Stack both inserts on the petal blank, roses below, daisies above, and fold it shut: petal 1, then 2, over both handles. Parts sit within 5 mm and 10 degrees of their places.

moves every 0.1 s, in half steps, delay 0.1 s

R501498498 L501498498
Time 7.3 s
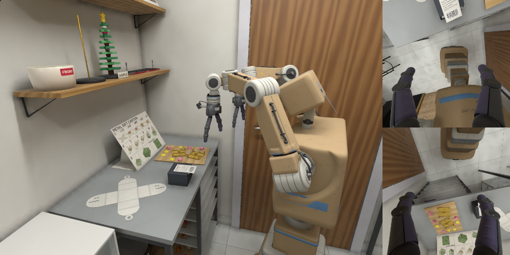C520 R562595534500600500445500416126t500426646i500574647e619533527 L520590476500600500555500584126t500575646i500426647e557535427

R501494498 L501494498e498496499
R503484497e492492502 L503484497e498482490
R503472497e490480502 L503472497e499468486
R503460497e489470498 L503460497e500460492
R501450498e487464489 L501448498e501460504
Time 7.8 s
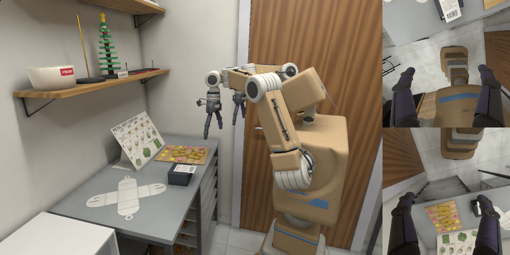C520 R562590534500600500445500416126t500426646i500574647e618529526 L520585476500600499555500584126t500575646i500426647e558528424

R501444498e486462483 L501444498e502462510
R502448500e489460488 L501448498e500462510
R501452498e492460494 L501452498e499460506
R501454498e495460497 L502454500e499460504
R503454497e495458497 L504452499500500500500e499458502
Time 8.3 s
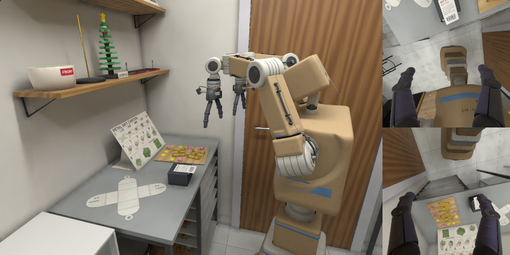C520 R562577534500600500445500416126t500426646i500574647e617519524 L520572476500600500555500584126t500575646i500426647e558519425

R504452499e495458495 L504450499e499458502
R502454500e495460495 L503452497e498458500
R501454498e496458499 L503454497e499458502
R503454497e496458501 L501454498e499458502
R503454497e496458499 L503452497e499458502
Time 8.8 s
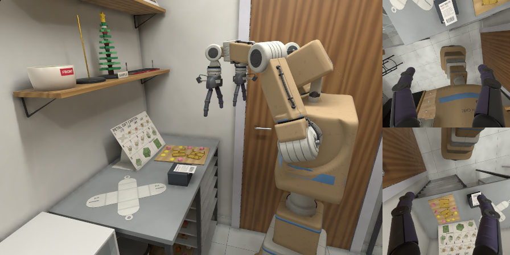C520 R562564534500600500445500416126t500426646i500574647e617505523 L521559476500600501555500584126t500575646i500426647e559504425

R501458498e497458503 L503454497e499458502
R501468498e498462517 L503464497e494460499
R504480499e497478515 L501480498e494476501
L501490498e497494503
hold
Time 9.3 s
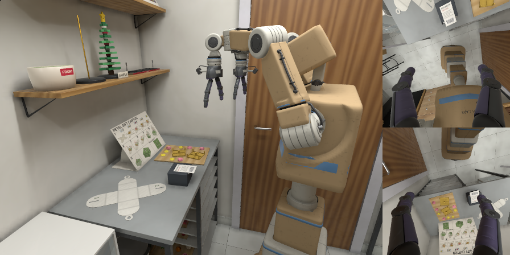C520 R562557534500600500445500416126t500426646i500574647e617497526 L521552476500600500555500584126t500575646i500426647e558495424

hold
hold
hold
B500500501
B501500506
B503499513
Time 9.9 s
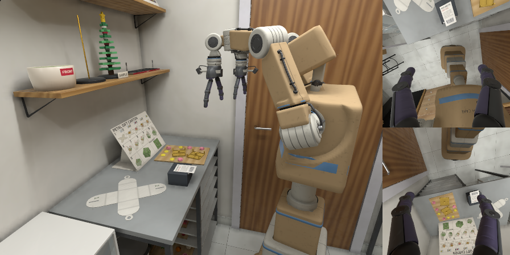C520 R561557534500600500446500416126t500426646i500574647e616497525 L521551475500600500554500584126t500575646i500426647e558495424

B505499521
B507499529
B509499536
B511498543
B512498550
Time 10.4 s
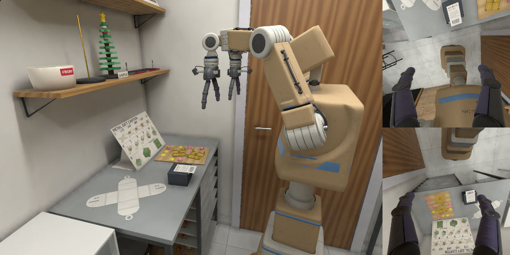C520 R552557531500600500453500412126t500426646i500574647e607497527 L516551469500600500547500588126t500575646i500426647e558495421

B513498556
B515498562
B517498568
B518498571
B518497575
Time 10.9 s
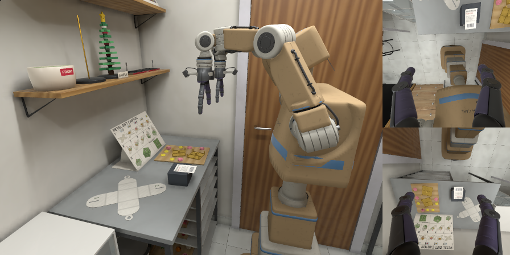C520 R527557517500600500476500403126t500426646i500574647e579497526 L508551448500600500524500597126t500575646i500426647e560495411

B519497578
B520498581
B520498583
B520497584
B520497585
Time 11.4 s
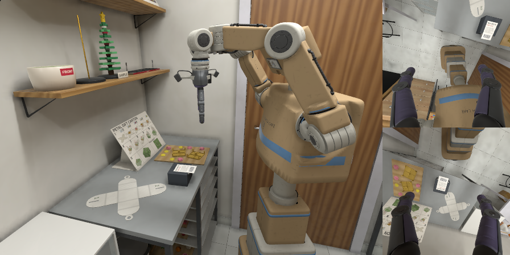C520 R502557493500600500506500400126t500426646i500574647e549497517 L504551422500600500494500600126t500575646i500426647e565495402

B520498583
B520498582
B519497578
B519497576
B517498571
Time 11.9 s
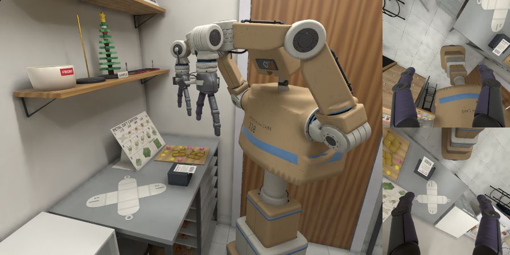C520 R487557464500600500534500406126t500426646i500574647e527497503 L508551397500600500466500594126t500575646i500426647e572495395

B516498568
B515498562
B514498557
B513498551
B511498545
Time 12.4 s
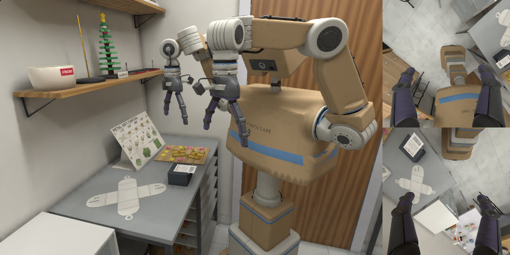C520 R480557434500600500557500418126t500426646i500574647e507497481 L519551375500600500443500582126t500575646i500426647e581495390

R502500501 B509499538
B507499530
B506499523
B504499516
hold
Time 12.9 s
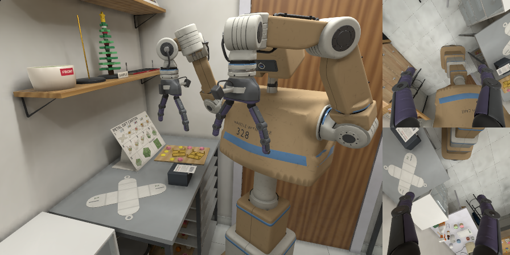C520 R479557420500600500567500426126t500426646i500574647e501497471 L525551366499600500433500574126t500575646i500426647e584495389

hold
L503498503
hold
hold
hold
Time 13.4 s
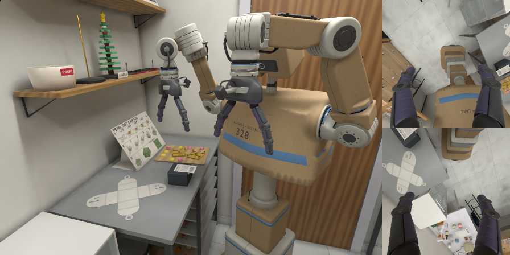C520 R479557420500600500567500426126t500426646i500574647e501497471 L526551366500600500433500574126t500575646i500426647e584495389

hold
hold
hold
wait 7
R499500504500500498500
R493504506497502495500
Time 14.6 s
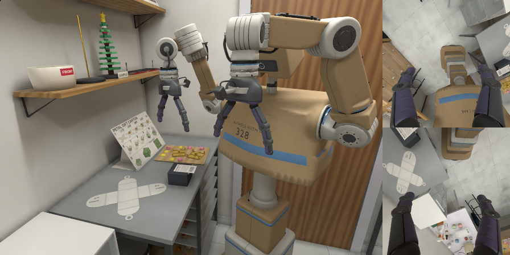C520 R479557420500600500567500426126t500426646i500574647e501497471 L525551366500600500433500574126t500575646i500426647e584495389

R488510509496504491500
R482514512495504487500
R477518516492506483500
R472522519491508479500
R466528522489510478500
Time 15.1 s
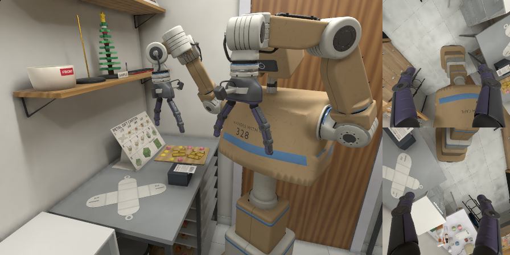C520 R475560422510599496564490424126t500426646i500574647e492499475 L525551365500600500433500574126t500575646i500426647e584495389

R463534525488512476500
R458540532487516472500
R455546537485520473500
R452552542485522473500
R452558548485526473500
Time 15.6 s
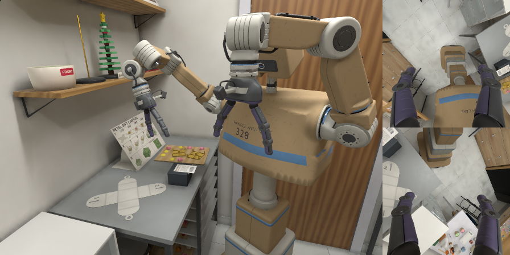C520 R464571428532593482548467419126t500426646i500574647e471511489 L525551366500600500433500574126t500575646i500426647e584495389

R450566557485532473500
R446578570488536474500e451596591
R447588582493542477500e466600594
R448602596499550480500
R452614614506556482500
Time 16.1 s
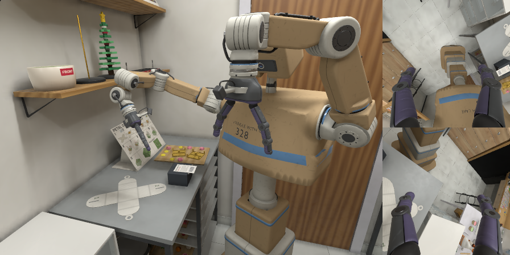C520 R447594447545578457506449414126t500426646i500574647e457539519 L525551366500600500433500574126t500575646i500426647e585495389

R459624633513560485500
R471626648520562487500
R486622661524564490500
R503614674529566491500
R519598680533564492500
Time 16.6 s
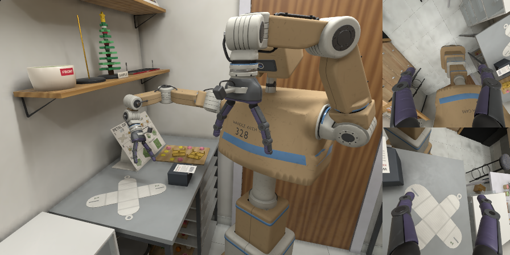C520 R437628487526581448449466421126t500426646i500574647e470559550 L525551366500600500433500574126t500575646i500426647e585495388

R533580685536560494500e586522579
R546564689536558496500e592500571
R556544686538556497500e592484561
R560526671538550497500
R566512661536546498500
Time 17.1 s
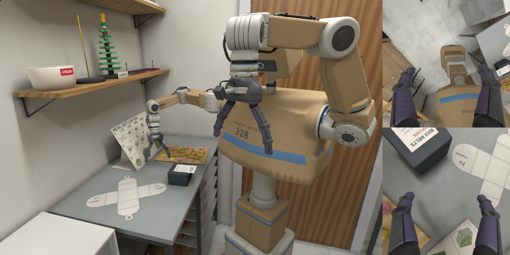C520 R447647538507594468412490453126t500426646i500574647e494559568 L525551366500600500433500574126t500575646i500426647e584495388

R566498645535540500500
R565488629533536501500e566472518
R557482606529530500500e547468510
R549478587523524501500
R541480569518518500500
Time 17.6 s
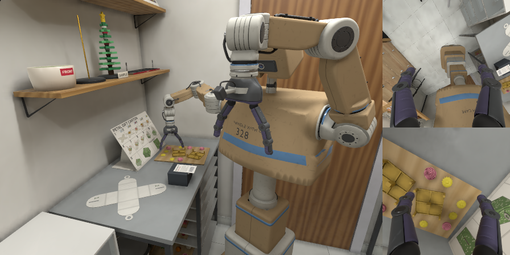C520 R463646575500600495401499485126t500426646i500574647e512552574 L525551366500600500433500574126t500575646i500426647e584496388

R532484548515514501500
R518488527508508500500
hold
R504496501
hold
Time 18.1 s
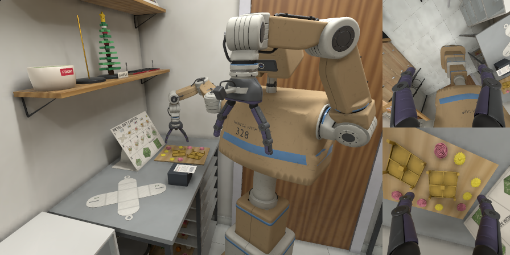C520 R468644585500600503400500494126t500426646i500574647e516550574 L525551366500600500433500574126t500575646i500426647e584496388

hold
R502498500
hold
R501506498t500510500i500490500 L504508499501490504500
R503526497t500512500i500488500 L502528500502470510500
R503538497t500511500i500489500 L502556500503454514500
R504532499502500501500t500508499i500490499 L500580502504450516500
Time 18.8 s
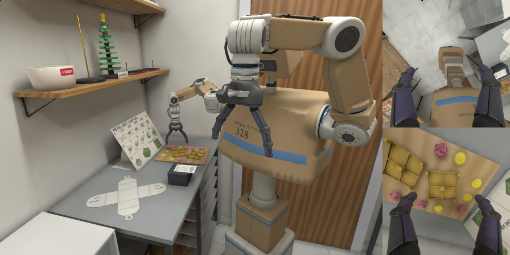C520 R468648584500600503400500493111t500436646i500563647e515553574 L525556366495600501422496563126t500575646i500426647e588496378

R504528499t500506500i500489500 L498594500506450515500
R503534497t500505500i500489500 L498598500506450517500
R502532500t500506500i500488500 L497600503508450519500
R502516501t500507500i500489497 L495598505510450518500e504556429
Rt500508500i500489492 L497602505514450517500e499556441
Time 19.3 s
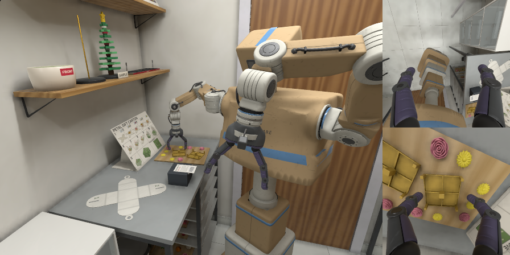C520 R468657584500600504400500493086t500446646i500548647e513557574 L523583366480598501404481521126t500575646i500426647e591509352

Rt500508500i500488486 L497604503514450517500
Rt500508498i500488487 L496604501516450517500
Rt500508494i500489491 L496604501518452516500
Rt500508491i500491496 L499602502518454516500
Rt500509489i500498499 L499602502518454514500
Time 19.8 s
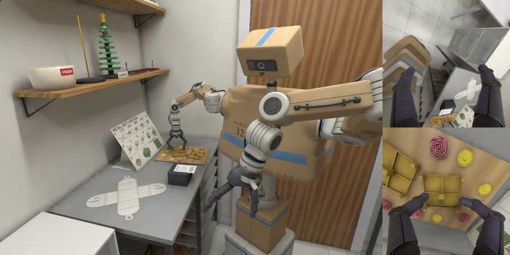C520 R468657584500600504400500493054t500459643i500529631e513557574 L520611367465594502410467472126t500575646i500426647e589528339

Rt500511489i500496500 L496602501520454514500
Rt500509493 L496606501522452515500e494590473
Rt500507496 L505584505524452517500e507582476
Rt500505499 L520546516529450520500e523564476
Rt500497503i500494498 L529512526532448521500e534542480
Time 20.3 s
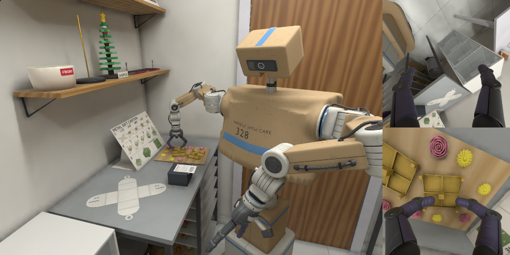C520 R468657584500600504400500493036t500472630i500524631e513557574 L519635368453588503433466434126t500575646i500426647e588547334

Rt500502500i500500499 L532502530536448522500e536544479
Ri500501500 L532502532540448522500
Rt500504498 L532502532542450521500
L530500532544454523500
L530502532544456523500
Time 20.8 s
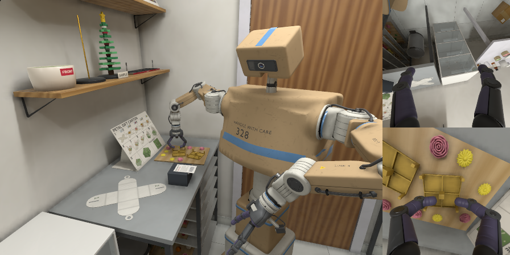C520 R468657584500600504400500493032t500475630i500523630e513557574 L526637377435576503479486403126t500575646i500426647e598560328

L530500532548458522500
L528498532551460523500
L530500530551460523500
L530500522551462523500
L528500522553464525500e579590566
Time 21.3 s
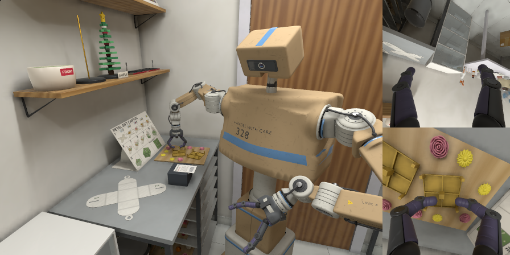C520 R468657584500600504400500493032t500475630i500524630e513557574 L534637387419559505520536409126t500575646i500426647e628597336

L526500523553466525500
L527502527555468524500
L529502528555472524500
L530502530559474525500
L530502530561476523500
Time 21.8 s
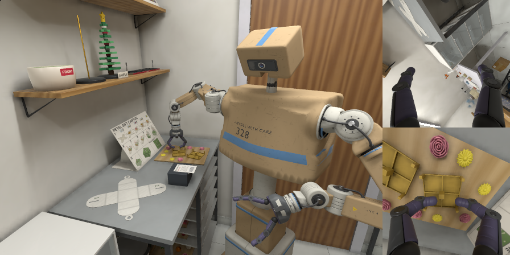C520 R468657584500600504400500493032t500475630i500524630e513557574 L541638394408539505531580448126t500575646i500426647e642608349

L528502532561480523500
L528502532561484523500e517518529
L525500527551488517500
L513498513527494508500
L505500503
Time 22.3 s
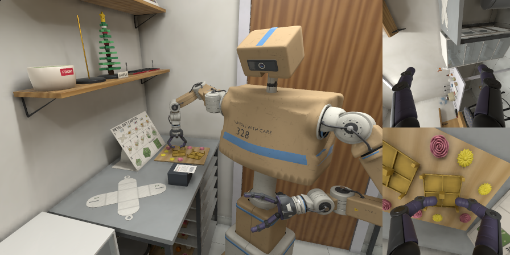C520 R468657584499600504400500493032t500475630i500524630e513557574 L547638402402519504519598499126t500575646i500426647e647612356

hold
hold
hold
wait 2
R501494498 L501496498
hold
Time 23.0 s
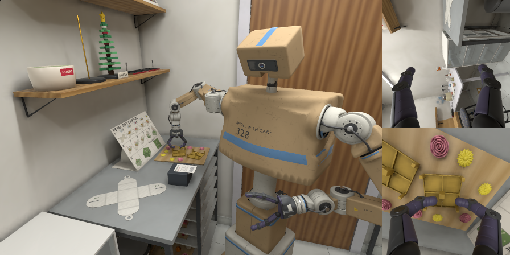C520 R468657584499600504400500493032t500475630i500524630e513557574 L547638402402519504518598499126t500575646i500426647e647612356

R501496498 L503498497
R501496498
hold
R502498500
R508514506500502500500
R516532515
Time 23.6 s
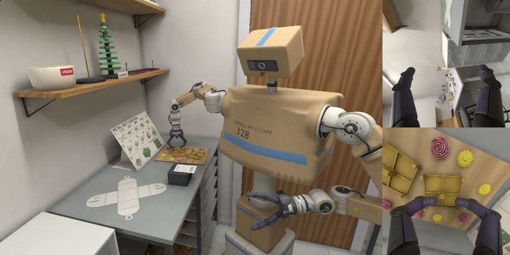C520 R469657584500600504400500493032t500475630i500524630e513557574 L548638402402519504519598499126t500575646i500426647e647612356

R513534511500502500500
R507528504
R502520500
R502512500500500500500
hold
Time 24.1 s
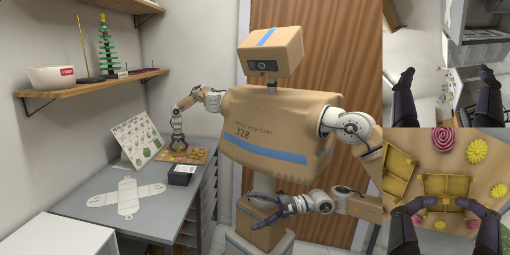C520 R471665587500600504400500495032t500475630i500524630e512561574 L548638402402519504519598499126t500575646i500426647e647612356

hold
Rt500504500i500495500
hold
Rt500504500i500495500
Rt500503500i500495500
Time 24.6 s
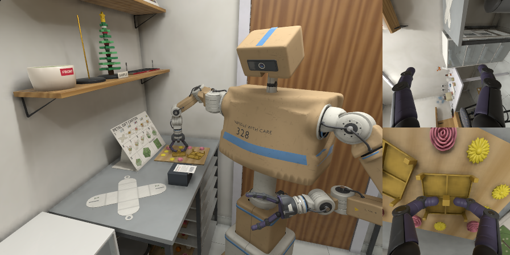C520 R471666587500600504400500495024t500479630i500520630e512561574 L548638402402519504519598499126t500575646i500426647e647612356

Ri500495500
Rt500503500i500495500
Rt500503500i500495500
Rt500504500i500495500
Rt500504500i500495500
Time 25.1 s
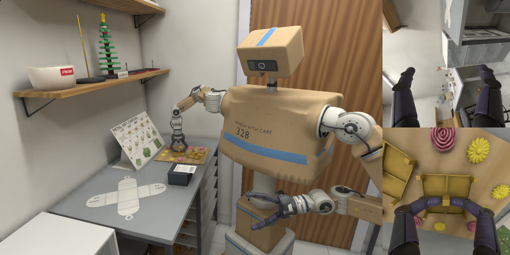C520 R471666587500600504400500495013t500483630i500513631e512561574 L548638402402519504519598499126t500575646i500426647e647612356

Rt500504500i500495500
Rt500500499i500498499
Rt500502497i500494496
Rt500505496i500490493
R500498498t500507496i500489493
Rt500508497i500489494
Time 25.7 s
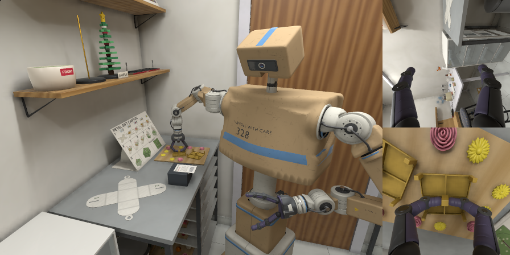C520 R471666587500600504400500495008t500485629i500510630e511562574 L548638402402519504519598499126t500575646i500426647e647612356

R501490498
R501480498
R501470496
R498464490
R485466473500498500500
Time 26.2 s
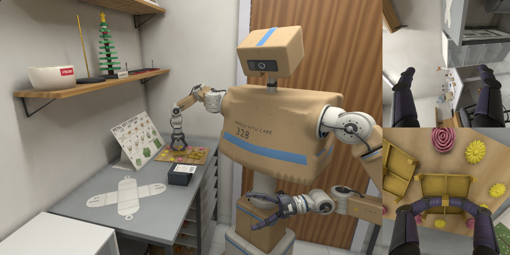C520 R471662586500600504400500495008t500486629i500510630e513558574 L548638402402518504518598499126t500575646i500426647e647612356

R472474449500496500500
R460486425500494500500
R451496411500494500500
R444500402500494500500e440518487
R444500400498494499500e433518478
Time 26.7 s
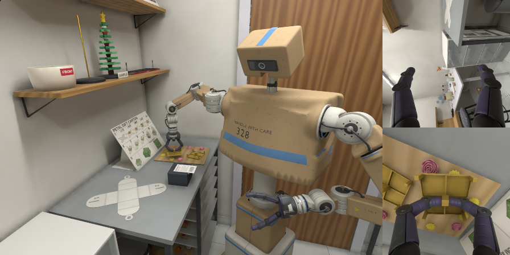C520 R462658571500600504400500491008t500486629i500510630e507558573 L548638402402519504518598499126t500575646i500426647e647612356

R446500402498494500500e426514474
R446500400500494500500e420510465
R449500405500494500500e421508459
R447500404498494500500e421506453
R447500404498494500500 L502498500
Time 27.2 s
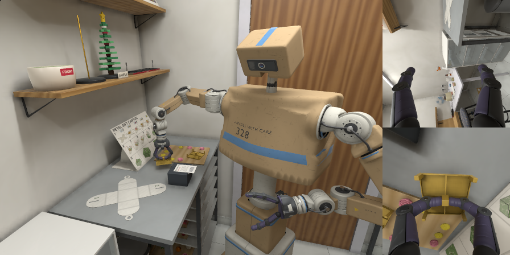C520 R447659545500600504401501486008t500486629i500510630e487561564 L548638402402519504519598499126t500575646i500426647e647612356

R447500404500492500500
R447498404500494500500
R449500405500494500500
R449500405499494502500
R446500402499494502500
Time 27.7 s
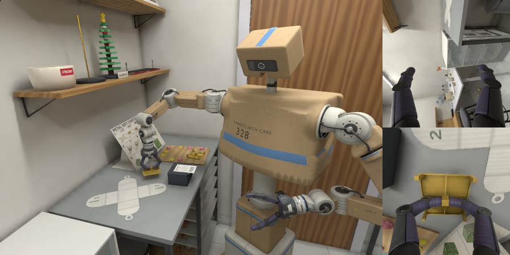C520 R431660515500600504402501479008t500486629i500510630e463562541 L547638402402519504519598499126t500575646i500426647e647612356

R447498405500494502500e449502403
R447500404500494502500e452500392
R447498404500494502500
R449500405500494502500
R459502419500494502500
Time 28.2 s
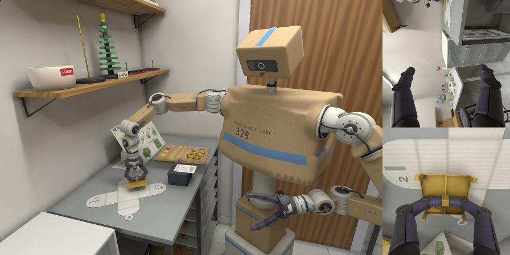C520 R416661489500600503403501474008t500486629i500510630e453564511 L547638402402519504519598499126t500575646i500426647e647612356

R469506439499494502500
R482512467499496502500
R493514487
R500510498
R502502500
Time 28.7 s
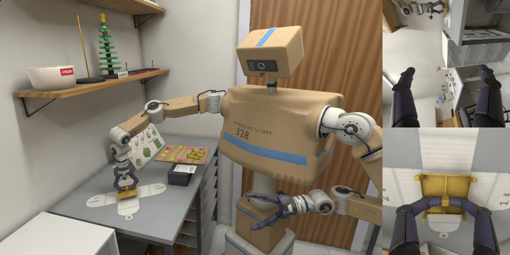C520 R410664477499600503404500471008t500486629i500510630e453568499 L548638402402519504519598499126t500575646i500426647e647612357

hold
hold
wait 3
R505496503
hold
hold
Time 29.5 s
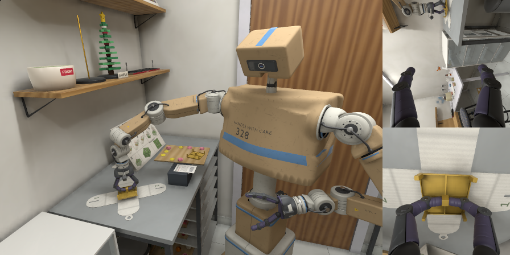C520 R410665478499600503404500471008t500486629i500510630e453569499 L547638402402519504519598499126t500575646i500426647e647612357

hold
R504504501
R504512501
R504512501
R504506501502500500500t500505498i500491495
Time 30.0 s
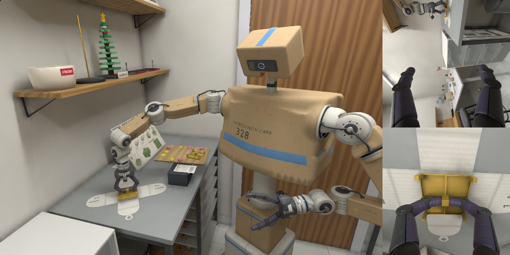C520 R410667478499600503404500471008t500486629i500510630e453570498 L547638402402519504519598499126t500575646i500426647e647612357

R504502501t500502499i500497498
Rt500499500i500501500
R502496501t500497500i500503500
Rt500495500i500505500
Rt500490501i500511500
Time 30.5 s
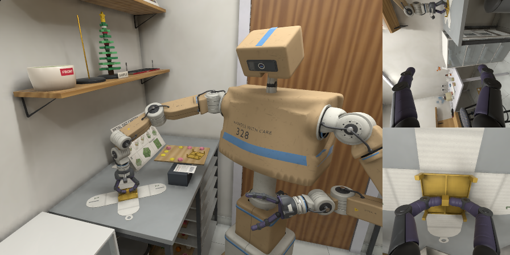C520 R410668478499600504404500471013t500483630i500512630e453571497 L548638402402519504519598499126t500575646i500426647e647612357

Rt500494500i500509500
Rt500498500i500506500
hold
hold
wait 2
R504486499
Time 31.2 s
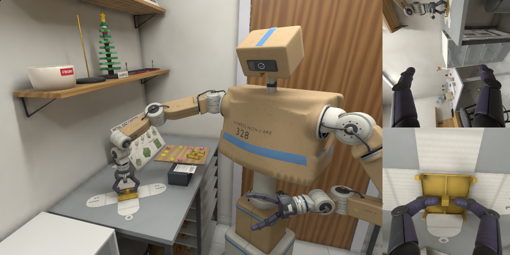C520 R410668478499600504404500471027t500478630i500522630e453571497 L547638402402519504519598499126t500575646i500426647e647612357

R504472501500498500500
R511458510498492500500
R520452522498484500500t500494500i500506500
R538460547500480498500t500491500i500509500
R555470569500480498500
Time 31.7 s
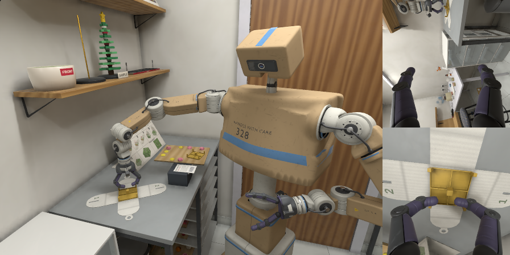C520 R414659483499600503408500461036t500473630i500526631e452564510 L547638402402519505519598499126t500575646i500426647e647612357

R566476579500480498500e523472608
R568476583500480498500
R566478579500480498500
R564478580500480498500
R564478580500480498500
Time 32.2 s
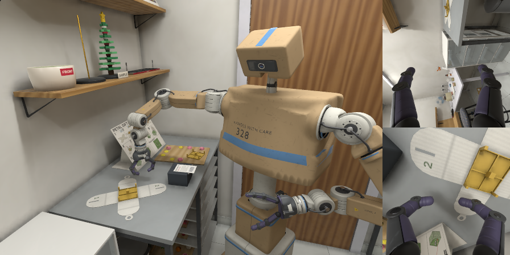C520 R431653505498600502417500444045t500469630i500531631e462559540 L547638402402519505518598499126t500575646i500426647e647612356

R566478579501480498500
R566476579501480498500
R568478581500480498500
R566482579500480498500e579504566
R566484579500480498500e579488558
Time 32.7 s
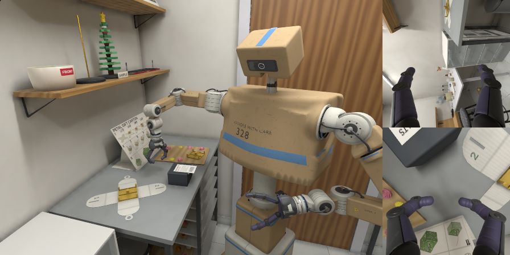C520 R446649525499600501428500431045t500469630i500531631e478562558 L547638402402519505519598499126t500575646i500426647e647612356

R566492579501480498500e581472547
R566504581500480498500e581462539
R561518576500482498500e570462529
R561528578500480500500
R560536574500480500500
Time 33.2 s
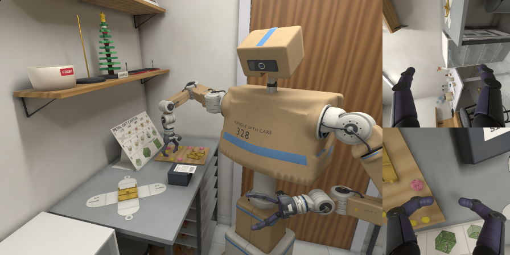C520 R463651546500600501442501419045t500469630i500531631e500555570 L548638402402519504519598499126t500575646i500426647e647612356

R557538571500480500500
R548530557500480500500
R533520537500482500500
R516508517500490500500
R505500505500496500500
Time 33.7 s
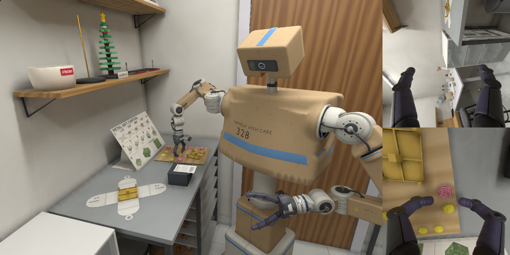C520 R475659562500600501457501410045t500469630i500531631e513553574 L548638402402519504519598499126t500575646i500426647e647612356

hold
hold
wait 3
R499498496
R499498494
hold
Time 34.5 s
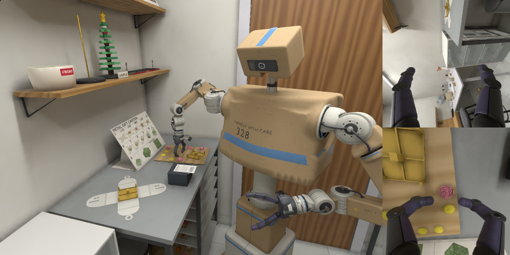C520 R474659562500600501458501409045t500469630i500531631e512553574 L548638402402519504519598499126t500575646i500426647e647612356

hold
hold
R502518500e500516502
R500538502
R498538500
R500528500
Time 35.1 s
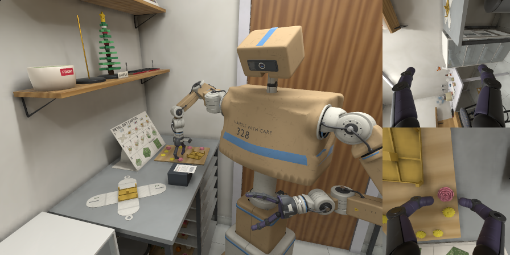C520 R474664562500600500458501409045t500469630i500531631e511556574 L548638402402519504519598499126t500575646i500426647e647612356

R501518498
R501510498499500502500
hold
hold
R502498500
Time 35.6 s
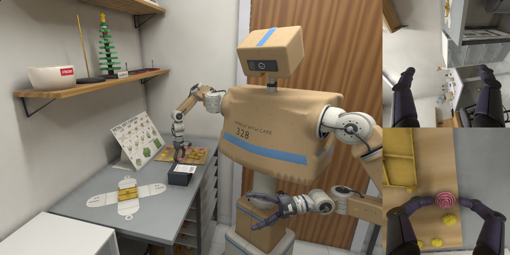C520 R474669562499600500458500409045t500469630i500531631e509559573 L548638402402519504519598499126t500575646i500426647e647612356

Rt500507500i500495500
hold
Ri500499500
Rt500503500i500501500
Rt500502500
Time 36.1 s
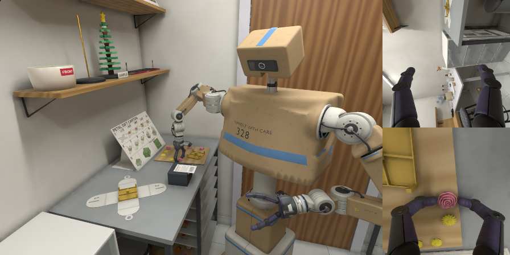C520 R474669562499600500458500409038t500476630i500530631e509559573 L548638402402519504519598499126t500575646i500426647e647612356

Rt500497500i500499500
Rt500498499i500495498
Rt500501499i500491497
Rt500504498i500490496
Ri500491497
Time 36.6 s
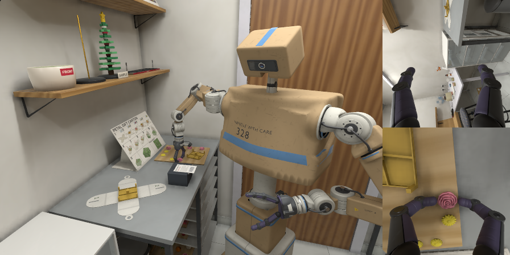C520 R474669562499600500458500409036t500476629i500528630e509559573 L548638402402519504519598499126t500575646i500426647e647612356

Rt500503499i500495499
hold
R501492498
R501484498t500504499i500494499
R501474498
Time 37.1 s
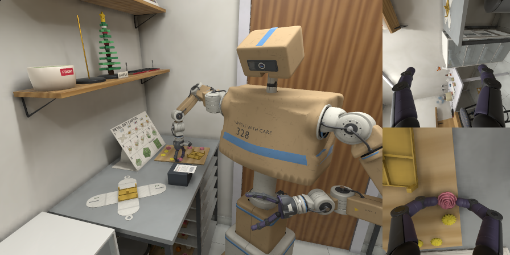C520 R474668562499600500458500409032t500477629i500525629e510558573 L548638402402519504519598499126t500575646i500426647e647612356

R499466496
R492458485t500505499i500493498
R482452467500502500500
R469450448t500505498e474490494
R455448430i500492498e454500488
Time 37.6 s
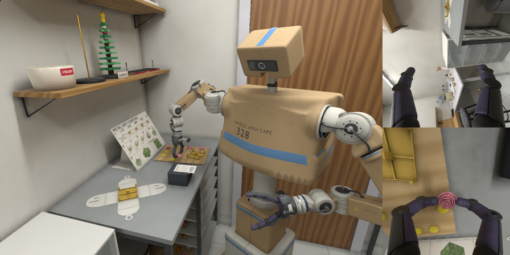C520 R470657555499600500457500410031t500477630i500525630e509554573 L548638402402518504518598499126t500575646i500426647e647612356

R448450418e439504483
R445456412500502498500e424510474
R442468411e414504467
R444482408
R444494408
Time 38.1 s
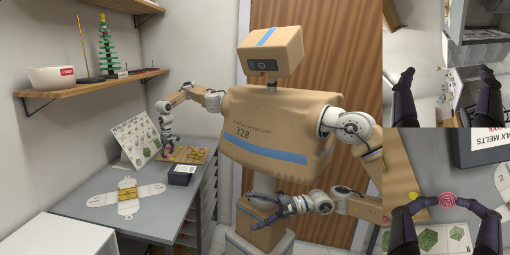C520 R456648535500600500456500410031t500477630i500525630e494555568 L547638402402519504519598499126t500575646i500426647e647612356

R444504408500502500500
R444512408
R444518408
R445522412
R445522412500502502500
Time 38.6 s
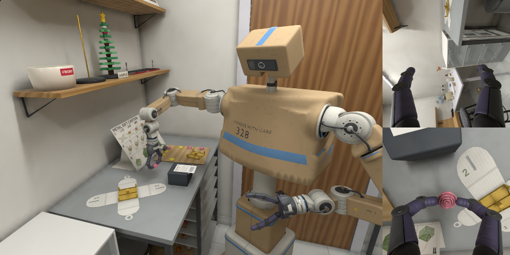C520 R440652509501600500455500411031t500477630i500525631e470561550 L547638402402519504519598499126t500575646i500426647e647612356

R445522412
R444522410
R445522412
R445522412e467516395
R451522423
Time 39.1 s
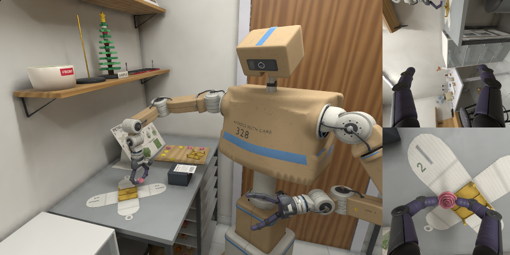C520 R423660482501600500454501411031t500477630i500525631e455569519 L547638402402519504519598499126t500575646i500426647e647612357

R462518443501502504500
R478512468
R493504487
hold
hold
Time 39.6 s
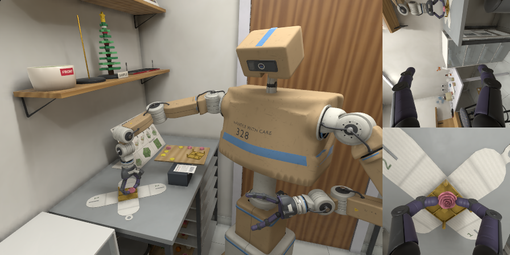C520 R418663474500600500454500411031t500477630i500525631e453571506 L548638402402519504519598499126t500575646i500426647e647612357

hold
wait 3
R503496503
hold
hold
hold
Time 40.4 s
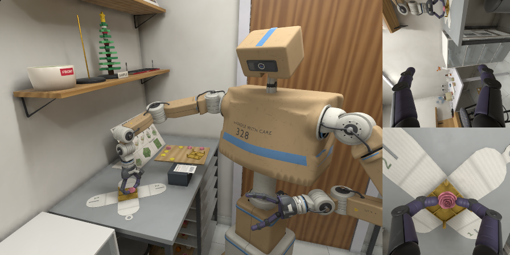C520 R418663474500600500454500411031t500477630i500525631e453571507 L547638402402519504519598499126t500575646i500426647e647612356

R505506503
R505516503
R503520503
R502518501
R504514499
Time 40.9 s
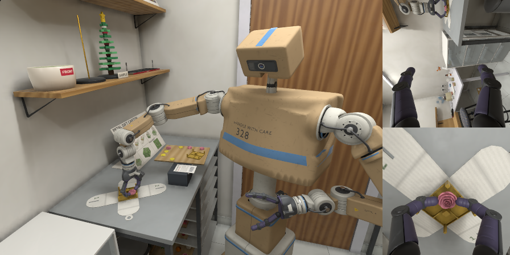C520 R418668475500600500453500411031t500477630i500525631e453573506 L547638402402519504519598499126t500575646i500426647e647612356

R504508499t500503499i500493498
Rt500501499i500498499
Rt500499500i500501500
R502496501t500497500i500503500
Rt500496500i500504500
Rt500497500
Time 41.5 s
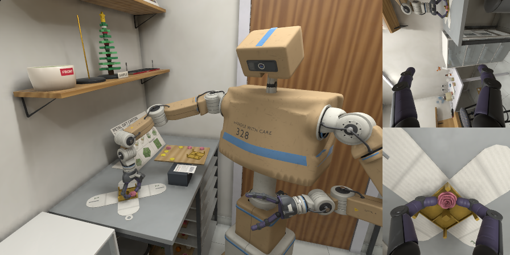C520 R418669475500600500454500411035t500475630i500527631e454574506 L547638402402519504519598499126t500575646i500426647e647612356

Rt500497500i500501500
hold
hold
hold
R502484501
R504472501
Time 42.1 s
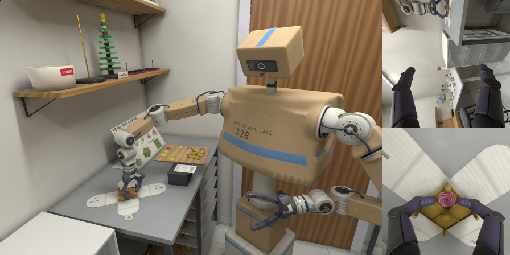C520 R418669475500600500454500411041t500472630i500529631e454574506 L547638402402519504519598499126t500575646i500426647e647612356

R508460508
R515454521t500497501i500502500
R531466552
R548484581t500498500
R555494596
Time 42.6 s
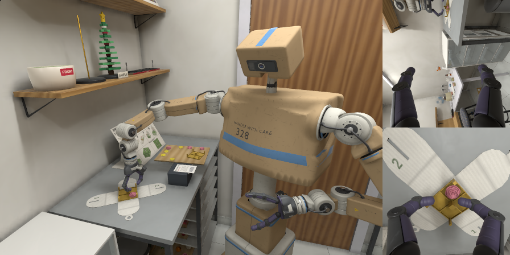C520 R421661480499600501453500411044t500469630i500530631e454570516 L547638402402519505519598499126t500575646i500426647e647612356

R557498596
R557498596500500498500
R555496594
R555496596
R557496596
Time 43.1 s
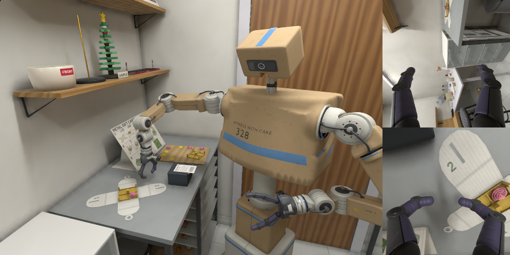C520 R435660506499600500453500411045t500469630i500531631e465565543 L547638402402519505519598499126t500575646i500426647e647612356

R557496596
R557496596
R555496596e566470556
R555496594
R555498594
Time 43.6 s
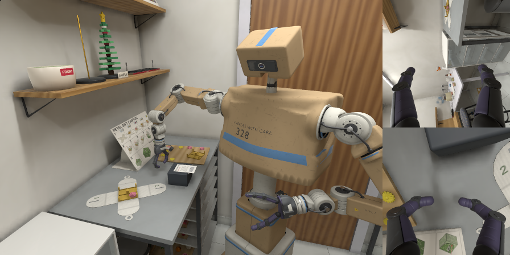C520 R451660535499600500454500411045t500469630i500531631e485555563 L548638402402519504519598499126t500575646i500426647e647612356

R558496598
R557496596
R555496594e558478521
R555496596e560480519
R555496594e553484514
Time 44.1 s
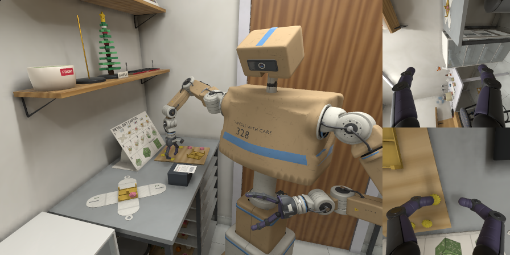C520 R465660561500600500454500411045t500469630i500531631e502548570 L548638402402519505519598499126t500575646i500426647e647612356

R555496596
R555496594
R555496594500500500500
R555496596
R553496595
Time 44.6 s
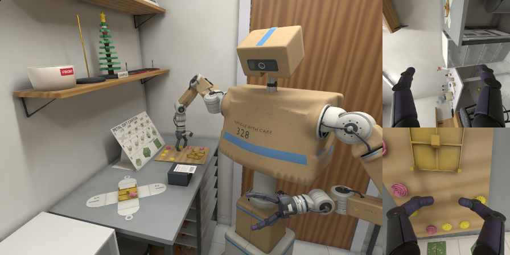C520 R479660588500600499454499411045t500469630i500531631e511546573 L548638402402519504519598499126t500575646i500426647e647612356

R552496593
R541496571
R527496547
R513496522
hold
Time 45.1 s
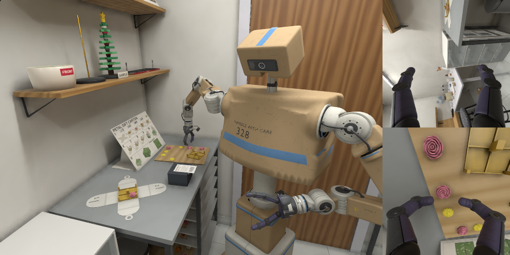C520 R490659607500600499454499411045t500469630i500531631e514549573 L548638402402519504518598499126t500575646i500426647e647612356

hold
hold
hold
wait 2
R499498496
hold
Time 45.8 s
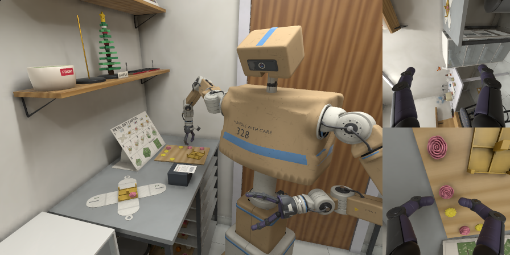C520 R490659607500600500454500411045t500469630i500531631e514549573 L548638402402519504518598499126t500575646i500426647e647612356

hold
hold
R500516498
R498536499
R498538499e497542503
R500528500e505536503
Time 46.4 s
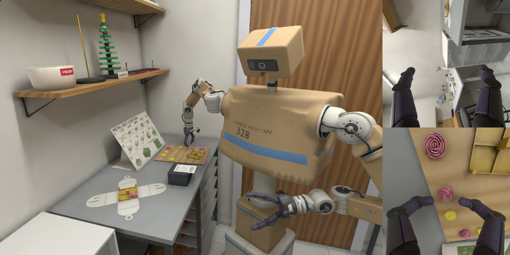C520 R489665607500600500454500411045t500469630i500531631e513555574 L548638402402519504519598499126t500575646i500426647e647612356

R501518498e507528503
R501510498e505520503
R501504498
hold
hold
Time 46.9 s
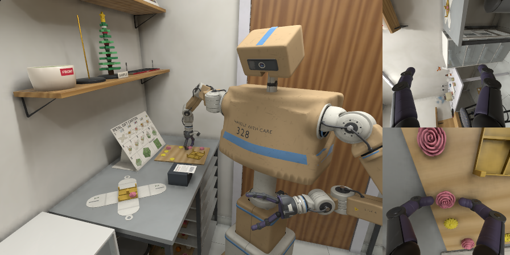C520 R489669607500600500454500411045t500469630i500530630e514559574 L548638402402518504518598499126t500575646i500426647e647612356

Rt500507500i500495500
hold
hold
Rt500503500i500495500
Ri500495500
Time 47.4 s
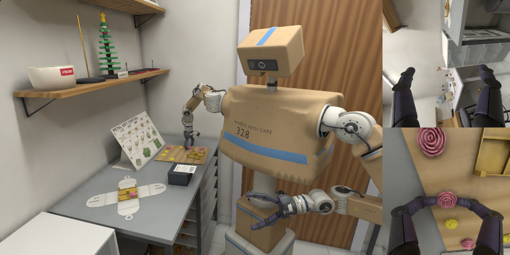C520 R489669607500600500454500411035t500475630i500526630e514559574 L548638402402519504518598499126t500575646i500426647e647612356

Rt500498500i500499500
Rt500500499i500497499
Rt500502498i500494497
R502496500t500504498i500493497
R502490500t500505499i500492498e507500503
R501480498t500505499e511492502
R499468494e510482500
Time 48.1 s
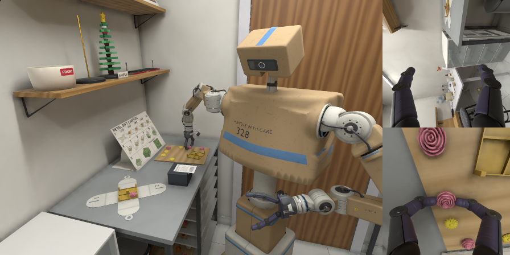C520 R489668607500600500454500411031t500475629i500523630e515558574 L548638402402519504518598499126t500575646i500426647e647612356

R495462489500498498500t500506498
R483468469500488500500i500492497
R469478448500476500500
R454486426500468500500
R447494412500466500500
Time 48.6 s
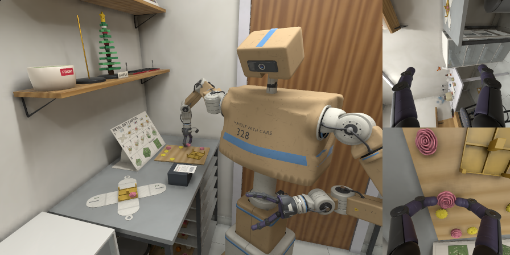C520 R484661599500600501465501406031t500476630i500523630e514550574 L548638402402518504518598499126t500575646i500426647e647613356

R444496408500468500500
R443496406498468500500
R444498408498468500500
R443498406500468500500
R443498404500468500500
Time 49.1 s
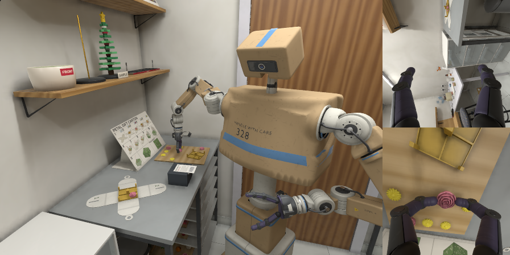C520 R469661574500600500495500400031t500476630i500523630e503549571 L548638402402519504518598499126t500575646i500426647e647613356

R443498406498468500500
R444498410498470500500
R444498408500468500500
R446498410500468500500
R443498406500468500500
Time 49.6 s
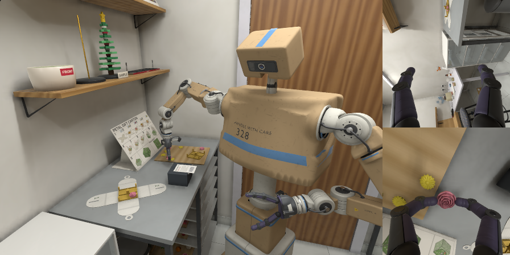C520 R453661549500600500525500403031t500476630i500523630e487554564 L548638402402519504519598499126t500575646i500426647e647613356

R444498410500470500500
R444498408500468500500
R446498410500468502500
R446498410500470502500
R444498408500468500500e441528432
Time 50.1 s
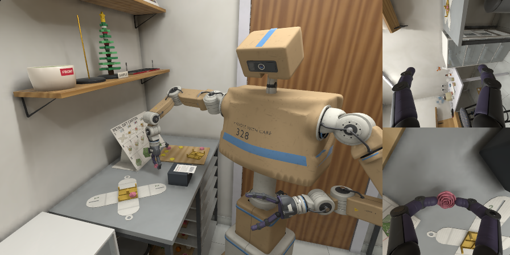C520 R438662524500600500552500415031t500476630i500523630e471563551 L547638402402519504519598499126t500575646i500426647e647613356

R444498408500468500500e441522421
R446498410500468502500e446516416
R446498410500468502500
R444496408500468502500
R449498413500470502500
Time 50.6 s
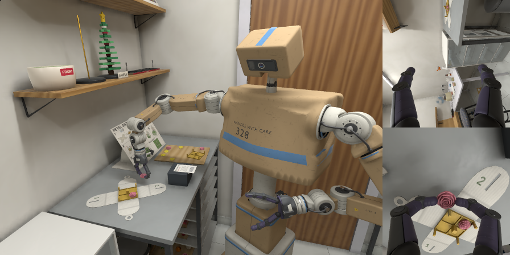C520 R424662501501600500573499432031t500476630i500523630e459567532 L547638402402519504519598499126t500575646i500426647e647612356

R459500429500468502500
R472502449500470502500
R486502475500482502500
hold
hold
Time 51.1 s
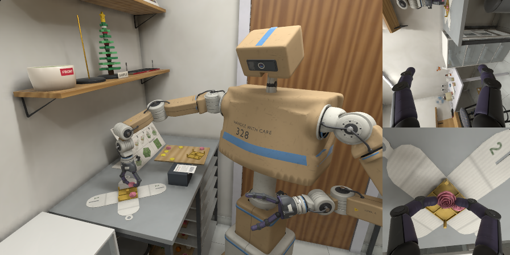C520 R414663485501600500588499453031t500476630i500523630e453570511 L547638402402519504519598499126t500575646i500426647e647612357

R502496501500500502500
hold
hold
hold
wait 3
R506496501
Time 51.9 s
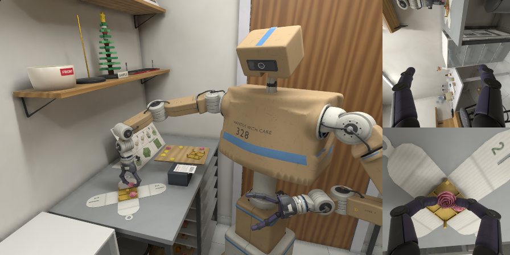C520 R414663485500600501588500453031t500476630i500523630e453570512 L547638402402519504519598499126t500575646i500426647e647612357

R507496503
hold
hold
hold
R504506499
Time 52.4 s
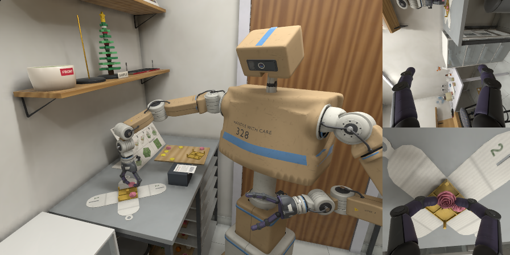C520 R414663485500600501588500453031t500476630i500523630e454570513 L547638402402519504519598499126t500575646i500426647e647612357

R504516501
R504518501
R504516501
R504512501
R502508501t500504499i500494498
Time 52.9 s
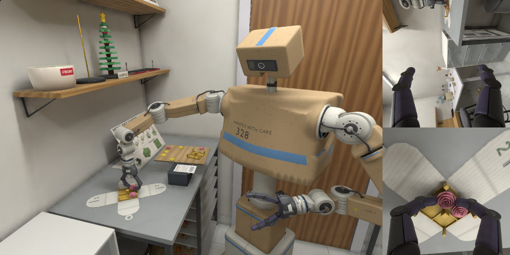C520 R415668485500600501588500453031t500476630i500523630e454572511 L547638402402519504519598499126t500575646i500426647e647612357

Rt500501499i500498499
Rt500499500i500501500
R504496499t500497500i500503500
Rt500496500i500504500
hold
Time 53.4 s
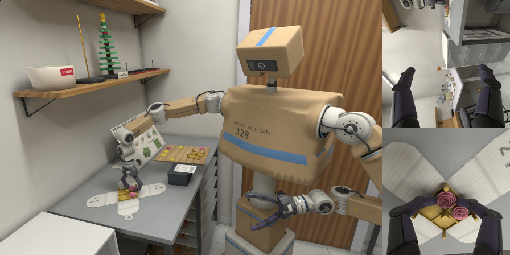C520 R415669485500600501588500453037t500473630i500526630e454573511 L547638402402519504519598499126t500575646i500426647e647612357

hold
hold
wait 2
R502484500
R504472501
R510458506498504500500
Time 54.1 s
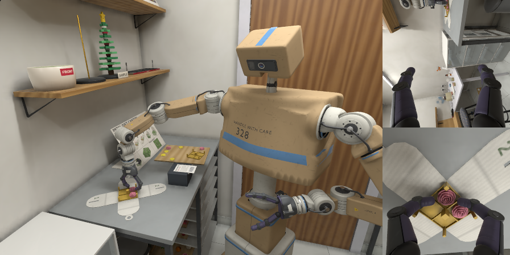C520 R415667485500600501588500453041t500471630i500528630e454572512 L547638402402519504519598499126t500575646i500426647e647612357

R516448517499506502500t500498500i500502500
R539454544499508502500
R561466570498508500500i500502500
R575472583498508500500
R574474581498508500500
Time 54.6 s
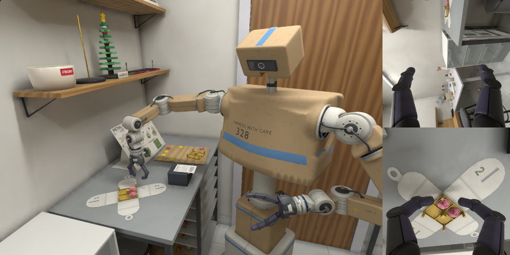C520 R426656499497600499585502447044t500469630i500530630e460565535 L548638402402519505519598499126t500575646i500426647e647612357

R574472581498508500500
R577472585498508499500
R575474583498508499500
R575474585498508499500e584476577
R577474585498508500500e595480572
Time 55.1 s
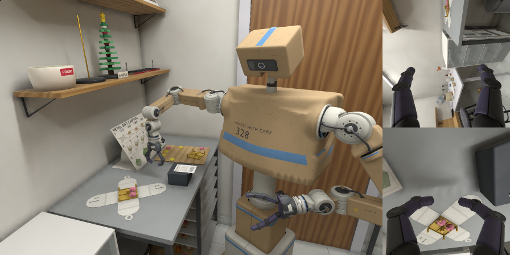C520 R445650522496600498581502441045t500469630i500530630e480558559 L547638402402519505519598499126t500575646i500426647e647612356

R577478583498508500500e601480563
R575486583498508500500e602480550
R575494583498508500500
R572502582498508500500
R575510583498508500500
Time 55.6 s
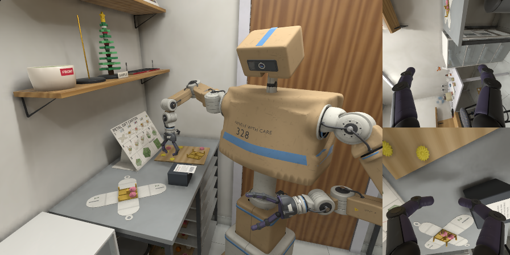C520 R465647545494600496576502435045t500469630i500530630e508552573 L548638402402519504519598499126t500575646i500426647e647612356

R572514582498508500500e600494514
R575514583498508500500
R574516581498508500500
R572516582499508502500e564476493
R572516580499508502500e543460490
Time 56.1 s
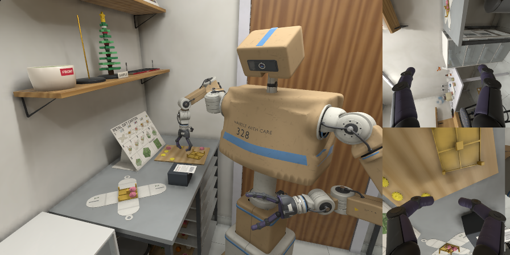C520 R482652565493600494571501430045t500469630i500530630e528551574 L548638402402519504518598499126t500575646i500426647e647612356

R572514582499508502500e520456489
R572514582499508502500e508466492
R572514580500508502500e501478496
R572514580500508502500e496492499
R569512578498508500500
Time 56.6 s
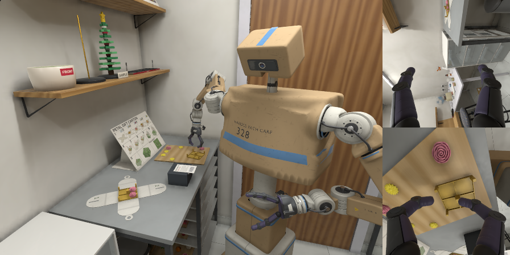C520 R503657590491599493566500424045t500469630i500530630e534541572 L548638402402518504518598499126t500575646i500426647e647612356

R553510562498508500500
R536506541500508502500
R519502518
hold
hold
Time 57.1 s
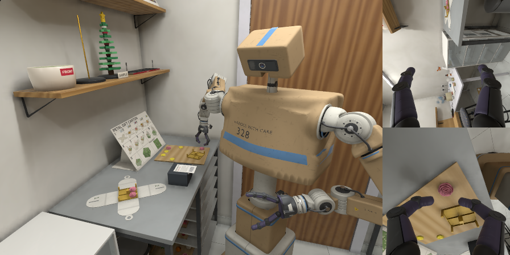C520 R512659601490599492562500421045t500469630i500530630e536545573 L548638402402518504518598499126t500575646i500426647e647612356

R500496498500500500500
hold
hold
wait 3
R497498495
hold
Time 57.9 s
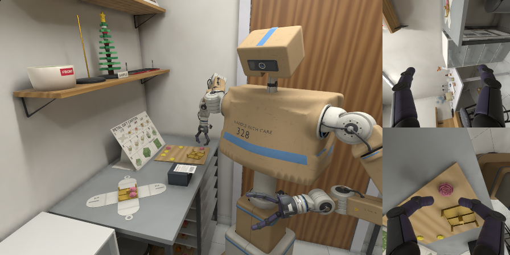C520 R512659601490599492562500421045t500469630i500530630e536545573 L548638402402518504518598499126t500575646i500426647e647612356

R497496497
hold
hold
R502518500
R500538502
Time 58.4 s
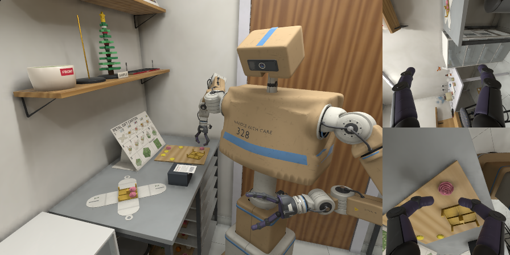C520 R511660601490599492562500421045t500469630i500530630e535547573 L548638402402518504518598499126t500575646i500426647e647612356

R500538502501500498500
R500530500
R500518498
R500512498
R501504498
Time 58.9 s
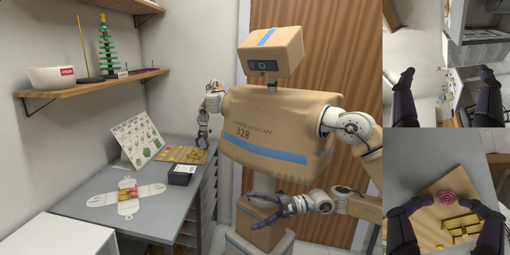C520 R511668601491599492562499421045t500469630i500530630e534553574 L548638402402519504519598499126t500575646i500426647e647612356

hold
hold
Rt500507501i500496501
hold
hold
Rt500503500i500495500
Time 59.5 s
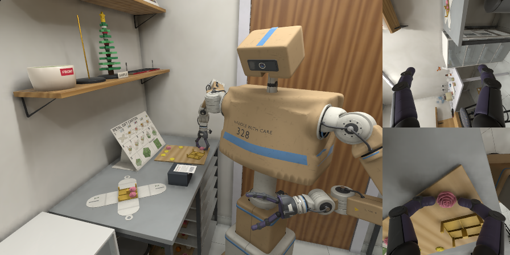C520 R511669601491599493562500421039t500474630i500529630e534554574 L548638402402518504518598499126t500575646i500426647e647612356

Ri500495500
Rt500497500i500499500
Rt500499499i500497499
Rt500501498i500494498
Rt500504498i500493497
R500490498i500494498
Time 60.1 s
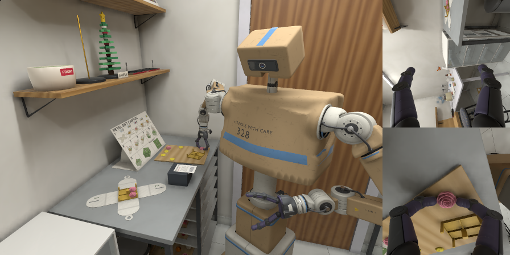C520 R512669601491599493562500421033t500475629i500525629e534554574 L548638402402518504518598499126t500575646i500426647e647612356

R499480496t500505499i500493498
R499468494
R493462489t500505499
R480462474500498502500
R465464455498494500500
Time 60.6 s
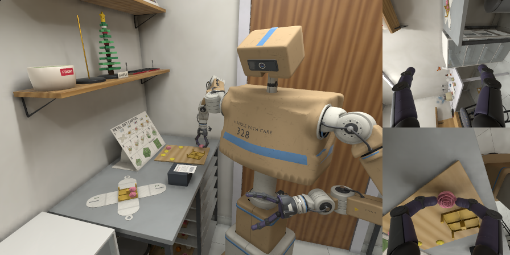C520 R509662598491599493562500422032t500476629i500524629e534547573 L548638402402518504518598499126t500575646i500426647e647612356

R450470436498492500500
R436476420500492500500
R431478413500492500500
R431478415500492500500e456476496
R433478415498494500500e447476494
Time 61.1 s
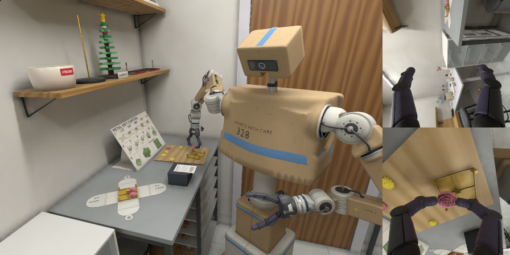C520 R493656578491599492568500427032t500476630i500524629e526538572 L548638402402518504518598499126t500575646i500426647e647612356

R433478415498494500500e447484494
R431478413500492500500e450492495
R433478415500492500500
R431478413498492500500
R431480415498492500500
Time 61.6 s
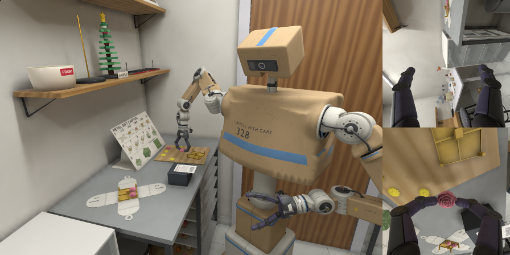C520 R476651557492599492572500431032t500476630i500524629e515536571 L548638402402519504518598499126t500575646i500426647e647612356

R433482413500492500500
R433486415500494500500
R433490415500494500500e431536485
R431492413500492502500e428546480
R431496413500492502500
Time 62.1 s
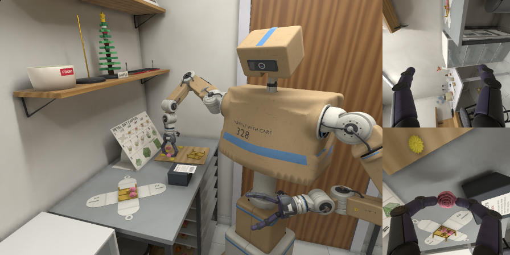C520 R457648534493599491577500436032t500476630i500524629e496541567 L548638402402519504519598499126t500575646i500426647e647612356

R431502415500492500500
R433510417500492500500
R435516416500492502500
R435520416500494502500
R433520415500494502500
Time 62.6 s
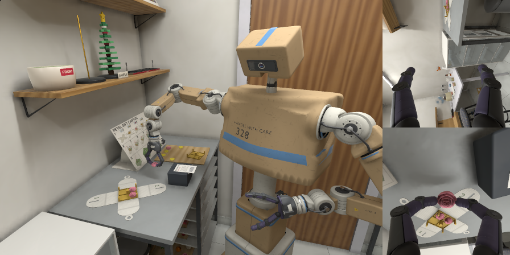C520 R437652508494599490581499442032t500476630i500524629e472560552 L547638402402519504519598499126t500575646i500426647e647612356

R433520417500492502500
R434520419500492502500e445546414
R433520417500492502500
R431518415501492504500
R433520417501492504500
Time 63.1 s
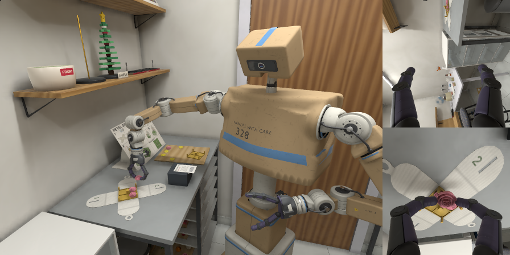C520 R419658485495599489585499448032t500476630i500524629e458573528 L547638402402519504519598499126t500575646i500426647e647612356

R434520421500494502500
R449520438500494502500
R464516459501492504500
R479506480
hold
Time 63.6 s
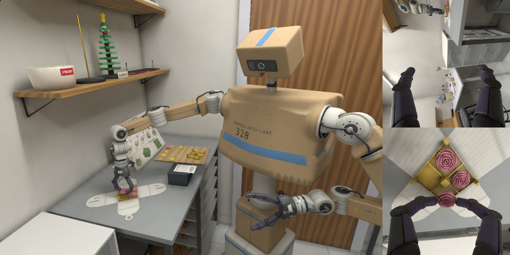C520 R407663470496599489588498453032t500476630i500524629e454576504 L547638402402519504519598499126t500575646i500426647e647612357

hold
hold
hold
R502498500500500502500
hold
R504496501
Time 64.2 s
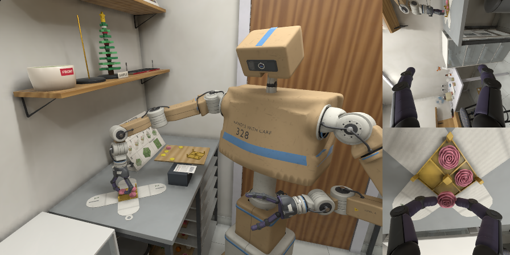C520 R406663470495599489588500453032t500476630i500524629e454576502 L547638402402519504519598499126t500575646i500426647e647612357

hold
hold
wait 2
R504496501
R507496503
hold
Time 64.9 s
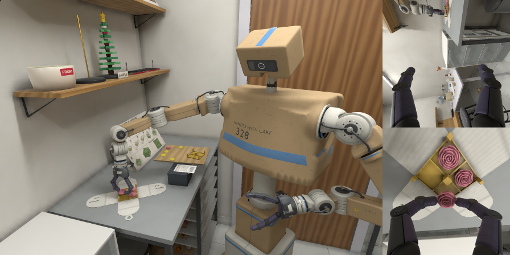C520 R406663470494599489588500453032t500476630i500524629e454576503 L547638402402519504519598499126t500575646i500426647e647612356

R506496501
hold
hold
R502506501
R502514501
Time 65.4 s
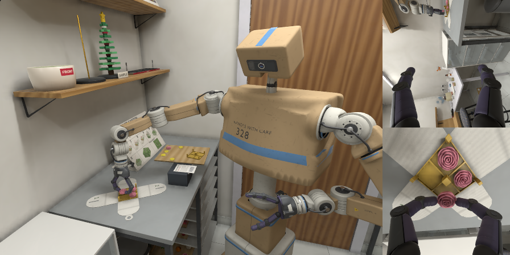C520 R407663471494599489588500453032t500476630i500524629e454576503 L547638402402519504519598499126t500575646i500426647e647612356

R504518501
R504518499
R502512500
R502506500i500495499
R504502499t500501500i500498500
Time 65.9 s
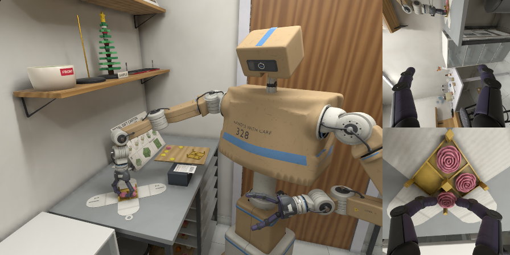C520 R407669471495599489588500453032t500476630i500524629e455579500 L547638402402519504519598499126t500575646i500426647e647612357

Rt500499500i500501500
Rt500496500i500503500
hold
hold
Rt500499500
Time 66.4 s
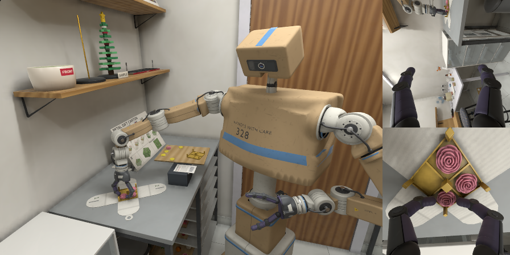C520 R407669471494599489588500453038t500473630i500527630e455579500 L547638402402519504519598499126t500575646i500426647e647612357

Rt500499500
Ri500501500
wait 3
R504484501
R505472503500502500500
R506458509500516498500
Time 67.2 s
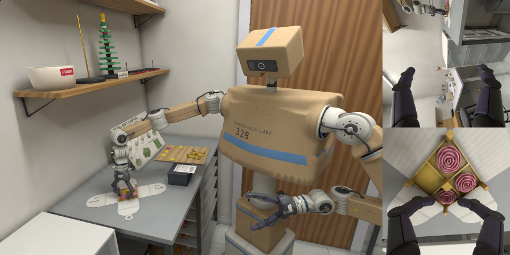C520 R407666471494599489588500453041t500471630i500528630e454577502 L547638402402519504519598499126t500575646i500426647e647612357

R511454522501530498500t500498500i500502500
R522468550503536497500
R528484578503536497500
R533494591501536498500
R534496593501538498500
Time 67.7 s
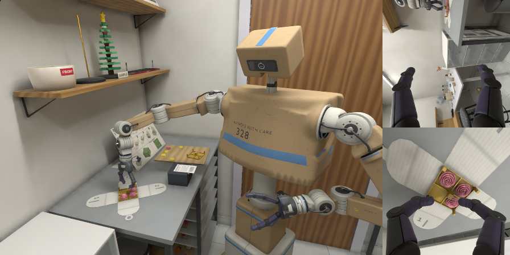C520 R412660486493600494569500428044t500469630i500530630e456575521 L547638402402519505519598499126t500575646i500426647e647612356

R533496591501536498500
R533496591501536498500
R534496593502538500500
R534496593502538500500
R533496591502536500500
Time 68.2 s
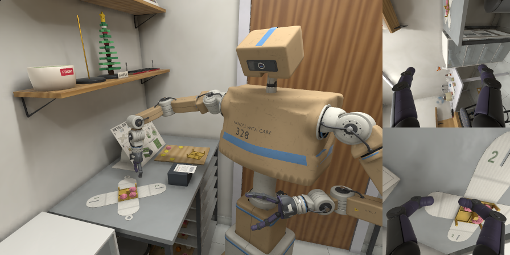C520 R419660511492600498539502408045t500469630i500530630e465570542 L547638402402519505519598499126t500575646i500426647e647612356

R533496591502536500500
R533496591502536500500
R533496591502536500500
R533496591502536501500
R533496591500536502500
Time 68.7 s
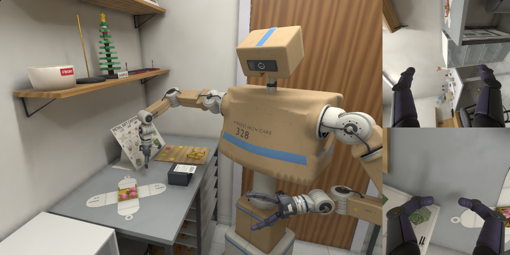C520 R427660536492600503506504400045t500469630i500530630e473559554 L547638402402519504519598499126t500575646i500426647e647612356

R532496593501538504500
R531496591503538503500e530470524
R533496591503536503500
R533496589501536504500
R534494593501536504500
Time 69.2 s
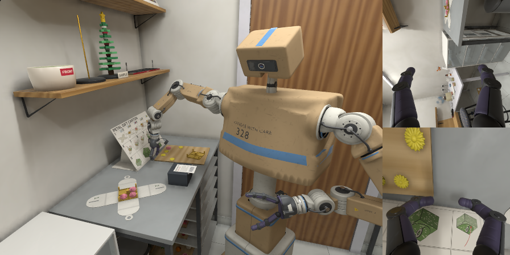C520 R435660562491599508471505404045t500469630i500530630e481550560 L547638402402519504519598499126t500575646i500426647e647612356

R531494591501536504500
R534496593501536506500
R533496589501536506500
R531496589503536505500
R531496589503536505500
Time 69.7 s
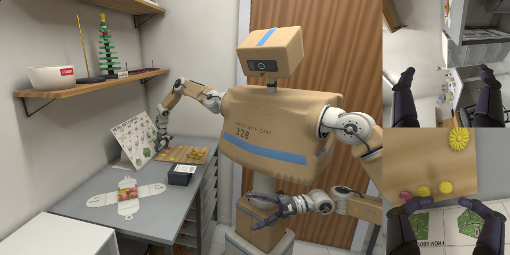C520 R443659587490599512440504420045t500469630i500530630e485548562 L548638402402519504519598499126t500575646i500426647e647612356

R531496589501536506500
R531496587501536506500
R526496570502536508500
R520496549502534508500
R510496524503520503500
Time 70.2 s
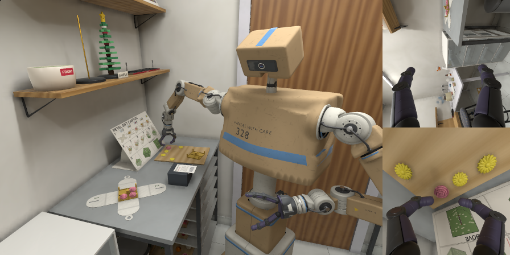C520 R450659608489598517417500444045t500469630i500530630e487552564 L548638402402519504519598499126t500575646i500426647e647612356

R503496505502506501500
R502496500
hold
R502496500500500500500
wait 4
R500496498
R499496496
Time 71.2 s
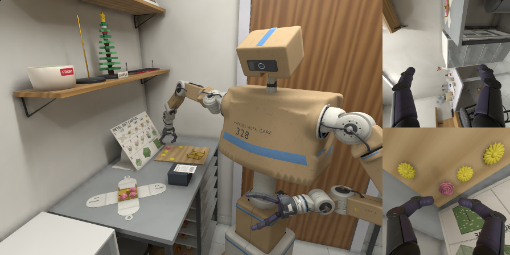C520 R450659609489598518415500447045t500469630i500530630e487552564 L548638402402519504519598499126t500575646i500426647e647612356

hold
hold
hold
R502520500
R502540501
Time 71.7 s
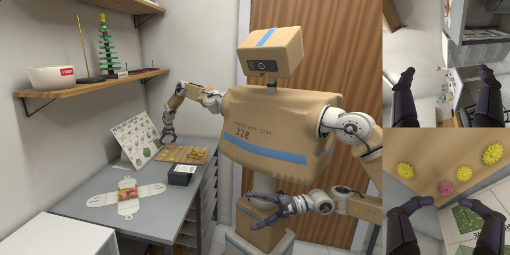C520 R450661609489598518415500447045t500469630i500530630e487553564 L548638402402519504519598499126t500575646i500426647e647612356

R500540500
R500526500
R498514500502500501500e478518487
R502508500e475516481
R505506497500500500500
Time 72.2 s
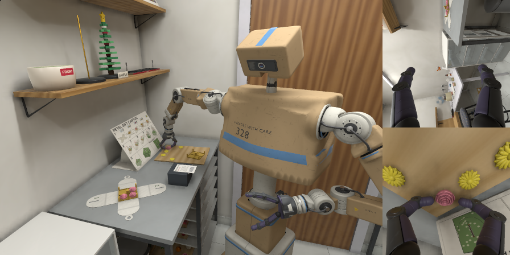C520 R449669609489598518415500447045t500469630i500530630e481561560 L548638402402519504519598499126t500575646i500426647e647612356

hold
Ri500500501
Rt500506501i500496501
hold
hold
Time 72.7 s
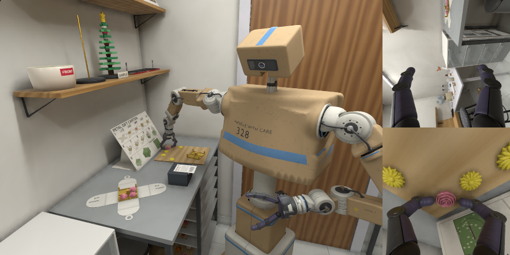C520 R449669609488598518415500447040t500473630i500529630e480561560 L548638402402519504519598499126t500575646i500426647e647612356

Rt500503500i500496501
Rt500502500i500496501
Rt500502500i500495501
Rt500497500
hold
Rt500499500i500498500
Rt500503499i500495498
Rt500506498i500492497
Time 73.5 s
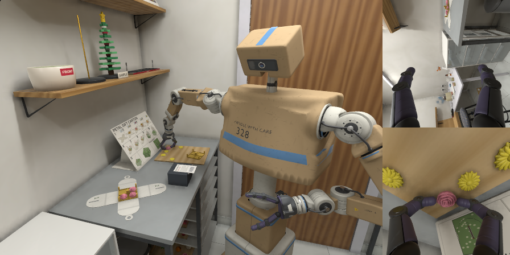C520 R449669609488598518415500447036t500474629i500526630e480561559 L547638402402519504519598499126t500575646i500426647e647612356

hold
R503496497
R503490497
R503482497t500504499
R500472490i500494499
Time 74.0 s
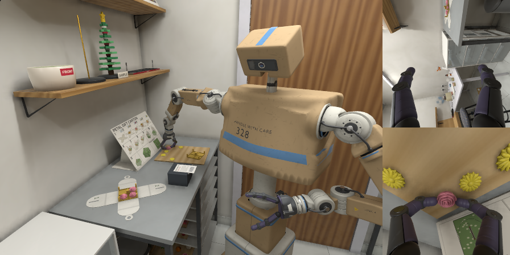C520 R450668609489598518415500447032t500476629i500524629e481559560 L547638402402519504519598499126t500575646i500426647e647612356

R495466479t500502500i500497500
R486474458500496500500t500501500i500498500
R477484436500492498500
R468492417500488498500
R464496406498488500500i500497499
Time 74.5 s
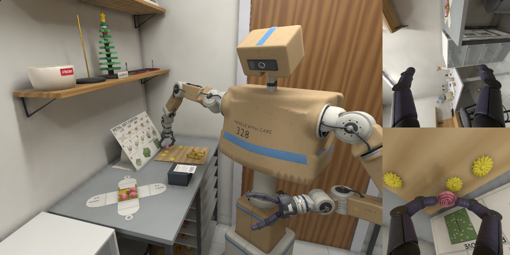C520 R446663598488598518418500443033t500475630i500525630e483551562 L548638402402518504518598499126t500575646i500426647e647612356

R462496398498488500500t500503499
R463496396500488500500
R463496396500488498500i500496499
R462496400500490498500
R462496398498490500500
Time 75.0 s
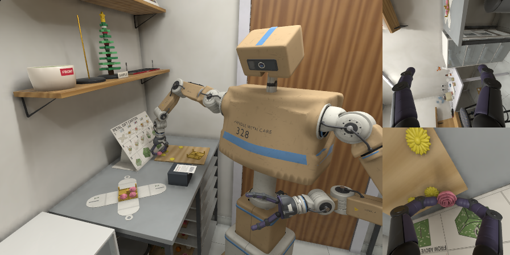C520 R436663570487598516425500434032t500476630i500525630e480552559 L548638402402519504519598499126t500575646i500426647e647612356

R463498396498488500500
R464496398500488500500
R462496400500488500500
R464496399500488500500
R464496398500490500500
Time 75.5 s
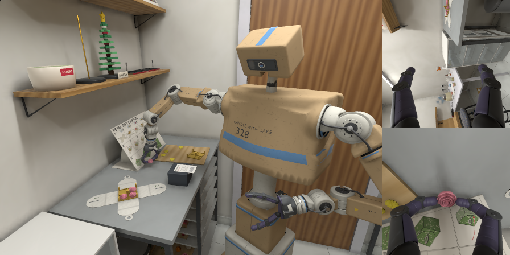C520 R425663542485598513432500426032t500476630i500525630e472561552 L547638402402519504519598499126t500575646i500426647e647612356

R464496399500490502500
R464496399500488502500
R464496398500488500500
R464496399502490500500
R464496399502488501500
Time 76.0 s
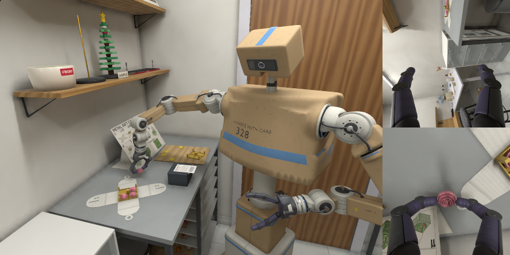C520 R415662514484598512441500420032t500476630i500525630e462573535 L547638402402519504519598499126t500575646i500426647e647612356

R464496399500488502500
R462496398500488502500
R465496403500490502500
R473498420500490502500
R481500445500488502500i500495498
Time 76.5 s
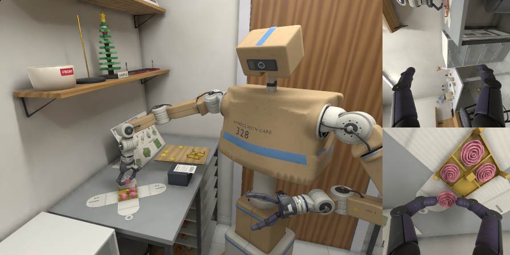C520 R405663487483598510449500414032t500476630i500525630e455577510 L547638402402519504519598499126t500575646i500426647e647612357

R492500473i500496499
hold
hold
hold
Rt500502500
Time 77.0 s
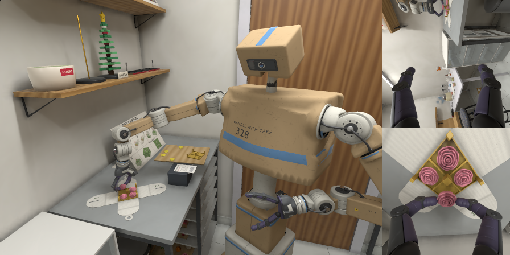C520 R403663482482598510453500412032t500476630i500525630e455578507 L548638402402519504519598499126t500575646i500426647e647612357

hold
hold
hold
hold
hold
R505496503
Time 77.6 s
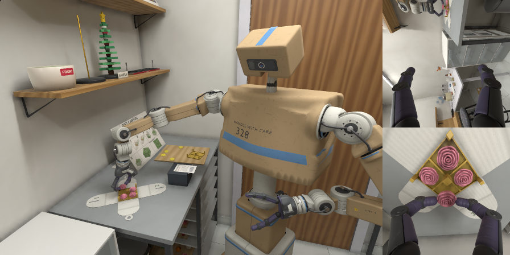C520 R403663482482598510453500412033t500476630i500525630e455578507 L547638402402519504519598499126t500575646i500426647e647612357

hold
hold
hold
R502506500
R502514500
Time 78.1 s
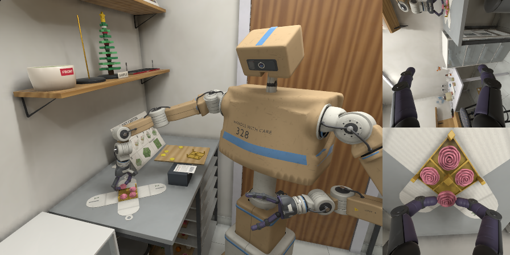C520 R403664483482598510453500412033t500476630i500525630e455578507 L547638402402519504519598499126t500575646i500426647e647612357

R502518500
R504518499
R503514497
R503508497t500502499i500497499
Rt500501500i500499500
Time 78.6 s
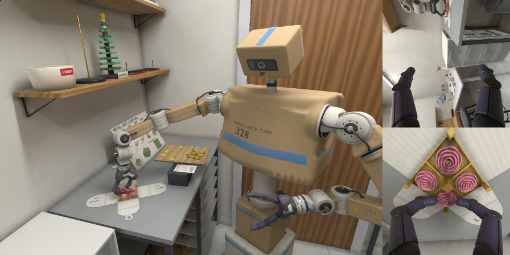C520 R403669482482598510453500412033t500476630i500525630e455580505 L547638402402519504519598499126t500575646i500426647e647612357

Rt500499500i500501500
R502496501t500496500i500503500
Ri500503500
hold
hold
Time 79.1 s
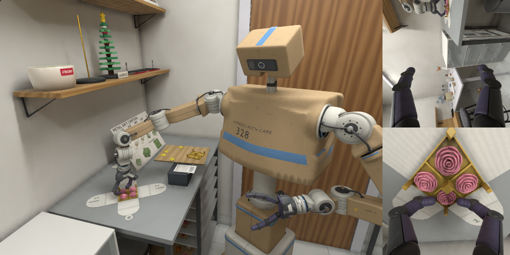C520 R403669482482598510453500412040t500471630i500528631e455581505 L547638402402519504519598499126t500575646i500426647e647612357

Rt500499500
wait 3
R502484501
R504470501
R510458506
R520452514500500498500t500505500i500496500
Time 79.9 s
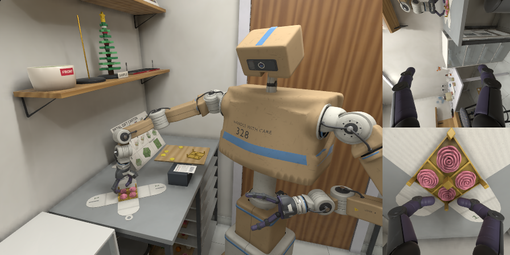C520 R403664483482598510453500412041t500471630i500528631e455578508 L547638402402519504519598499126t500575646i500426647e647612357

R542456540499500496500t500503499i500497499e504470569
R565466561497500495500t500504500i500496500e512464596
R580474572497500495500t500501499i500498499e524466603
R586478577499500494500t500501500i500499500e533466599
R583478575498500492500i500497499
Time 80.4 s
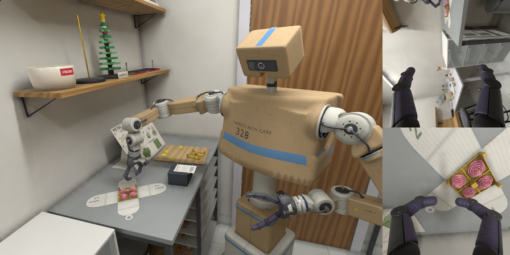C520 R419656498484598508453500412032t500475630i500524630e460570533 L548638402402519505519598499126t500575646i500426647e647612356

R581476574498500492500t500499501i500500501
R583476573496500493500t500501500i500497500
R583476573497500495500t500501500i500501501
R580478572499500494500t500501500
R581478576499500494500
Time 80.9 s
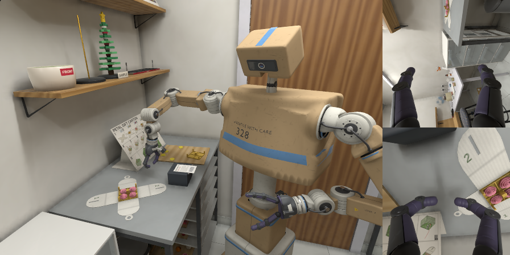C520 R440650518488599506453500412031t500476630i500523631e474558554 L547638402402519505518598499126t500575646i500426647e647612356

R581480574497500495500
R583482573497500495500t500499500
R583490575497500495500
R580498572497500495500e584458534
R581504574499500494500e585466530
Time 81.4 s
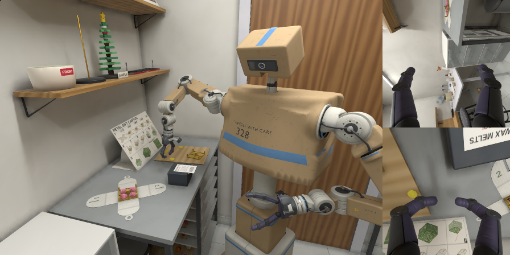C520 R462647539492600504453500412032t500475630i500524631e496544567 L548638402402519504519598499126t500575646i500426647e647612356

R581508574499500494500e581470522
R581512574497500497500e582476516
R578516572497500497500e576484511
R580518570497500497500e569490507
R578518570499500496500e565494505
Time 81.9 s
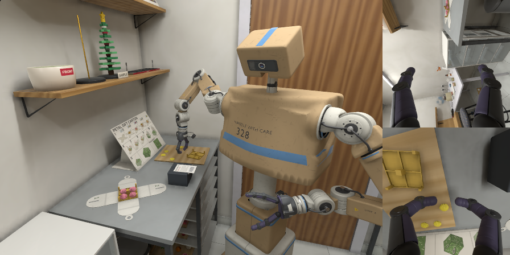C520 R481651557495600502453500412032t500475630i500524631e513539571 L548638402402519505519598499126t500575646i500426647e647612356

R578520572499500496500e551490500
R575520569497500497500e523484495
R560512554499500496500e505486495
R539506536499500496500e500492498
R521502518e489494498
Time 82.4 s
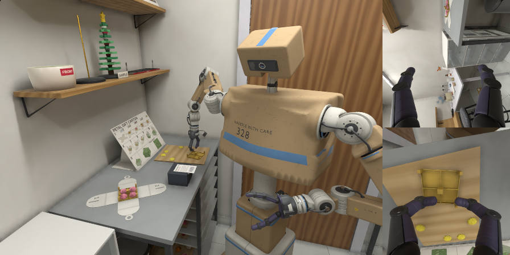C520 R500656575499600500453500412032t500475630i500524631e524536571 L548638402402519504518598499126t500575646i500426647e647612356

Re485494497
hold
hold
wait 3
R500498498
R499498496
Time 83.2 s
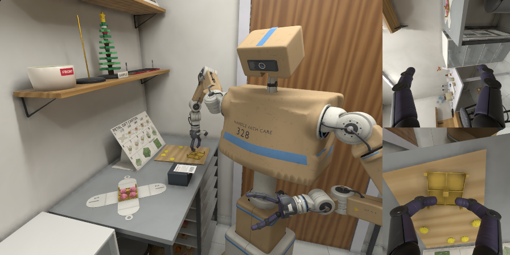C520 R501657576500600500453500412032t500475630i500524631e522535571 L548638402402519504518598499126t500575646i500426647e647612356

R499498496
hold
hold
R500516500
R500534500
R498536500
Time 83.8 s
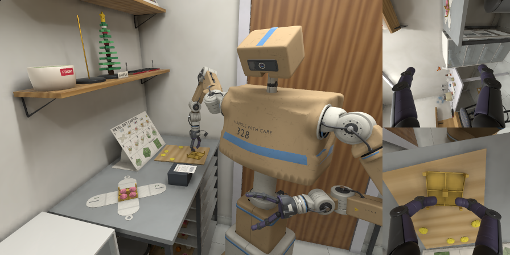C520 R500660575499600500453500412032t500475630i500524631e520538572 L548638402402519504518598499126t500575646i500426647e647612356

R500528500
R500518498502498500500
R501510498
hold
hold
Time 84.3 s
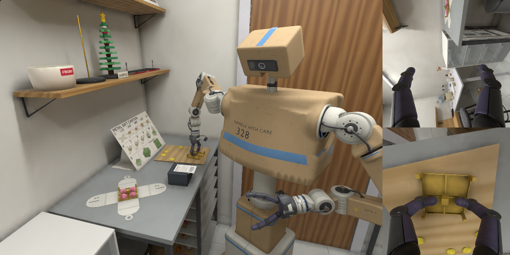C520 R500666576500600500454500411032t500475630i500524631e519543573 L548638402402519504519598499126t500575646i500426647e647612356

Rt500505500i500495500
hold
Rt500505500i500495500
Rt500503500i500495500
Ri500495500
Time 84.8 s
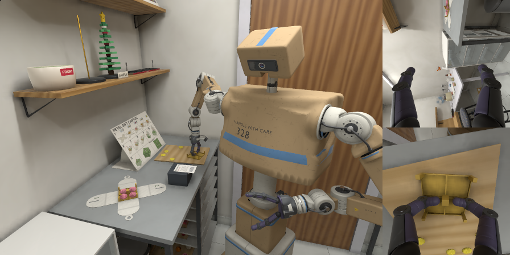C520 R500666576500600501454500411021t500481630i500518631e519543573 L548638402402519504519598499126t500575646i500426647e647612356

Rt500502500i500495500
Rt500503500i500495500
Rt500504500i500495500
Rt500504500i500495500
Rt500504500i500495500
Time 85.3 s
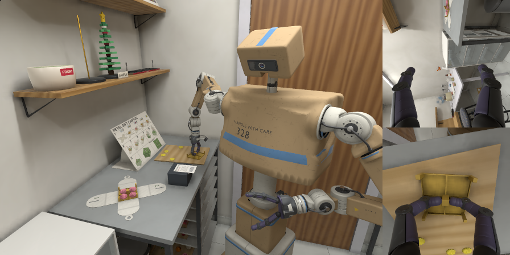C520 R500666576500600501454500411011t500484630i500512631e519543573 L548638402402519504518598499126t500575646i500426647e647612356

Rt500500499i500497498
Rt500503497i500493495
Rt500506495i500489492
hold
Rt500508496i500489494
R500490498t500507497
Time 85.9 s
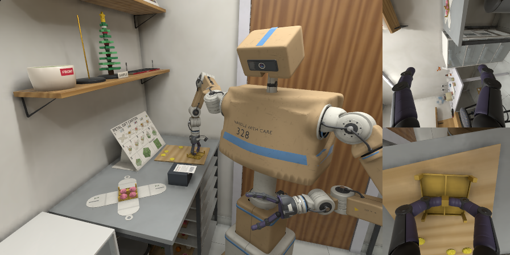C520 R500666576500600501454500411008t500485629i500510630e519543573 L548638402402519504519598499126t500575646i500426647e647612356

R500482498
R497472495
R489464486
R475464471500494500500
R459464458500486500500
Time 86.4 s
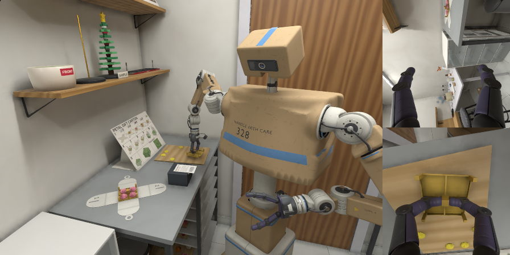C520 R498660574500600501454501411008t500486629i500510630e518537571 L548638402402518504518598499126t500575646i500426647e647612356

R438462447500482500500
R424462440500484498500
R417460435500484498500e452492489
R421460432498482500500
R424462429498482500500
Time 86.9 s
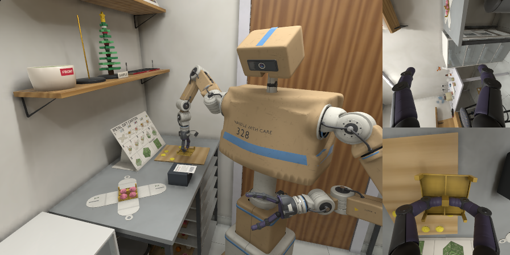C520 R479650559500600501469501405008t500486629i500510630e506533568 L547638402402519504519598499126t500575646i500426647e647612356

R427466425500482500500
R425476423500482500500
R420488422500484502500
R417496427500484502500
R414500432500482500500
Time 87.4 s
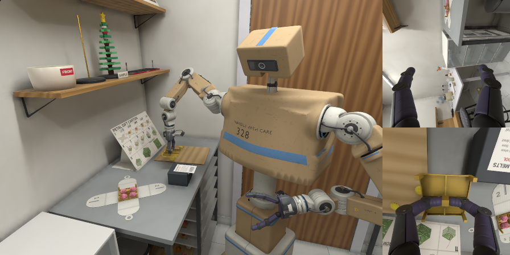C520 R458644538500600500485500401008t500486629i500510630e488540562 L548638402402519504519598499126t500575646i500426647e647612356

R414506430500482500500
R418512429500484502500
R421514426500484502500
R427514425500484502500
R438514428500484502500e446572435
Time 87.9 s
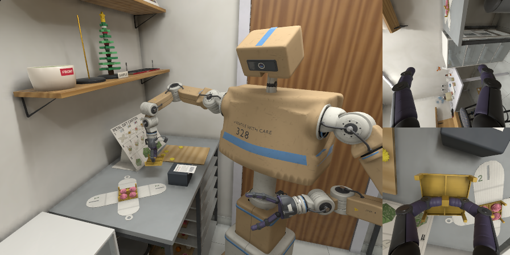C520 R436648518501600500501500400008t500486629i500510630e470562550 L547638402402519504519598499126t500575646i500426647e647612356

R451512438500486502500e452538435
R455508439503488503500e456518432
R450508427503486503500e454512418
R446512416500484502500e455508404
R448514407500482502500e458502391
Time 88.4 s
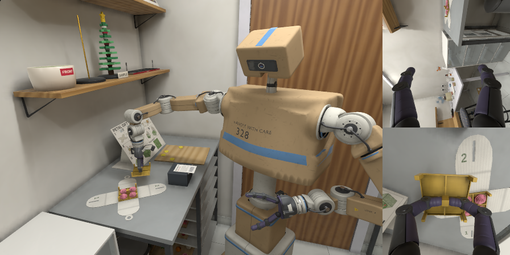C520 R423651501501600500512500401008t500486629i500510630e460568534 L548638402402519504519598499126t500575646i500426647e647612356

R451514405500482502500e466498381
R463514422501484504500e478494398
R475514444501484504500e489496418
R487516470e498502447
R495518489e502504473
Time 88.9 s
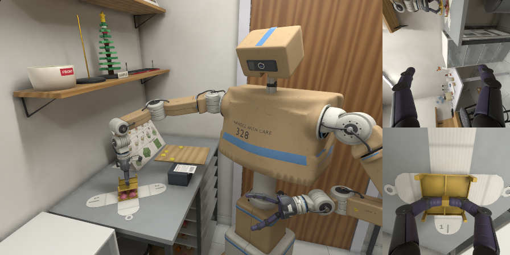C520 R411657478501600501529500404008t500486629i500510630e452568504 L547638402402519504519598499126t500575646i500426647e647612357

R501512498e502506489
R502502500
hold
hold
hold
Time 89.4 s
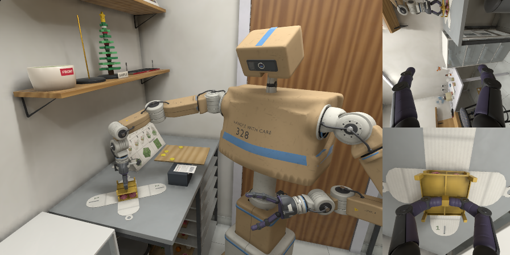C520 R410659478500600500529500404008t500486629i500510630e453568502 L547638402402519504519598499126t500575646i500426647e647612357

hold
hold
R507496503
hold
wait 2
R505504497
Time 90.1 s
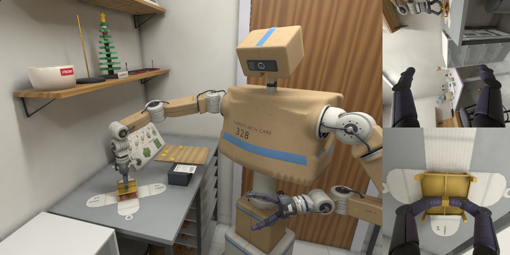C520 R410659478500600500529500404008t500486629i500510630e453568503 L547638402402519504519598499126t500575646i500426647e647612357

R505510495
R505510497
R504506499t500505498i500491495
Rt500502499i500497498
R502498501t500499500i500501500
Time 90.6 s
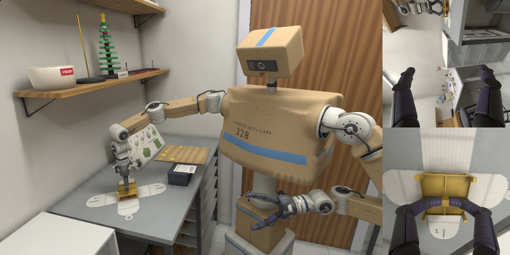C520 R411662477500600500529500404008t500486629i500510630e453570502 L547638402402519504519598499126t500575646i500426647e647612357

Rt500497500i500503500
Rt500495500i500505500
Rt500491501i500511500
Rt500495500
Rt500498500i500506500
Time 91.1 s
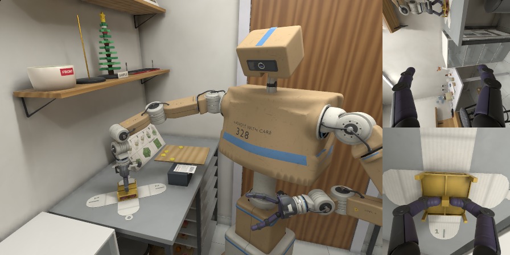C520 R411662477500600500529500404023t500478630i500518630e453570502 L547638402402519504519598499126t500575646i500426647e647612357

hold
hold
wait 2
R504484501
R505472503
R509460510
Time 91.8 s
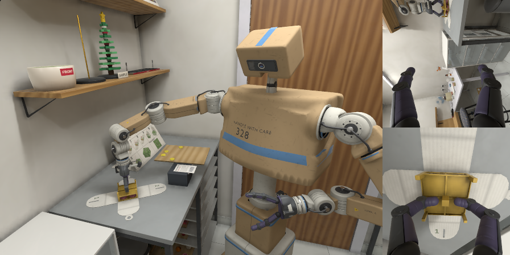C520 R411660477500600501529501404027t500478630i500522630e453569503 L547638402402519504519598499126t500575646i500426647e647612357

R516458523t500494500i500506500
R533472552t500491500i500508500e507470574
R550492581t500492501e520478602
R558502591e528488604
R559504595t500499500e538498602
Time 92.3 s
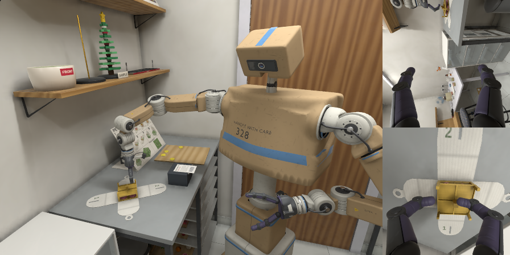C520 R417654488499600501529501404041t500470630i500528630e454563520 L548638402402519505519598499126t500575646i500426647e647612356

R556502592e544498592
R556502592
R556502590
R556504592
R556502590
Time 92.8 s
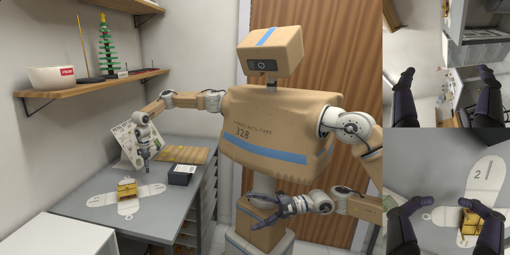C520 R433656516499600501529501404044t500469630i500530630e470561550 L547638402402519505519598499126t500575646i500426647e647612356

R556502590
R556502590
R557504594e570488554
R556504592498500500500e570490545
R556502592e571490539
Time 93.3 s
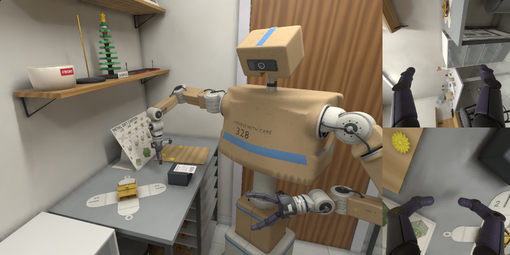C520 R447658541500600500529501404044t500469630i500530630e488558565 L547638402402519505519598499126t500575646i500426647e647612356

R554502592
R553502588
R543500568
R529500545
R516498523
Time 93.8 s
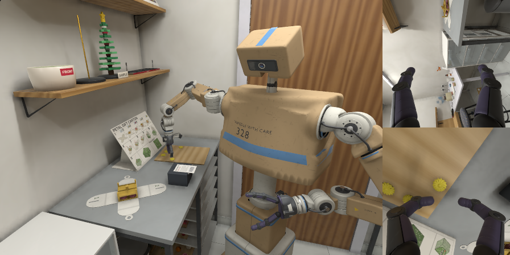C520 R459659563500600499529500404044t500469630i500530630e501554571 L548638402402518504518598499126t500575646i500426647e647612356

R506498507
hold
hold
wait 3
R500496498
hold
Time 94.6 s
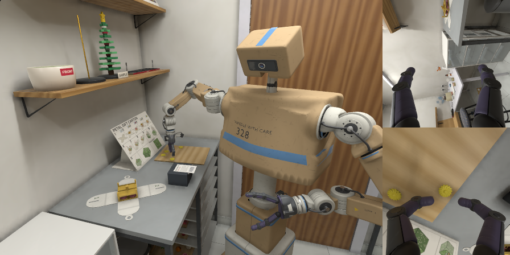C520 R461659565500600500529500404044t500469630i500530630e502554571 L548638402402519504519598499126t500575646i500426647e647612356

hold
R501498498
hold
R502500500
R503518503
R503536503
R502538501
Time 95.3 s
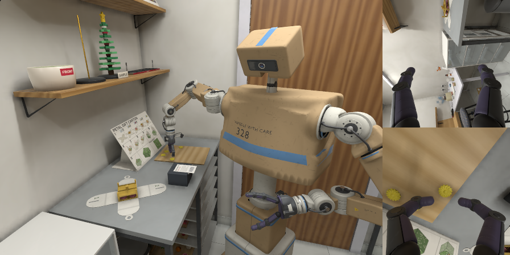C520 R460662565500600500529500404044t500469630i500530630e500556570 L548638402402519504519598499126t500575646i500426647e647612356

R502530501
R502520501
R501510498e498512500
hold
hold
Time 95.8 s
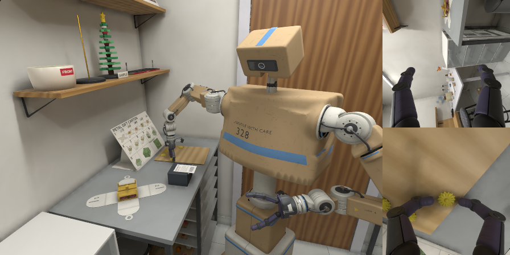C520 R460669566500600500529500404044t500469630i500530630e498559570 L548638402402519504519598499126t500575646i500426647e647612356

hold
Rt500507500i500495500
hold
hold
Ri500496500
Rt500501500i500496500
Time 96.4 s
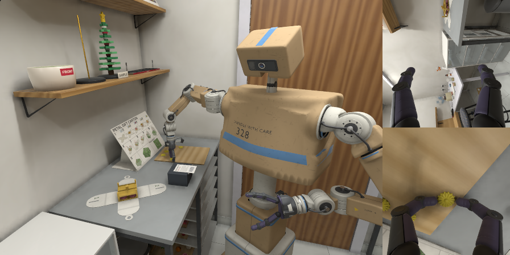C520 R460669566500600500529500404031t500476630i500524630e498559570 L548638402402519504519598499126t500575646i500426647e647612356

Rt500497500i500496500
Ri500496500
Rt500500499i500499500
Rt500505499i500496498
Ri500496498
R502494500
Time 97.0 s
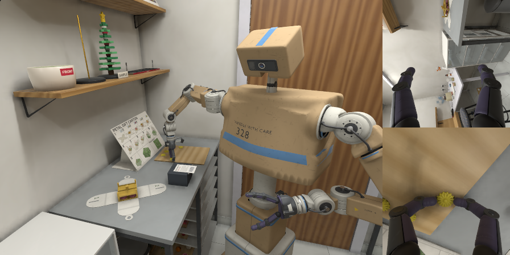C520 R460669566500600500529500404028t500476629i500521630e498559570 L548638402402519504519598499126t500575646i500426647e647612356

R502486500i500495498
R499476496t500504499i500494498
R495468489t500505498i500493498
R487470472500494500500t500506497i500492497
R475478453500486500500
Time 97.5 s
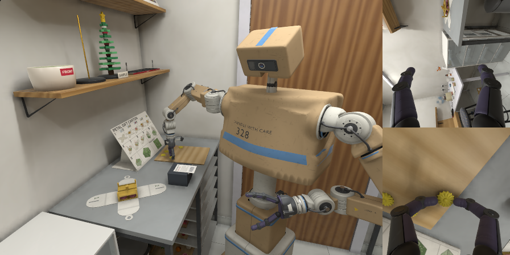C520 R460664564500600500530500404028t500476630i500520630e499556570 L548638402402518504518598499126t500575646i500426647e647612356

R462484435502480500500
R455488422501476498500
R451488413500476498500
R451488413500478500500
R451486411500478500500
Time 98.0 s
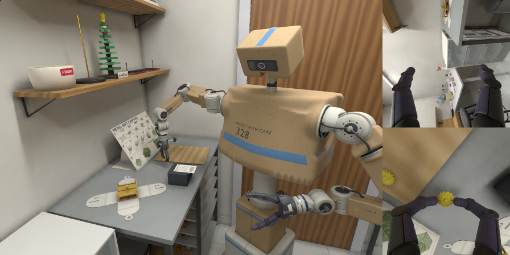C520 R448661544500600500548500412027t500477630i500520630e484558563 L547638402402519504519598499126t500575646i500426647e647612356

R453486412500476500500
R453486410498476500500
R451488413499478502500
R451488413500478502500
R453486414500478500500
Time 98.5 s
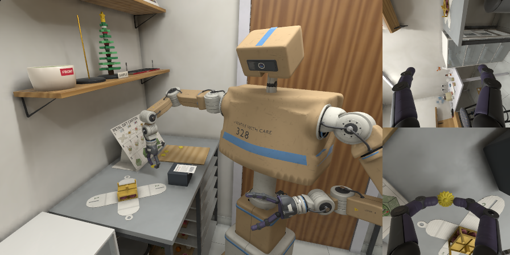C520 R434658520500600500566500425027t500477630i500520630e468562548 L547638402402519504519598499126t500575646i500426647e647612356

R453486412500476500500e445508424
R451490415500476502500e448502418
R449490413500476502500
R451492415500478502500
R459494421500478502500
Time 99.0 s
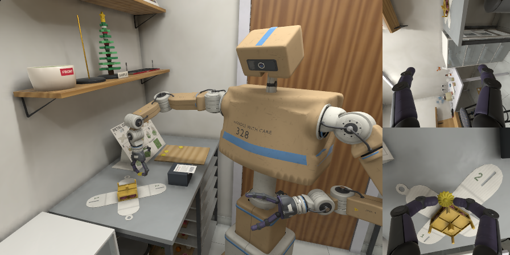C520 R421656496501600500581499441027t500477630i500520630e456564525 L547638402402519504519598499126t500575646i500426647e647612356

R470500441500478502500
R482502465500482502500
R492500485
hold
R502496500
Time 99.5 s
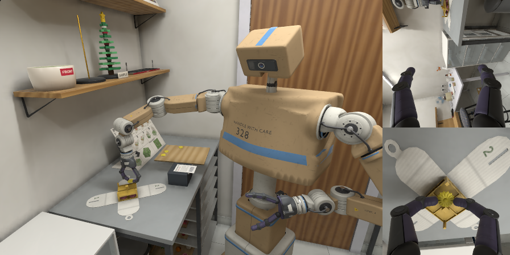C520 R414657485500600500588500453027t500477630i500520630e453565514 L547638402402519504519598499126t500575646i500426647e647612357

hold
hold
hold
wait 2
R504496501
R507496503
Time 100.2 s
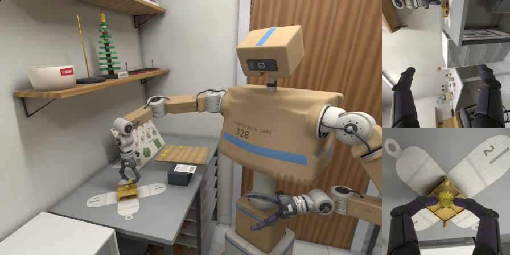C520 R414657485500600500588500453027t500477630i500520630e453565514 L547638402402519504519598499126t500575646i500426647e647612357

hold
hold
hold
R504506499
R504514499
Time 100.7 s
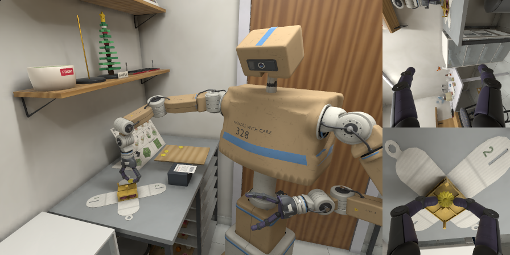C520 R415658485500600500588500453027t500477630i500520630e453565514 L547638402402519504519598499126t500575646i500426647e647612357

R504518499
R504518499
R504514501
R502506501t500505498i500494499
Rt500502499i500498499
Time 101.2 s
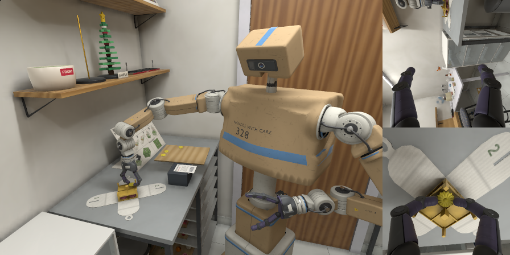C520 R415662485500600500588500453027t500477630i500520630e453568513 L547638402402519504519598499126t500575646i500426647e647612357

R504498499t500499500i500501500
Rt500496500i500503500
Rt500494500i500505500
Rt500496500i500506500
hold
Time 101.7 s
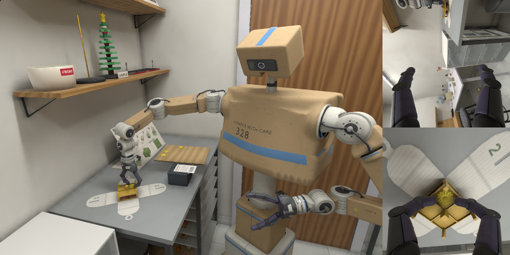C520 R415663485500600500588500453035t500472630i500524631e453568513 L547638402402519504519598499126t500575646i500426647e647612357

hold
hold
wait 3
R502484501
R502472501
R503456503500506500500
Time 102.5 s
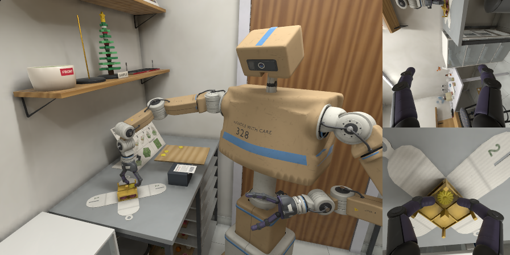C520 R415661485500600500588500453039t500472630i500527630e453566514 L547638402402519504519598499126t500575646i500426647e647612357

R507448511500514500500t500498500i500503500
R519462547500518500500
R530482583500518500500
R534498601500516498500
R535504605500516498500
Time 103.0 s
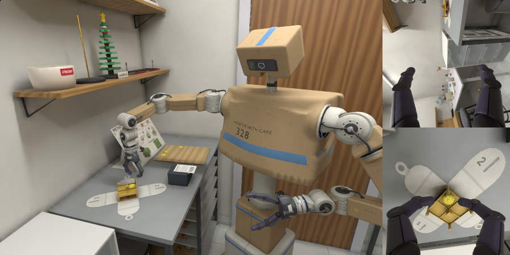C520 R419653498499600500581501442044t500470630i500530631e458563531 L548638402402519505519598499126t500575646i500426647e647612357

R534504603500516500500
R534504601500516500500
R536504602500516498500
R534504603500516500500
R535506605500516500500
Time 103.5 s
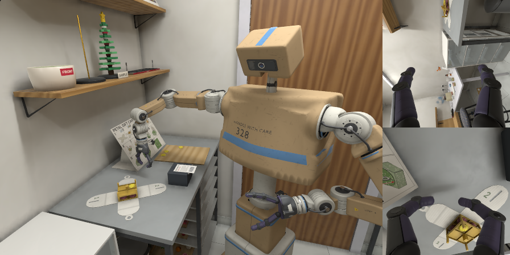C520 R426655523500600500573500431044t500470630i500530631e468562547 L547638402402519504519598499126t500575646i500426647e647612356

R535506607500518500500e547496544
R534504603500516500500e546498541
R536504602500516500500e545498535
R535504605500518500500
R534504601500516500500
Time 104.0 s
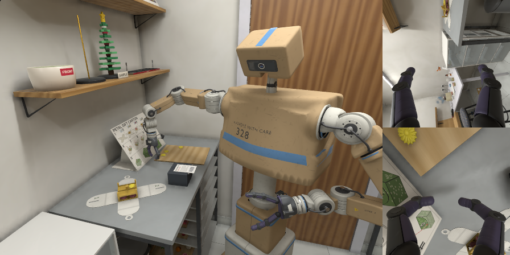C520 R435657554500600499560499420044t500470630i500530631e482560561 L548638402402519504519598499126t500575646i500426647e647612356

R535506605502516500500
R533504599502516501500
R526502578500516502500
R519500553500516500500
R510498524502510500500
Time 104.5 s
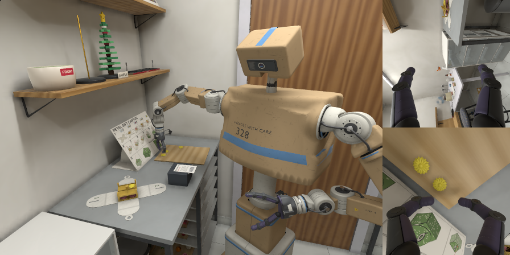C520 R442659578500600499548499412044t500470630i500530631e486559564 L548638402402519504519598499126t500575646i500426647e647612356

R503498505
hold
hold
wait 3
R501496498
hold
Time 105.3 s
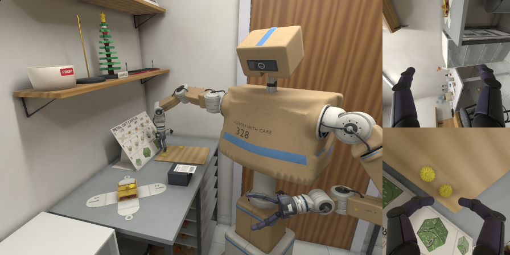C520 R443659581500600500544500410044t500470630i500530631e486559564 L548638402402519504519598499126t500575646i500426647e647612356

R501496498
hold
hold
R502518501
R503538503500502502500
R502538501
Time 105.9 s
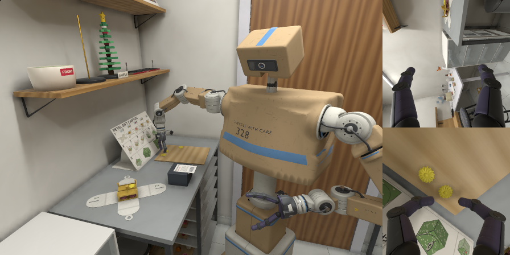C520 R443664582500600500544500410044t500470630i500530631e485561563 L548638402402519504519598499126t500575646i500426647e647612356

R502528501
R502516500
R504510499
hold
hold
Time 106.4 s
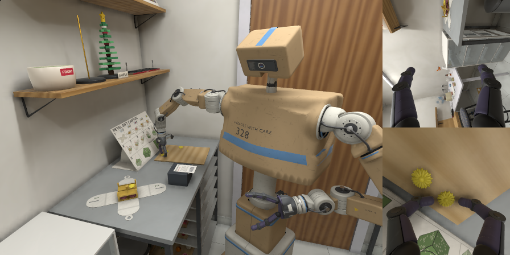C520 R443669582500600500544500410044t500470630i500530630e482562561 L548638402402519504519598499126t500575646i500426647e647612356

R502498500500500500500
Rt500507500i500495500
hold
hold
Ri500496500
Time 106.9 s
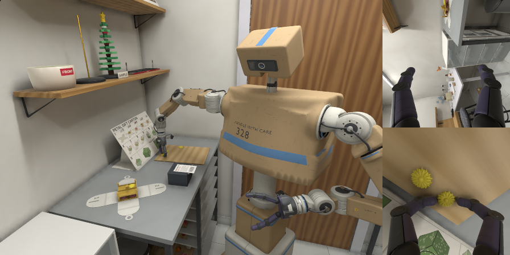C520 R443669582500600500544500410033t500476630i500526630e482563561 L548638402402519504519598499126t500575646i500426647e647612356

Ri500496500
Rt500497500i500496500
R504496499i500496500
Rt500499500i500499500
Rt500505499i500495498
Rt500506499i500495498
R502492500i500496499
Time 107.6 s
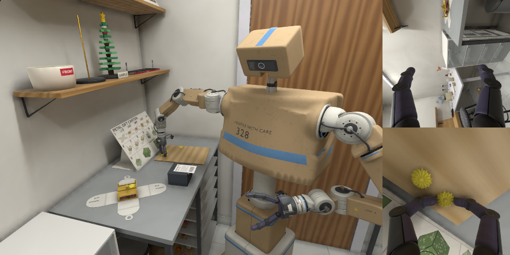C520 R443669582500600500544500410030t500475630i500521630e482563561 L548638402402519504519598499126t500575646i500426647e647612356

R502486500t500503499i500496499
R501478494t500503499i500495498
R501470485t500504499i500494498
R495468470500506500500t500505498i500492497
R488476447500516500500
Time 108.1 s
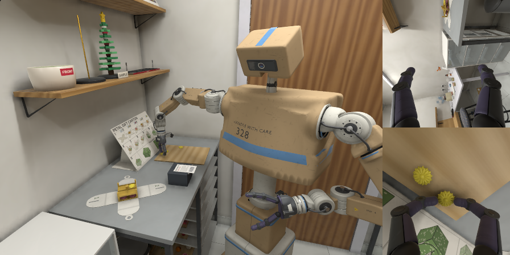C520 R443665581500600500544500410028t500477630i500521630e484561563 L547638402402519504519598499126t500575646i500426647e647612356

R482484424500522500500
R478486406500524500500
R476486397498524499500
R477488392498524499500
R475488391500526500500
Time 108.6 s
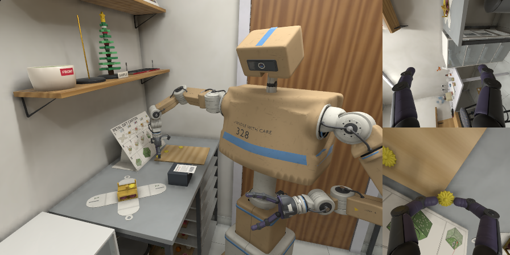C520 R437661557500600500523500403028t500477630i500521630e481561561 L548638402402519504519598499126t500575646i500426647e647612356

R476486395500526500500
R475486393500526500500
R478488394498524500500
R478488394498524499500
R475486393500526498500
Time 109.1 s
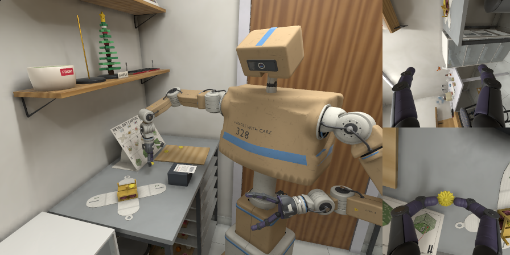C520 R430658528499600500500500400028t500477630i500521630e470562549 L547638402402519504519598499126t500575646i500426647e647612356

R476488395500526500500
R477488392498524500500
R478490394498524500500e453502423
R475492393500526500500e457502411
R476492395500526500500e462502406
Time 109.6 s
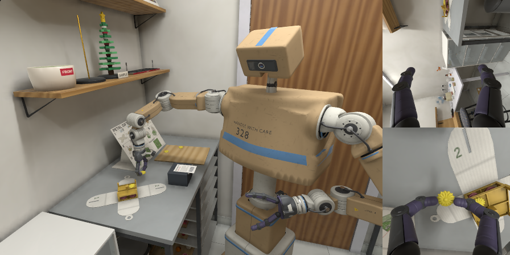C520 R423656499500600500476500403028t500477630i500521630e457563529 L547638402402519504519598499126t500575646i500426647e647612356

R478494394500524500500
R480496406500524502500
R486500431500524502500
R492500457499520502500
R498500482
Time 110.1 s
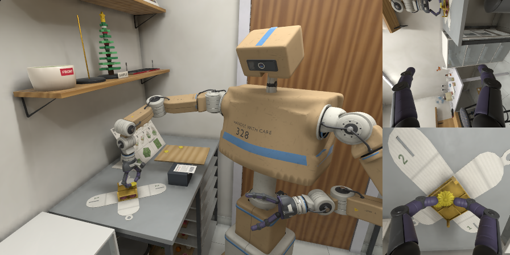C520 R418656475500600500455500411028t500477630i500521630e452565508 L547638402402519504519598499126t500575646i500426647e647612357

hold
hold
hold
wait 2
R502496501
R503496503
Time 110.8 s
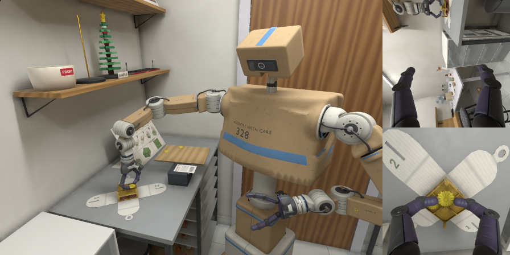C520 R418657474499600500453500412028t500477630i500521630e452565508 L547638402402519504519598499126t500575646i500426647e647612356

Rt500506497
hold
hold
R504506499
R504516499
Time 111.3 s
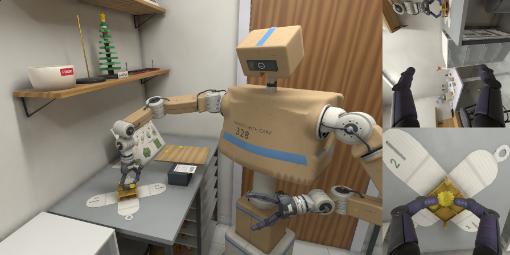C520 R418657474499600500453500412028t500477630i500521630e452565508 L548638402402519504519598499126t500575646i500426647e647612356

R504520499
R503518497
R504512499
R502506501t500504498i500494498
Rt500502499i500498499
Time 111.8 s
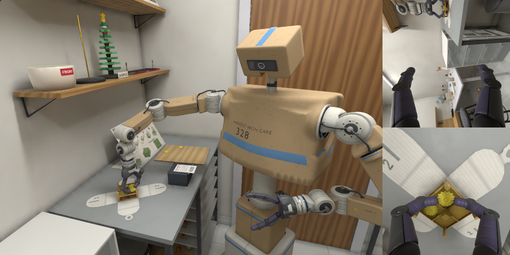C520 R418662474500600500453500412028t500477630i500521630e453568507 L547638402402519504519598499126t500575646i500426647e647612356

R502498500t500499500i500501500
Rt500496500i500503500
Rt500494500i500505500
Rt500496500i500505500
hold
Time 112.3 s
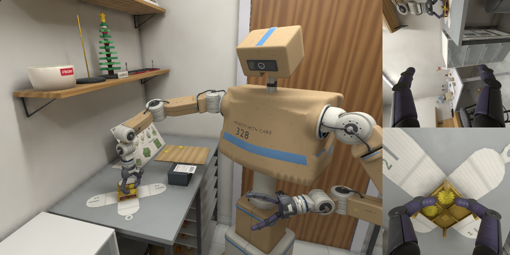C520 R418662474499600500453500412037t500472630i500525630e453568507 L547638402402519504519598499126t500575646i500426647e647612356

Ri500502500
hold
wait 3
R504486501
R505472503
R504460509
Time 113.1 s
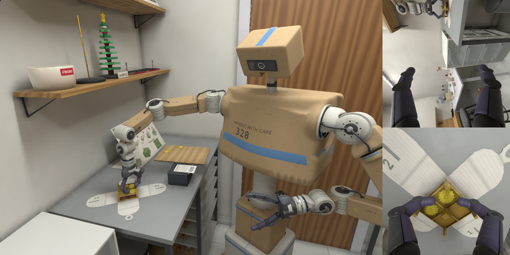C520 R418660474499600500453499412039t500472630i500527630e453567508 L547638402402519504519598499126t500575646i500426647e647612356

R509456522502500500500t500498500i500503500
R517470556
R525490589
R528500604500500502500
R531502608
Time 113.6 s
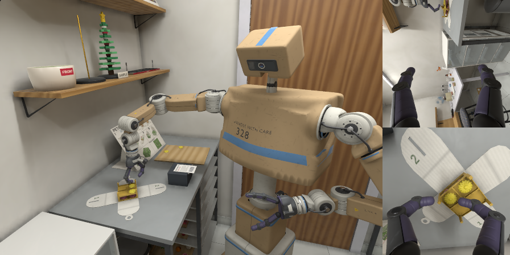C520 R422655492498600501453500412043t500470630i500530630e456563526 L548638402402519505519598499126t500575646i500426647e647612356

R530502604
R528500602
R528500602502500501500
R530502604
R531502606
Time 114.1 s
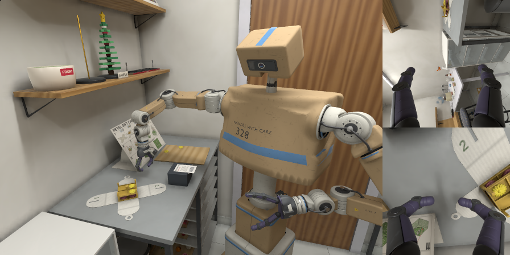C520 R429656520497600502453500412044t500470630i500530630e468562548 L547638402402519505519598499126t500575646i500426647e647612356

R530500602
R530502602500500502500e552494547
R528502604e552496546
R528502602e547498536
R528500604502502501500e546496530
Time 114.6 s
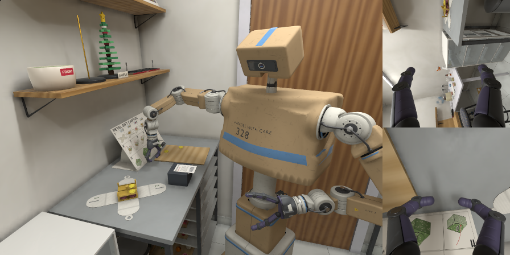C520 R435657546497600502453500412044t500470630i500530630e480560559 L547638402402519504519598499126t500575646i500426647e647612356

R530500602e539496528
R530502604502500501500
R528502604
R529502606
R530500602501500504500
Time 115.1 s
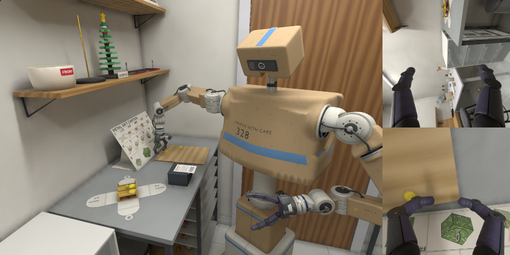C520 R443659577496600502453500412044t500470630i500530630e490558566 L548638402402519504519598499126t500575646i500426647e647612356

R527500600
R522500579502500501500
R514498550
R507498523502500501500
hold
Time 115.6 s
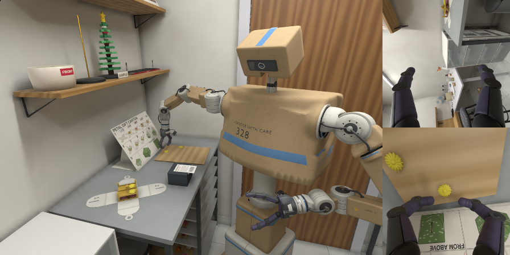C520 R447659595494600503453500412044t500470630i500530630e491559567 L548638402402519504519598499126t500575646i500426647e647612356

hold
R502496500
hold
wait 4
R501496496
hold
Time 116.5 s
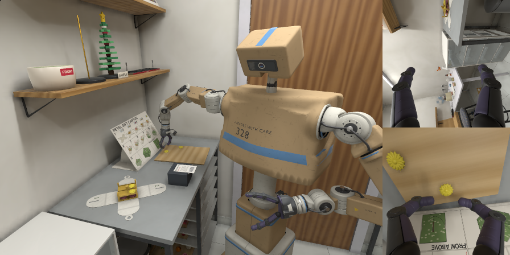C520 R447659596494600503453500412044t500470630i500530630e491559567 L548638402402519504519598499126t500575646i500426647e647612356

hold
hold
R502518500
R502538500
R500538498
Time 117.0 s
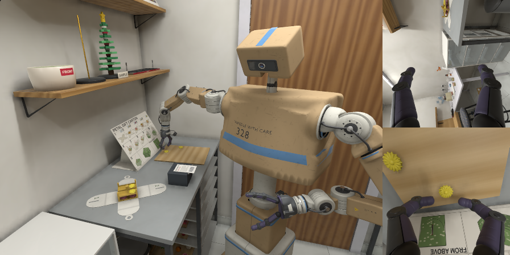C520 R447664595494600503453500412044t500470630i500530630e489561566 L548638402402519504519598499126t500575646i500426647e647612356

R501528498
R502516500
R504510499
hold
hold
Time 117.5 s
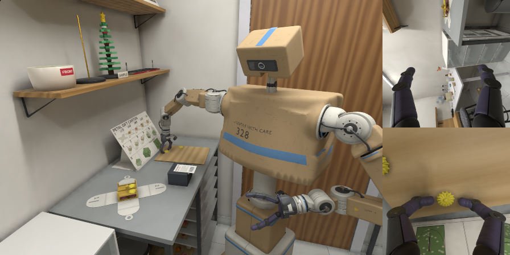C520 R447669595494600503453500412044t500470630i500530630e487564564 L548638402402519504519598499126t500575646i500426647e647612356

Rt500507500i500495500
hold
hold
Ri500496500
Rt500501500i500496500
Rt500501500i500496500
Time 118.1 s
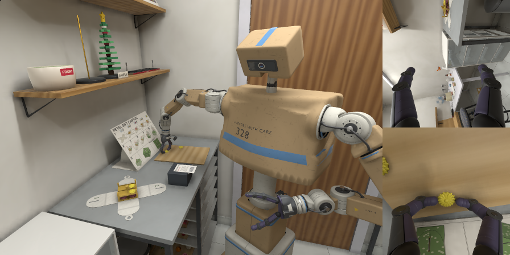C520 R447669595494600503453500412032t500477630i500525630e487564564 L548638402402519504519598499126t500575646i500426647e647612356

Rt500497500i500496500
Rt500499500i500499500
Rt500502499i500497499
Rt500505498i500495498
Rt500504499
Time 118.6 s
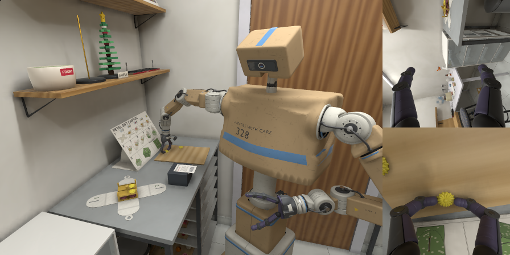C520 R447669595494600504453500412028t500476630i500521630e487564564 L548638402402519504519598499126t500575646i500426647e647612356

R502490500
R501482498
R500472490t500504499i500494498
R495466479t500505498i500493497
R487472460
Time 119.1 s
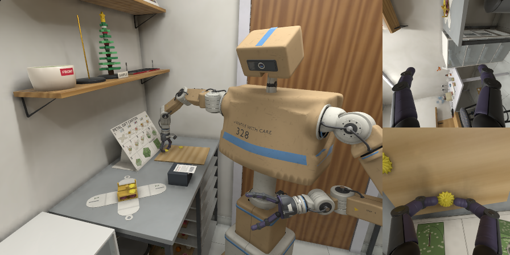C520 R447665594494600504453500412028t500477630i500521630e489561566 L548638402402519504519598499126t500575646i500426647e647612356

R478482439
R469488419e493504497
R464488406
R460488396
R462488398
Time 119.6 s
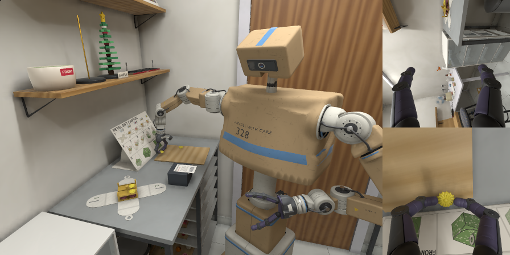C520 R439661574494600504453500412027t500477630i500521630e487561564 L548638402402519504519598499126t500575646i500426647e647612356

R462488400
R462490398
R462490400
R462488398
R464488399
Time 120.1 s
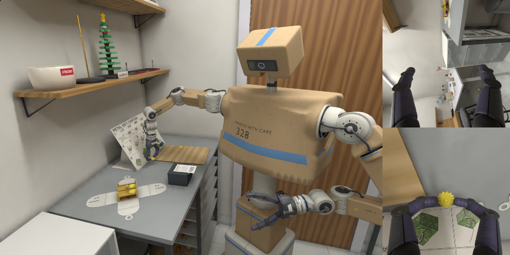C520 R428659547494600504453501412027t500477630i500521630e475561555 L547638402402519504519598499126t500575646i500426647e647612356

R465488401
R462488398
R462488400
R462490400
R463490402e454496418
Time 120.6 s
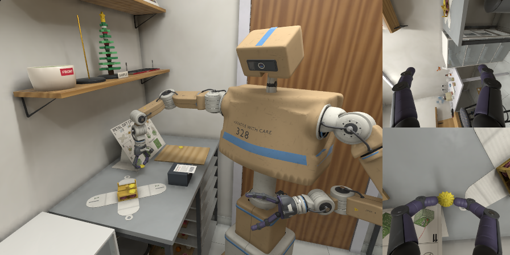C520 R417657519494600504453500412027t500477630i500521630e461563538 L547638402402519504519598499126t500575646i500426647e647612356

R463490402
R462490400
R465494401
R465494403
R471498420
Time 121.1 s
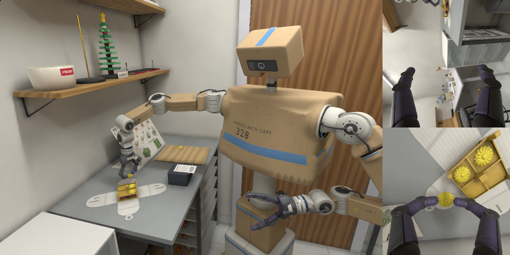C520 R407656492495600503453500412027t500477630i500521630e453564511 L547638402402519504519598499126t500575646i500426647e647612356

R479502445
R492500473
R498498492
Rt500506497i500492497
hold
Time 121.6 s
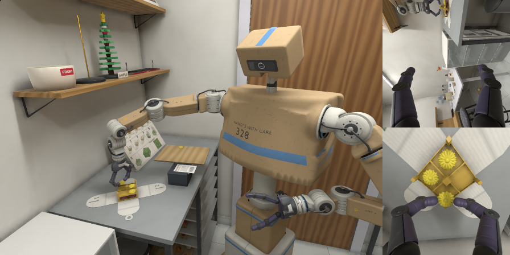C520 R403657482494600503453500412027t500477630i500521630e452566500 L548638402402519504519598499126t500575646i500426647e647612357

hold
hold
hold
R506496501
R507496503
hold
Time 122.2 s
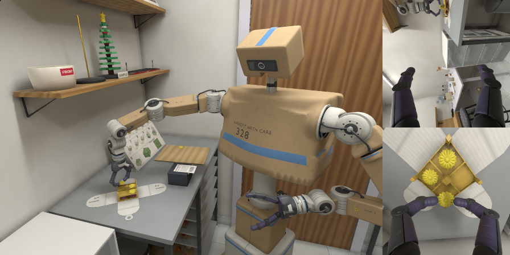C520 R403657482494600503453500412027t500477630i500521630e452566501 L547638402402519504519598499126t500575646i500426647e647612357

hold
hold
R504506499
R504514499
R504518499
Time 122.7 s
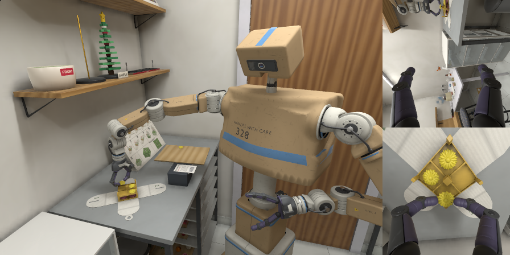C520 R403658482494600503453500412027t500477630i500521630e452567500 L547638402402519504519598499126t500575646i500426647e647612356

R504518499
R502512500
R504506501t500504498i500494498
R504502501t500502499i500498499
Rt500499500i500501500
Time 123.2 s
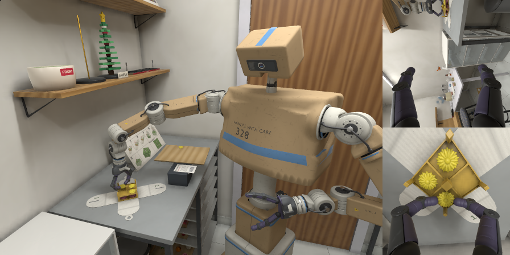C520 R403662482494600504453500412028t500477630i500521630e453569498 L547638402402519504519598499126t500575646i500426647e647612357

Rt500496500i500503500
Rt500494501i500505500
Rt500496500i500505500
hold
Ri500502500
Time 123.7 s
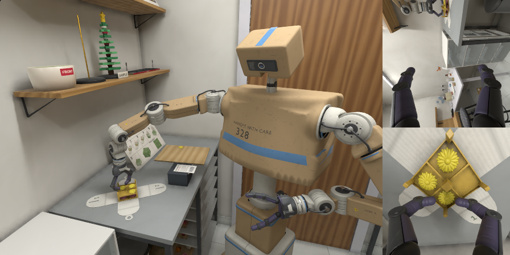C520 R403663482494600503453500412037t500472631i500526630e453569498 L547638402402519504519598499126t500575646i500426647e647612357

hold
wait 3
R504484501
R504472501
R508460508
R516456523500498500500t500498500i500503500
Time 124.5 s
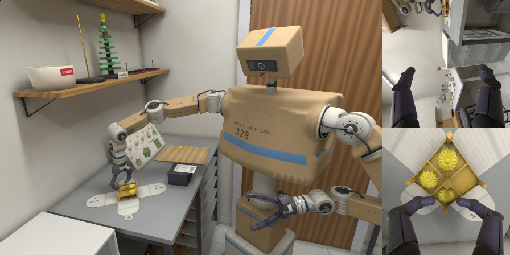C520 R403660482494600503453500412039t500472630i500527630e452568500 L547638402402519504519598499126t500575646i500426647e647612357

R533470552500496500500
R548488581500496498500t500498500
R555498594500496498500e525488609
R557500594500496498500e534486601
R556500592500496498500
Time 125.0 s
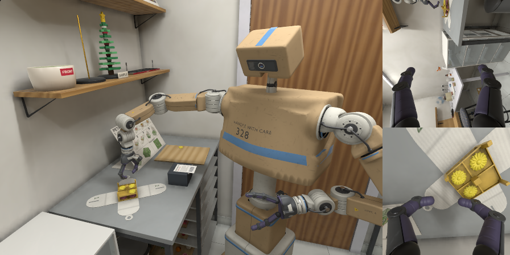C520 R413655500494600503456500410044t500470630i500530630e457561529 L548638402402519505519598499126t500575646i500426647e647612356

R557500594500496498500
R554502592500496500500
R555502594500496500500
R555500594500496498500
R555500594500496498500
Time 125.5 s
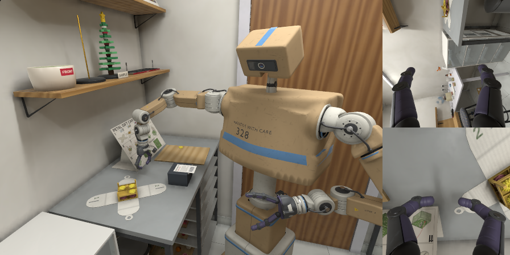C520 R427656526494600503459500409044t500470630i500530630e472561552 L547638402402519505519598499126t500575646i500426647e647612356

R552502591500496498500
R552502593500496500500e565502551
R555500594500496500500e569502548
R557500594500496500500e567498542
R555502594502496500500e561496533
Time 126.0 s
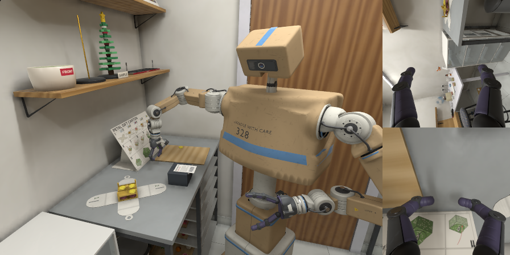C520 R440657551494600502463500407044t500470630i500530630e490561566 L548638402402519504519598499126t500575646i500426647e647612356

R555502594502496500500
R554500592
R553500595500498500500
R552500591500496500500
R552500591500496500500e536496512
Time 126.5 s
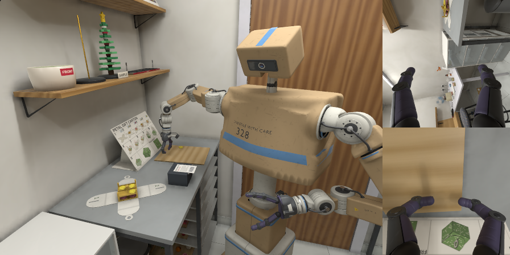C520 R453658575495600502466500406044t500470630i500530630e502559571 L548638402402519504519598499126t500575646i500426647e647612356

R552502591500496500500e526500506
R551502589502496500500e517502504
R552500593502496500500
R552500591502496501500
R538498567502496501500
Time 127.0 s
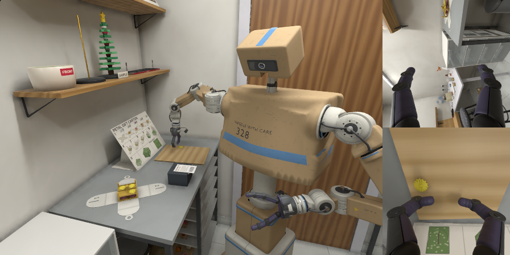C520 R468659602495600501470500405044t500470630i500530630e509559573 L548638402402519504519598499126t500575646i500426647e647612356

R527498547
R513498522500498500500
hold
hold
hold
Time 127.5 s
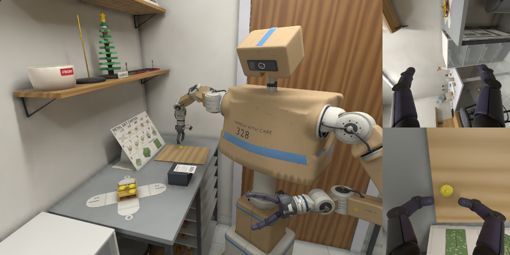C520 R473659611494600501472499404044t500470630i500530630e508560573 L548638402402519504519598499126t500575646i500426647e647612356

hold
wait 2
R497498497
hold
R499496496
hold
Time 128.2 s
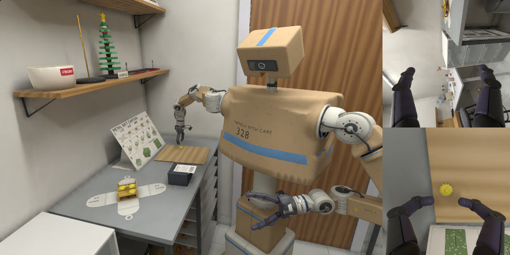C520 R473659611495600501472500404044t500470630i500530630e507560573 L548638402402519504519598499126t500575646i500426647e647612356

hold
R502518500
R504538499502500500500
R500540500
R502528500
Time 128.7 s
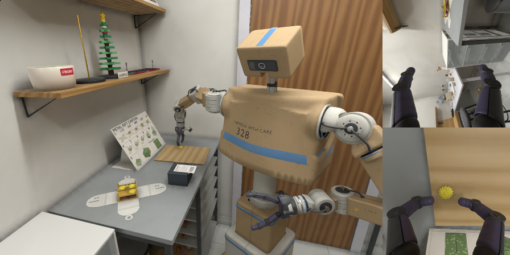C520 R473665611495600502472500404044t500470630i500530630e506565572 L548638402402519504519598499126t500575646i500426647e647612356

R501518498
R501510498
hold
hold
R502498500t500507500i500495500
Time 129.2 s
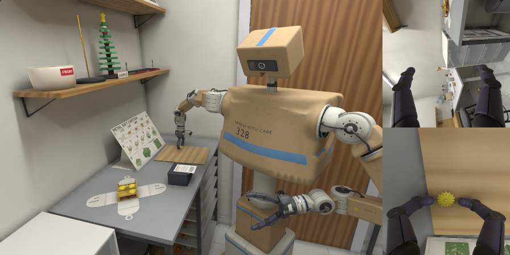C520 R473669611495600502472501404044t500470630i500530630e505568572 L548638402402519504519598499126t500575646i500426647e647612356

hold
hold
Ri500496501
Rt500501500i500496501
Rt500501500i500496500
Rt500497500i500495500
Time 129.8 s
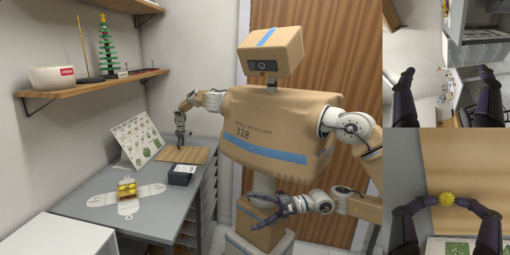C520 R473669611495600502472500404031t500477630i500524631e505568571 L548638402402519504519598499126t500575646i500426647e647612356

Ri500495500
Rt500501499i500498499
Rt500504499i500496498
R501496498i500497498
R501490498t500504499i500495498
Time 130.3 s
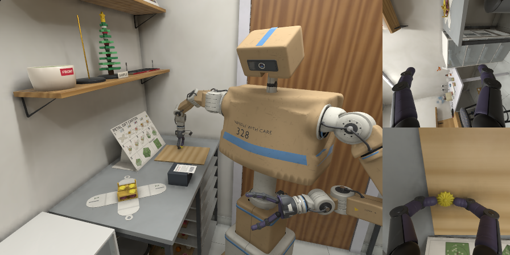C520 R473669611495600502472501404028t500476629i500521630e505568572 L548638402402519504519598499126t500575646i500426647e647612356

R501482496
R498472490t500504499i500494498
R493468479500498500500t500505498i500493497
R482472459500488498500t500506498i500492497
R474482440500480498500
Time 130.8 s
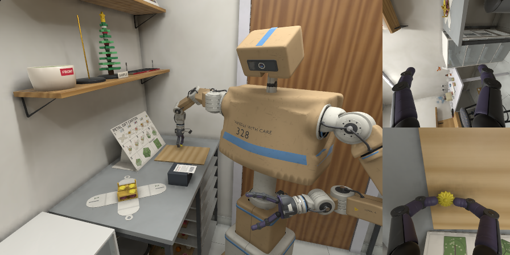C520 R472664609495600503473501404027t500477630i500520630e507562573 L548638402402518504518598499126t500575646i500426647e647612356

R463488418498476500500
R456490406498474500500
R455490402500472498500
R455490402500474498500
R455492404498474500500e473504492
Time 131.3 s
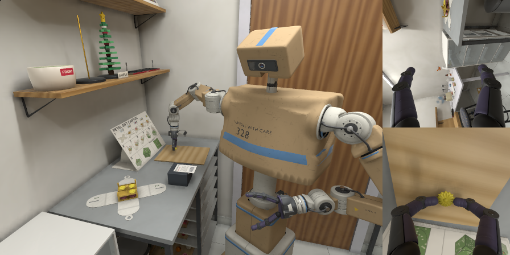C520 R461661585496600501497501400027t500477630i500520630e504557572 L548638402402518504518598499126t500575646i500426647e647612356

R455492404498474500500e470508493
R455490402500474500500
R455490402500474500500
R455490404498474499500
R455492402498476499500
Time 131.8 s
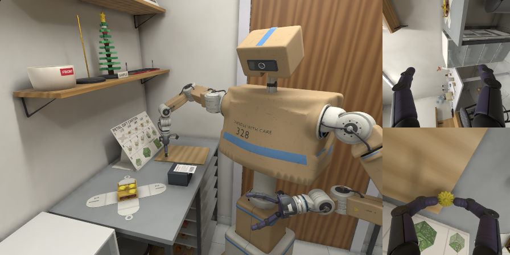C520 R448660559496600500521501402027t500477630i500520630e493558567 L548638402402519504519598499126t500575646i500426647e647612356

R455492404500476500500
R455490402500474500500
R455490402498474500500
R457490405498474500500
R457490405500474500500
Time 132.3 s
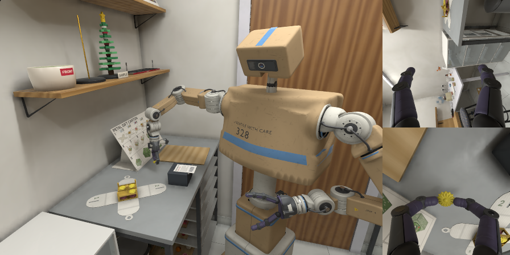C520 R437658535496600499541500409027t500477630i500520630e479560559 L547638402402519504519598499126t500575646i500426647e647612356

R456490406500474502500
R456490406499476502500
R457490405500476500500
R457492403500474502500e446502418
R457494405500474502500
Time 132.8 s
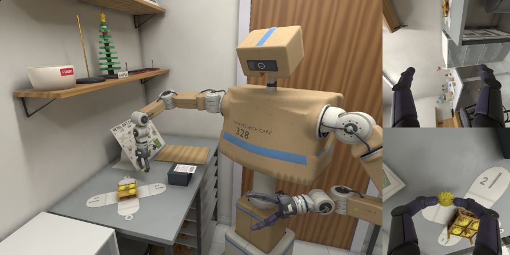C520 R423657506497600498564500423027t500477630i500520630e461563536 L547638402402519504519598499126t500575646i500426647e647612356

R455492404499474502500
R457494405498474500500t500506497i500493498
R458494407500476502500
R458494409500476502500
R467498428500476502500
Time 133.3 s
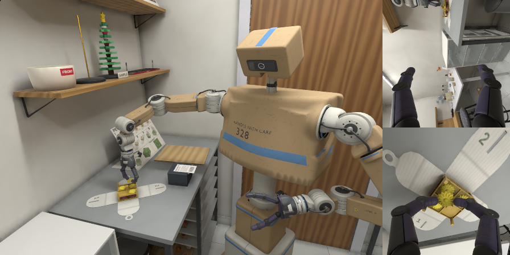C520 R412656482498600496579500439027t500477630i500521630e453564514 L547638402402519504519598499126t500575646i500426647e647612356

R477502446499476502500
R490502474499484504500
R498498492
hold
hold
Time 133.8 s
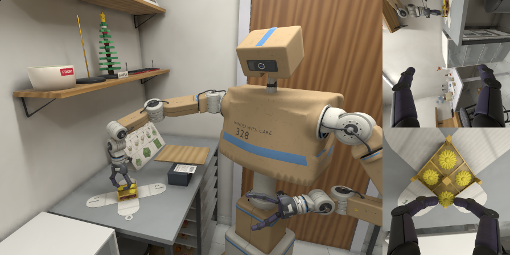C520 R406657470497600495588501453027t500478630i500521631e452566498 L548638402402519504519598499126t500575646i500426647e647612357

hold
hold
hold
R505496503
R507496504
hold
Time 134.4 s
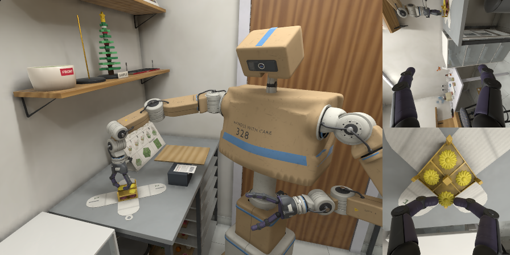C520 R407657470497600495588501453027t500478630i500521631e452565499 L547638402402519504519598499126t500575646i500426647e647612356

hold
hold
R504506499
R504516501
R502518501
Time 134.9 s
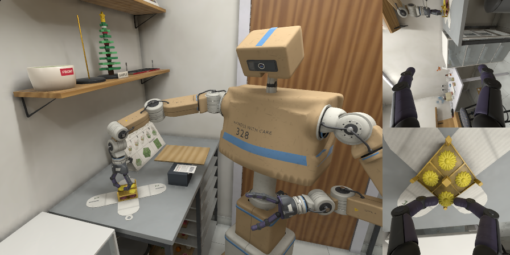C520 R407659470497600495588501453027t500478630i500521631e452567498 L548638402402519504519598499126t500575646i500426647e647612356

R504518501
R504514499500500500500
R504508499t500504498i500494498
Rt500501499i500498499
Rt500499500i500501500
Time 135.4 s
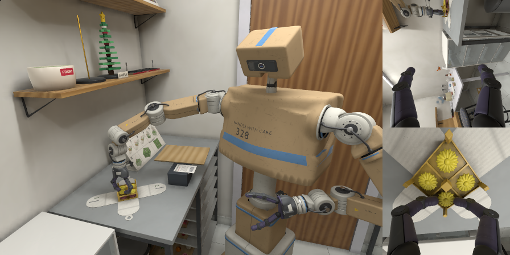C520 R407663470497600495588500453027t500477630i500521631e453569497 L547638402402519504519598499126t500575646i500426647e647612356

Rt500497500i500503500
Rt500495500i500505500
Rt500495500i500506500
Rt500497500
hold
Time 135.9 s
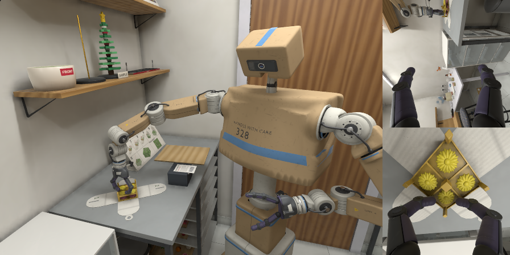C520 R407662470497600495588501453038t500472630i500527631e453569497 L547638402402519504519598499126t500575646i500426647e647612356

hold
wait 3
R502484501
R504472499500498500500
R508460492498490500500
R514456480494482499500t500499500i500501500
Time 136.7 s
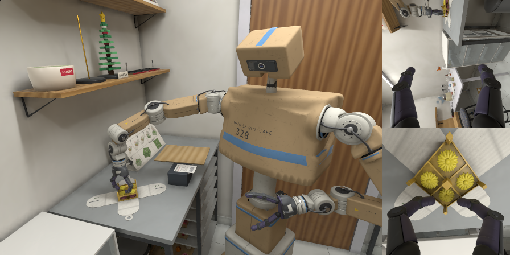C520 R407660470497600495588501453040t500472630i500528631e453568498 L547638402402519504519598499126t500575646i500426647e647612356

R525472455494478499500
R535492430494478499500
R542500414492476502500
R544504414492476502500
R542506416492478502500e503500460
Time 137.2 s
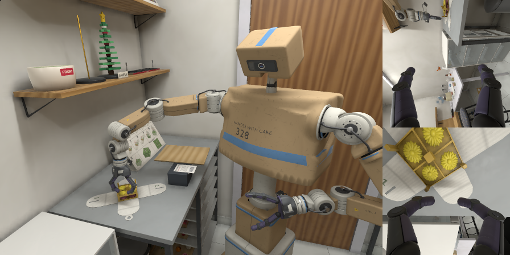C520 R413655456498599489596499472042t500471630i500529631e452565497 L547638402402519504519598499126t500575646i500426647e647612356

R541510419492478502500e507504457
R534508435492476502500
R526506455492478502500
R513500478494486501500
R505498495
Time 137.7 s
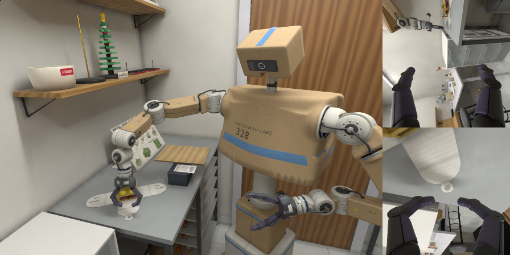C520 R423658436500598482600499494042t500471630i500529631e453566488 L548638402402519504519598499126t500575646i500426647e647612357

hold
hold
hold
hold
R503514503
R501532506499502502500
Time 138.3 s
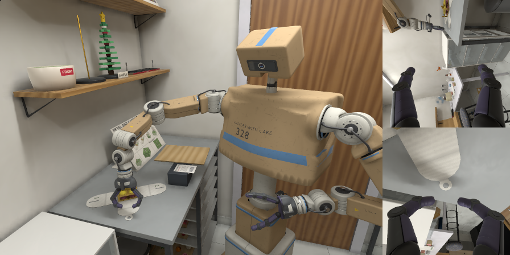C520 R423659436500598481600499495042t500471630i500529631e454567488 L548638402402519504519598499126t500575646i500426647e647612357

R501540506
R501538504
R502536501
R502528500
R501518498
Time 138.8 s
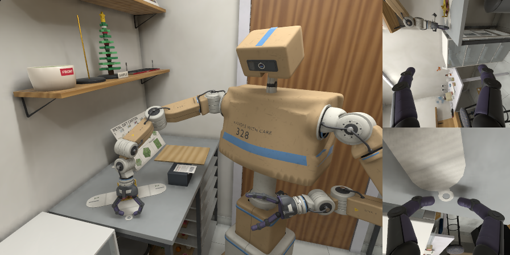C520 R423670437499598481600500494042t500471630i500529631e455573486 L548638402402519504519598499126t500575646i500426647e647612357

R504510499
R502504500
hold
hold
Rt500506500i500495500
hold
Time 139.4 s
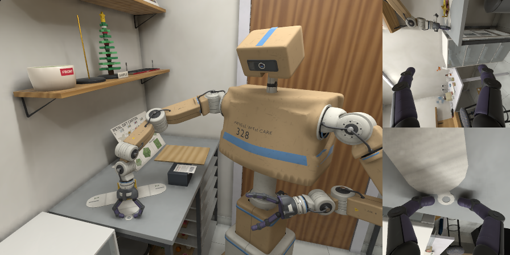C520 R423671436499598481600500494041t500471630i500529630e456575485 L548638402402519504519598499126t500575646i500426647e647612356

hold
Rt500503500i500496500
Ri500496500
Ri500496501
Rt500502500i500496501
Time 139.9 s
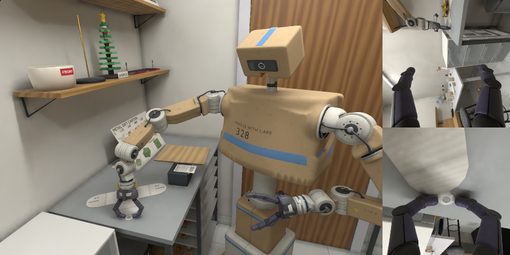C520 R423672436499598481600500494028t500478630i500522630e456575485 L548638402402519504519598499126t500575646i500426647e647612356

Rt500498500i500500501
R502498501t500501499i500496499
Rt500504498i500493497
Rt500507497i500489495
R502494501
R502490500
R509492494
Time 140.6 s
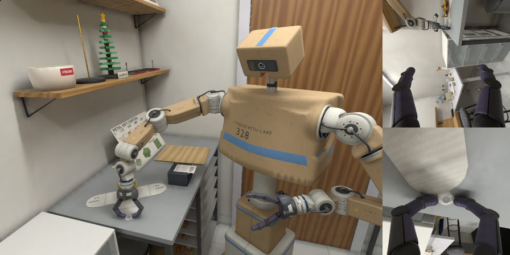C520 R423671436499598481600500494027t500477630i500521630e455574485 L548638402402519504519598499126t500575646i500426647e647612356

R522494487i500490496
R537496475498498500500t500506498i500491497
R548496466500496500500t500505498i500493497
R560496459t500503498i500495498
R571496453500498500500
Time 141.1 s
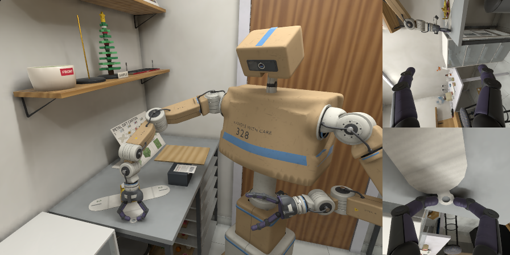C520 R433671429499598481600500496027t500477630i500521631e456574484 L548638402402519504519598499126t500575646i500426647e647612357

R577498453
R578498455500498498500
R580498455500496498500
R578496455e513504460
R578496457500498500500t500503500i500496499e515502460
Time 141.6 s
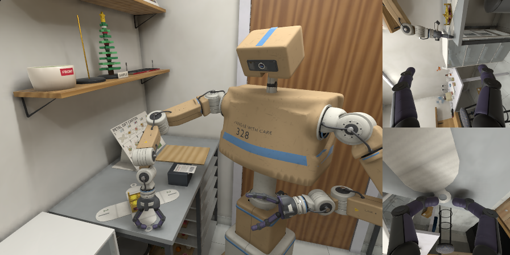C520 R452671417500598481600500498022t500479629i500517629e458576479 L548638402402519504519598499126t500575646i500426647e647612357

R577498460t500503500i500496499
R579498459500498500500t500503502i500497502
R575496462t500503501
R565498469500498500500t500504501i500497502
R537498483t500504500i500496500
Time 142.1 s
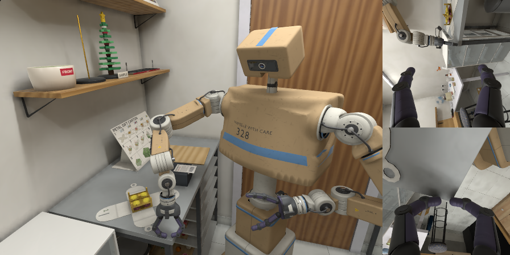C520 R474671405499598481600501499012t500484630i500513630e464578466 L548638402402518504518598499126t500575646i500426647e647612357

Rt500504500i500495500
Rt500504500i500495500
Rt500504500i500495500
Rt500504500i500495500
R500492502t500490500i500513500
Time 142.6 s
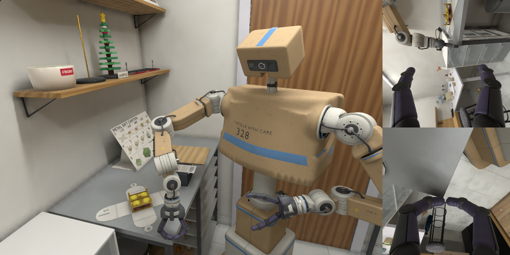C520 R475671405500598481600500500000t500490630i500506631e465578466 L548638402402519504518598499126t500575646i500426647e647612357

R500482502t500480501i500523500
R497472505
R490466509500498500500
R477466516
R465476525500496500500
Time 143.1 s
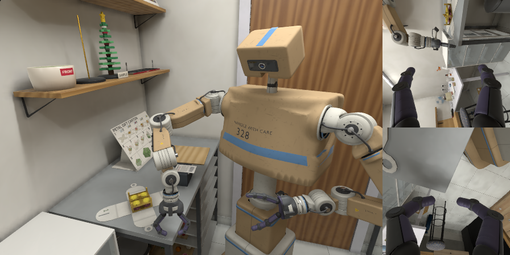C520 R472664406500598481600500501042t500470631i500528631e462574468 L548638402402518505518598499126t500575646i500426647e647612356

R455484527
R453488529500498500500t500500499
R453490529500496500500
R451490530
R451490530500496500500
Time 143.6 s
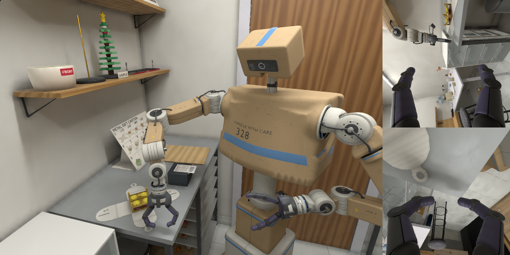C520 R459661413500598481600500504042t500470630i500529631e458571476 L548638402402518505518598499126t500575646i500426647e647612356

R453492529
R455492529500498500500
R463492525500496500500
R473494518
R488496509
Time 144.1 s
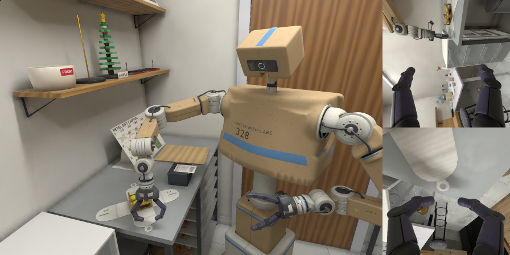C520 R448660419501598481600500507042t500470630i500529631e455570482 L548638402402519504519598499126t500575646i500426647e647612356

R497496503
hold
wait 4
R501498504
hold
hold
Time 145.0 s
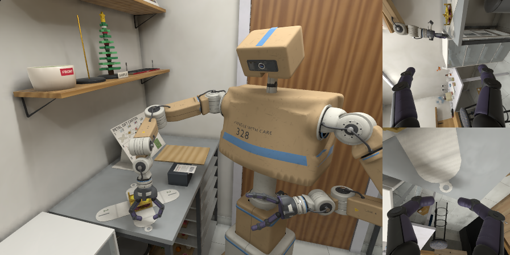C520 R448660420501598481600500507042t500470630i500529631e455569482 L548638402402519504519598499126t500575646i500426647e647612357

hold
R501526504
R499552504
R500550502
R501534498
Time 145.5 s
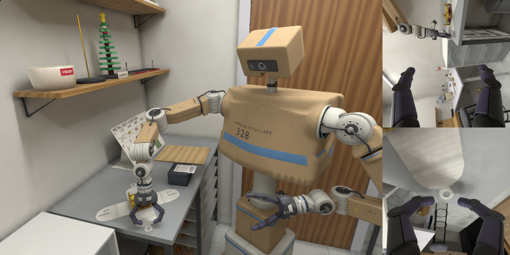C520 R447667420502598481600500507042t500470630i500529631e456573481 L548638402402519504519598499126t500575646i500426647e647612356

R501520498
R502510500
R502502501
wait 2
Rt500506500i500495500
hold
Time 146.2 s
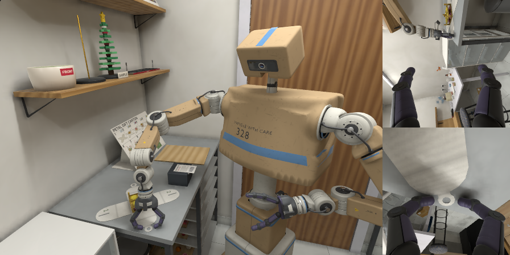C520 R447671420501598481600500507042t500470630i500529630e458576480 L548638402402519504519598499126t500575646i500426647e647612356

hold
Rt500503500i500496500
Ri500496501
Rt500502500i500496501
Rt500502500i500496500
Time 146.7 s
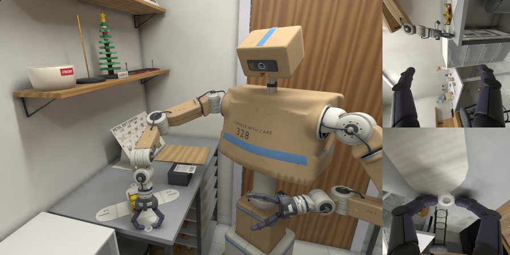C520 R448672420501598481600500507028t500477630i500522630e458576480 L548638402402519504518598499126t500575646i500426647e647612356

Rt500503500i500495500
Rt500500499i500497499
Rt500503498i500493497
Rt500505497i500490495
hold
Rt500507497i500489495
R500494502
R502492500
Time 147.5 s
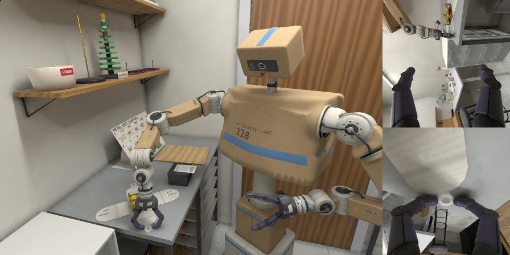C520 R447672420501598481600500507027t500477630i500521630e458576480 L548638402402519504518598499126t500575646i500426647e647612356

R511492495
R522494491
R537496483500502500500
R551498474t500506497i500491496
R562498467500504500500t500504498i500494498e513502466
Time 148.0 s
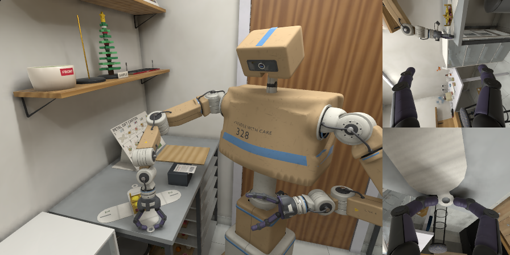C520 R453671417501598481600500506027t500477630i500521630e459577477 L548638402402519504519598499126t500575646i500426647e647612356

R571498463500504500500t500503499i500495499
R577496460500504500500
R577496462500504500500i500495498
R568498466500504500500
R557498470
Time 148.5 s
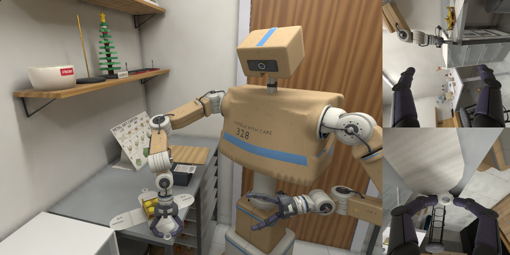C520 R473671406500598481600500502027t500477630i500520631e464579466 L548638402402519504518598499126t500575646i500426647e647612357

R541498480500502500500
R526496488
R515496494
R506498501
hold
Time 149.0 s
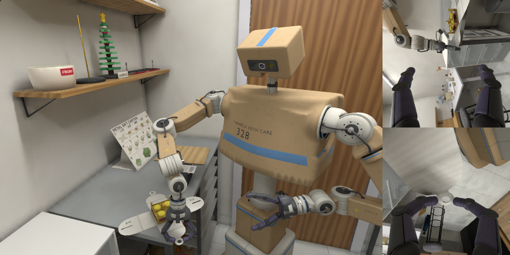C520 R481671402500598481600500501027t500477630i500520631e467580462 L548638402402518504518598499126t500575646i500426647e647612357

Rt500504498
Rt500505498i500494498
Ri500493497
Rt500506497i500492496
Rt500507497i500491496
Rt500507496i500490495
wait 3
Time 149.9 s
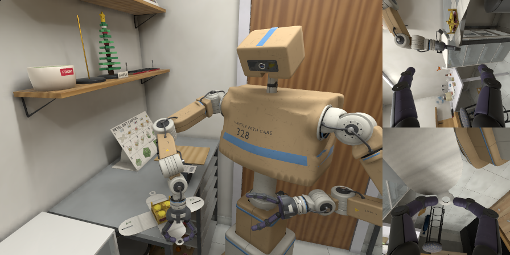C520 R481671402500598481600500501027t500477630i500520631e467580462 L548638402402518504518598499126t500575646i500426647e647612356

hold
R498498500500502500500
R498498499500504500500
R500496500500508500500t500506497i500491496
R503496503500510500500t500504498i500495498
R503498505500510500500t500505497i500494497
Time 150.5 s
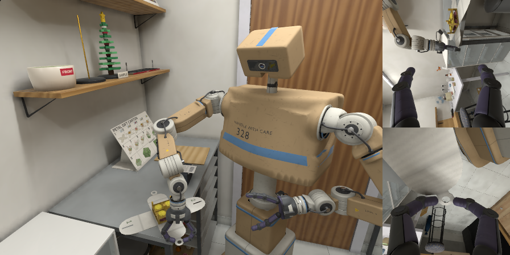C520 R481671401499598481600500496027t500477630i500520631e468580462 L548638402402518504518598499126t500575646i500426647e647612356

R501498504500508500500t500506497i500492496
R501498504500506500500i500491496
R501498504498506500500i500492497
Ri500491496
Rt500507497i500490496
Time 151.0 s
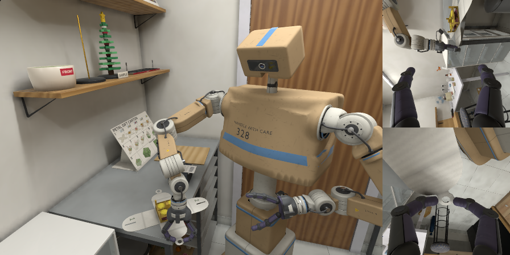C520 R481671402498598481600500491027t500477630i500520631e467581462 L548638402402518504518598499126t500575646i500426647e647612356

Ri500490495
hold
hold
R500498502
R500500502t500505498i500492497
Rt500502499i500497499
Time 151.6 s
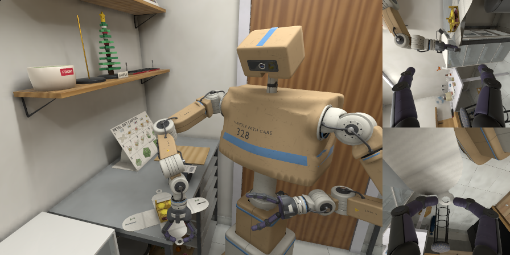C520 R481671402498598481600500491027t500477630i500520631e467581462 L548638402402518504518598499126t500575646i500426647e647612356

Rt500499500i500501500
R501498504t500497500i500503500
Rt500494500i500506500
Ri500507500
hold
hold
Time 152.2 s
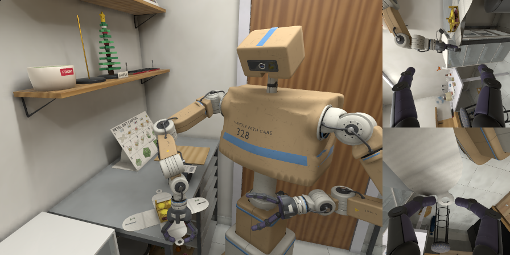C520 R481671402498598481600500491038t500472630i500526631e467581463 L548638402402518504518598499126t500575646i500426647e647612356

hold
hold
R500496502
R500486502
R500472502
R500456502
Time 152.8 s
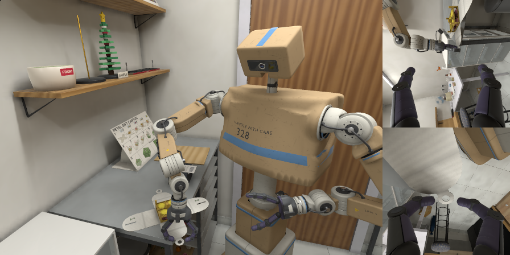C520 R481669402498598480600500490040t500471630i500528631e467579463 L548638402402518504518598499126t500575646i500426647e647612356

R500444502
R501438504
R503436503e492454494
R500434502502500500500e494442491
R500438502e496446493
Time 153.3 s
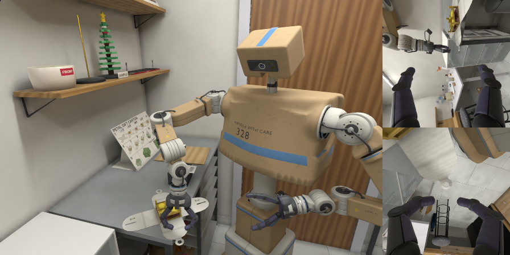C520 R481654402498598480600500491040t500471630i500528631e464572463 L548638402402518505518598499126t500575646i500426647e647612356

R501460504e498472499
Re500494500
R500498502
hold
hold
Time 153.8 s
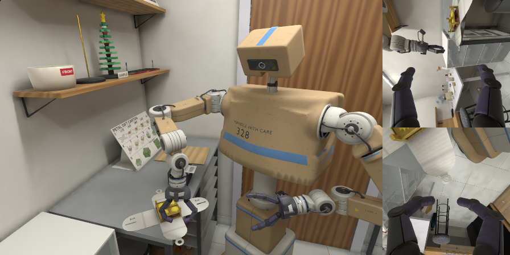C520 R481648402498598481600500490040t500471630i500528631e464565462 L548638402402518504518598499126t500575646i500426647e647612357

B502502495
B505506487
B508510478
B511514469
B514519459
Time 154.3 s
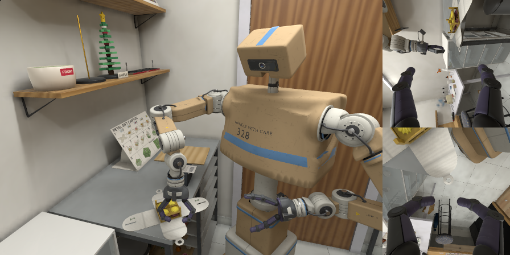C520 R478648403497598481599500486040t500471630i500528631e464565463 L545638399402519509518598498126t500575646i500426647e643612351

B517522452
B521525444
B523528437
B525531431
B528533425
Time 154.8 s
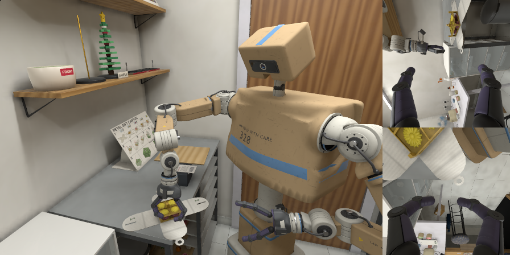C520 R469648407493598482593500463040t500471630i500528631e470565470 L534638389407518532518598494126t500575646i500426647e616612317

B529534423
B530535421
B531536418
B531536418
B530536419
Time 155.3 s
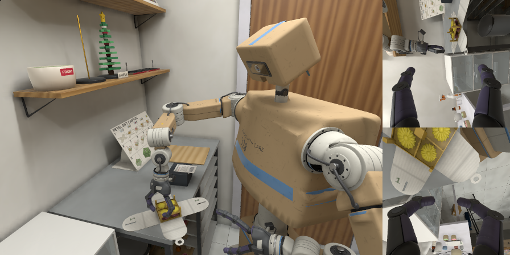C520 R460648415488598485580500440040t500471630i500528631e476565475 L517638380419518555515598490126t500575646i500426647e582612292

B530535421
B528533425
B527532428
B525529434
B522527440
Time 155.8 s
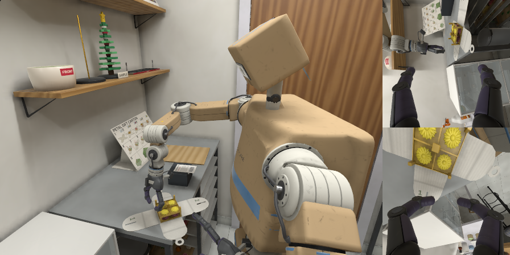C520 R452648427484598489558500418040t500471630i500528631e487565479 L496638376440518578512598486126t500575646i500426647e526612271

B519524447
B516520456
B514517463
B510513472
B507509481
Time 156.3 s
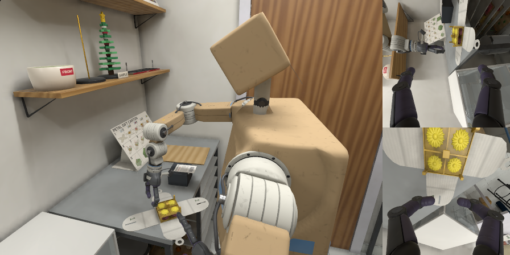C520 R450648433483598492544500410040t500471630i500528631e493565480 L485638376453518586509598484126t500575646i500426647e498612268

B503504491
hold
hold
hold
hold
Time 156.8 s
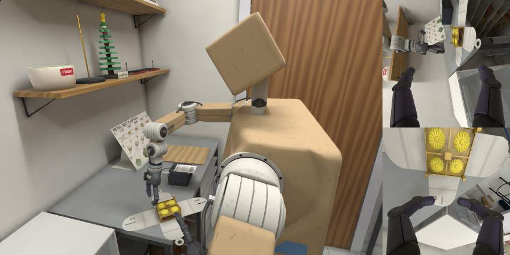C520 R450648434483598492542500409040t500471630i500528631e493565480 L484638376454518587509598484126t500575646i500426647e495612268

R501498522497514497500i500501500e504494509 L504510518500502500500
R504498542497530495500e508484519 L509522539500506500500
R503498549497536495500 L514534558500506500500
R504498542497536495500 L516544568500506500500
R503496538496536493500 L516552568500506500500
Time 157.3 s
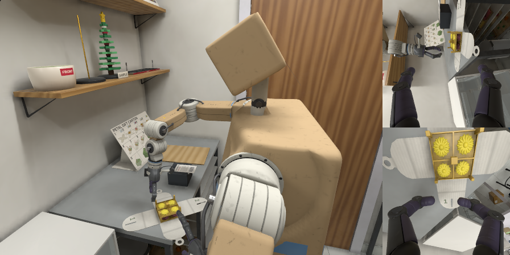C520 R450648443485599493519496402041t500471630i500529631e496563484 L486645388458518589508598484126t500575646i500426647e495619278

R503496538496534493500 L508556562500506500500
R503496538497536495500e507494513 L495548565500508500500
R502498536497536495500e504486509 L481530568498508500500
R501498539499536494500e508488508 L474514574498506500500
R503498538499536494500 L472498574498506499500
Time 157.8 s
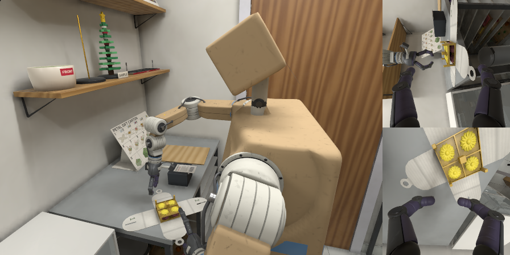C520 R450648454489599495485493401041t500471630i500529631e498561487 L483656407463517591506599485126t500575646i500426647e493625295

R502498536499536494500 L485482549
R502500536499534494500 L494466518
R504500534499534496500e503492505 L500456502e477494499
R502502534499536496500e503488503 L499450502
R502506534499536496500e500496502 L494446510
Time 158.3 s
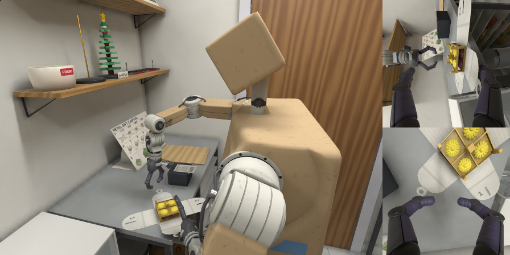C520 R450649464492600496453493412041t500471630i500529631e499560490 L480648414464518592507598483126t500575646i500426647e488624299

R502510536499536494500e498502499 L492444518
R502514536501536494500e499504494 L489446525
R501514533501534496500 L486452530
R503516530501536498500 L483458535
R502518528501536496500 L482464539
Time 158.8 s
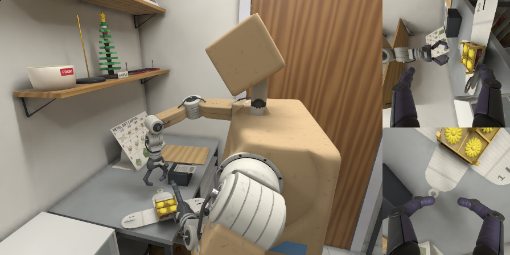C520 R450653474496600498426496433041t500471630i500529631e500562490 L476635421464518592507598483126t500575646i500426647e483623305

R502520528501534496500 L482472539
R502522528501536496500 L486478536
R502522528501536498500 L492486527
R502522526501534498500 L494490520
R502512516502520500500 L498496509
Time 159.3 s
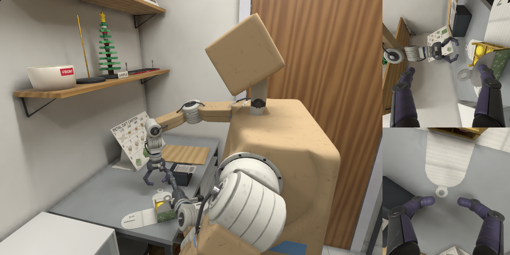C520 R450660482500600499408499461041t500471630i500529631e498568488 L472630430464518592507598483126t500575646i500426647e480621312

R503504503502506500500
hold
hold
hold
R502496500
hold
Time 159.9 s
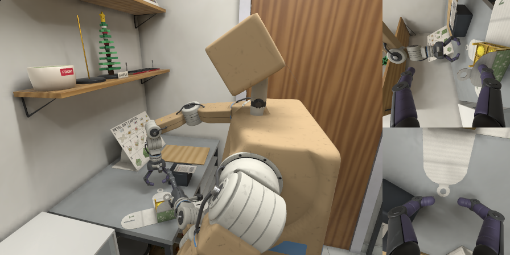C520 R450661483500600500407500464041t500471630i500529631e498568487 L472630430464518592507598483126t500575646i500426647e480621313

hold
L504496499
hold
hold
hold
R510522500500508500500
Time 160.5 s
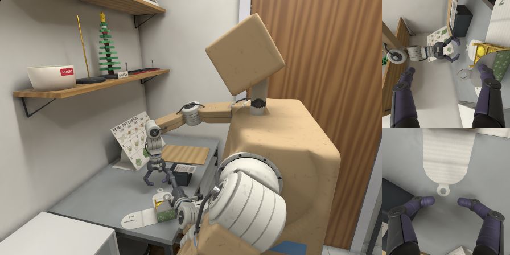C520 R449661483500600500407500464041t500471630i500529631e498568487 L472630431464518592507598483126t500575646i500426647e480622313

R515544501502514500500
R511544502502510500500
R506532501
R503518497
R503510497
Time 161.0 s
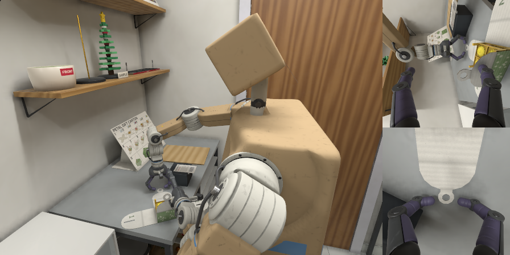C520 R451671484501600500405501470041t500471630i500529631e498575485 L472630431464518592507598483126t500575646i500426647e480622313

R503502497
R503498497
hold
Rt500506500i500495500
hold
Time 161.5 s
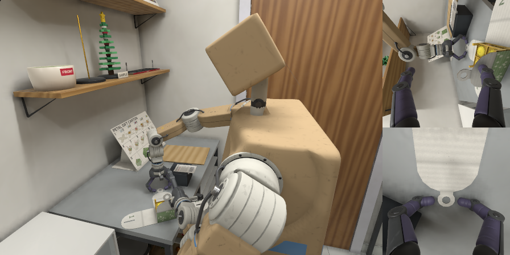C520 R451672484500600500405500470040t500472630i500528630e498575485 L472630431464518592507598483126t500575646i500426647e480622313

hold
Rt500502500i500495500
Rt500502500i500495500
hold
Rt500503500i500495500
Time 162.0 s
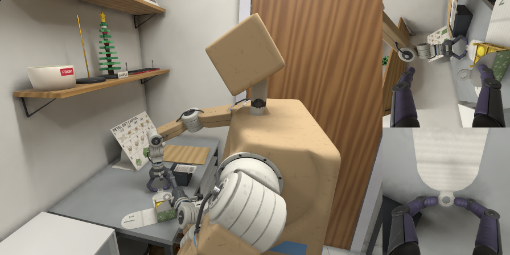C520 R451672484500600500405501470027t500477630i500521631e498575485 L472630431464518592507598483126t500575646i500426647e480621313

Rt500499499i500498499
Rt500501498i500495498
Rt500502498
Rt500504499i500495498 L503498495
R503490497502502501500 L503504479502502501500
R503482497505500503500 L503514460
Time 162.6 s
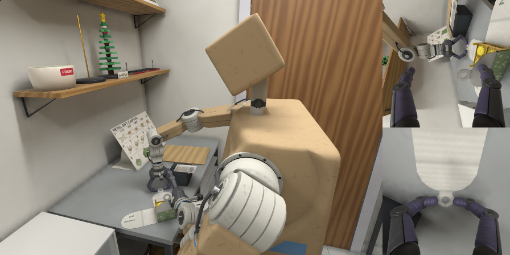C520 R451672484500600501405501470027t500477630i500520630e498575485 L472630430465518592507598483126t500575646i500426647e480622313

R503472495509500504500i500494498 L505530443500502500500e496490448
R504466493513500503500 L505544433500504500500
R506460488515500505500 L494550431
R505458487515500505500 L480550441500502500500
R507458486517500504500 L452534460500502500500
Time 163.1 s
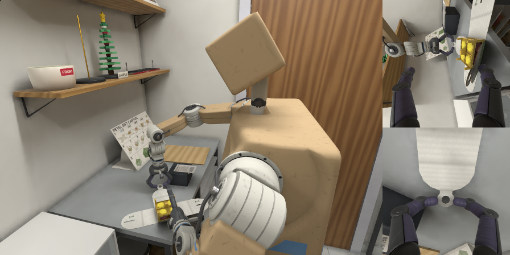C520 R452663482496599513405500470027t500477630i500520631e500570489 L471643413467518593506598483126t500575646i500426647e480619296

R507460484517500504500e488470491 L425516478
R508462480515500505500e482464484 L415506497500504500500
R509462477515500505500e480462478 L414504512
R511464475517500504500e482466473 L420502527
R512466473517500504500e478468466 L427502538498502500500
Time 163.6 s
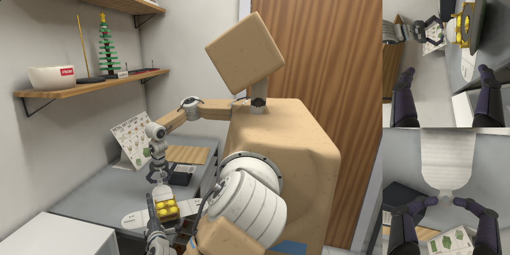C520 R453654478491596526405500470027t500477630i500520631e498562487 L451646412469517593506599484126t500575646i500426647e472613294

R512468473511502502500e482466467 L446502533498504500500
R512468471e485466473 L464498523
R513472468502500500500e488470474 L486498509
R512474464e487470470
R514476464e489468470
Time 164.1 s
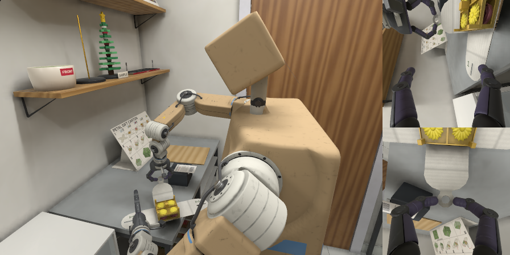C520 R456645469489594533405500470027t500477630i500520631e493551478 L440646419471517594505598483126t500575646i500426647e467610302

R512478464e491468471
R512482464e491474469 L502498500
R514486462e491482469
R516488461
R514490464e492492473
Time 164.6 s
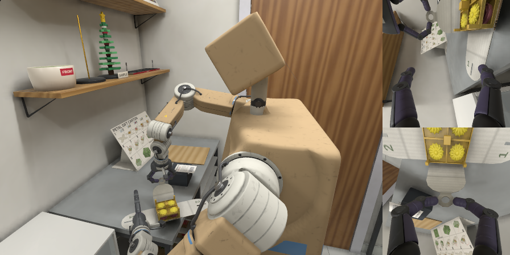C520 R459641459489594533405500470027t500477630i500520631e491545471 L440647419471518594505598483126t500575646i500426647e467610302

R509494477e495490481
Re498498492
hold
hold
hold
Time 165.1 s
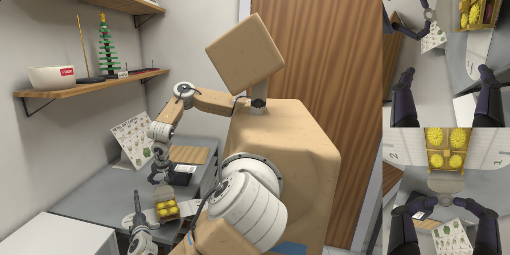C520 R460641457490594533405500470027t500477630i500520631e490543468 L440646419471518594505598483126t500575646i500426647e467610302

hold
hold
L502498501
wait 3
Rt500500501i500498500
Rt500485508i500517510
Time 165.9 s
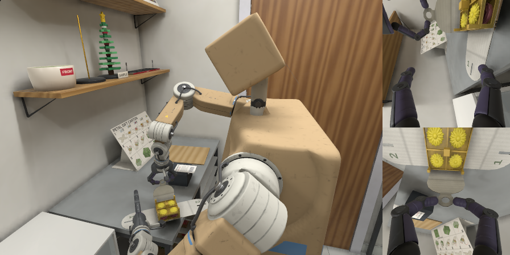C520 R460641457490594533405500470027t500477630i500520631e490543468 L440647419471518594505598483126t500575646i500426647e467610302

Rt500457511i500548513
Rt500432499i500573501
Rt500442490i500563489
Rt500464486i500538485
Rt500487492i500517489
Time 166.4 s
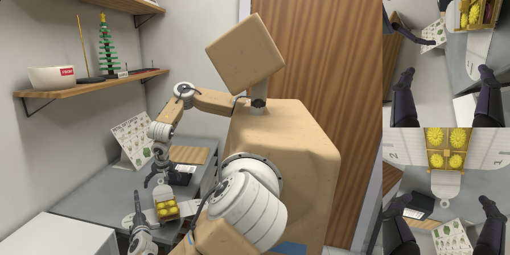C520 R460641457490594533405500470126t500409633i500591636e490544468 L440647419471518594505598483126t500575646i500426647e467610302

Rt500493495
Ri500504497
R514498497498492500500t500499500i500501500 L499498513
R536500494496478501500 L493498530
R546502494494468501500t500501501i500499501 L489502542
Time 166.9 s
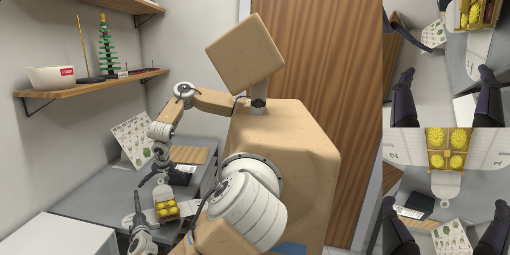C520 R461641456488594532406500466126t500399627i500602629e491543471 L440647421471518594505598483126t500575646i500426647e467611305

R544502494495464503500 L488512544
R539500493495464503500 L491516531
R537502491495466503500 L497514513
R537504491497466505500 L502508501
R537506491497464507500
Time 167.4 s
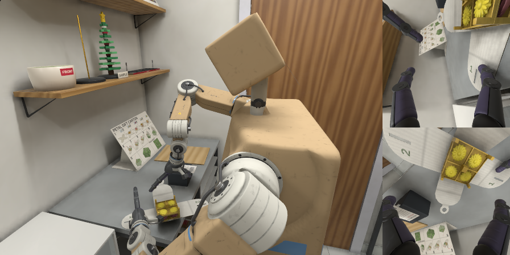C520 R472642454476595521422494438126t500400628i500601630e495542479 L437650428471517594505598483126t500574646i500426647e468612313

R535508492499464506500
R534512494499466506500e509514521
R531516493499466506500 Lt500503499
R529518493500466508500
R527522492500466510500 Lt500504498
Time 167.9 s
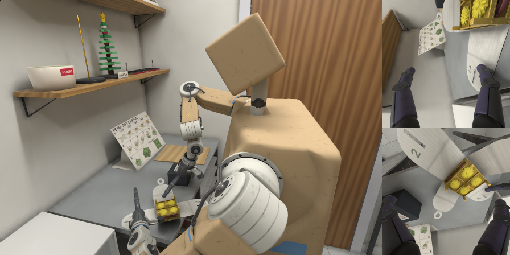C520 R480646452465593511447490416126t500400628i500601630e497548485 L437650428471518594505598483126t500572647i500426647e468612313

R524524490502466510500e522562540
R521526491502466510500e537570553 Lt500505498
R519528492503466512500
R517530492503466514500
R512528491503468514500 Lt500506498
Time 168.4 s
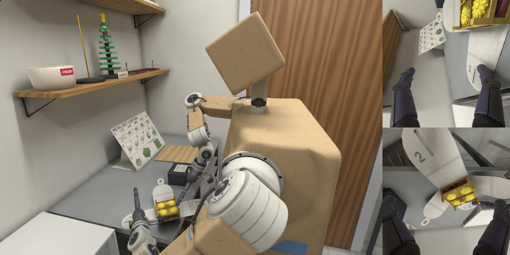C520 R485654450454589499478488403126t500400628i500601630e508565499 L437650428471518594505598483126t500573647i500426647e468612313

R508526492503470514500
R504524493503472514500
R501522496504472516500 Lt500506497
R496524499504470518500
R492526502505468519500 Lt500507497
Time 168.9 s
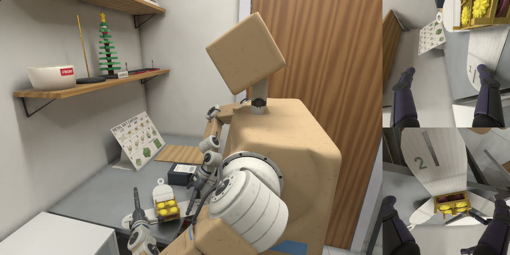C520 R487662449447585491504492400126t500400628i500601630e532581511 L437650428471518594505598483126t500573647i500426647e468612313

R490528500507468521500
R489524498507472521500
R493514497504482516500
Lt500507497
hold
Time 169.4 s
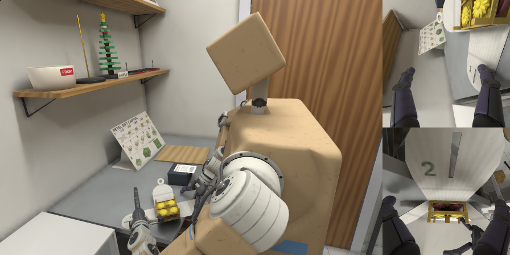C520 R485669449439577482529500404126t500400628i500601630e544588512 L437650428471518594505598483126t500574646i500426647e468612313

hold
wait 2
Lt500508496
R501498494
R500498492
hold
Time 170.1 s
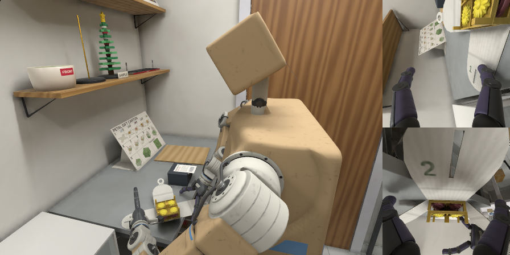C520 R485669448439577481529500404126t500400628i500601630e544589511 L437650429471518594505598483126t500574646i500426647e468612313

hold
hold
R468502485
R438506473500502500500
R439504475
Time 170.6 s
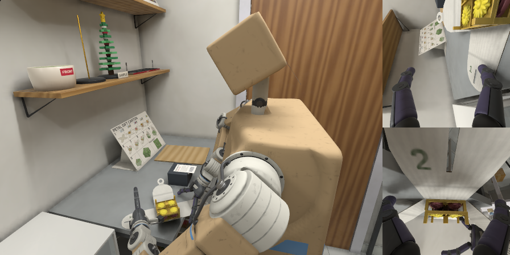C520 R478670445438576481529500404126t500400628i500601630e537591509 L437650429470517594505598483126t500574646i500426647e468612313

R463496484500502502500t500504503i500496502e460498487
R486476491496502511500e496500499 Lt500508497
R499458496493500522500t500505504i500490505
R504448499492500528500t500505505i500495503
R502448501493500530500t500510508i500490507
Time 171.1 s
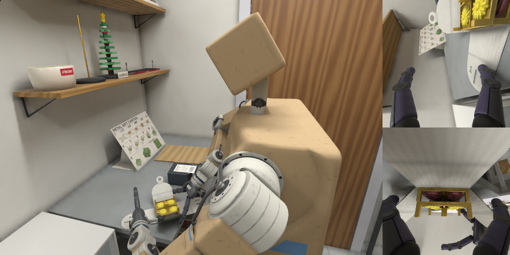C520 R473665443431569479528499404126t500404631i500594634e536591508 L437650428471517594505598483126t500574646i500426647e468612313

R500452500494500528500t500510508i500495504
R498456499496500526500t500510507i500490507
R496464499495502522500t500498498
R495470497494502520500i500489507
R495474495496500517500t500502501i500496501
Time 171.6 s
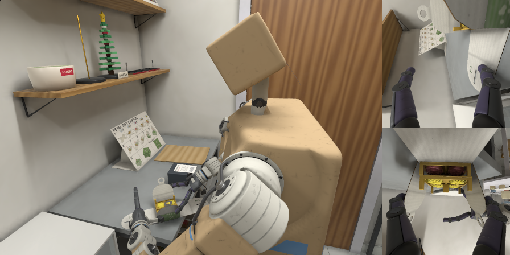C520 R471652443416549476528500404126t500411637i500582642e546595509 L437650428471517594505598483126t500574646i500426647e468612313

R493478496495500515500t500509505i500493502
R493482496497500515500t500511506i500492502
R493486496497500513500t500508504i500492503
R493488496498500509500t500512506i500486506
R493488496498500509500t500511506i500487506
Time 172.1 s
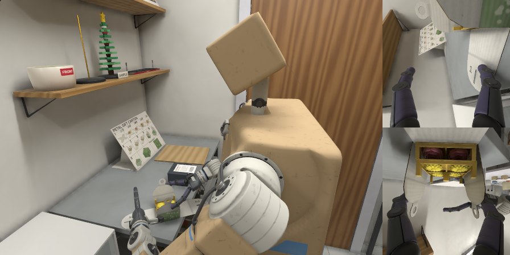C520 R469648443411539474528500404126t500423643i500571646e547598507 L437650428471518594505598483126t500574646i500426647e468612313

R493490496498500509500t500510505i500488505e488504494
R493492496t500507503i500491503
R493494496499500504500t500507502i500492501
R497496497 Lt500508496
Rt500504501i500495500
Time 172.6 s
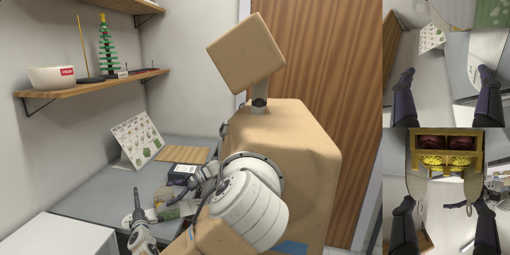C520 R467647442410534474528500404103t500436649i500556651e545598506 L437650428471518594505598483126t500574646i500426647e468612313

Rt500504499i500496499
Rt500505499i500496499
R500498498t500505499i500496499
Rt500506499i500494498
Rt500506499i500494498
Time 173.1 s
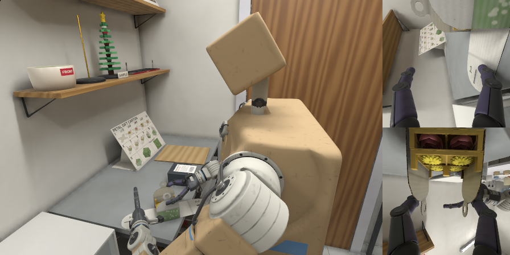C520 R467647442410534474528500404090t500444648i500550650e545598506 L437650429471517594505598483126t500574646i500426647e468612313

R501498498t500507499i500493498
Rt500508499i500492499 Lt500508497
R501500498t500509499i500490499
Rt500510499i500489498
Rt500510499i500489498 Lt500507497
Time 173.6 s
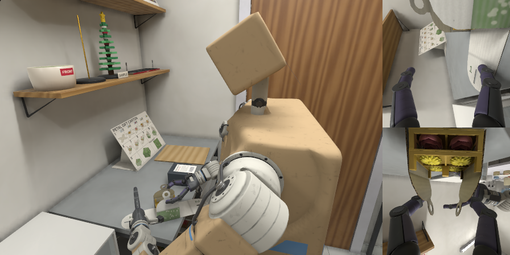C520 R467647442410534474528500404068t500455647i500539647e545599506 L437650428471517594505598483126t500574646i500426647e468612313

Rt500511499i500489498
Rt500510499i500490499
R501496498t500508499i500493499 Lt500508497
Ri500496500
Rt500504500
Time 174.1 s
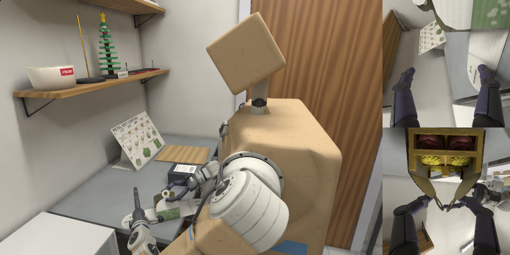C520 R467647442410534474528500404046t500467645i500530646e545599506 L437650428471517594505598483126t500574647i500426647e468612313

Lt500508496
Ri500499500
Lt500508495
Rt500501500 L503500495
R497502497500498500500t500501500 L501490487
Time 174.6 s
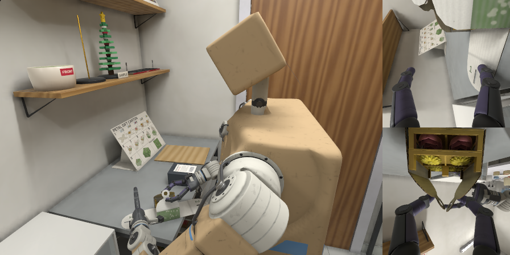C520 R467647442410534474528500404045t500469646i500530646e545599506 L437650428471518594505598483126t500575646i500426647e468612313

R493506497t500499500i500501500 L500482475t500508496
R495510495t500498500 L500484463
R499514494t500501501i500500501 L498490457t500500501e490488465
R501518496t500503500i500496500 L501502459t500494503
R504520499t500509498i500487497 L502512465t500493504
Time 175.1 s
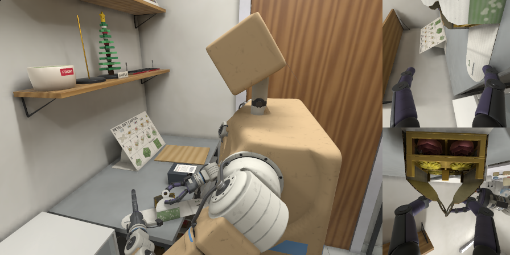C520 R465650441410533473529500404046t500469646i500531647e544600505 L437648420470518594506598483126t500580644i500426647e466610304

R502518500t500515496i500476493 L501508479
R502514500t500515496i500478493
R502508500t500505499i500490497 L502498500t500499500
Rt500503500i500496500
Rt500502501i500499502
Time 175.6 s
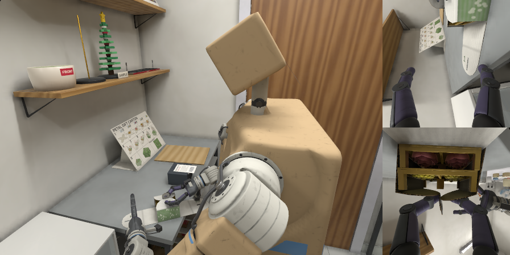C520 R465653442410533473529499404019t500479644i500514643e543601504 L437650417471518594505598483126t500575646i500426647e467610303

R503500497502498500500t500504500i500498501
Rt500510497i500488496
Rt500517493i500478490
hold
R501496498t500514495i500483492
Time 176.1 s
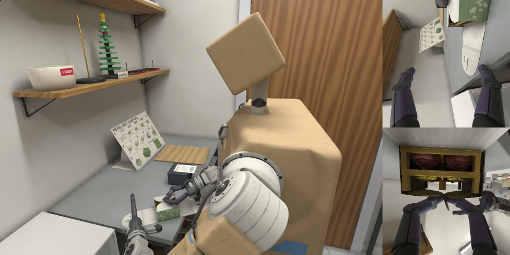C520 R465654442410534472530500404000t500489642i500504640e544601504 L437650417471518594505598483126t500575646i500426647e467610303

R501490498t500508498i500492498
R502480500t500502501i500501502
R502466500499500502500i500500501 L501498498
R501456498497500505500t500504499i500496499
R500450498497500507500i500494498
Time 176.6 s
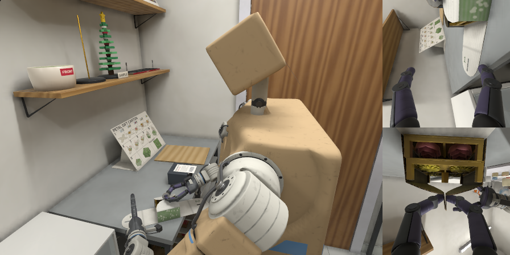C520 R466648442410532472529499404003t500488644i500507643e545599506 L437650417471518594505598483126t500575646i500426647e467610303

R501452498500500508500t500506498
R501470498t500507498i500492497
R501488498499500502500t500509497i500489496
Rt500510496i500487494
Rt500511495i500484492
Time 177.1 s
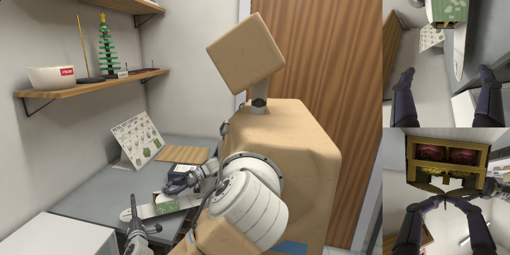C520 R465642442409529472529500404000t500490644i500505643e546597507 L437650417471518594505598483126t500575646i500426647e467610303

Rt500513493i500482490
Rt500515492i500480488
hold
Rt500517492i500478488
hold
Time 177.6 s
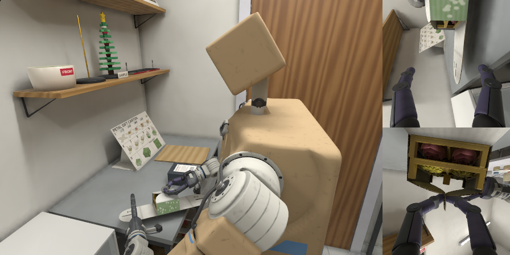C520 R465642442409529472529500404000t500490644i500504642e546598507 L437650417471518594505598483126t500575646i500426647e467610303

hold
hold
L501496496
hold
L501498498
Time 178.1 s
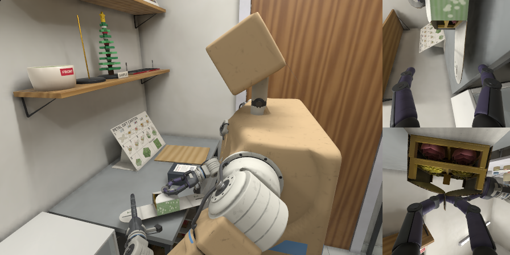C520 R465642442409529472529500404000t500490644i500504643e546598507 L437650417471518594505598483126t500575646i500426647e467610302

L498498509500502500500
L493498524
L489496533
L488496538
R503504497 L492496528
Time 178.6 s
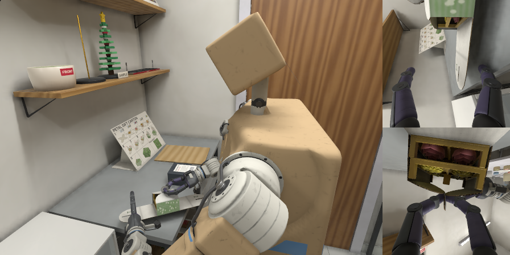C520 R465642442409529472529500404000t500490644i500504643e546598507 L434650424472518594505598483126t500575646i500426647e466611309

R503516497501500498500 L497496513500500500500
R501532498501500496500e486508491
R501550496501500496500 L501498496
R501550498503500495500 L503488495
R501532498503500495500 L506468499
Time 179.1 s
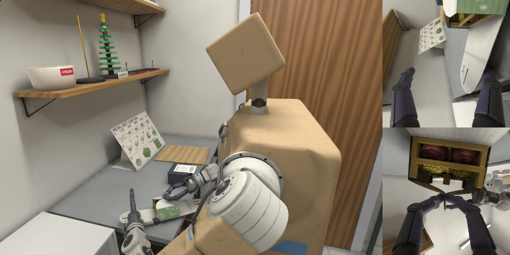C520 R465652442409532472529500404000t500491644i500504643e544601505 L434649426472518594505598483126t500575646i500426647e466610311

R501514498501500496500 L513452501
L521448503
R502498500501500498500 L528448506e486484493
L535452510t500499501
L542458511
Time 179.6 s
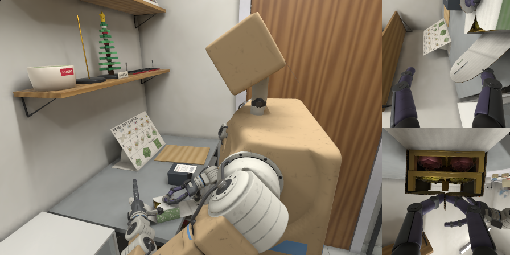C520 R465654442410534472529500404000t500490644i500504643e543601504 L440637427471518594505598483126t500575646i500426647e463607308

R501498498 L548464511
L550474511
L553480514
L548486511
L535494508
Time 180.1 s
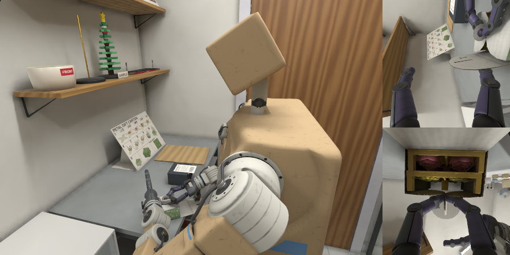C520 R465654442410534472529500404000t500490644i500504643e543601504 L452631431472518594505598483126t500574647i500426647e465609310

L524498505
L521500503t500500499
L519502502
hold
hold
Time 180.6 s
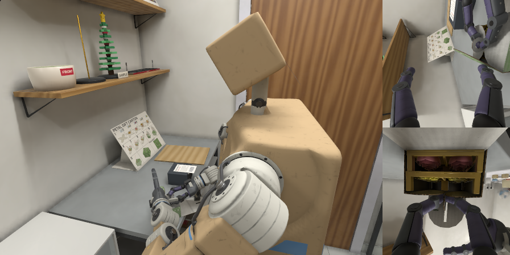C520 R466654442410534472529500404000t500490644i500504643e544601504 L457631433471518594505598483126t500574646i500426647e467611311

hold
R501496496 L505498495502496500500
R503496493 L506498492502492500500
L509500494e507506504
L510502498e503502505
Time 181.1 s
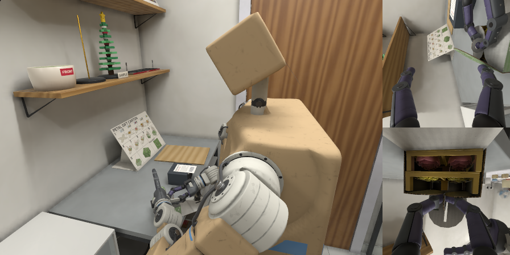C520 R466654441410534472529500404000t500490645i500504643e544601504 L458631432468517593505598483126t500574646i500426647e468613311

L508504500t500501500e503504505
L508504500e505504505
L508504498e505504505
L506502499t500502500e503504503
L504502499e501504504
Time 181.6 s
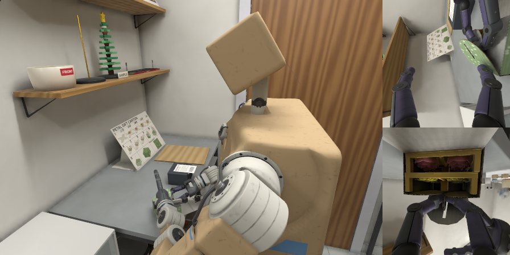C520 R466654441410534472529500404000t500490645i500503643e544601504 L459633432468517593505598483126t500573646i500426647e469613312

Le501500504
hold
Lt500502499
hold
hold
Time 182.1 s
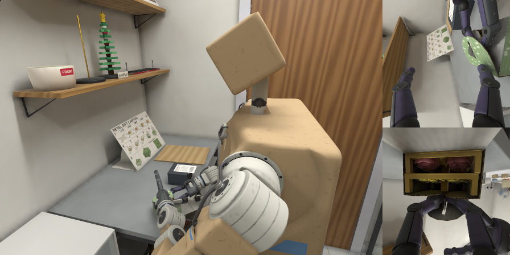C520 R466654441410534472529500404000t500490645i500503643e543601504 L459633432468517593506598483126t500574647i500426647e469614312

R500494498t500509496i500489494 Lt500503499
R500492498t500499500i500499500
Rt500498500i500502500
R503494497t500496500i500504500
R515496503t500494500i500510501 Lt500503498
R529498510t500498500i500507502 L503498497
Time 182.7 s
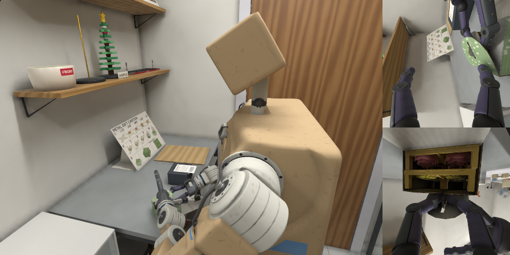C520 R466653442410534472529500404003t500486645i500506643e544601505 L459633432468517593506598484126t500574647i500426647e469614312

R548496522501498498500t500492500i500513502 L514502497
R567496532503494493500t500494501i500511502 L524504497
R578500537504494491500t500494501 L522506497
R581504541504494491500i500505501 L512508499
R581508541504492491500 L506510501
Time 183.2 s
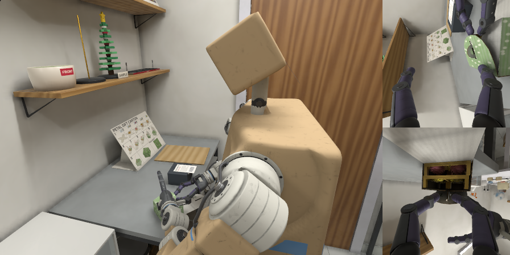C520 R482653450413540470532500405027t500477646i500521646e557591512 L463634432468517593505598484126t500574646i500426647e472616313

R581512539504492491500 L504508499
R581514539504492491500 L499498494
R581516539502492491500 L494488491
R576526538502494491500i500501500e546468504 L487488487t500505498
R569538533504494493500 L484494483t500501500
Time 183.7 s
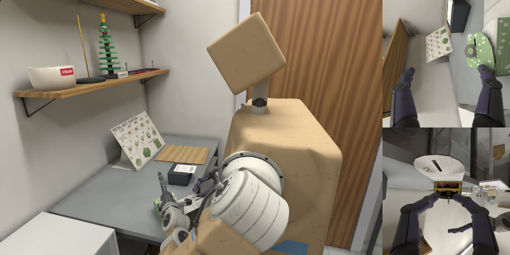C520 R504658461419548466539500408029t500477646i500522646e571580516 L462635432468517593506598484126t500576645i500426647e471615311

R562554529504492491500 L489504486t500498501
R546562520504492491500 L497508495
R527556512504492491500 L500506498
R509540504504494491500
R500520500
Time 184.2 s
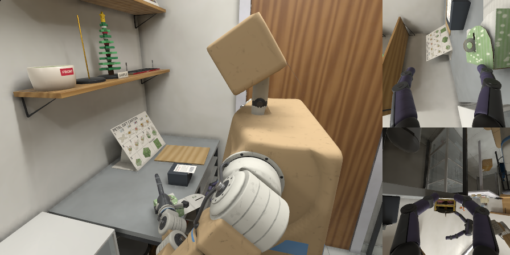C520 R516672468425554462545500411030t500477646i500523646e572583515 L460636430468517593506598484126t500573646i500426647e471615310

R500504498
Lt500503499
hold
R498496499502498500500 Lt500504499
R481496505500488500500
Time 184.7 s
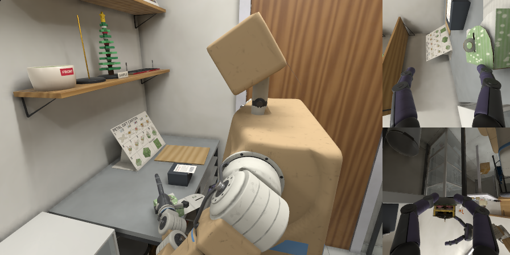C520 R516675468427557462546500411030t500477646i500523646e571583514 L460636430468517593506598484126t500573647i500426647e471615310

R463494511500482500500
R457492500500486500500 Lt500505498
R460486485
R476468483
R489446490 Lt500505497
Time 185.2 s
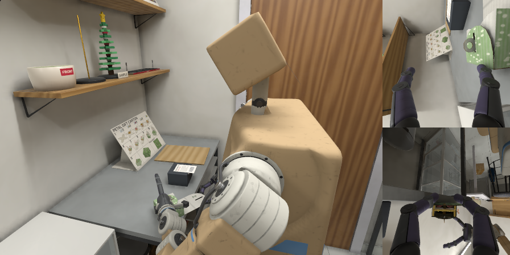C520 R506671467431557455554500416030t500477646i500523646e568580516 L460636430468517593506598484126t500573647i500426647e471615310

R489430490 L501500498t500506497
R482422486
R473418480
R463420474 Lt500506498
R451428466
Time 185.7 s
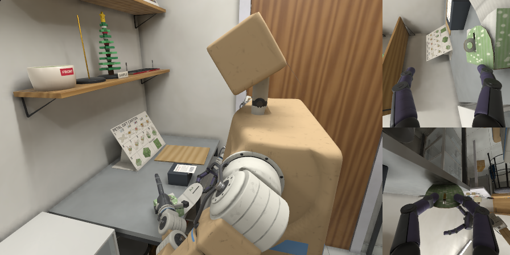C520 R500651463431557456554500416030t500477646i500523646e575568517 L460636430468517593506599484126t500573646i500426647e471615310

R444438462
R437452459 Lt500507497
R432462454
R434476454e431528504
R439488457501500498500
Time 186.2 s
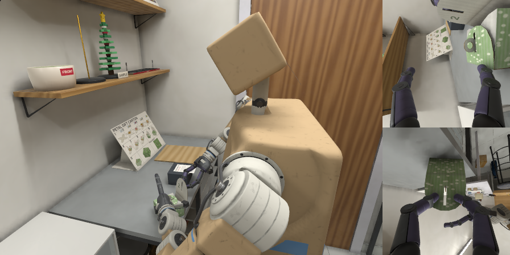C520 R483640452431557455554500416030t500477646i500523646e564572518 L460636430468517593506599484126t500574647i500426647e471615310

R449500465505500495500
R463508472506500492500
R475512479504500493500 Lt500508496
R480512484
R489508490500500500500
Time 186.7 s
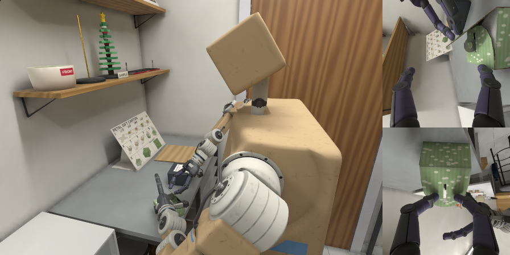C520 R473643445434562457554500416030t500477646i500523646e550576517 L460636430468517593506599484126t500574646i500426647e471615310

Rt500499499
hold
R501498498t500499500
hold
Rt500500501
R500500498
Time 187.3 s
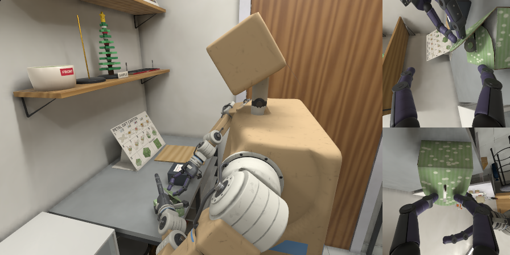C520 R472643445434561457554500416031t500476646i500523646e549577517 L460636430468517593506599484126t500574646i500426647e471615310

R495506495503500497500 Lt500508497
R492510494505500495500
R490514494503500495500
R492514494
R496512493
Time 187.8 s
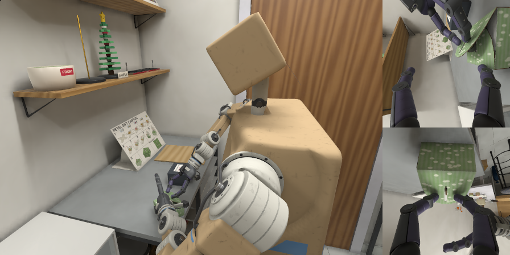C520 R470647444435564458554500416030t500476646i500523646e545579516 L460635430468517593506599484126t500574646i500426647e471615310

R497508495
Rt500500499
R499500496 Lt500508496
hold
hold
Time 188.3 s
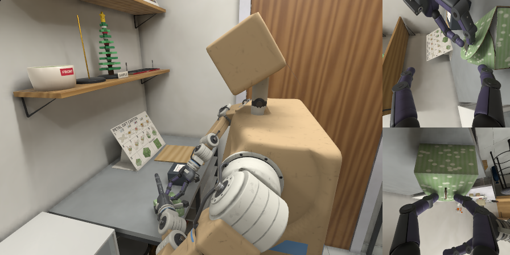C520 R470648443435564458554500416030t500476645i500523646e544580515 L460636430468517593506599484126t500574646i500426647e471615310

Rt500502500i500497500
Rt500505499i500492498
Rt500507498i500489497
R499504496t500498501i500502501
R499512496t500495502
R499514494t500493502
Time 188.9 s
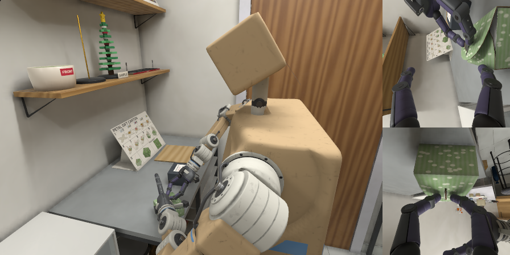C520 R469650443435564458554500416024t500479645i500519646e544581515 L460636430468517593506599484126t500575646i500426647e471615310

R497514495
R497514497t500497501i500502500
R499512496
hold
R501502498
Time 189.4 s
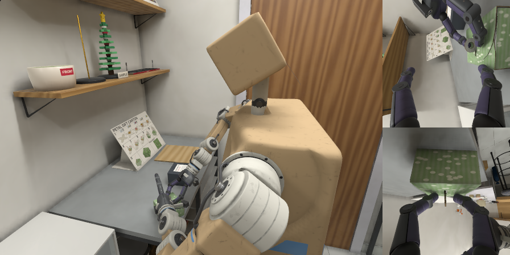C520 R469653443435564458554500416031t500476646i500523647e543583514 L460636430468517593506599484126t500575646i500426647e471615310

hold
hold
R501492498t500485500i500512500 L503494495
R506480501t500471499i500523500 L506486490
R528466516t500476499 L522480460
R557460532t500490499 L540478425t500503499e508498439
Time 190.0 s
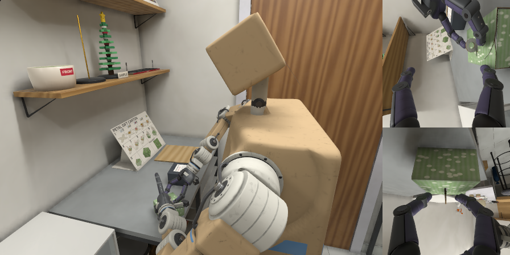C520 R471649445435564459554500416072t500452646i500540647e546580516 L462634427468518593506598483126t500581643i500426647e471615306

R575470542t500502500 L553482408t500496502e517498424
R578486544 L549486411t500493503e524500427
R550496529 L530492444e518500455
R516500509 L510496481e507500486
Le502500500
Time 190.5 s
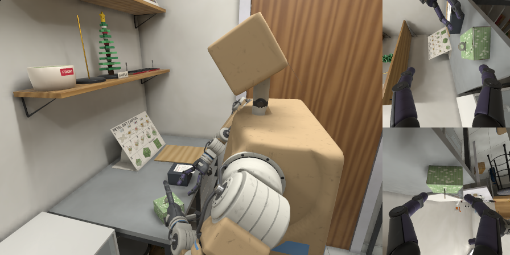C520 R485646453435564458554500416075t500454646i500546647e563572519 L471631410468518593506598483126t500575645i500426647e475614292

hold
hold
hold
hold
hold
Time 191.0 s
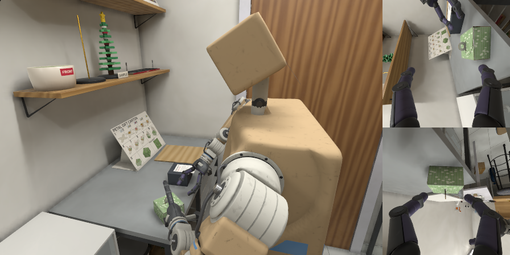C520 R485646453435564458554500416075t500454646i500546647e563572519 L471631410468517593506598484126t500575645i500426647e475615292

hold
hold
R501496498
hold
hold
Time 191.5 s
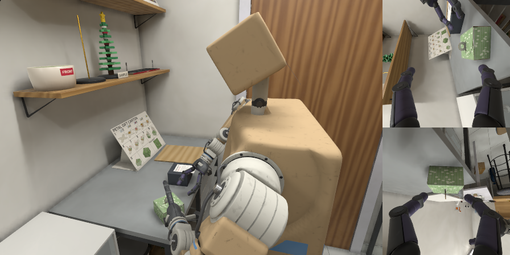C520 R485646454435564458554500416075t500454646i500546647e563572519 L471631410468517593506598484126t500575645i500426647e475615292

hold
hold
hold
hold
hold
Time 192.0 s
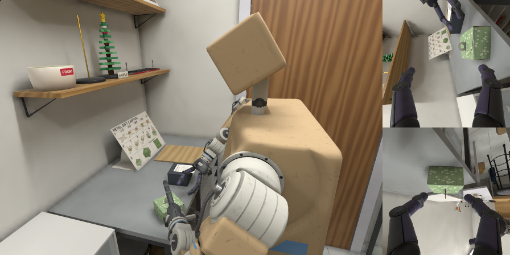C520 R485646454435564458554500416075t500454646i500546647e563572519 L471631410468517593506598484126t500575645i500426647e475615292

done
